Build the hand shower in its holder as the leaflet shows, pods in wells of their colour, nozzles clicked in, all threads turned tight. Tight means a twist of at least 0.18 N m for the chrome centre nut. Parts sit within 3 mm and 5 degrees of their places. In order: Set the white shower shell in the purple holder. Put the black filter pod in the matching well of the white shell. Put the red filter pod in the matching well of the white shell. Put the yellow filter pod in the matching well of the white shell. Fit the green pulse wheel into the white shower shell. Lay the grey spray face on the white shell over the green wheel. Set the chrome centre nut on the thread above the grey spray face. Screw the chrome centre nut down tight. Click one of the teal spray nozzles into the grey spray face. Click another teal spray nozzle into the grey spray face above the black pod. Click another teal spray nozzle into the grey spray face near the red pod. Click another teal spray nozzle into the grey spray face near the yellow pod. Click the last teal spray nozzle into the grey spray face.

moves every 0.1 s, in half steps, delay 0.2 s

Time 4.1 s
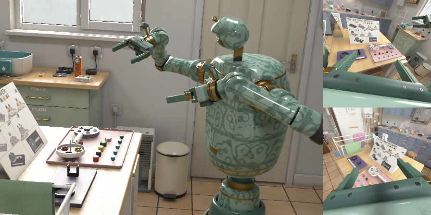C516 R461581726430531435428472564110e507603823 L516597619420534549552502585110e626605577

hold
R502494501 L502494501
R502484501e499492497 L502484501e504484501
R504470501e501480496 L504470501e508460502
R503456503499500502500e505466497 L503456503499500502500e513430504
R504448501e500462494 L503448503e519404508
R502446501e497462491 L502444501e520392510
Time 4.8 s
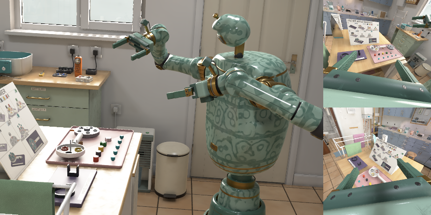C516 R462576726430530435428472564110e507601822 L516593619419533549552502585110e627600577

R500452500e500462494 L501450498e515404511
R502456501e501462496 L501456498e508422509
R502464501e503466497 L500464500e505440506
R500464500e503466497 L500464500e503444505
R500460500e503464497 L500460500e503444505
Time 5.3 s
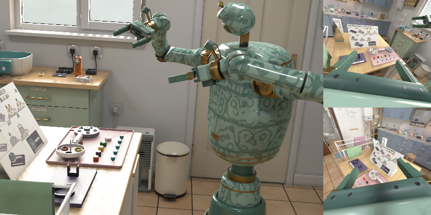C516 R462563726430530435428472564110e507591820 L517580619419533549553502585110e631576580

R500458500e503462497 L500458500e503444505
R500462500e504464499 L500462500e501448503
R500460500e505462497 L500460500e501444504
R500456500e503458497 L500454500e501440504
R499456502e503458497 L500456500e501442504
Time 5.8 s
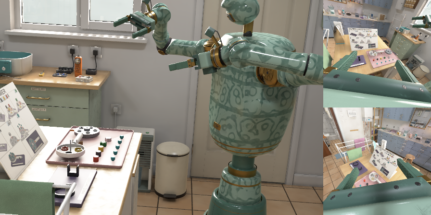C516 R462553726430530435428472564110e508582820 L516570619419533549553502585110e632561581

R500462500e504462499 L498462499e499448502
R498474499e506466502 L498472499e499456502
R498486499501500498500e504480501 L500486500501500498500e500472500
R500496500 L500498500
hold
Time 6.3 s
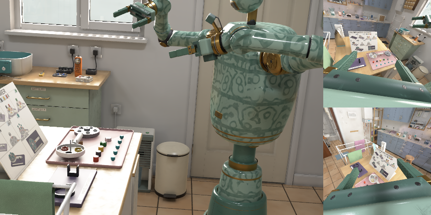C516 R461544726430531435428472564110e509571819 L516560619420534549553502585110e632546582

hold
hold
hold
B501501500
B503504498
B506507496
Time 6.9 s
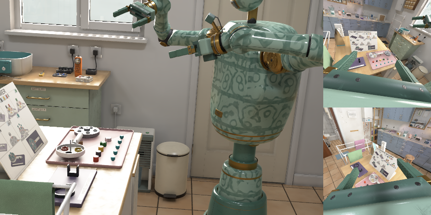C516 R461544726430531435428473564110e509571819 L516560619420534549553501585110e632546582

B510511495
B513515493
B516519491
B519522489
B522525488
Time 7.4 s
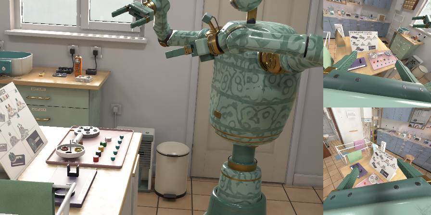C516 R460544723429531436429473565110e509571815 L513560615420534550554502584110e628546575

B524528487
B527531485
B529533484
B530535483
B531536483
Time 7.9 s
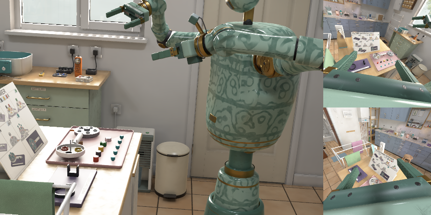C516 R453544711426531440433473569110e507571798 L501560600423534554558502581110e612546552

B533537482
B534538482
B534539481
B534539481
B534539482
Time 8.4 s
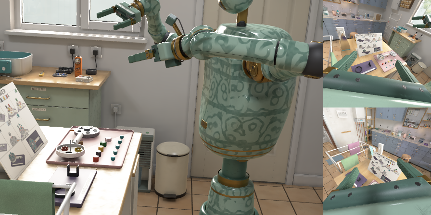C516 R445544697423531444437473573110e504571783 L486560584426534559563502578110e596546532

B533538482
B531536482
B530535483
B529533485
B527531486
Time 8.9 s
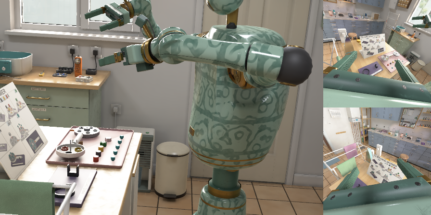C516 R435544682419531450442473577110e500571765 L468560567431534564568501573110e574546508

B525528486
B522526487
B519523489
B516519491
B514515493
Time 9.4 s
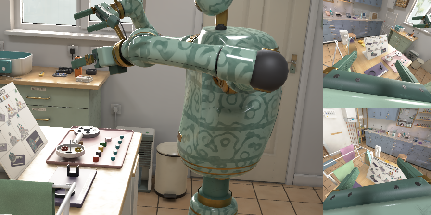C516 R426544670417531454446473580110e495571748 L452560553434534568572501569110e554546487

B510512495
B507508496
B504504498
hold
hold
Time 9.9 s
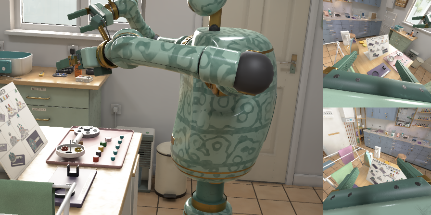C516 R422544666416531456448473581110e493571743 L446560548436534569574501568110e547546481

hold
hold
hold
hold
R503502497500496500500
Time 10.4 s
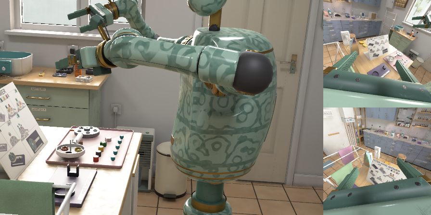C516 R422544666416531456448473581110e493571743 L445560548436534569574502568110e547546481

R505508489499492497500
R508512480497488497500
R511518472497484497500e504506501
R515522465495478496500e509506505
R521522460492474493500e510510507
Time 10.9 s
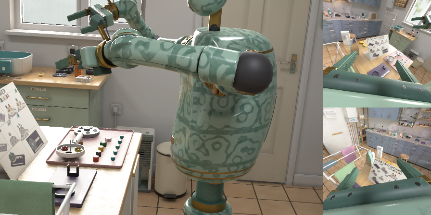C516 R423545664418531452444474578110e493572743 L445560548436534569574502568110e547546481

R526522458488470492500e508514502
R529520455483468493500e510518503
R532516451477466493500e511518504
R535510454471466491500e513518504
R535500461465470491500e515518505
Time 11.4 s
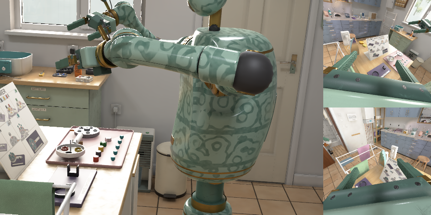C516 R428551653434530431425484564110e495575744 L445560548436534569574502568110e547546481

R531490468457474491500e517520505
R522482477451480489500e520520508
R509478492448488486500e519520506
R493476508445496483500e521520507
R477478526441506480500e522520505
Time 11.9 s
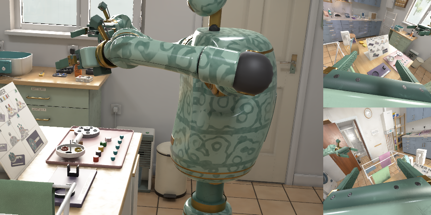C516 R436551643456507410411510544110e499579745 L445560548436534569574501568110e547546481

R457488545440518477500e524518505
R439506563444530472500
R425530579450540466500
R421556593457548462500e525514506
R419588605466554456500e524510505
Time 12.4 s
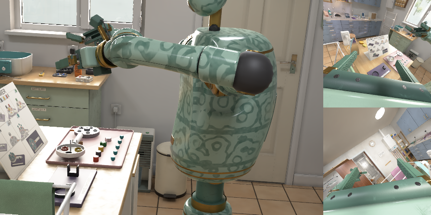C516 R428547652445472421421548538110e505584747 L446560548436534569574502568110e547546481

R428620611474558448500e525508508
R445646615484560443500e525506508
R471668614494558437500e525504506
R497678610502554434500e524504505
R518674602504550432500e518510502
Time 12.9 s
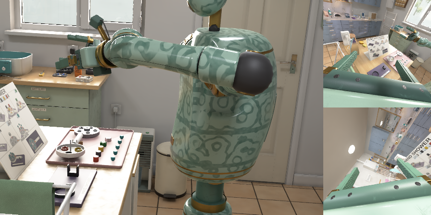C516 R408573679407487465471584546110e512587749 L445560548436534569574501568110e547546481

R533658588502546434500e511518497
R542632567494542439500e509530492
R542608547483538447500e503544484
R539586529474536454500e499554477
R536570513471532458500e498556474
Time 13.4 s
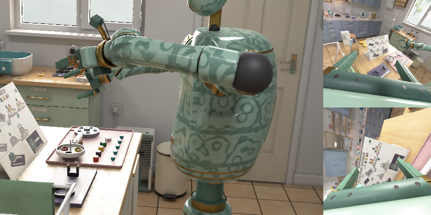C516 R413615704410543506541581543110e516590749 L445560548436534569574502568110e547546481

R537560501472526462500e496552472
R538552493473522464500e498548472
R535544488476516469500e498542474
R532534485479512473500e499534477
R529528486484508478500e500528481
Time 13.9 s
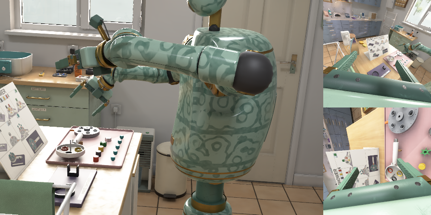C516 R423634707435575511576564510110e517603743 L445560548436534569574502568110e547546481

R523520486487506481500e499522483
R518516489490504486500e498516487
R511508493494502492500e499510491
R507506498497502495500
hold
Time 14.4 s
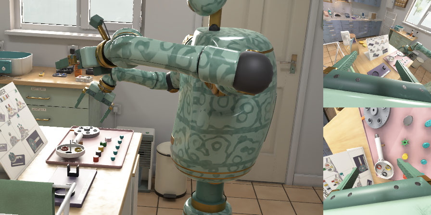C516 R429641703451587503587549496110e517610738 L445560548436534569574502568110e547546481

hold
R500498500
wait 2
R490514499500500500481
R480528498500498500460
R470542497499498502463
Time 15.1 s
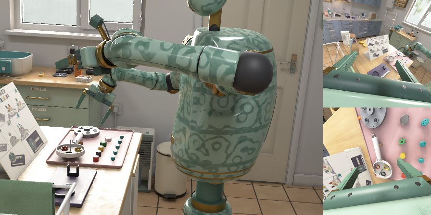C516 R430642703453588503588547495110e517610737 L445560548436534569574502568110e547546481

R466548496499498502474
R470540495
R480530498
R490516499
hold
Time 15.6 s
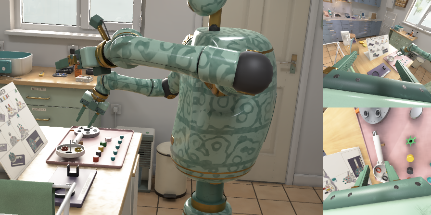C516 R423652702453588502588547496043e513616732 L445560548436534569574502568110e547546481

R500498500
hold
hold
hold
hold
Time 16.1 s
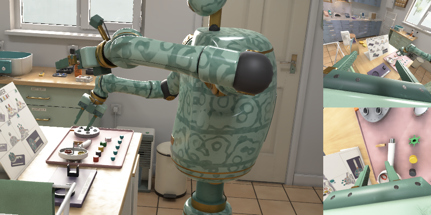C516 R421654702453588502588547496043e513617731 L445560548436534569574502568110e547546481

R507502490497506497500
R516506476493512496500
R523508465491516495500e504520480
R529508461490518493500
R525506466492516493500
R518506476494512494500
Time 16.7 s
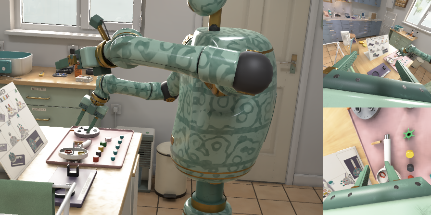C516 R424655698455589502589545487043e513619728 L445560548436534569574502568110e547546481

R509502486
R504500495498502499500
hold
hold
hold
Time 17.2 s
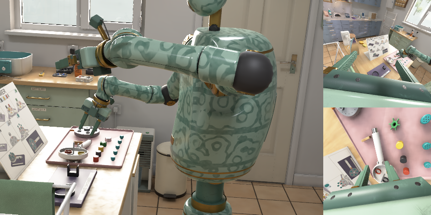C516 R428656692459591501589540477043e513621726 L445560548436534569574502568110e547546481

R497522503497500495500
R494544505494498492500
R491554503491496489500
R491552503492498491495
R491546503495500494500
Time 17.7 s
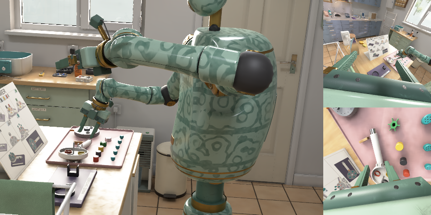C516 R427661693462592499590537477043e513622725 L446560548436534569574502568110e547546481

R491540501499500497492
R490534499
R490530497e499512483
R494518498e502510488
hold
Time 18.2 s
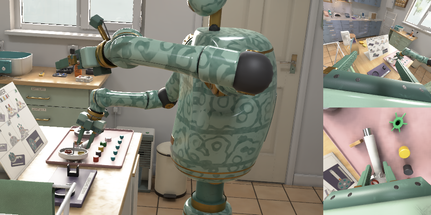C516 R424673693467594495592531476034e511624721 L445560548436534569574502568110e547546481

hold
R502500501500500500466
hold
hold
hold
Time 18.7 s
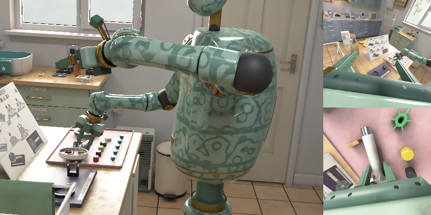C516 R423675693466594495592532476024e511625720 L446560548436534569574502568110e547546481

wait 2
R500478500
R500454500
R497426497
R499416489
R499422468500498500500
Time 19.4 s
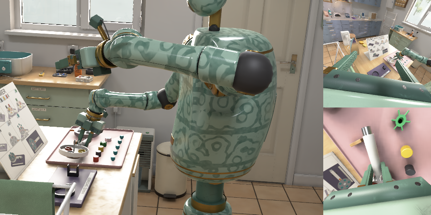C516 R424671693466594495592532477023e510624721 L445560548436534569574501568110e547546481

R501442444502496501500
R500464418503496499500e465512458
R499482401503494499500
R500492393504494499500
R502498392504494501500
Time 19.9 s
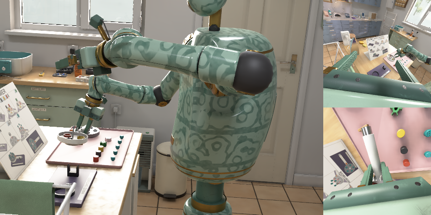C516 R424654679467594496593532480023e501623715 L445560548436534569574502568110e547546481

R502498394502494501500
R504498394503494499500
R504498394503494499500
R504498394503492499500e474508414
R504498394504492499500e475504413
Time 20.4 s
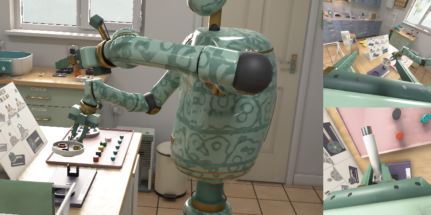C516 R424654654468595499594532485023e494626701 L445560548436534569573502568110e547546481

R504496394504494501500
R502496400502494501500
R503498411503494499500
R502498432
R501498456500498500500
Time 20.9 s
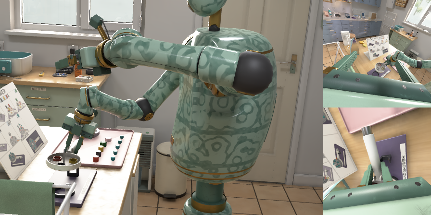C516 R425654626469595501595531492023e487626678 L445560548436534569573502568110e547546481

R502498480
R502498494
hold
hold
hold
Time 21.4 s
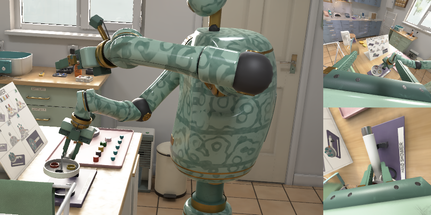C516 R425654616469595502595531495023e485624670 L445560548436534569574502568110e547546481

R504518501
R507540504
R509552505
R506550502499498502500
R504542501
R502528501
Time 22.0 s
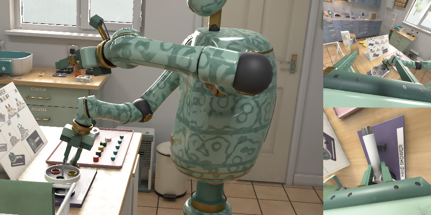C516 R426661616469595502595531494023e486625672 L445560548436534569574501568110e547546481

R502520501
R502516501
R501510503
hold
hold
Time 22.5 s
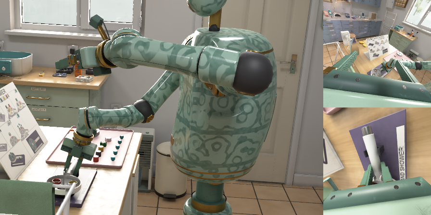C516 R426669616469595501595531495023e487626673 L445560548436534569574502568110e547546481

R501500503501500498515
hold
hold
hold
hold
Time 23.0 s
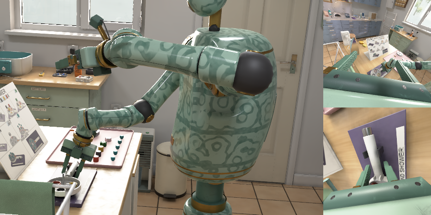C516 R426670616469595501595531495038e487626673 L445560548436534569574502568110e547546481

hold
R506476500
R513452500
R519430500
R521420500
R519428506
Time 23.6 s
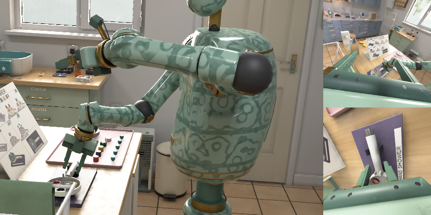C516 R428664616469595501595531495038e488626673 L445560548436534569574502568110e547546481

R515448513502500501500
R512472521506490502500
R510488528512480502500
R513500540516472503500
R515506547516470503500
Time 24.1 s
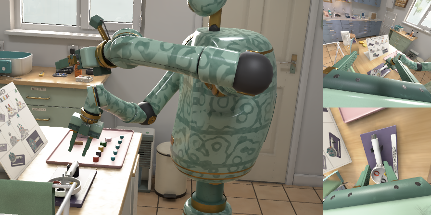C516 R432650619468595501595532501038e490628671 L445560548436534569574501568110e547546481

R517510552516468503500
R517510553516468503500
R517512553515468505500
R517512553515468505500
R517512553516468503500
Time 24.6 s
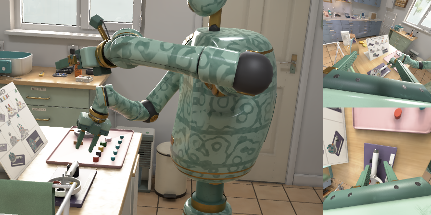C516 R436652632464593506589533532038e492629684 L445560548436534569574501568110e547546481

R517512553516468503500
R515510553516468503500
R515510553518468503500
R517510552516468503500
R517512553515468505500
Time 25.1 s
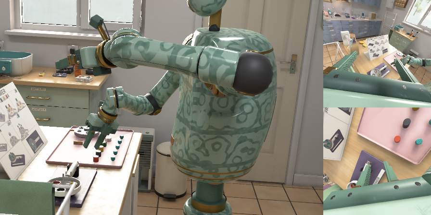C516 R441655646458590508574529561038e495627702 L445560548436534569574501568110e547546481

R517512553515468505500
R517512552516468503500
R516510551516468503500
R516510551516468503500
R517510552515468505500
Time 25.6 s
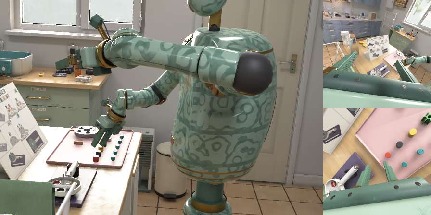C516 R445658660452587507551521584038e500620720 L446560548436534569574502568110e547546481

R517512552515468505500
R517510552516468503500
R517510552516468503500
R515510547513470504500
R512510542511474504500
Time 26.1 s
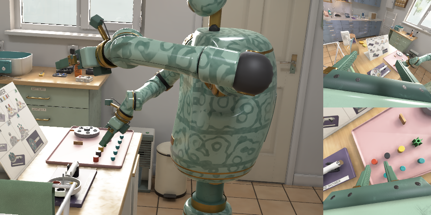C516 R449661673447585505523509597038e506608735 L446560548436534569574502568110e547546481

R509506530510482501500
R507504519506488502500
R504502508502494501500
hold
R500498500
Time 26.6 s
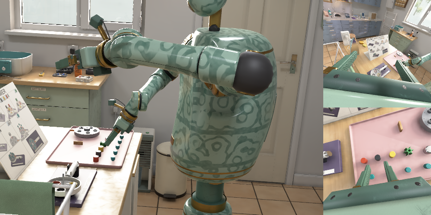C516 R452663681444583502505501600038e511599743 L445560548436534569574502568110e547546481

hold
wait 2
R480512502
R463524505
R461530505
R470532503
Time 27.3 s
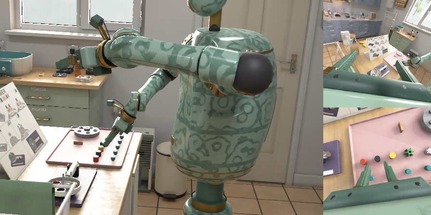C516 R449665682444583502505500600038e511599743 L446560548436534569574502568110e547546481

R476532503
R480528502
R489516501
hold
hold
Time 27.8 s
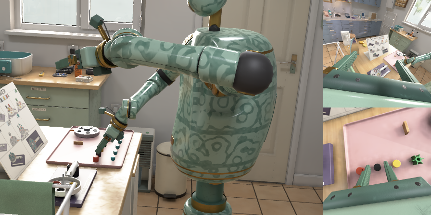C516 R442673683444583502505500600038e508603740 L446560548436534569574502568110e547546481

R501500503502500501462
hold
R500500500500500500500
hold
hold
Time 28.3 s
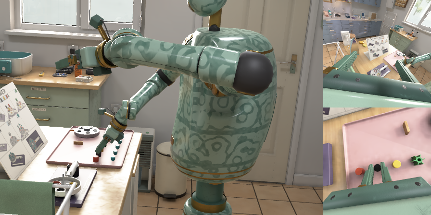C516 R442673683444583503505500600020e508604739 L445560548436534569574502568110e547546481

hold
R499476496
R498450487
R495424475
R492414464
R489426442500504500500
R486448418500508500500
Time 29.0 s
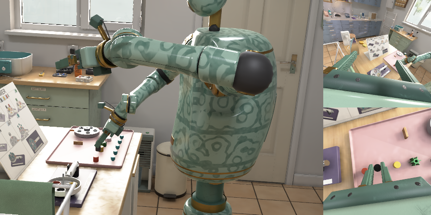C516 R441664680444583503505500600020e507602740 L446560548436534569574502568110e547546481

R480470402500510500500
R479486393500510500500
R480494389500510500500
R482494390500510500500
R481494392499510502500
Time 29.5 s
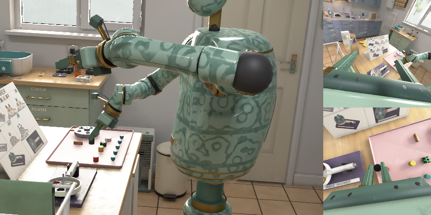C516 R436652656445583507512500599020e491616717 L445560548436534569573502568110e547546481

R481496392499510502500
R481494392499508502500
R482494390500508500500
R481494392500510500500
R483496392499510502500
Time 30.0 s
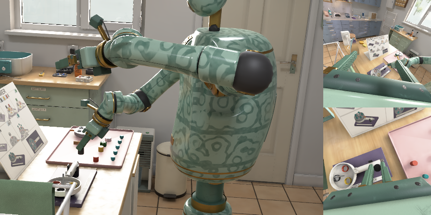C516 R431650627445583512521500598020e482621684 L445560548436534569573502568110e547546481

R483496392499508502500
R481494393497508501500
R482494398497508501500
R483496407497508501500
R488496429
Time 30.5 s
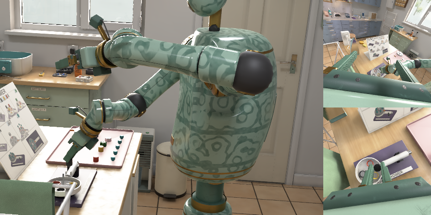C516 R426649598447583517530499595020e479613654 L445560548436534569573502568110e547546481

R493498456497502501500
R496500480
R497500495
R497500501500500500500
hold
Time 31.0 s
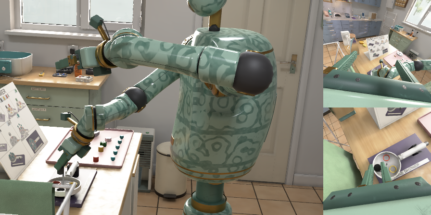C516 R424649584447583519533500594020e480607642 L445560548436534569574502568110e547546481

hold
hold
R501518503
R501538503
R501554503
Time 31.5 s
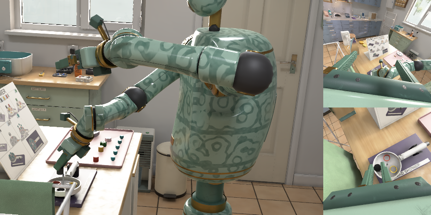C516 R424649584447583519533500594020e479606642 L445560548436534569574502568110e547546481

R504556501
R504546501
R502532501
R500524500
R500520500
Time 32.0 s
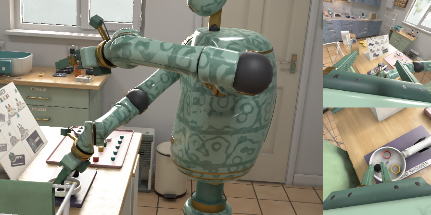C516 R424662585447583519533500594020e482608641 L445560548436534569574501568110e547546481

hold
R502502501
hold
hold
R500500500500500500500
hold
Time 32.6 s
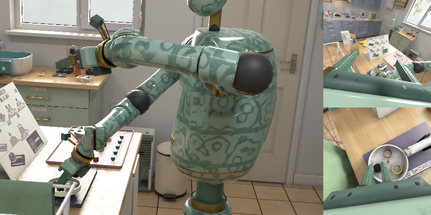C516 R424665584447582519533500594020e482608640 L446560548436534569574502568110e547546481

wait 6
R500500500500500500510
R500500500500500500505
hold
hold
hold
hold
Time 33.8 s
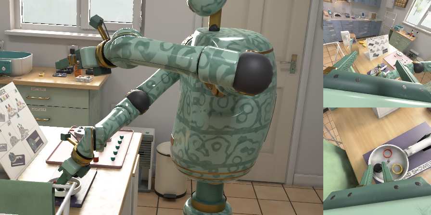C516 R424665584447582519533500594025e482608640 L445560548436534569574502568110e547546481

R501478503
R501456503
R499434502
R501424504501500498500
R503436516
R509458530500496500503
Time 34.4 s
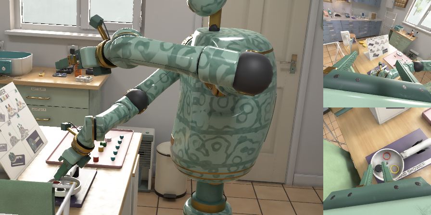C516 R424655585447583518533500594025e481608642 L445560548436534569574502568110e547546481

R517484553500492500500
R523504574500490500503
R526516590500488500500
R531522596502488501500e510542608
R532522598503488499500e514532611
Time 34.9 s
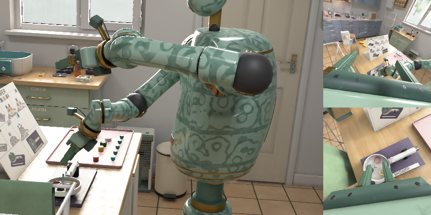C516 R428648597446583514527501596030e480615655 L445560548436534569574501568110e547546481

R532522598503486499503
R532522598501486498500
R532522598501486498500
R530522597501486498500
R532524598502486501504
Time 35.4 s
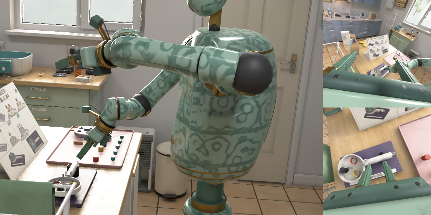C516 R436654623444583507514501599033e484623684 L445560548436534569574501568110e547546481

R532522598502488501500
R533522596501488498500
R533520596501486498500
R533520596501486498503
R528518591500486500500
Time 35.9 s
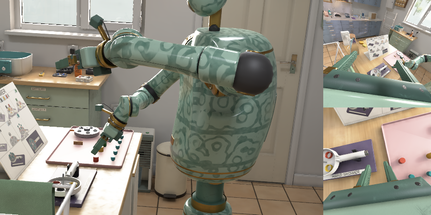C516 R444659648444583501502500600037e492618715 L446560548436534569574501568110e547546481

R526518579500488500500
R519512558500492500500
R513508538501494498500
R507504519
hold
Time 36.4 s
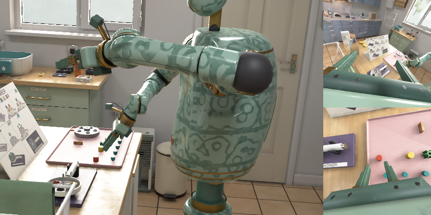C516 R451663668444583495492500600040e504604737 L446560548436534569574502568110e547546481

hold
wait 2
R481512500
R463524499
R459530498
R468532496
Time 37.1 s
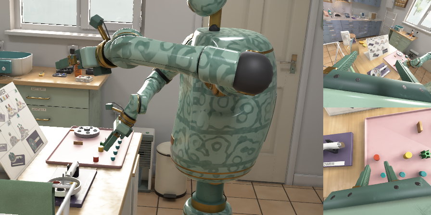C516 R450665670444583495491500600040e505602739 L446560548436534569574502568110e547546481

R478532497
R482530498
R489518501
hold
hold
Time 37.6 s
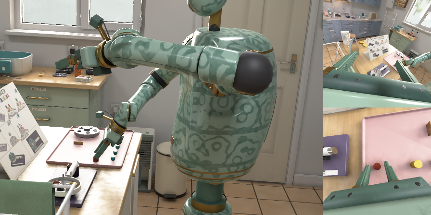C516 R442673669445583495491500600040e502606734 L446560548436534569574502568110e547546481

R502498501499500502460
hold
hold
R500500500
hold
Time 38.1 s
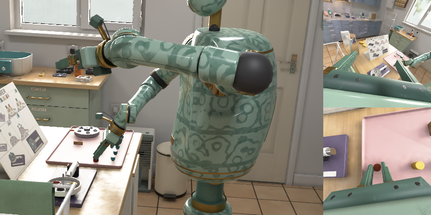C516 R441674669444583495491500600021e502606734 L446560548436534569574502568110e547546481

hold
R498476493
R496450486
R493428477
R488418465500502500500
R479428441501510498500
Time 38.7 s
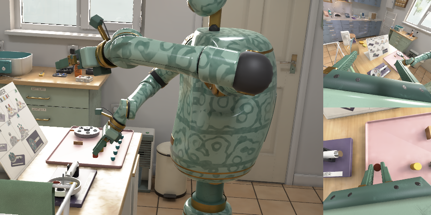C516 R441667667444583495491500600021e501605734 L445560548436534569574502568110e547546481

R472450422501520498500
R468472406500526500500
R466486399499528502500
R468492396502528501500
R469492396502528501500
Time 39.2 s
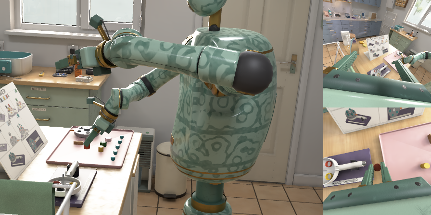C516 R433653646444583504508500600021e486614713 L445560548436534569573502568110e547546481

R469494396499526502500
R467494398499526502500
R467494398499526502500
R469494398499526502500
R472494401499526502500
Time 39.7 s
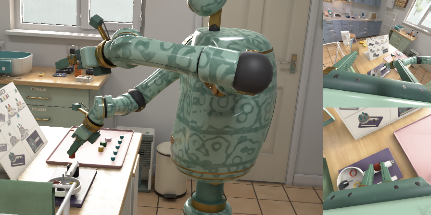C516 R425652621447583517530499595021e479618683 L445560548436534569573502568110e547546481

R474494410499524502500
R480494431499518502500
R486496456497510501500
R492498479497504501500
hold
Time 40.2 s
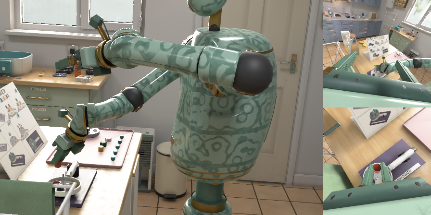C516 R419650598451583528549499587021e477609650 L445560548436534569573501568110e547546481

hold
hold
hold
R501518503
R501538503
R502550501
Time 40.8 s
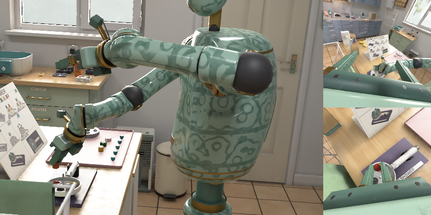C516 R418651597451583528550500587021e477607647 L445560548436534569574502568110e547546481

R500550500
R502542501
R502530501
R502522501
R500516500
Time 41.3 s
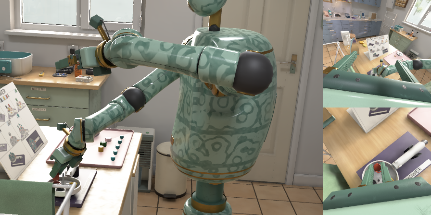C516 R418662597451583528550500587021e478608645 L445560548436534569574501568110e547546481

R500510500
hold
hold
R502500501500500500510
R502500501500500500505
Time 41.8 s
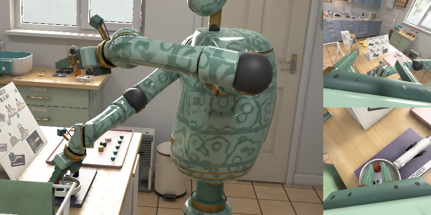C516 R418666597451583528550500587021e479608644 L445560548436534569574502568110e547546481

hold
hold
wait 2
R500476500
R500452500
R499430502
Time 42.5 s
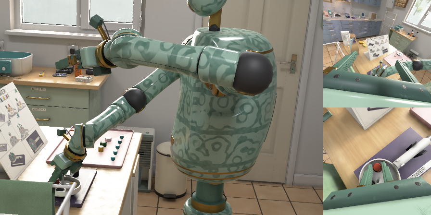C516 R418666597451583528550500587026e479608644 L445560548436534569574501568110e547546481

R500422506e485490516
R505434516
R511458533500498500503
R519486558501496498500
R528504580501494498500
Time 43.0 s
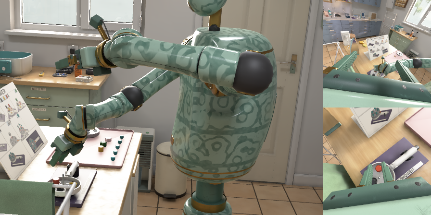C516 R419650598451583527550501587026e476607649 L445560548436534569574501568110e547546481

R532514592502492501500
R534518599502492501500
R536518599501492498500
R536518599501492498504e524522610
R536520599503492499500
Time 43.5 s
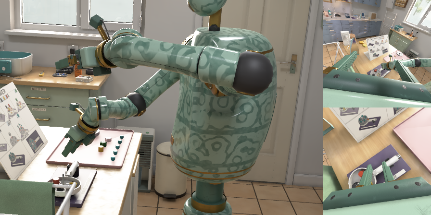C516 R426650618449583524544501590029e480619671 L445560548436534569574501568110e547546481

R536520601503492499500
R536518601501492498500
R536518599501490498503
R536520599501490498500
R536518599501492498500
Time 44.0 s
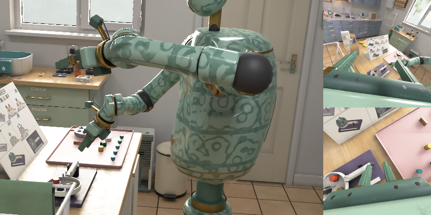C516 R435655644448583520536500593033e488622701 L445560548436534569574501568110e547546481

R536518599501492498500
R537518597501490498503
R537518597500490500500
R535516597500492500500
R533514590501492498500
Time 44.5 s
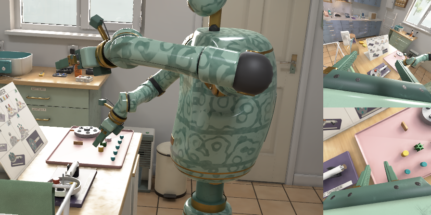C516 R444660670447583515528500596039e500611729 L445560548436534569574501568110e547546481

R529514580501492498500
R523510560500494500500
R515506538500496500500
R507504519
hold
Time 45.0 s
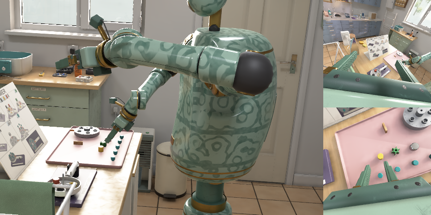C516 R452664692446584512521500598039e512593746 L446560548436534569574502568110e547546481

hold
hold
hold
R487506502
R473516506
R466522508
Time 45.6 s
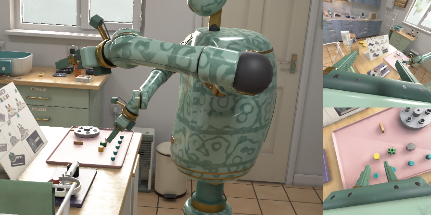C516 R453664694446584511520500598039e513591747 L446560548436534569574502568110e547546481

R468524509
R475524507
R479524506
R484524505
R487522502
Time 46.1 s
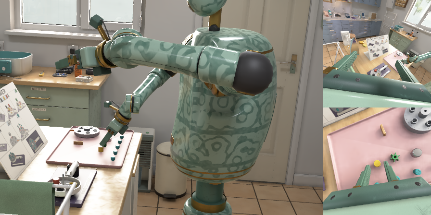C516 R445670696446584511520500598039e511595745 L445560548436534569574502568110e547546481

R494512500
hold
R500500500
R500500500500500500461
hold
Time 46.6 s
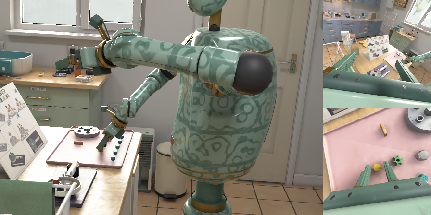C516 R442674697446584511520500598039e510597744 L446560548436534569574502568110e547546481

hold
hold
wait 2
R499476496
R499450489
R497428476
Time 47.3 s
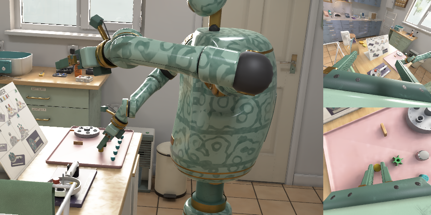C516 R442674696446584511520500598021e510597744 L445560548436534569574502568110e547546481

R496420465
R491428441500490500500
R488448417500480500500
R488470398500474500500
R486486389500472500500
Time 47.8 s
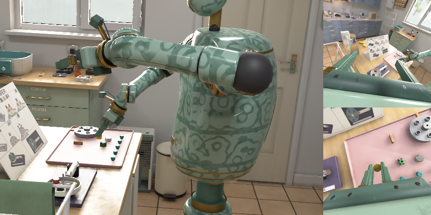C516 R441655684446584507513500599021e505596742 L446560548436534569574502568110e547546481

R488494385498470499500
R488496385498470499500
R487494387498470499500
R489494388500470500500
R490496386500470500500
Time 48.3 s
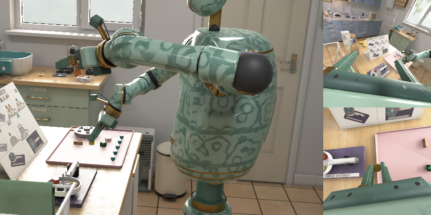C516 R438653657446584494489500599021e495606730 L445560548436534569573502568110e547546481

R490496386497470501500
R489494388497470501500
R491494388498472499500
R491494388498472499500
R491494388500470500500
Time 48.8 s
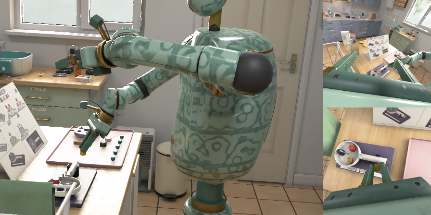C516 R435652627449584480462500593021e483612710 L445560548436534569573502568110e547546481

R491494395499472502500
R492496405498474499500
R493496429498480499500
R497496455498488499500
R498498479
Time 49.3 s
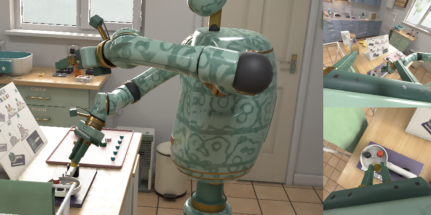C516 R432651598457584468440500580021e473611686 L445560548436534569573502568110e547546481

hold
hold
hold
hold
R503518503
R503538503500498500500
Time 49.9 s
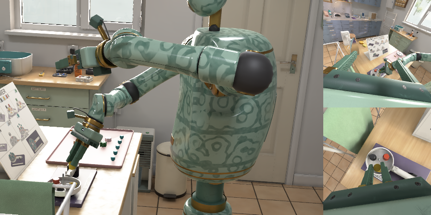C516 R432650595457584466438500579021e472611684 L445560548436534569574502568110e547546481

R503550503
R501552503
R502544501
R503530499
R502522501
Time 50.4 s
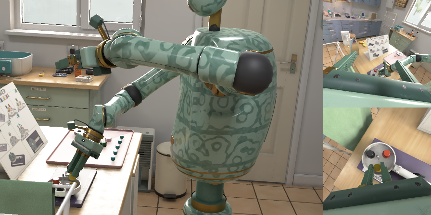C516 R432662595458584466438500578021e475614684 L445560548436534569574501568110e547546481

R502518501
R502510501
hold
hold
hold
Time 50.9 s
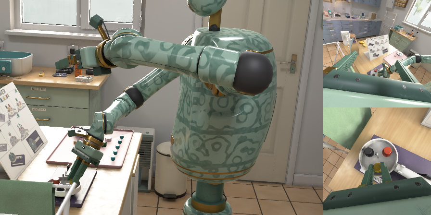C516 R432666595458584466438500578021e476616683 L445560548436534569574502568110e547546481

hold
hold
hold
hold
R500498500500500500510
R500498500500500500505
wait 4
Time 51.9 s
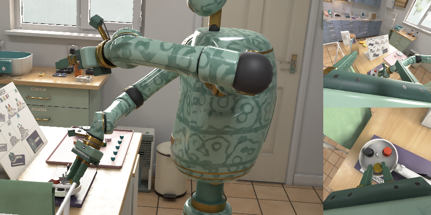C516 R432666595458584466438500578026e476616683 L445560548436534569574502568110e547546481

R502476501
R502450501e492492504
R499428502
R498422506500502500500
R500436519500508500500
R505460539500514500503
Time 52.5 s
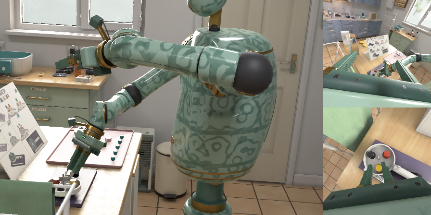C516 R432653596457584466438500578026e474612685 L445560548436534569574502568110e547546481

R510488570500522500500
R513508594502530501500
R515516607502534501500
R515518612499536502505
R517520614500536500500
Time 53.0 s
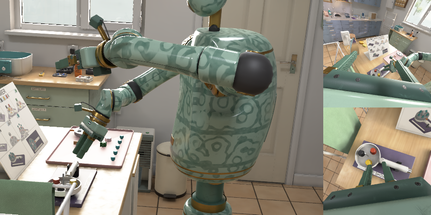C516 R435649614451584476456500590029e477613698 L445560548436534569574501568110e547546481

R517520614502536501500
R517520614502536501500
R517520614502536501504
R518520617502536501500
R519520615502536501500
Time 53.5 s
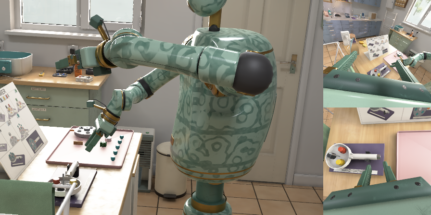C516 R439654641445583491483500599038e486613714 L445560548436534569574501568110e547546481

R519520615502536501500
R519518615502536501504
R517518612499536502500
R519518613500536500500
R519518613502536501500
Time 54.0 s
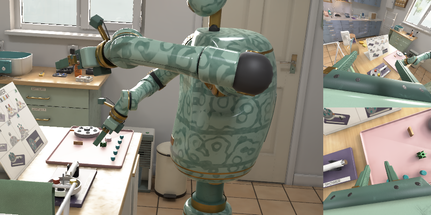C516 R443659671445583509516500599042e499607732 L445560548436534569574501568110e547546481

R520516611502536501504
R520516605502534501500
R517514593502530501500
R512510569500522500500
R509506545500514500500
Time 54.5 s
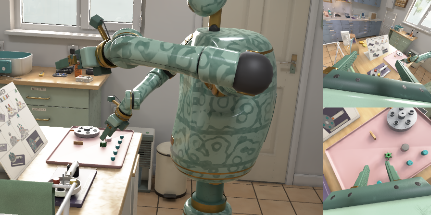C516 R448664702450582528549500587046e511594745 L446560548436534569574502568110e547546481

R506504523
hold
hold
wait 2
R489512507
R479526514
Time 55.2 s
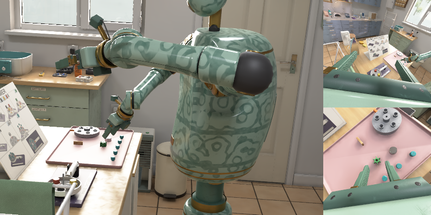C516 R450665708452582531554500584046e513592747 L445560548436534569574502568110e547546481

R479532514500498500500
R484532512
R489532509
R492528506
R495516503
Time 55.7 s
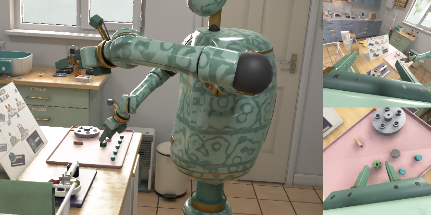C516 R445671711452582530553500585046e512594746 L445560548436534569574502568110e547546481

hold
hold
R500498500500500500460
R500498500500500500460
R500500500500500500465
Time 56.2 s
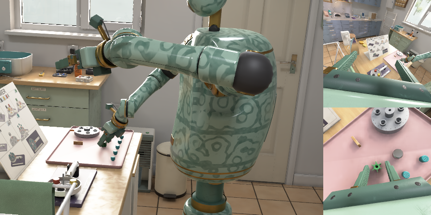C516 R444675712452582530553500585046e511596745 L445560548436534569574502568110e547546481

hold
hold
hold
R500476494
R498452487
R496430480
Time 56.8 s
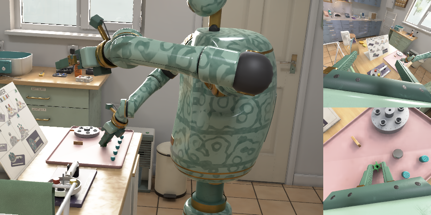C516 R444675712452582530553500585026e511596745 L445560548436534569574502568110e547546481

R495420469
R491426449500492500500
R487444427500484500500
R483468407500476500500
R481484393500472500500
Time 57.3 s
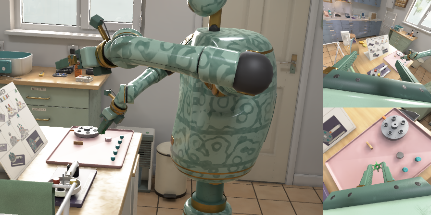C516 R443657702451582528550500587026e509593746 L446560548436534569574502568110e547546481

R480494389500472500500
R482496390500472500500
R484496390500470500500
R484496390497470501500
R482496390497470501500
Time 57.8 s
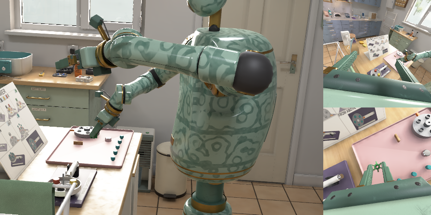C516 R438654674446582516527499596026e499605734 L445560548436534569573502568110e547546481

R482496390498472499500
R484496390500472500500
R486496391500470500500
R484496390497470501500
R484496390497472501500
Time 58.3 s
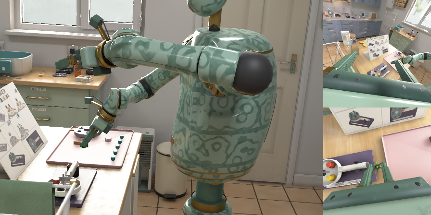C516 R433653645443582501500499600026e487613716 L445560548436534569573502568110e547546481

R486496391498472499500
R486496391498470499500
R486496391498470499500
R485494393498470499500
R487494400498472499500
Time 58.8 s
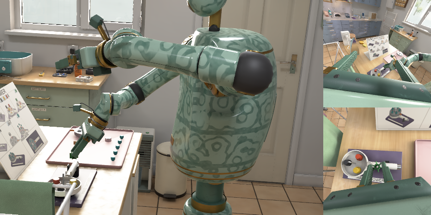C516 R429652616445582486474499596026e478614696 L445560548436534569573502568110e547546481

R488496410497476501500
R491498434497482501500
R496498459498488499500
R499498483
hold
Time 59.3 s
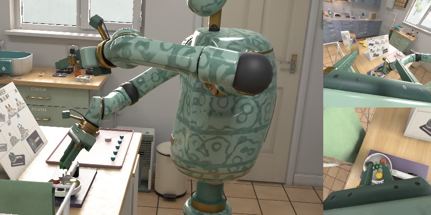C516 R426651593449582474454500589026e472611678 L445560548436534569573502568110e547546481

R499500502
hold
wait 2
R501506503
R501514503
R501516503
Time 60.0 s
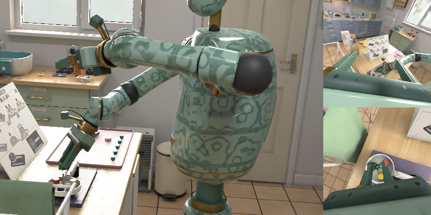C516 R426651592450582473453500588026e472610677 L445560548436534569574502568110e547546481

R500514500
R500514500
R502514501
hold
hold
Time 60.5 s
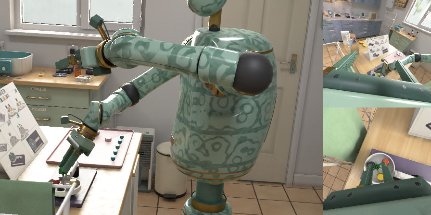C516 R426655592450582473453500588026e472611677 L445560548436534569574501568110e547546481

hold
R500516500
R500532500
R502538501
R502532501500500500510
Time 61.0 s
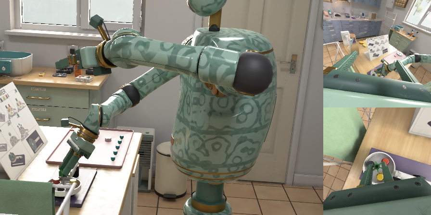C516 R426658592450583473453500588026e473612677 L445560548436534569574502568110e547546481

R502520501500500500504
hold
hold
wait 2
R500476500
R500450500
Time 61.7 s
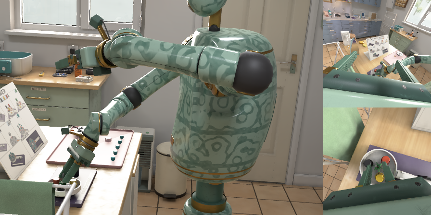C516 R426664592450582473453500588030e475614676 L445560548436534569574502568110e547546481

R499430502
R500426508500502500500
R499442525499508497500
R497468543497518495500e502500526
R496490568496526492500
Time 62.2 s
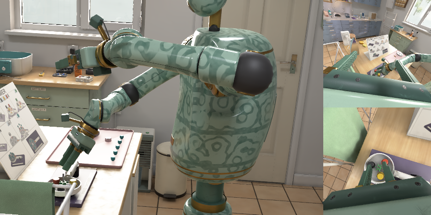C516 R426651593450582473453500588030e472610678 L445560548436534569574502568110e547546481

R496504587495532490503
R496508595493536489500
R496508595493538489500
R497510596495536490500
R497510597495536488500
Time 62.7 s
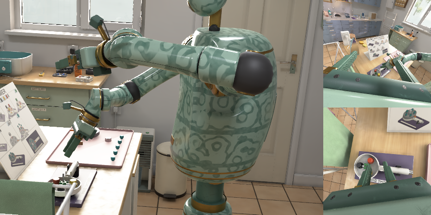C516 R425648613451585482479509597033e475612693 L445560548436534569574501568110e547546481

R497510597495536488500
R497508596493536489503
R497510596493536489500
R498508594495536488500
R498508594495536488500
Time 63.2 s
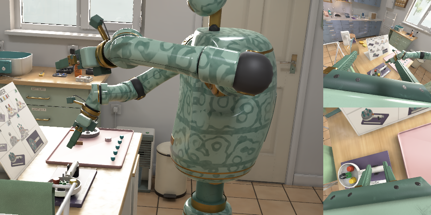C516 R424650636455589491509514599036e480611706 L445560548436534569574501568110e547546481

R498508594495536490500
R498508594495536490500
R500508594493536489503e528488544
R500508594493536489500
R500508594495536490500
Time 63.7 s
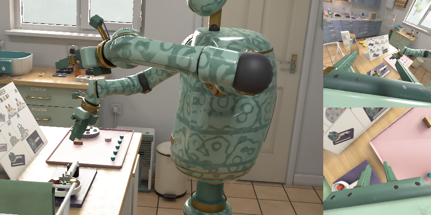C516 R423653661462593500542517589036e486607720 L445560548436534569574501568110e547546481

R498506594495536490500
R499508592493536487500
R500508594493536487500
R500508594495536490500
R501508592495534490500
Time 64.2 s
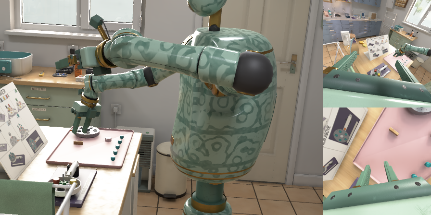C516 R423655685473596504571517569039e493602731 L445560548436534569574502568110e547546481

R499506592495534490503
R499506592495536490500
R499508590493536489500
R501508590493536489500
R501506590495536490500
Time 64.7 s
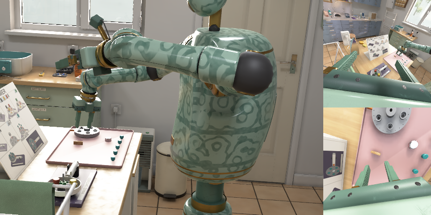C516 R422657710484599506590512541042e497597737 L445560548436534569574502568110e547546481

R501506592495536490500
R499506590495534490503
R500506580495530490500
R500504567496526492500
R500502546497518495500
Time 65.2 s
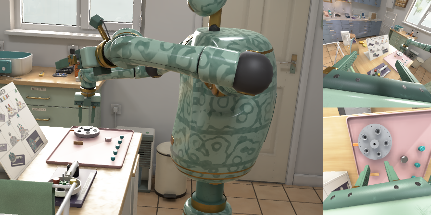C516 R422659734495600502599505509045e496594738 L445560548436534569574502568110e547546481

R500502527499512497500
hold
hold
R500498500
hold
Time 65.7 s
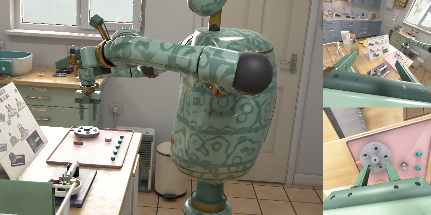C516 R422660745500600499600500494045e493594736 L445560548436534569574502568110e547546481

hold
hold
R497518503
R494536506501500498490
R494542505
R497538503502498501500
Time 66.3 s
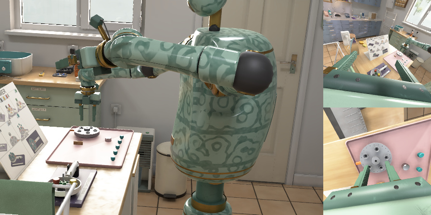C516 R421663746500600500600500494044e493594736 L446560548436534569574502568110e547546481

R501534503
R504528501
R502516501
hold
hold
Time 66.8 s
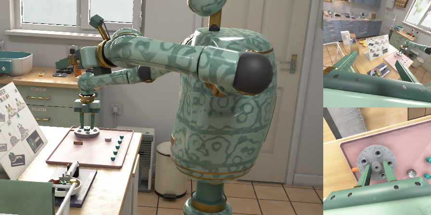C516 R421672746500600500600500495035e489598731 L446560548436534569574502568110e547546481

R500500500500500500465
hold
R500502500
hold
hold
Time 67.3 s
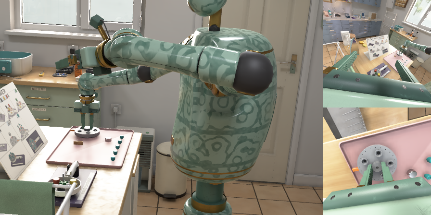C516 R421672746500600500600500495025e489599731 L446560548436534569574502568110e547546481

hold
R500478500
R498452499
R499432491
R501428477500504500500
R503442457500514500500
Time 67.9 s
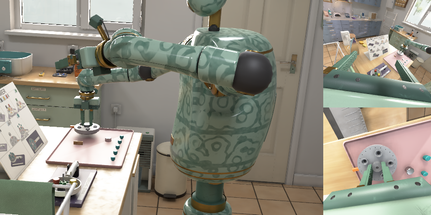C516 R420665746500600501600500495025e490597733 L445560548436534569574502568110e547546481

R501462435498526499500
R503480411498534499500
R504488394500538500500
R503494388500538500500
R502494385498540499500
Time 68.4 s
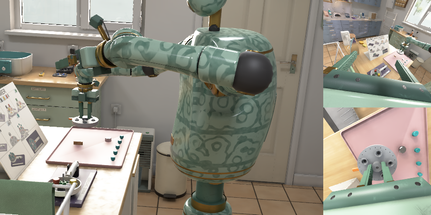C516 R421654730500600501597500475025e493593737 L445560548436534569574502568110e547546481

R505494384498540499500
R504494386500538500500
R504494386500538500500
R504494386498538499500
R504494386497538501500
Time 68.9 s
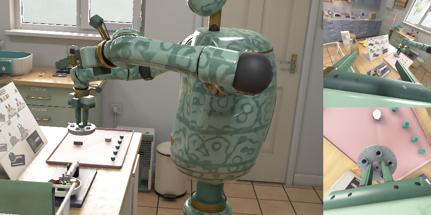C516 R422653697500600501580500440025e487597730 L445560548436534569574502568110e547546481

R503494388499538502500
R503494388500538500500
R503492388500540500500
R504494386500540500500
R505494389500538500500
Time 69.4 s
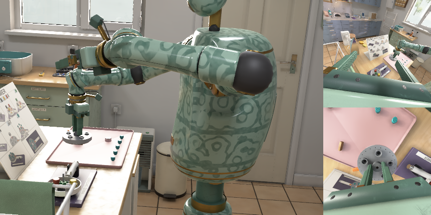C516 R423652670500600501557500418025e479599720 L445560548436534569573502568110e547546481

R505494389497538501500
R503492388497538501500
R503492388500538500500
R505492390500538500500
R505494397499536502500e483500415
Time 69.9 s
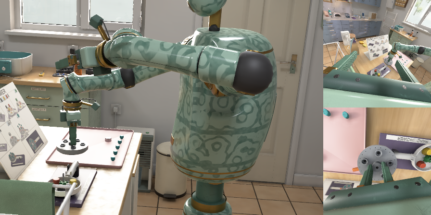C516 R424650641501600500525500403025e469599701 L445560548436534569573502568110e547546481

R504494407499532502500
R502494432499524502500
R502496459497514501500
R502498482497506501500
hold
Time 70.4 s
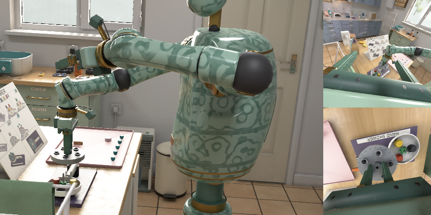C516 R425649617500600501497501400025e464597679 L445560548436534569573502568110e547546481

R500498500500500500500
hold
hold
R502498482
R505498458
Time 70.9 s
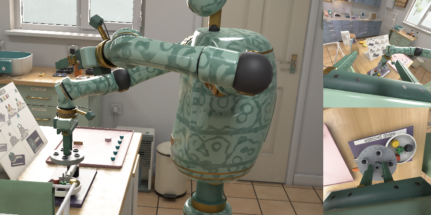C516 R425649616500600500495500400025e464597677 L445560548436534569574501568110e547546481

R505496430
R505496416
R507496418
R506498433
R503510457
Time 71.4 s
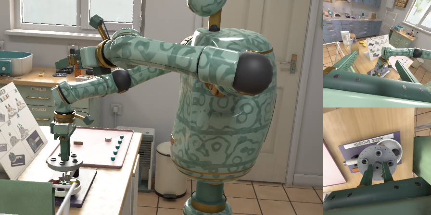C516 R426649600501600500495500400025e464595664 L445560548436534569573501568110e547546481

R501522477
R500534492
R503540499
R502536501
R501530503
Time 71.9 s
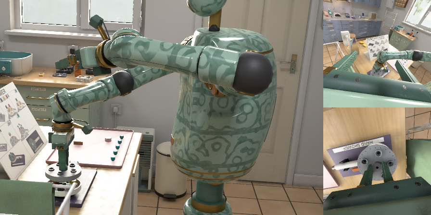C516 R427654592501600500495500400025e467594652 L445560548436534569574502568110e547546481

R502526501
R502522501
hold
hold
hold
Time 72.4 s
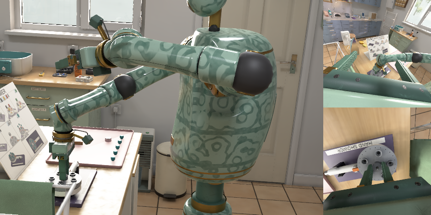C516 R427662592500600500495500400025e469597651 L445560548436534569574501568110e547546481

R500500500500500500510
R500500500500500500509
hold
hold
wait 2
R502474501
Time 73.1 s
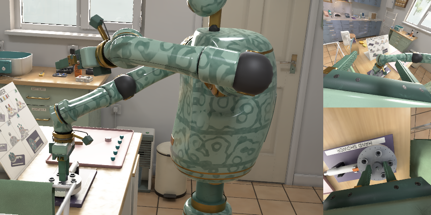C516 R427662592500600500495500400034e469598650 L445560548436534569574502568110e547546481

R501450503
R500444513500498500500
R502452526501492498500
R509474551501480498500
R514494576500470500500
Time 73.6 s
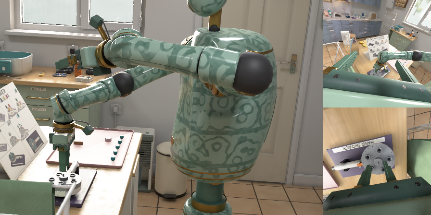C516 R427653594500600500497500400034e467596654 L445560548436534569574501568110e547546481

R517510593500464500500
R517514600501462498503
R517516600501460498500
R517514602501460498500
R518514602501460498500
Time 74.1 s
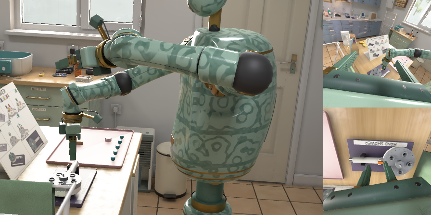C516 R430652615500600499525499403037e465600676 L445560548436534569574501568110e547546481

R518516602501460498500
R518516602501462498500
R518516602503462499503
R518514602503460499500
R517514600501460498500
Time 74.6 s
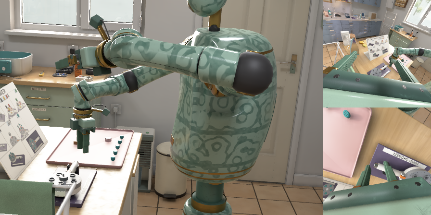C516 R435656641500600499558499418037e472604702 L445560548436534569574501568110e547546481

R517514600501462498500e551500572
R517514600500462500500
R519514600500462500500
R519514600500462500503
R517512600501462498500
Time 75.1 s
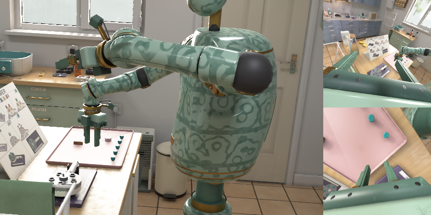C516 R439660668500600499583500444040e484603722 L445560548436534569574501568110e547546481

R517512600503460499500
R517514600502460501500
R517514600500462500500
R517512600500462500500
R518512598500462500503
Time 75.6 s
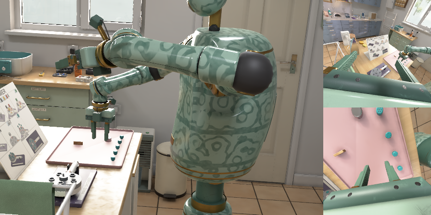C516 R444664694500600500597500477043e498597738 L445560548436534569574501568110e547546481

R518512591500464500500
R515510580500468500500
R511506560500476500500
R505504537500486500500
R503502516
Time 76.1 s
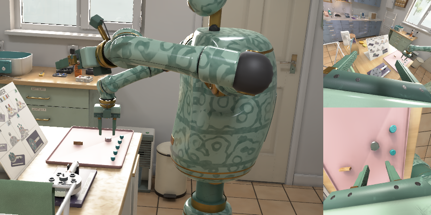C516 R448667718500600500600500508046e509588747 L446560548436534569574502568110e547546481

R501500504500498500500
hold
hold
hold
R502512515
R501524530
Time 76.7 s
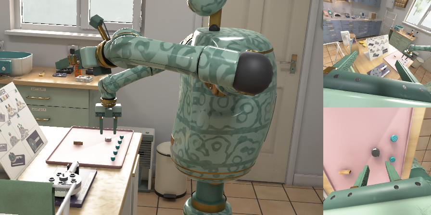C516 R448668721500600500599500513046e510587748 L445560548436534569574502568110e547546481

R501532532
R499532525
R498530518
R500528513
R501518509502500501500
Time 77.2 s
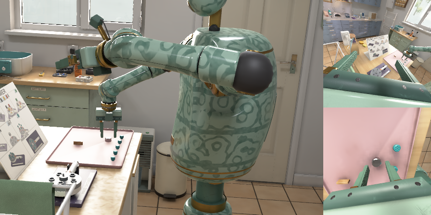C516 R448674727500600500599500512046e511589747 L445560548436534569574502568110e547546481

hold
hold
hold
R500498500500500500460
R500498500500500500460
R500498500500500500460
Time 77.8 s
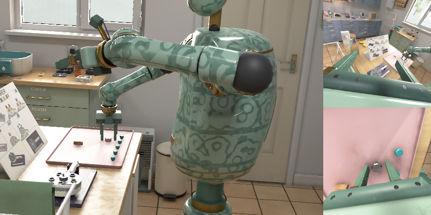C516 R448678729500600500599500513046e510591747 L445560548436534569574502568110e547546481

R500500500500500500490
R500500500500500500490
R500500500500500500490
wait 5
R500476494
R497450489
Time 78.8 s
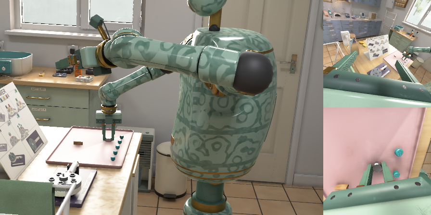C516 R448677729500600500599500513027e510591747 L446560548436534569574502568110e547546481

R497424484
R496410474
R494414458498494499500
R491430443498484499500
R487456427501474498500
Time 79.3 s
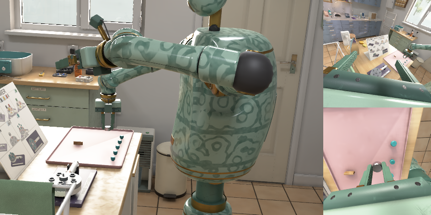C516 R447659723499600500599501514027e511583749 L446560548436534569574502568110e547546481

R485478414501466498500
R484490405500464500500
R484494403498462499500
R485496401498462499500
R485498401500462500500
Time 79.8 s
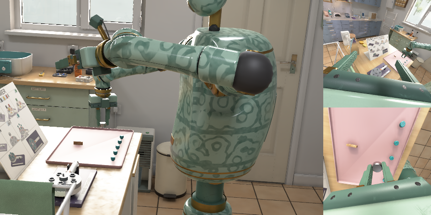C516 R443652703500600501592500539027e504588745 L445560548436534569574502568110e547546481

R485498401500464500500
R483498400497464501500
R483496398497462501500
R485496399500462500500
R485496401500462500500
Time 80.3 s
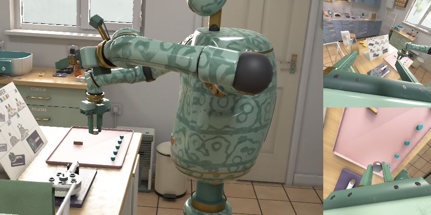C516 R439652677500600500573500568027e490598732 L445560548436534569573502568110e547546481

R485496401500464500500
R485496401497464501500e460520420
R487496402497462501500e465520418
R487498402499462502500
R485498401499462502500
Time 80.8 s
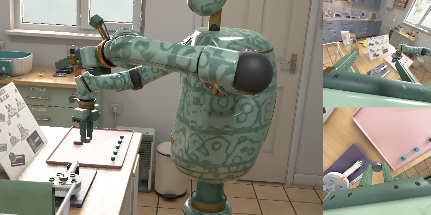C516 R435651647500600500542500591027e475604707 L445560548436534569573502568110e547546481

R485496401499462502500
R487496402498464499500
R485496401498464499500
R484496403497462501500
R485496401499462502500
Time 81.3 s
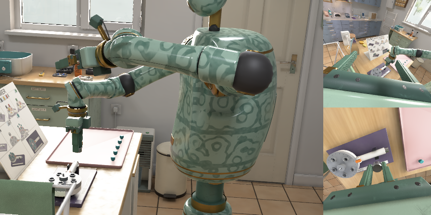C516 R431650624501600500512500599027e469604688 L445560548436534569573502568110e547546481

R484496403499464502500
R486496410497466501500
R488496423497470501500
R492498445497478501500
R494498467497488501500
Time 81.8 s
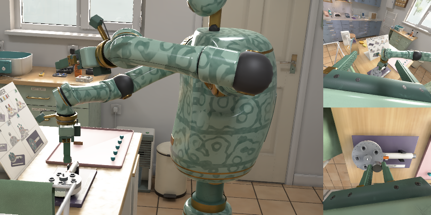C516 R427650599501600500479500598027e467600661 L445560548436534569573502568110e547546481

R496498486499494502500
R499498496499498502500
R500500500
hold
hold
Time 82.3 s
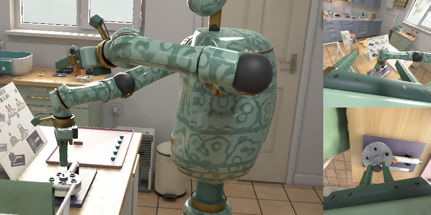C516 R426649592499600500470500595027e468596651 L445560548436534569574502568110e547546481

hold
R499514502
R499526502
R502530501
R502526501
R502522501
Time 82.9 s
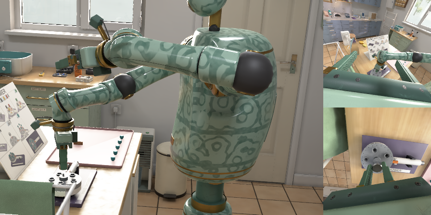C516 R426653592500600500470500596027e469597651 L445560548436534569574501568110e547546481

R500516500
R499514502
R501514503
hold
hold
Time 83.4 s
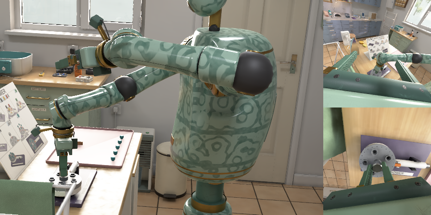C516 R426658592499600500470500596027e470599650 L445560548436534569574501568110e547546481

hold
R503508503501544498500
R503508503501588498500
R503506503502606501500
R503506503502606501500
R504506501501608498500
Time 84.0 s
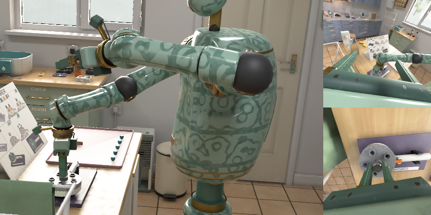C516 R426658592499600499500501600027e471599650 L446560548436534569574502568110e547546481

R502508501501608498500
R502506501502608501500
R502506501502608501500
R502506501500608500500
R502506501500608500500
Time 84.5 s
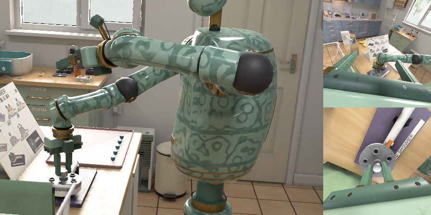C516 R426658592499600500583501556027e471600649 L446560548436534569574502568110e547546481

R502506501500608500500
R502508501500608500500
R500506500500608500500
R500506500500610500500e501500498
R500506500500610500500
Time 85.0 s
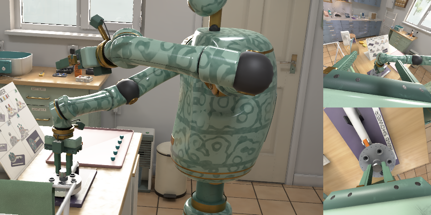C516 R426658592500600500593500463027e473601648 L446560548436534569574502568110e547546481

R499508502500608500500
R499508502502608501500
R499508502502608501500
R499506502502608501500
R499506502500608500500
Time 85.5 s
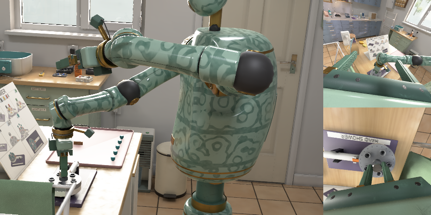C516 R426658592500600500520500402027e473602647 L446560548436534569574502568110e547546481

R499506502500608500500
R499506504502608501500e502506501
R501508504502608501500
R501508504502602501500
R501506504502566501500
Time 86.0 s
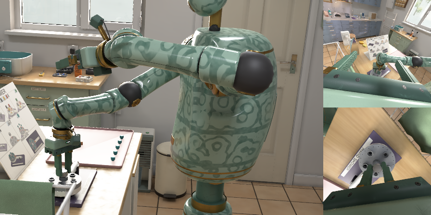C516 R426658592500600500430500428027e475603646 L446560548436534569574502568110e547546481

hold
hold
hold
R501504504500502500510
R501502503500494500509
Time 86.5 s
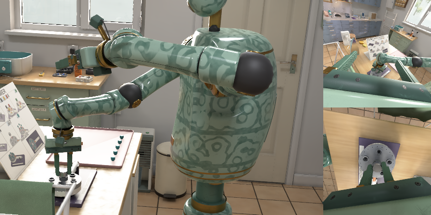C516 R426658592500600499405500469027e475604646 L446560548436534569574502568110e547546481

R500496500500456500500
R500496500500414500500
R502498501500394500500
R502498501501390498500
R499498502501390498500
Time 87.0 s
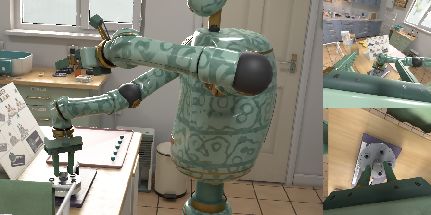C516 R426658592500600500419500441036e475604646 L445560548436534569574502568110e547546481

R500500500498390499500
R500500500498390499500e491490508
R500500500500390500500
R499498502500390500500
R502500501499390497500
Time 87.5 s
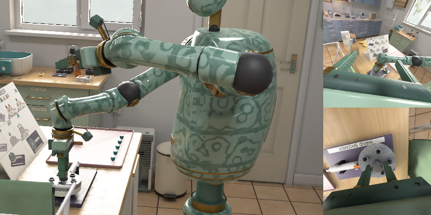C516 R426658592500600500517500401036e473602648 L445560548436534569574502568110e547546481

R502498501499390497500
R502500501500390500500
R499500502500390500500
R499498502500388500500
R500498500498388499500
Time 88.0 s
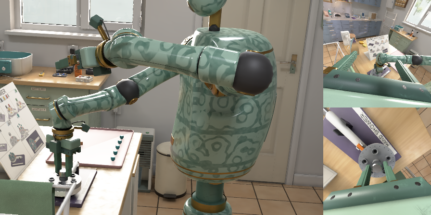C516 R426658592500600500588500453036e472601648 L445560548436534569574501568110e547546481

R500500500498390499500
R500500500500390500500
R500498500500390500500
R502498501500390500500
R502500501500390500500
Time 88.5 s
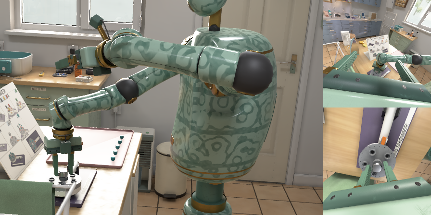C516 R426658592500600500581500559036e472600649 L445560548436534569574502568110e547546481

R500500500500390500500
R500500500499390497500
R500500500499390497500
R500498500498390499500
R500498500498390499500
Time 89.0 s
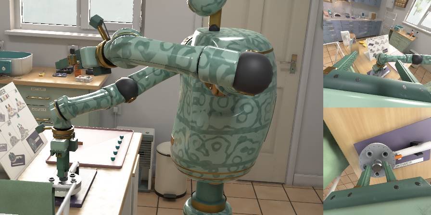C516 R426659592500600500503500600036e471600649 L445560548436534569574502568110e547546481

R502498501498390499500
R502498501500390500500
R500500500500396500500e495492503
R500500500498434499500
R499500502498476499500
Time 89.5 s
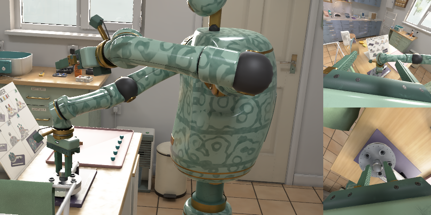C516 R426658592500600500412500547036e471599649 L445560548436534569574502568110e547546481

hold
R502498501500500500486
hold
hold
hold
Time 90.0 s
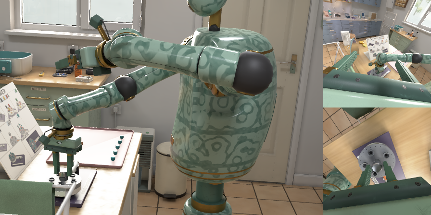C516 R426658592500600500404500529027e470599650 L445560548436534569574502568110e547546481

R500500500500508500500
R500500500500546500500
R500500500502588501500
R500500500502608501500
R502500501501610503500
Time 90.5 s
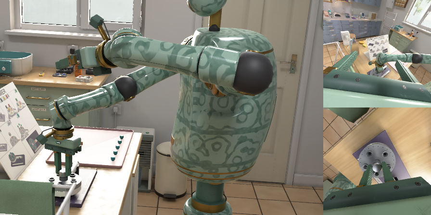C516 R426658592500600500418500558027e471599649 L446560548436534569574502568110e547546481

R502500501501610503500
R499500502502612501500
R499500502502612501500
R501500503502612501500
R502500501502612501500
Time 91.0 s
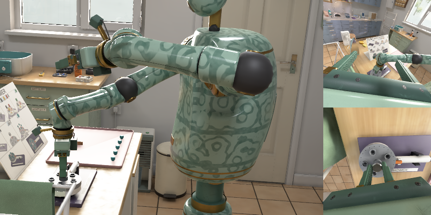C516 R426658592500600500507500600027e471600649 L445560548436534569574501568110e547546481

R502500501502610501500e498498499
R502500501502610501500
R501500503500612500500
R502500501500612500500
R502500501502612501500
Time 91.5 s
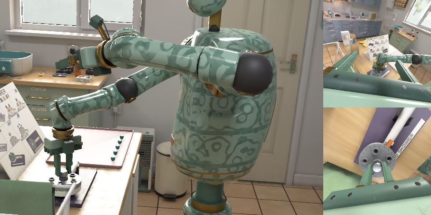C516 R426659592500600500583500555027e471600649 L445560548436534569574501568110e547546481

R502500501502612501500
R502500501500612500500
R501500503500610500500
R501500503500610500500
R502500501500612500500e501498498
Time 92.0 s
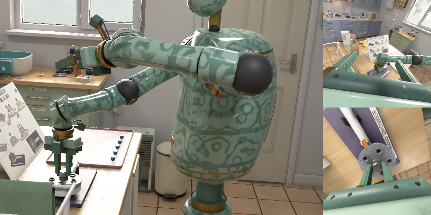C516 R426659592500600500590500457027e472601648 L445560548436534569574502568110e547546481

R502500501502612501500
R502500501502612501500
R502500501502610501500
R502500501500610500500
R502500501500612500500
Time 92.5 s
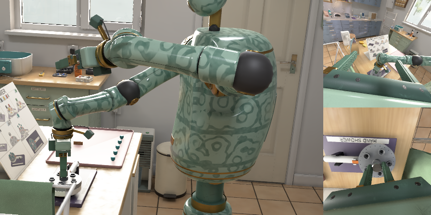C516 R426659592500600500511500401027e473602647 L445560548436534569574501568110e547546481

R502500501502612501500
R502500501502612501500
R502500501502612501500e503504499
R502500501502604501500
R502500501500566500500
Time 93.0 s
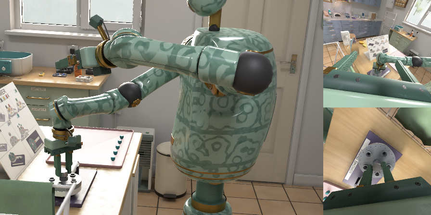C516 R426659592500600500421500439027e475603646 L445560548436534569574501568110e547546481

hold
hold
R502500501500500500500
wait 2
R500500500500500500510
R502500501500500500509
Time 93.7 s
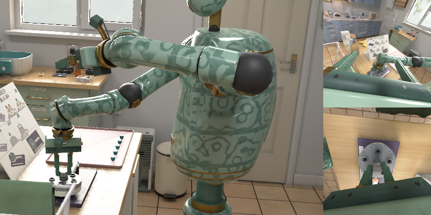C516 R426659592500600500403500474027e475604646 L445560548436534569574502568110e547546481

hold
hold
R500498500500492500500
R500498500500454500500
R500498500498414499500
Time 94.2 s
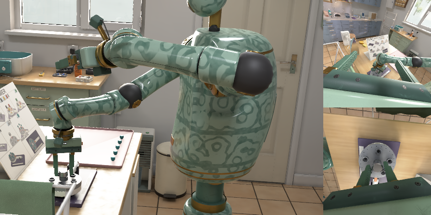C516 R426659592500600500403500474036e475604646 L445560548436534569574501568110e547546481

R500498500498394499500
R499498502500388500500
R499500502500388500500
R502500501499388497500
R502500501501388498500
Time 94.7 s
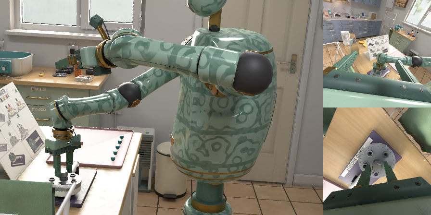C516 R426659592500600500445500416036e474603647 L445560548436534569574502568110e547546481

R500498500500388500500
R500498500498390499500e492490506
R500498500498390499500
R502500501500388500500
R502500501501388498500
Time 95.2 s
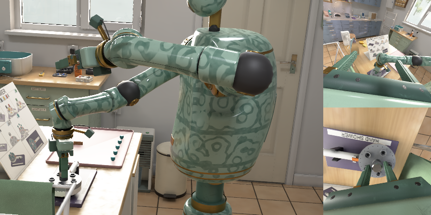C516 R426658592500600500552500415036e473601648 L445560548436534569574502568110e547546481

R500498500501388498500
R500498500498388499500
R499500502498390499500
R499500502500390500500
R500498500500388500500
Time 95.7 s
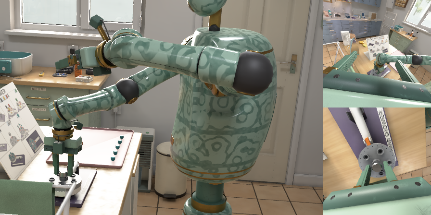C516 R426658592500600500600500490036e472601648 L445560548436534569574501568110e547546481

R502498501498388499500
R502500501498388499500
R500500500500388500500
R500498500500388500500
R500498500500390500500
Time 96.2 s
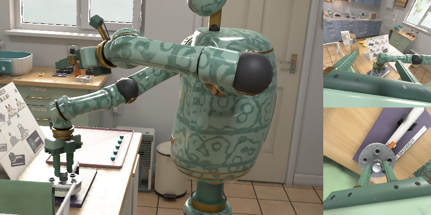C516 R426659592500600500560500580036e472600649 L445560548436534569574502568110e547546481

R502500501498390499500
R502500501498388499500
R500500500498388499500
R500498500500388500500
R500498500500388500500
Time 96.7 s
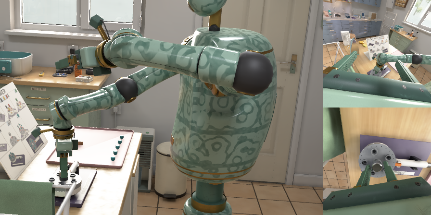C516 R426659592500600500463500593036e471600649 L445560548436534569574502568110e547546481

R500498500500396500500
R500500500500434500500
hold
hold
R502498501500500500486
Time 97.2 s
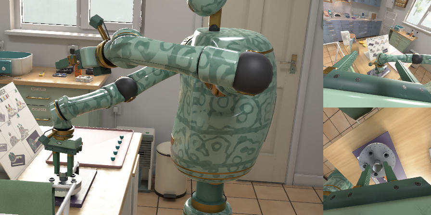C516 R426659592499600500404499529036e471599649 L445560548436534569574502568110e547546481

hold
hold
hold
R499500502500508500495
R499500502500546500500e495494503
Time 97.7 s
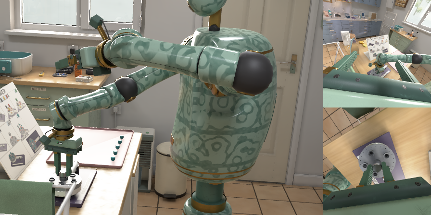C516 R426659592499600500404499527027e471599649 L445560548436534569574501568110e547546481

R502500501500588500500
R502500501500608500500
R502500501500610500500
R502500501502610501500
R502500501502612501500
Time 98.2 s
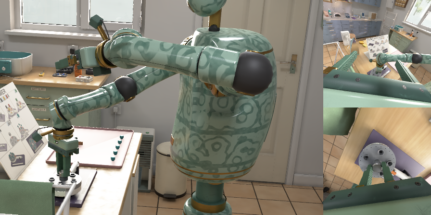C516 R426659592500600500439500579027e470599650 L445560548436534569574501568110e547546481

R501500503502612501500
R501500503502612501500
R502500501502612501500
R502500501502610501500
R502498501502610501500
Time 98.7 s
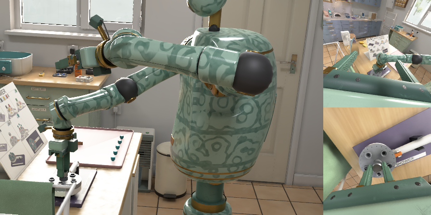C516 R426659592500600500535500593027e471600649 L445560548436534569574501568110e547546481

R502500501500612500500e500498500
R502500501500612500500
R502500501500612500500
R502500501502612501500
R502500501502610501500
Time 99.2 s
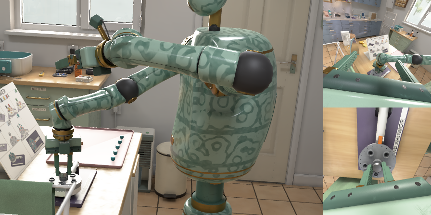C516 R426659592500600500598500519027e472600649 L445560548436534569574502568110e547546481

R502500501500610500500
R500500500500612500500
R500500500500612500500
R500500500502612501500e501500503
R502500501501612503500
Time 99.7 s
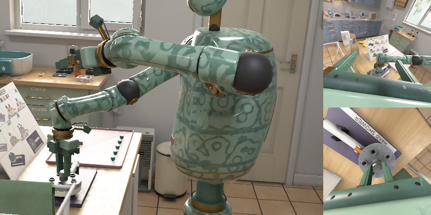C516 R426659592500600500567500426027e473601648 L445560548436534569574502568110e547546481

R501500503502612501500
R501500503502610501500
R502500501502610501500
R502500501502612501500
R502500501500612500500
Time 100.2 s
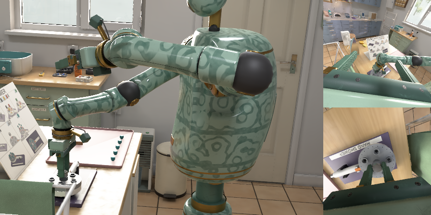C516 R426659592500600500472500404027e474602647 L445560548436534569574501568110e547546481

R501500503502612501500
R502500501502604501500e503502499
R502500501500566500500
R501500503500524500500
hold
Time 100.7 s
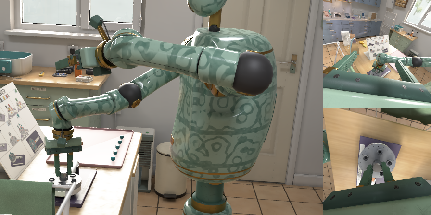C516 R426659592500600500405500468027e475604646 L445560548436534569574501568110e547546481

hold
R501500503500500500510
R502500501500500500509
hold
hold
R500498500500492500500
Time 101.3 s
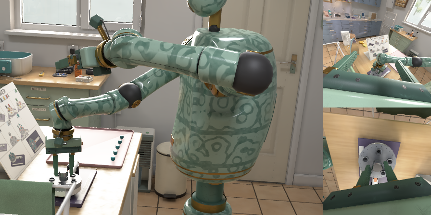C516 R426659592500600500404500473037e475604647 L445560548436534569574502568110e547546481

R500498500500454500500
R499498502500414500500
R499498502500394500500
R502500501499388497500
R502500501499388497500
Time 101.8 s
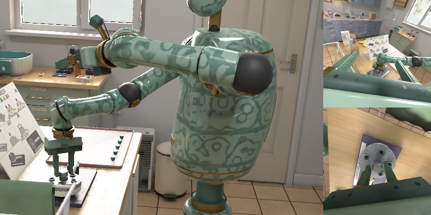C516 R426659592500600500417500444036e475604647 L445560548436534569574502568110e547546481

R500500500500388500500
R500498500500390500500
R500498500498390499500
R499498502498388499500
R502498501500388500500
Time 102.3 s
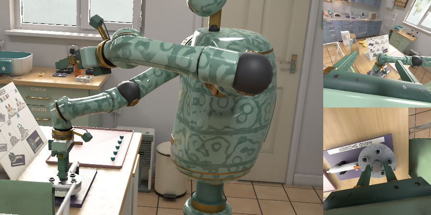C516 R426659592500600500505500400036e474602647 L445560548436534569574502568110e547546481

R502500501501388498500
R500500500501390498500e494486500
R500500500498390499500
R499498502498388499500
R502500501500388500500
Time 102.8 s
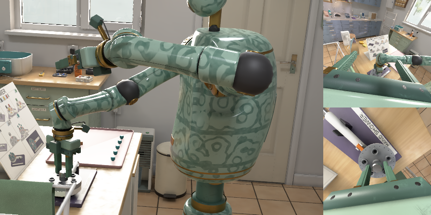C516 R426659592500600500588500452036e472601648 L445560548436534569574502568110e547546481

R500498500500390500500
R500498500500390500500
R499500502498388499500
R502500501498388499500
R502500501500388500500
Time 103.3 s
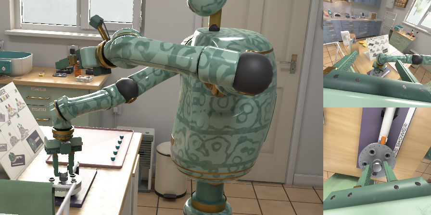C516 R426659592500600500587500549036e472600649 L445560548436534569574501568110e547546481

R500498500500388500500
R500498500498390499500
R500498500498390499500
R502500501500388500500
R500500500500388500500
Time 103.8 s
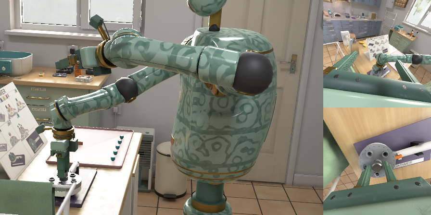C516 R426659592500600500503500600036e471600649 L445560548436534569574501568110e547546481

R500498500500388500500
R500498500498390499500
R502498501499396497500
R502500501500434500500
R500500500500476500500
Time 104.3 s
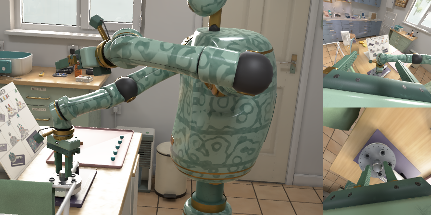C516 R426659592500600500411500546036e471599649 L445560548436534569574502568110e547546481

hold
R500498500500500500486
hold
hold
hold
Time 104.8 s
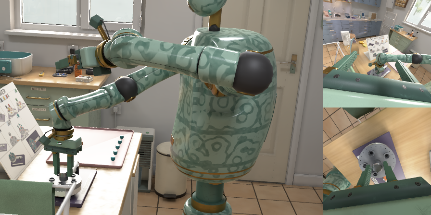C516 R426659592500600500404500527027e471599649 L445560548436534569574501568110e547546481

R502498501500508500500
R502498501500546500500
R502498501500586500500e497496501
R502500501500608500500
R502500501502612501500
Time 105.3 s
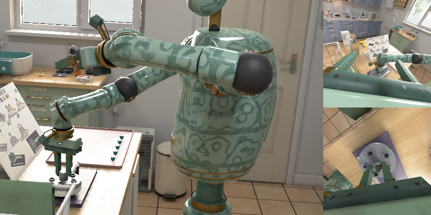C516 R426659592500600500408500540027e471599649 L445560548436534569574501568110e547546481

R502500501502612501500
R500500500502610501500
R499500502502610501500
R501500503502612501500
R502500501501612503500
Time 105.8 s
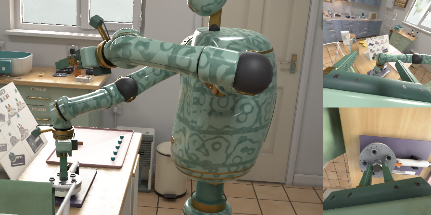C516 R426659592500600500485500599027e471599649 L445560548436534569574501568110e547546481

R502498501502612501500e498500499
R502500501502612501500
R502500501500612500500
R502500501500610500500
R502500501500610500500
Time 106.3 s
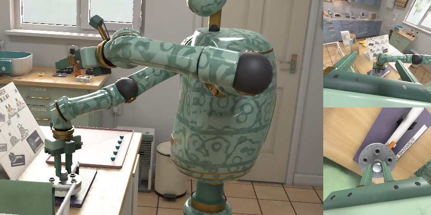C516 R426659592500600500583500556027e472600649 L445560548436534569574501568110e547546481

R502500501502612501500
R502500501502612501500
R502500501500612500500
R500500500500612500500e500498500
R500500500500610500500
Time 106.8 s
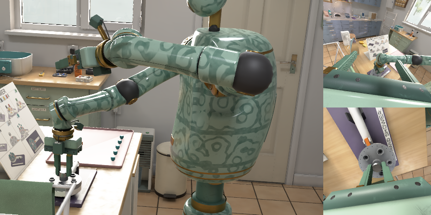C516 R426659592500600500591500459027e473602648 L445560548436534569574502568110e547546481

R502500501502610501500
R502500501501612503500
R502500501501612503500
R499500502502612501500
R501500503502612501500
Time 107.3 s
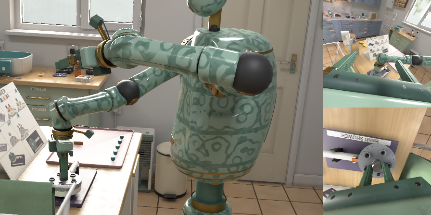C516 R426659592500600500522500403027e473602648 L445560548436534569574501568110e547546481

R502500501502610501500
R502500501500610500500e503500499
R502500501500612500500
R502500501500604500500
R502500501502566501500
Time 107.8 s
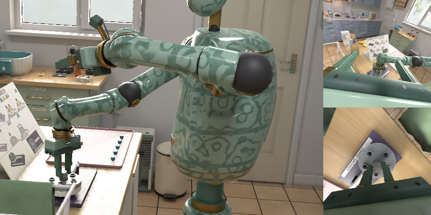C516 R426659592500600500429500430027e474603647 L445560548436534569574501568110e547546481

hold
R502500501500504500500
hold
R502500501500500500510
R502500501500500500509
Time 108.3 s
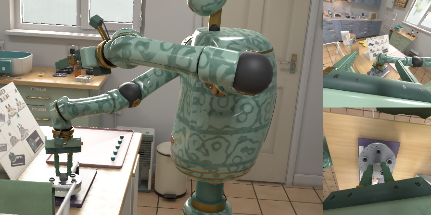C516 R426659592500600500404500473027e475603646 L445560548436534569574501568110e547546481

R500498500500492500500
R499498502498456499500
R500498500498414499500
R500498500500392500500
R499498502500390500500
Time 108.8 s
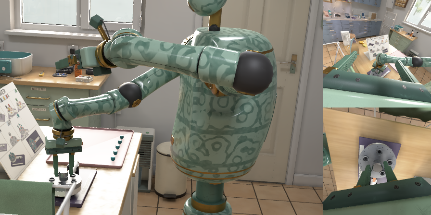C516 R426659592500600500408500460036e475603646 L445560548436534569574501568110e547546481

R501500503501390498500
R502500501501388498500
R500498500498388499500
R500498500498390499500
R500498500500390500500
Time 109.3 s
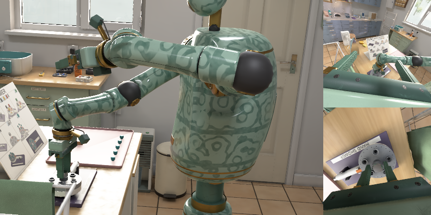C516 R426659592500600500484500401036e474602647 L445560548436534569574502568110e547546481

R500500500500388500500e490492505
R502500501499388497500
R501500503499390497500
R499498502500390500500
R500498500500390500500
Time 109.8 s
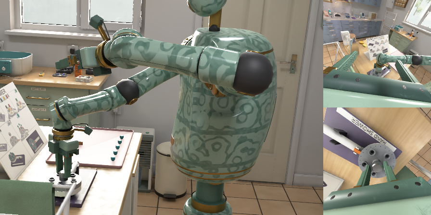C516 R426659592500600500576500435036e472601648 L445560548436534569574501568110e547546481

R500498500500388500500
R500500500498388499500
R502500501498390499500
R502500501500390500500
R500498500500388500500
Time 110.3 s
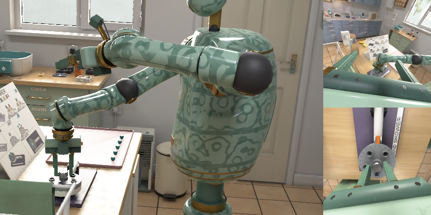C516 R426659592500600500595500531036e472600649 L445560548436534569574502568110e547546481

R500498500500388500500
R500500500498390499500
R502500501498390499500
R502498501500390500500
R500498500500388500500
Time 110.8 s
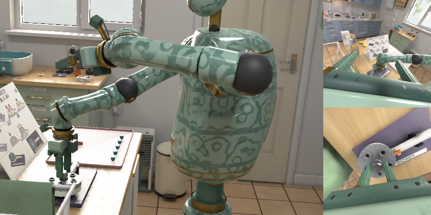C516 R426659592500600500524500597036e471600649 L445560548436534569574501568110e547546481

R500498500500388500500
R500500500498390499500
R500500500499390497500
R500498500501396498500
R502498501500434500500
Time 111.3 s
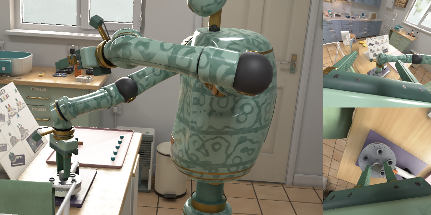C516 R426659592500600500423500564036e471599649 L445560548436534569574502568110e547546481

hold
R501500503500496500500
R500500500500500500486
hold
hold
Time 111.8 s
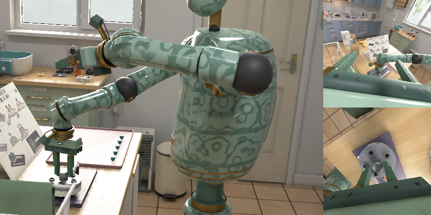C516 R426659592500600500404500529036e471599649 L445560548436534569574502568110e547546481

hold
R500498500500508500500
R500500500500546500500e499496502
R500500500499586502500
R502500501501606503500
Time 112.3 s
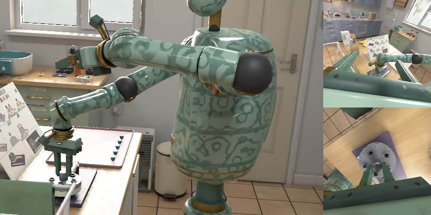C516 R426659592500600500406500535027e471599649 L445560548436534569574502568110e547546481

R500500500502610501500
R499500502502612501500
R499500502501612503500
R501498503501612503500e499500504
R501498503502612501500
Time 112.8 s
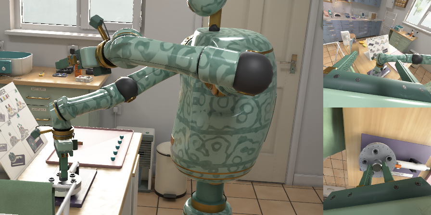C516 R426659592500600500476500597027e471599649 L445560548436534569574501568110e547546481

R500500500502610501500
R502500501502610501500
R502500501502612501500
R502500501500612500500
R502500501500612500500
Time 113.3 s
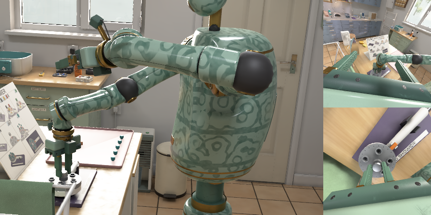C516 R426659592499600500570500571027e472600649 L445560548436534569574501568110e547546481

R502500501500612500500
R502500501502612501500e498498499
R501500503502610501500
R501500503500610500500
R501500503500612500500
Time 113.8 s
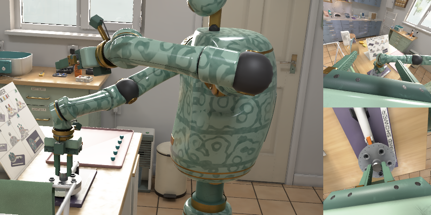C516 R426659592499600500597501477027e472601648 L445560548436534569574501568110e547546481

R502500501500612500500
R502498501500486500500
hold
hold
R500498500
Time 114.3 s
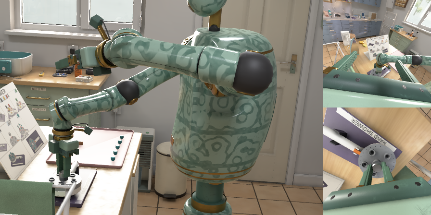C516 R426659592499600500576501436027e473601648 L445560548436534569574502568110e547546481

hold
R500498500500500500490
R500498500500506500500
R500498500500514500500
R502498501500520500500
R502498501499520502500
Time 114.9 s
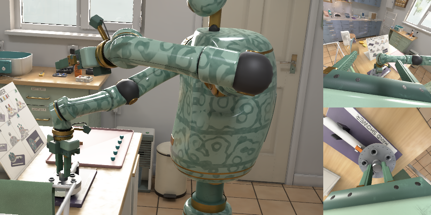C516 R426659592500600500575500434027e473601648 L445560548436534569574501568110e547546481

R502498501500520500500
R502498501500520500500
R502498501500520500500
R502498501500518500500
R500500500500514500500
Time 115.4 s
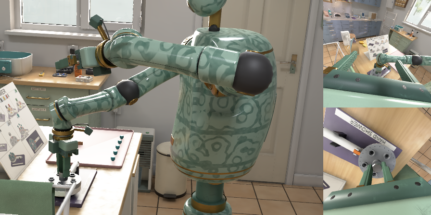C516 R426659592499600500564501423027e473602648 L445560548436534569574501568110e547546481

hold
hold
R502498501500500500511
hold
hold
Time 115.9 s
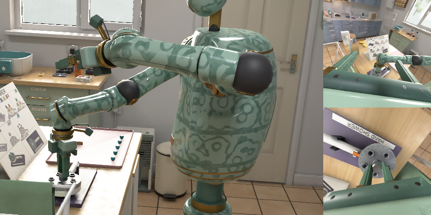C516 R426659592500600500558501418027e473602648 L445560548436534569574502568110e547546481

hold
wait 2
R500476500
R499454502
R501448511499498502500
R502458528501494504500
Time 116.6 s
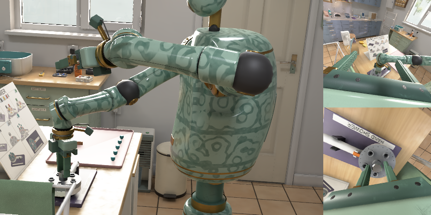C516 R426656592499600500558501419038e472601649 L445560548436534569574501568110e547546481

R503478551501484509500e491522564
R505496573504474514500
R506508590505468516500
R508512597505468516500
R507514599505468516500
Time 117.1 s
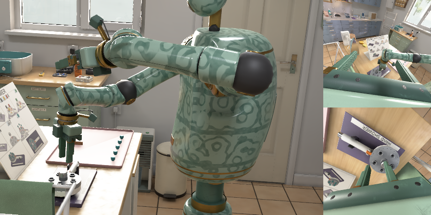C516 R426649602492600501566506425038e470605662 L445560548436534569574501568110e547546481

R507514599507466517500
R507512599507466517500
R508512597505468518500
R510512597505468518500
R514512597507466517500
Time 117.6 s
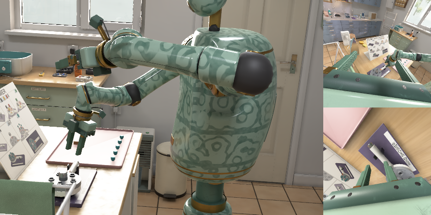C516 R428652630474596501584523451038e478614695 L445560548436534569574501568110e547546481

R516510597507466517500
R518510596505468516500
R521510594508470515500
R522510591512470510500
R523510587518472503500
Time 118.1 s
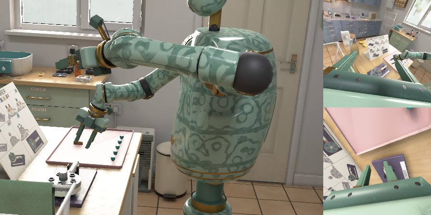C516 R431655653460592496590538477038e489612718 L445560548436534569574501568110e547546481

R526510584524474497500
R529510582529474494500
R529510582529474494500
R531510583527474494500
R533510583527476494500
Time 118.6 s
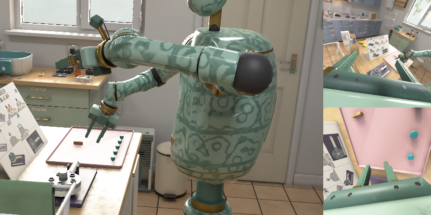C516 R438658676458591501591542507038e500602736 L445560548436534569574501568110e547546481

R533508583526476496500
R533508583528474496500
R535508584529474494500
R536508585529474494500
R535508584526476496500
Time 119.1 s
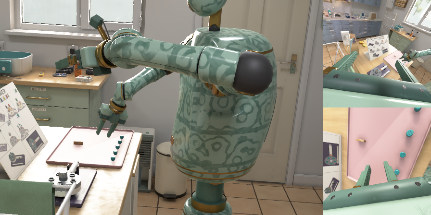C516 R446660698460590515587532538038e509591746 L445560548436534569574502568110e547546481

R535508582526476496500
R535508582526474496500
R535506582527474494500
R534506580526476496500
R530506572524480497500
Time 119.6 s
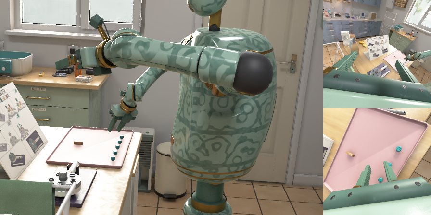C516 R455663720459587528576516564038e518578752 L445560548436534569574502568110e547546481

R521504553518484497500
R515502532511490497500
R508500515
hold
hold
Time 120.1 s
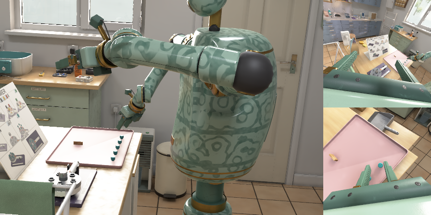C516 R462665736456582536564501577038e522569754 L446560548436534569574502568110e547546481

R500500500
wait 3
R498514506502498501500
R495528509
R495534509500500500500
R496532507
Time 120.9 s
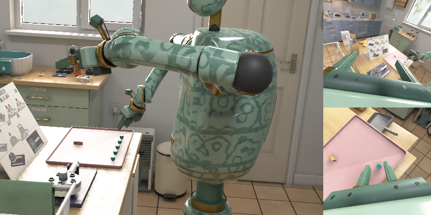C516 R462666737456582537564500577038e522570754 L446560548436534569574502568110e547546481

R497530503
R497526501
R499514502
R499504502
hold
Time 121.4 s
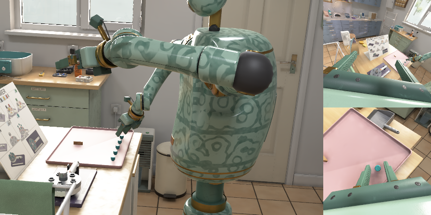C516 R461674739456582537563500577038e521576753 L446560548436534569574502568110e547546481

R501498498500500500462
hold
hold
hold
hold
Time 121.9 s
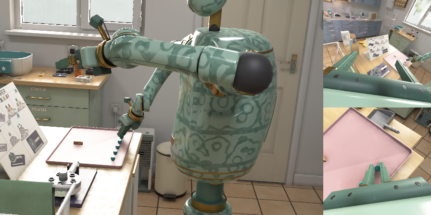C516 R461675739455582537563500577017e521577753 L445560548436534569574502568110e547546481

R500500500
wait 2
R499478496
R497452491
R493426483
R490416472500498500500
R484422451500492500500
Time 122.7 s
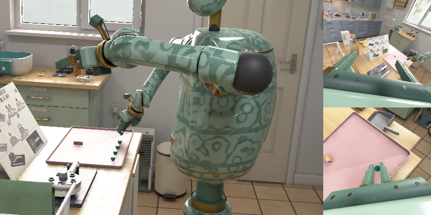C516 R460668737456582537563500577017e521574754 L445560548436534569574502568110e547546481

R477440432500484500500
R470464413500476500500
R466484399500472500500
R464494393500470500500
R464498393500468500500
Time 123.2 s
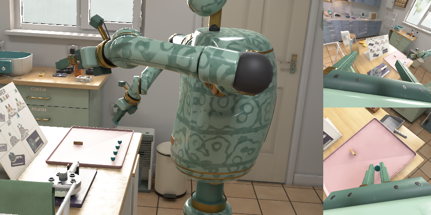C516 R455652721451582530552500585017e521570754 L446560548436534569574502568110e547546481

R465496391497468501500
R467496391497470501500
R468498394500470500500
R468498394500470500500
R466496393500470500500
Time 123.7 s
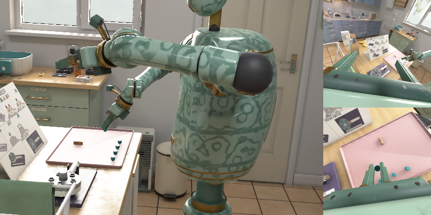C516 R446651692445582516527500596017e511590747 L446560548436534569574502568110e547546481

R469496392498470499500
R469496392497468501500e446538443
R469498392497468501500
R468498394500470500500
R470496394500470500500
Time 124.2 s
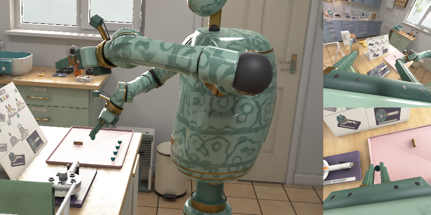C516 R437651664442582500499500600017e497605733 L445560548436534569573502568110e547546481

R470496394498470499500
R471496392498470499500
R471496392498468499500
R470496394497468501500
R470496394497470501500
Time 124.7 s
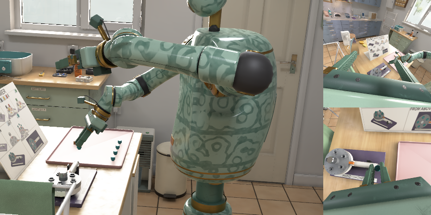C516 R429650635445582484471499596017e484611714 L445560548436534569573502568110e547546481

R471498397498470499500
R473496404498472499500
R478496416497476501500
R483498440497482501500
R490498465500488500500
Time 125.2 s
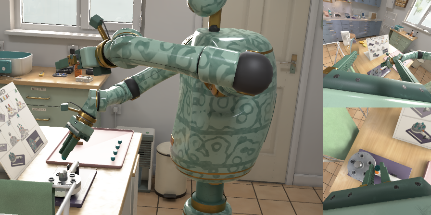C516 R421649608451582470447500584017e473609694 L445560548436534569573502568110e547546481

R496498486
R499500496
hold
hold
hold
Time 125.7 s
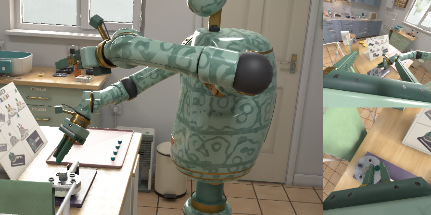C516 R419649601454582466440500580017e471608687 L445560548436534569574502568110e547546481

hold
hold
R499500502
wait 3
R495502482
R489504461
R484508449
R484514449
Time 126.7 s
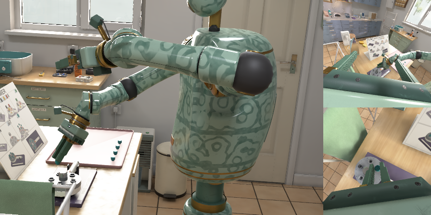C516 R418650598454582466441500580017e470608686 L446560548436534569574502568110e547546481

R490524463
R497532482
R499534496
R500530500
R502524501
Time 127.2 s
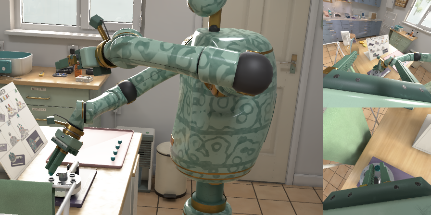C516 R415656589454582466441500581017e470608674 L445560548436534569574502568110e547546481

R501522503
R501524503
R503530503
R503528503
hold
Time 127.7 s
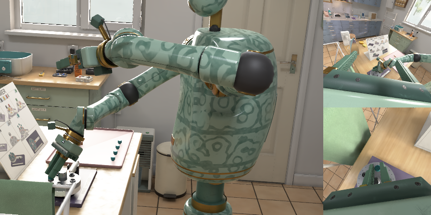C516 R415660589452581465441500580018e472610674 L446560548436534569574502568110e547546481

hold
R501510503
R501502503501500496510
R501500503501500496506
hold
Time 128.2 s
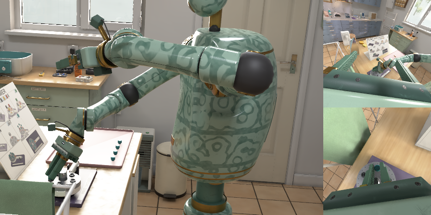C516 R415660589453581465441500580020e472610674 L446560548436534569574502568110e547546481

hold
hold
R500498500
hold
hold
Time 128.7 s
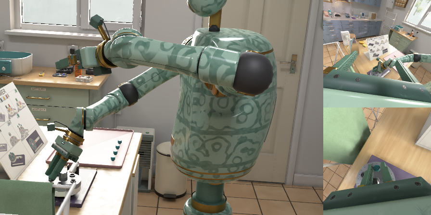C516 R415660589454582466441500580023e471610674 L445560548436534569574502568110e547546481

hold
R502476501
R501454503e494492506
R501442509500502500500
R506448521500504500500
R514466544500512500500
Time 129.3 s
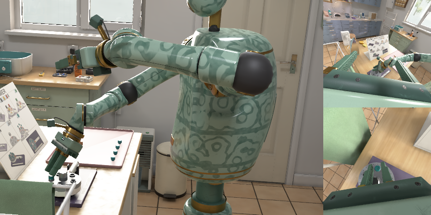C516 R415655589454582466441500580023e471609674 L445560548436534569574502568110e547546481

R523490568500518500503
R530506587500524500500
R534512601501526498500
R536514606501526498500
R536516606503526499500
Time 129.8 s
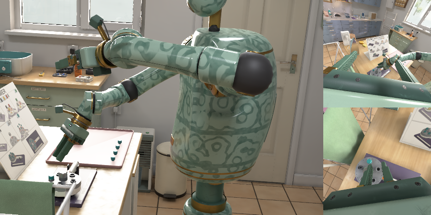C516 R420649603450582471451500587026e472610687 L445560548436534569574501568110e547546481

R537516604503528499500
R537516604501528498503
R536516606501528498500
R536516607501528498500
R538516606501526498500
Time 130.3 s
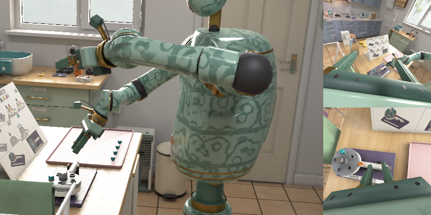C516 R429652630445582484473501596029e482613708 L445560548436534569574501568110e547546481

R539516604503526499500
R538514606503528499500
R538514606501528498503
R538514606501528498500
R538514606501528498503
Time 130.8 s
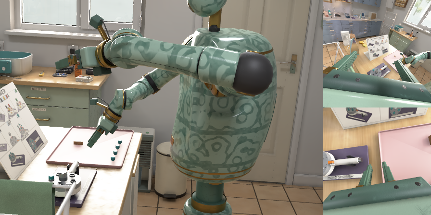C516 R439656658444583498497501600029e494609727 L445560548436534569574501568110e547546481

R539514604501526498500
R539514604503526499500
R539514604503526499500
R539514604501526498500
R539514602501526498500
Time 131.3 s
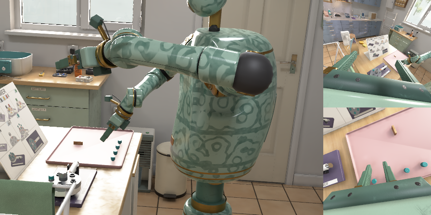C516 R449660685446584511522501598033e508597743 L446560548436534569574502568110e547546481

R537512602501526498503
R535512595501524498500
R531510583501522498500
R523506560501516498500
R514504536501510498500
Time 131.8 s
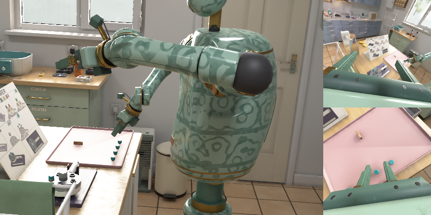C516 R458664712451584523544501590036e518580752 L446560548436534569574502568110e547546481

R507502517
hold
hold
hold
hold
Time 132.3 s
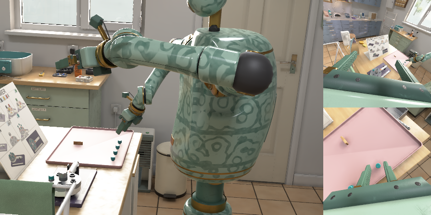C516 R462665721454585527551500586036e521575754 L445560548436534569574502568110e547546481

hold
hold
R501500498
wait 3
R497514503
R492530504
R492534504
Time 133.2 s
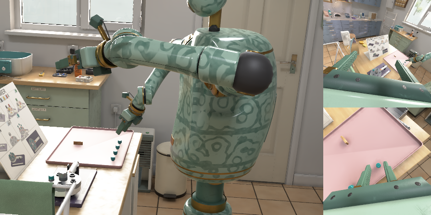C516 R462665721454585527551500586036e520575753 L445560548436534569574502568110e547546481

R493532502
R495528503
R497526503
R499516502
hold
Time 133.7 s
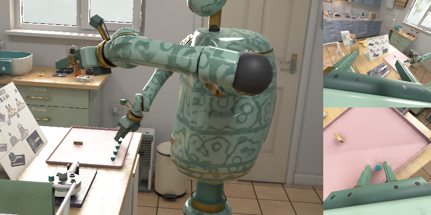C516 R460674722454585527551500586036e519582752 L445560548436534569574502568110e547546481

hold
R500498500500500500464
hold
hold
hold
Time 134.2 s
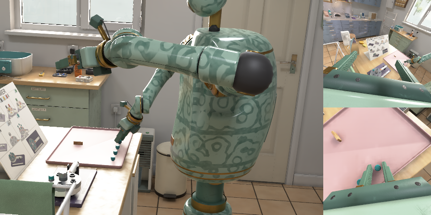C516 R460675722454585527551500586017e519583752 L446560548436534569574502568110e547546481

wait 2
R499476496
R497450489
R494424479
R491412470
R486422452500490500500
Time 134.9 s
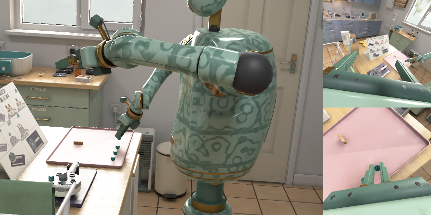C516 R459668720454585527551500586016e519580752 L445560548436534569574502568110e547546481

R481444433500480500500
R474468414500472500500
R470484401500466500500
R470494394500462500500
R471496392499462502500
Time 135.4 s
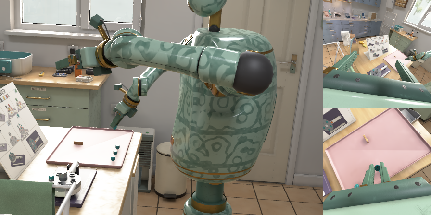C516 R454653701450585518534500594016e515583751 L446560548436534569574502568110e547546481

R471496390497462501500
R471498390498462499500
R471498390500462500500
R473496391500462500500
R473496391498462499500
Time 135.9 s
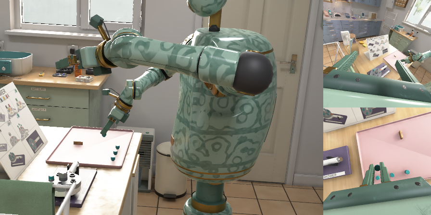C516 R447652675447585502503500600016e506598742 L446560548436534569573502568110e547546481

R473496391498462499500
R473496391497462501500
R475496392497462501500
R475496392498462499500
R475496392498462499500
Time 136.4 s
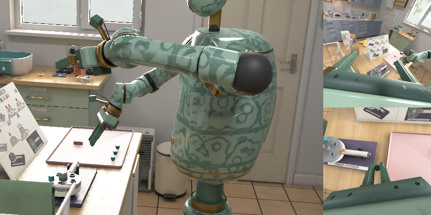C516 R439651646449585484468499595016e492609725 L445560548436534569573502568110e547546481

R475496392498462499500
R475496392498462499500
R474496394497462501500
R478496395497462501500
R478496401498464499500
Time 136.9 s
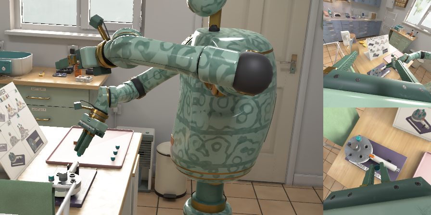C516 R433650617459585467437500578016e479611706 L445560548436534569573502568110e547546481

R481496412500468500500
R486496437500478500500
R491498462498486499500
R497500484
R499498497
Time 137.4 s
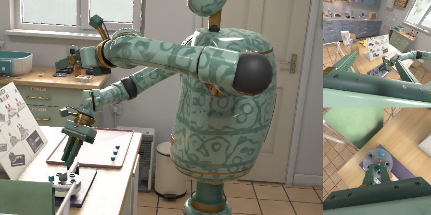C516 R428649594469585457418500558016e471608687 L445560548436534569573501568110e547546481

R499498502499500502500
hold
hold
hold
R495502482
R489504461e499504456
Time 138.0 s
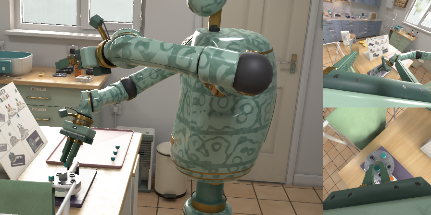C516 R427649593470584456417500556016e470607685 L445560548436534569574502568110e547546481

R487508448
R489514448
R492524464
R497532484
R501534496
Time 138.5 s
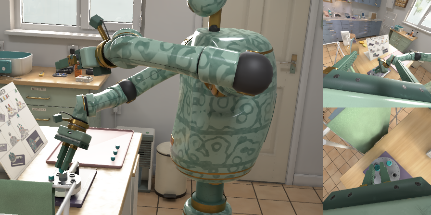C516 R425651584470585456417500556016e470608675 L445560548436534569573501568110e547546481

R500530500
R502526501
R502520501
R499520502500500500500
R499526502
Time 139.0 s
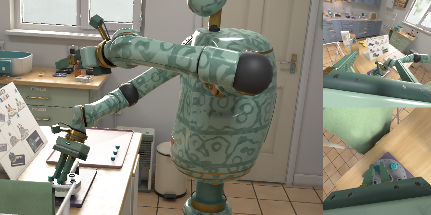C516 R425659581469584456417500556016e472610672 L446560548436534569574502568110e547546481

hold
hold
hold
hold
R499510504
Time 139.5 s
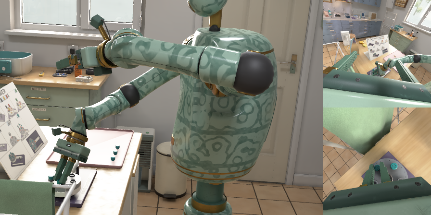C516 R425660581469584455417500556017e472611672 L446560548436534569574502568110e547546481

R499500504503500497510
R499498504503500499506
hold
hold
R502498501
hold
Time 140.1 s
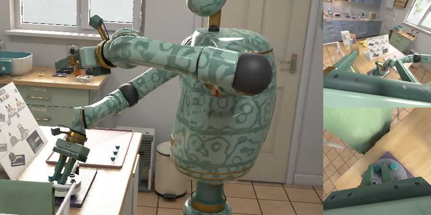C516 R424660582470584456417500556023e472611672 L445560548436534569574501568110e547546481

hold
hold
hold
hold
R500476500
R499454502
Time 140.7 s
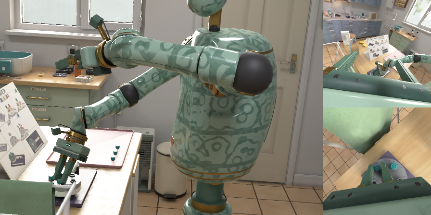C516 R424660582470584456417500556023e472610672 L445560548436534569574502568110e547546481

R501444509500502500500
R506448521501506498500
R514466544501514498500
R521492567501522498503
R525508587500528500500
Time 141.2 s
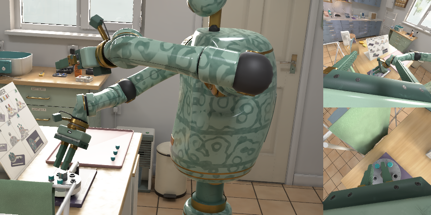C516 R426648586468585458420500560023e469607678 L445560548436534569574501568110e547546481

R528514599500532500500e531526581
R532516606501534498500e537524583
R532516606501534498500e540518581
R532518606503532499500
R532518606503532499503
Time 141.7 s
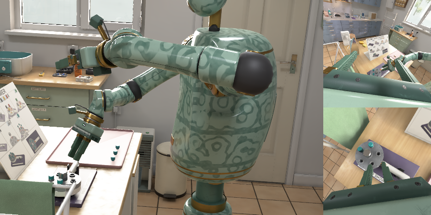C516 R432651609459585466438501578026e475612694 L445560548436534569574501568110e547546481

R532518606501534498500
R532518606501534498500
R533516609503534499500
R534516607503534499503
R534518607501534498500
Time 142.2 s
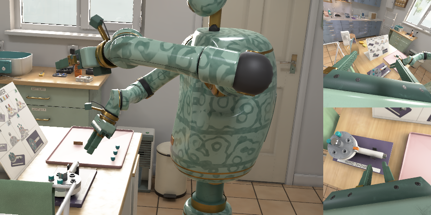C516 R440655637452585480464501593029e487613715 L445560548436534569574501568110e547546481

R533518609501532498500
R533516609503532499500
R534516607503534499500
R534516605501534498500
R534514605501532498503
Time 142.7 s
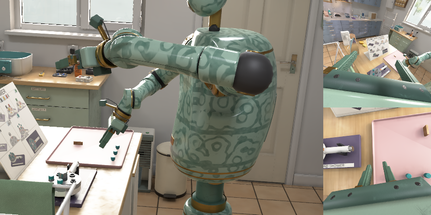C516 R449659665449586496493501600032e501606734 L446560548436534569574502568110e547546481

R534514605503532499500
R534514605503532499504
R532514598501530498500
R528512586500526500500
R520508563502520501500
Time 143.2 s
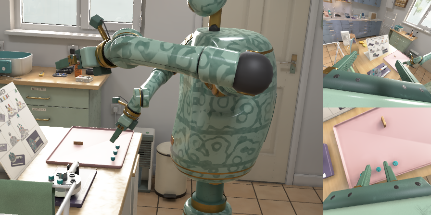C516 R458663693451586511523501597036e513592747 L446560548436534569574502568110e547546481

R513504540503512499500
R507502519501506498500
hold
hold
hold
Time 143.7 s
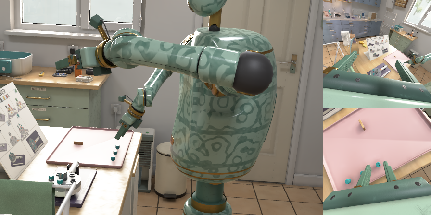C516 R462665705453587517535500594036e518583751 L445560548436534569574502568110e547546481

hold
R493514502
R488528505
R490534505
R492530504
R495528503
R497526503
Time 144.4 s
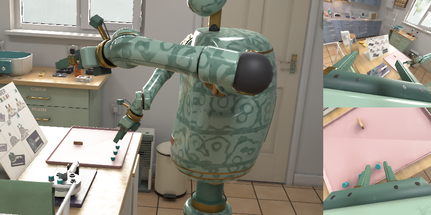C516 R460670706453587518535500593036e517586750 L445560548436534569574502568110e547546481

R498516499
hold
hold
R502500501500500500464
hold
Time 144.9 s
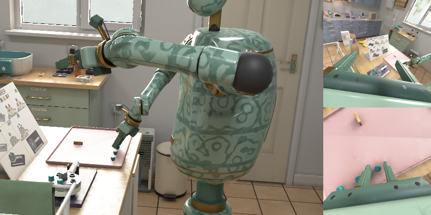C516 R458675706453587518535500594036e517590749 L445560548436534569574502568110e547546481

hold
hold
R500498500
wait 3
R497476495
R495450490
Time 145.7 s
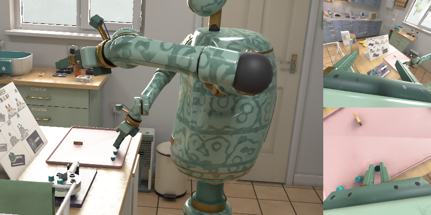C516 R459675706453587518535500594016e517590749 L445560548436534569574502568110e547546481

R491424481
R489412469500498500500
R480420450500490500500
R472440428500482500500
R463466409500474500500
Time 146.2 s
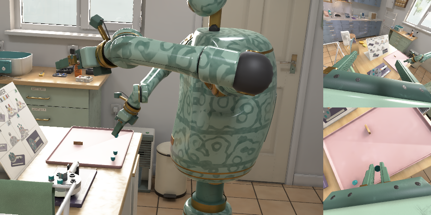C516 R457659701453587517534500594016e516585750 L446560548436534569574502568110e547546481

R461484398500470500500
R458492393500468500500
R461494391499468502500
R461496391497468501500
R461496391498466499500
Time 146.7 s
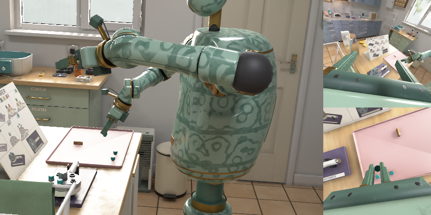C516 R446652673450587504506499600016e502601738 L445560548436534569573502568110e547546481

R461494391500466500500
R462494392499468502500
R462496392497468501500
R462496392498466499500
R462494394498466499500
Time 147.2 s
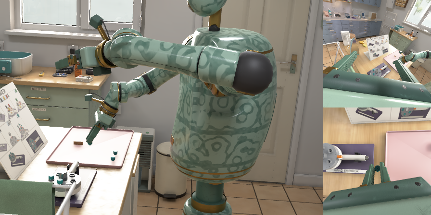C516 R436651647451587490479499598016e489609722 L445560548436534569573502568110e547546481

R462494394497468501500
R464496399497470501500
R470496409498472499500
R477496432498478499500
R484496457497486501500
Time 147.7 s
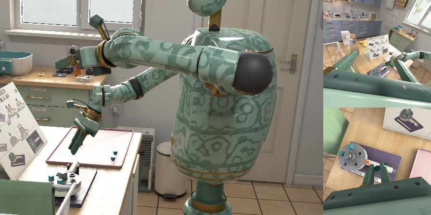C516 R427649619456587476452500588016e477611702 L445560548436534569573502568110e547546481

R493500481
hold
R500500500500500500500
hold
hold
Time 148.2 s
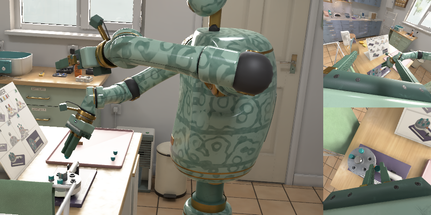C516 R424649611458586472444500583016e473610693 L445560548436534569574502568110e547546481

hold
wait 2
R493502483
R487504462e494506458
R483508448
R482514450
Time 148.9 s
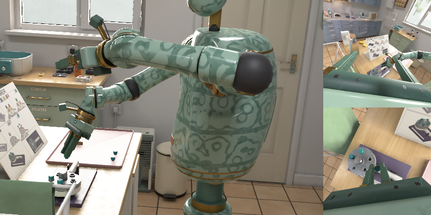C516 R423649610459587472444500583016e473609692 L446560548436534569574502568110e547546481

R487522467
R495532484
R499534496
R503530499
R502524501
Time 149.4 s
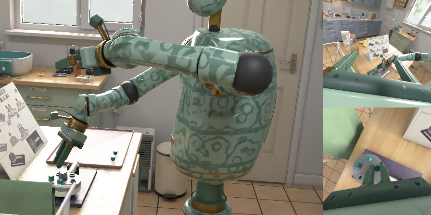C516 R419654599459587472444500583016e472611681 L445560548436534569574502568110e547546481

R500520500
R502518501
R501522503
R501524503
hold
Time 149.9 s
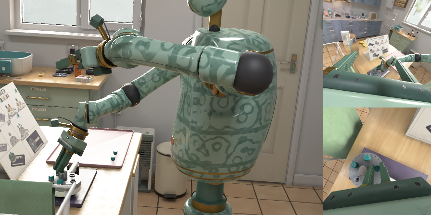C516 R419659599458586472444500583016e473613680 L446560548436534569574502568110e547546481

hold
hold
R501510503
R501500503503500497510
R501498503503500497506
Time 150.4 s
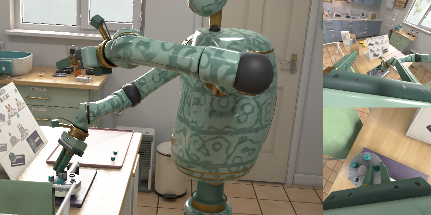C516 R419660599458586471444500583017e474613681 L446560548436534569574502568110e547546481

hold
R502496501500500500500
hold
hold
hold
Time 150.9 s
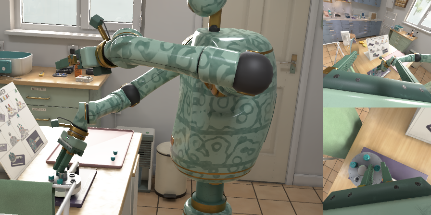C516 R419660599458587472444500583023e473612680 L446560548436534569574502568110e547546481

R500476500
R501452503
R505442510500502500500
R510450522500506500503
R521472548500512500500
R532496573500518500500
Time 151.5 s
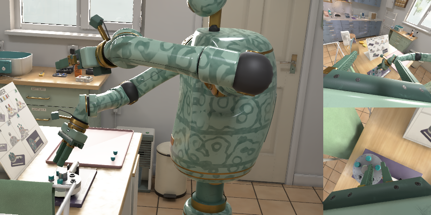C516 R420652600458587472444500583023e472610682 L445560548436534569574502568110e547546481

R541514590500522500500
R547520598500524500500e542522580
R548522603501526498500e550518583
R547522605501526498504e552510583
R547522605500524500500
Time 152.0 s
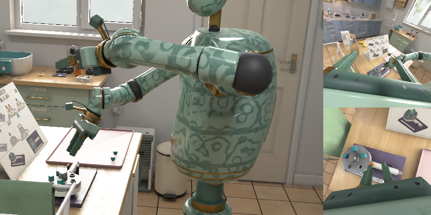C516 R428651619454586479458500591026e477613699 L445560548436534569574501568110e547546481

R549524605502524501500
R549522605503526499500
R549522605501526498503
R549522605500526500500
R549522603502526501500
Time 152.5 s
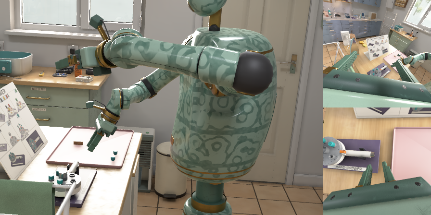C516 R441656646451586490480500598030e491613720 L445560548436534569574501568110e547546481

R549522603503524499500
R548522603501524498503
R547520598500524500500
R544516589502522501500
R532512566502516501500
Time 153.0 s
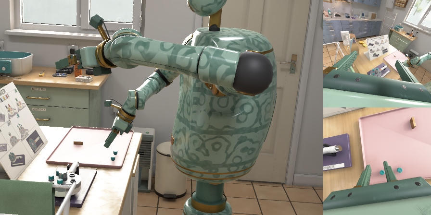C516 R453662674450587501503500600036e507603740 L446560548436534569574501568110e547546481

R520508542500510500500
R511504520
R504502508
hold
hold
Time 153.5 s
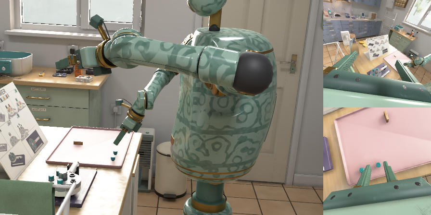C516 R461665689450586507515501599036e515593747 L446560548436534569574502568110e547546481

hold
R494512500
R489526503
R489532503
R491532501
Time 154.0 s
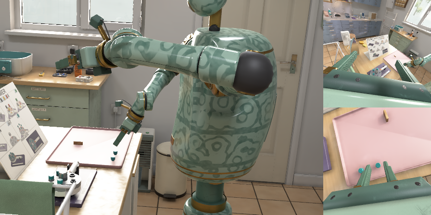C516 R459668689450586508515500599036e515594747 L446560548436534569574502568110e547546481

R495530503501500498500
R497524501
R498514499
hold
hold
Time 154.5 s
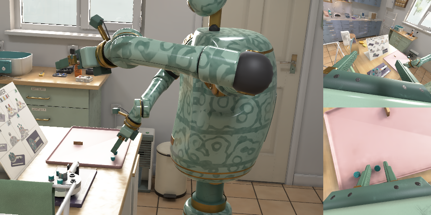C516 R458675690451587508515500599036e514598745 L445560548436534569574502568110e547546481

R502498501500500500464
hold
R500500500
hold
hold
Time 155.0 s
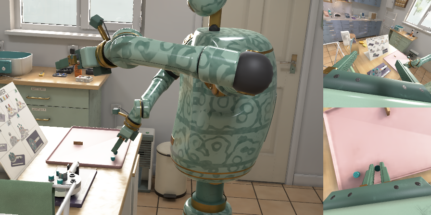C516 R458675690451587508515500599016e515598745 L445560548436534569574502568110e547546481

hold
R499478496
R497454491
R495430484
R494418473
R489422455
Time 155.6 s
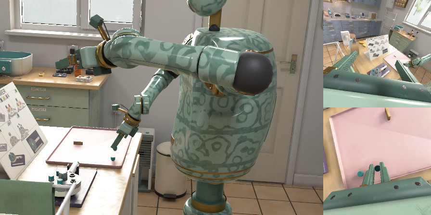C516 R457669688451587508515500599016e514597745 L445560548436534569574502568110e547546481

R484436436500496500500
R477460418500494500500
R475478404499492502500
R473490397499490502500
R475494398500490500500
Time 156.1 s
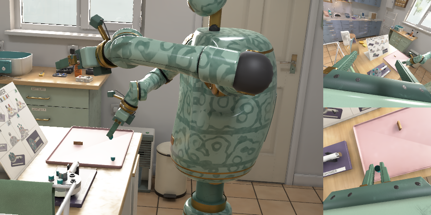C516 R454653673451587506512500599016e506601740 L446560548436534569573502568110e547546481

R475494398500490500500
R475494398499490502500
R476496396499490502500
R478496397498490499500
R477494399498490499500
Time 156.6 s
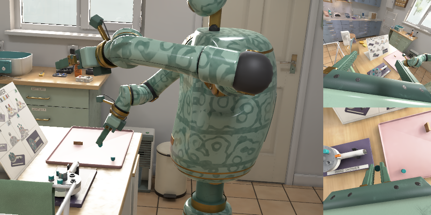C516 R447651645450587502503499600016e492616716 L445560548436534569573502568110e547546481

R475494400500492500500
R475494398499492502500
R477494399497490501500
R479494406497490501500
R480496416498492499500
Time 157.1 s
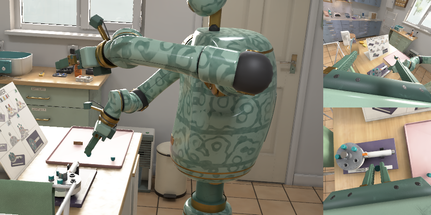C516 R440650618450587498495499600016e482620691 L445560548436534569573502568110e547546481

R484498436498494499500
R490498459497496501500
R495498482
hold
hold
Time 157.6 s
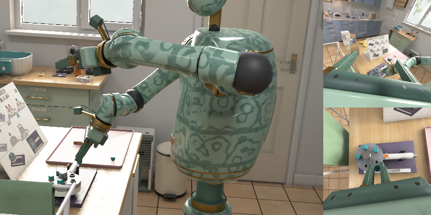C516 R436649600450587495489500599016e477616673 L445560548436534569574502568110e547546481

hold
hold
R495502482
R491506462
R489510448
R489516448500498500500
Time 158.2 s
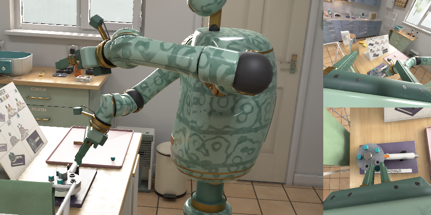C516 R436649599450587494489500599016e477616672 L445560548436534569574502568110e547546481

R492524464
R497532482
R499534496
R502530501
R502524501
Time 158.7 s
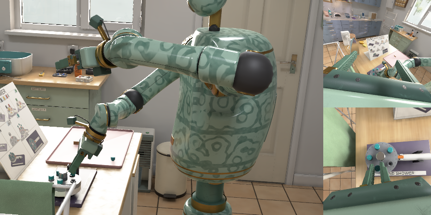C516 R433655589450587495489500599016e477614662 L445560548436534569574502568110e547546481

R502520501
R502520501
R501526503
hold
R497520503
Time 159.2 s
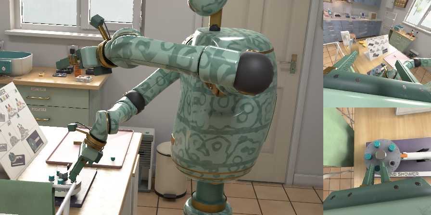C516 R434660588449586494489500599017e478615662 L446560548436534569574502568110e547546481

R497518503
hold
R497516503
R497508503
R497500503501500498510
R497498503501500498506
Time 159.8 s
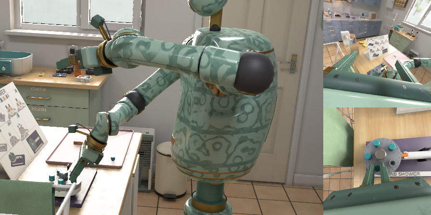C516 R434661588450586494489500599017e478615662 L446560548436534569574502568110e547546481

R499498502
hold
hold
hold
hold
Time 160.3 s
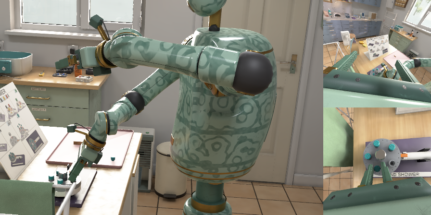C516 R433660589450587494489500599023e478615662 L445560548436534569574502568110e547546481

R500476500
R501454503
R501444509
R504450520
R513470540500502500500
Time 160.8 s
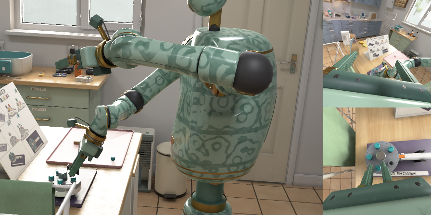C516 R433654589450587494488500599023e477614663 L445560548436534569574502568110e547546481

R521494561500502500503
R525510581502502501500
R529518595
R532522600501504498500
R534522601501504498504
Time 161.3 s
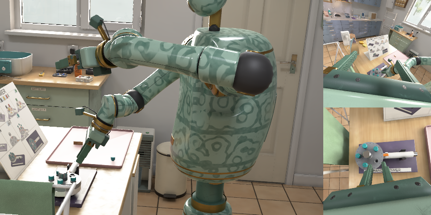C516 R439651606450586495489500599026e479618679 L445560548436534569574501568110e547546481

R534522601
R532522600e539504598
R532522600500502500500
R534522601500504500503
R534522601
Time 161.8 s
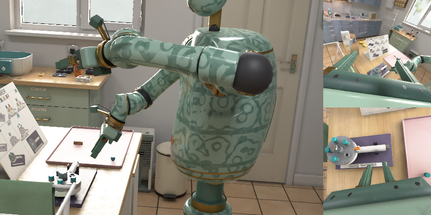C516 R446656630450587495491500600030e485620700 L445560548436534569574501568110e547546481

R532522600503502499500
R532520600
R532520598500502500503
R532520592500502500500
R529518582
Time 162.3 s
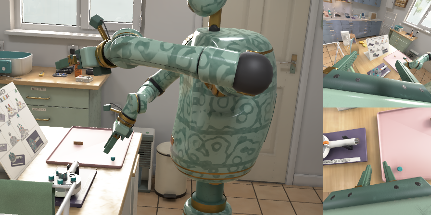C516 R454661656450587497493500600036e498613726 L445560548436534569574501568110e547546481

R520512563
R510506541
R505504518
R503502505
hold
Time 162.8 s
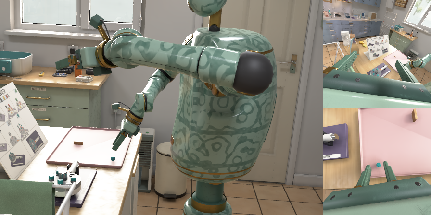C516 R460665673450586497494500600036e508600741 L446560548436534569574502568110e547546481

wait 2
R494514500500502500500
R488528498
R488534498
R492532500
R496530501
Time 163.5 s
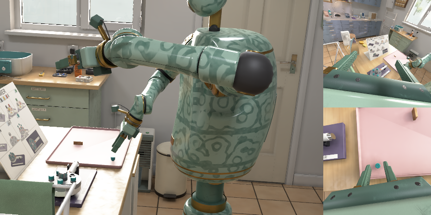C516 R459668673450587497495500600036e508601741 L446560548436534569574502568110e547546481

R498526499
R498514499
R500504500
hold
R500498500500500500464
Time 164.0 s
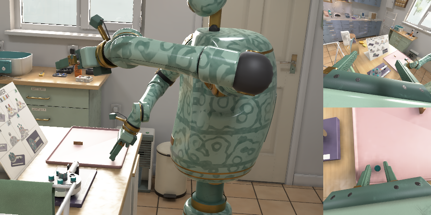C516 R457675673450587497495500600036e508604739 L445560548436534569574502568110e547546481

hold
hold
hold
R502500501
hold
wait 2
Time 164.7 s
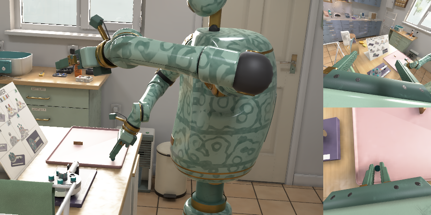C516 R457675673450587497495500600016e508604739 L445560548436534569574502568110e547546481

R497476495
R495450490
R491424481
R487412469500498500500
R479420447500490500500
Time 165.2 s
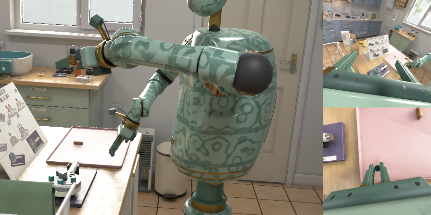C516 R456668672450587497495500600016e507603739 L445560548436534569574502568110e547546481

R473440425501482498500
R467464406501474498500
R461482396500470500500
R462490392499468502500
R463492390499468502500
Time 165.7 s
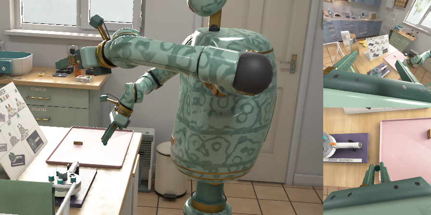C516 R450652653452587490480500598016e496606731 L445560548436534569573502568110e547546481

R462492392498468499500
R464492393498468499500
R465494397498468499500
R467494404497472501500
R475494425497478501500
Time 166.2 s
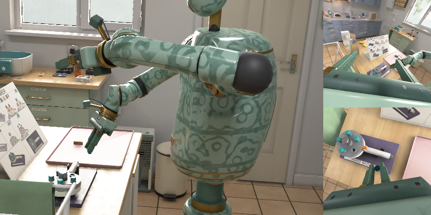C516 R439650622457587476450499587016e479611706 L445560548436534569573502568110e547546481

R484496451499484502500
R493498477
R498500493498498499500
hold
hold
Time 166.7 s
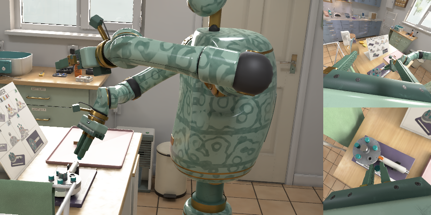C516 R435649610460587471440499580016e474610697 L445560548436534569574502568110e547546481

hold
R495500482
R487504462
R482508450
R482514450
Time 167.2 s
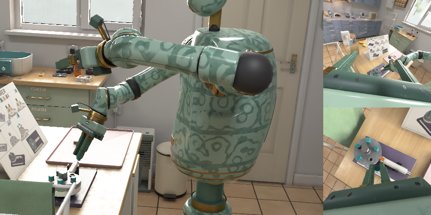C516 R434649608460587470440500580016e474610695 L446560548436534569574502568110e547546481

R488524465
R495532484
R499534496
R503530499
R502526501
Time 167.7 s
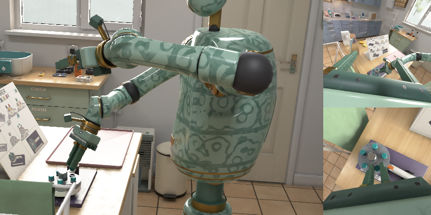C516 R431656599460587470440500580016e473611685 L445560548436534569574502568110e547546481

R502520501
R501518503
R501526503
hold
hold
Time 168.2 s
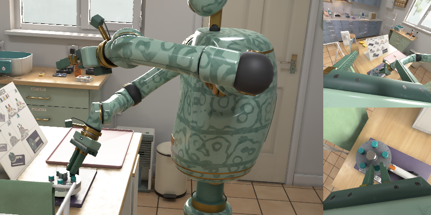C516 R431660599459586469440500580017e474613685 L446560548436534569574502568110e547546481

hold
hold
R499508502
R499500502503500497510e503504497
R499498502503500499506e503504497
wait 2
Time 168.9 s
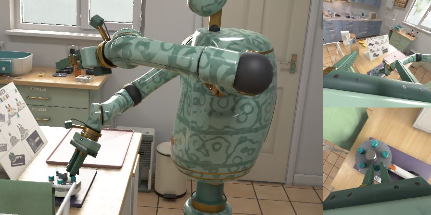C516 R431660599460587470440500580027e475614684 L445560548436534569574501568110e547546481

hold
hold
R500478500
R501454503500500500507
R505436510500502500500
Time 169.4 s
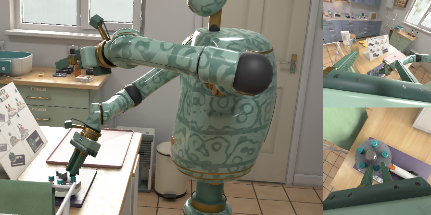C516 R431660599460587470440500580023e475614684 L445560548436534569574502568110e547546481

R511434520499506502533
R520440542497514503500
R530452564496522505537
R538458575496524507500
R538464575496524507518
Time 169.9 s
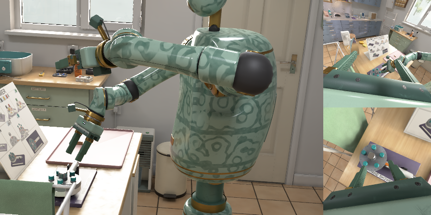C516 R433646603457586471444500583063e472610689 L445560548436534569574501568110e547546481

R530472560498520506500
R520482542499514504500
R512492523499508502500
hold
hold
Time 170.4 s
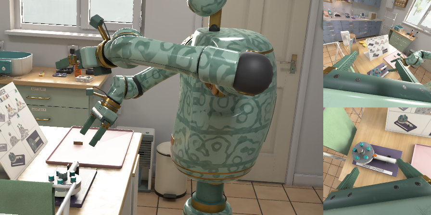C516 R441637620447582477460500592110e476609703 L446560548436534569574502568110e547546481

hold
hold
hold
hold
hold
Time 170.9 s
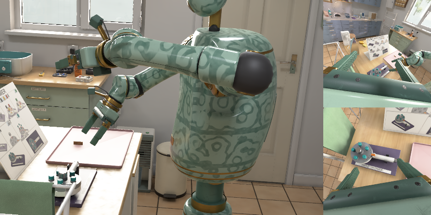C516 R442637621447582478461500592110e477609703 L445560548436534569574502568110e547546481

hold
hold
hold
hold
hold
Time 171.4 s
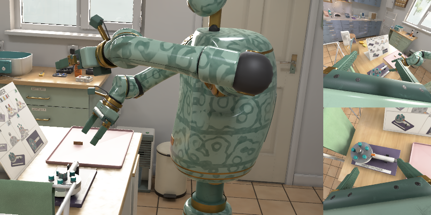C516 R442637621447582478461500592110e477609703 L445560548436534569574502568110e547546481

done
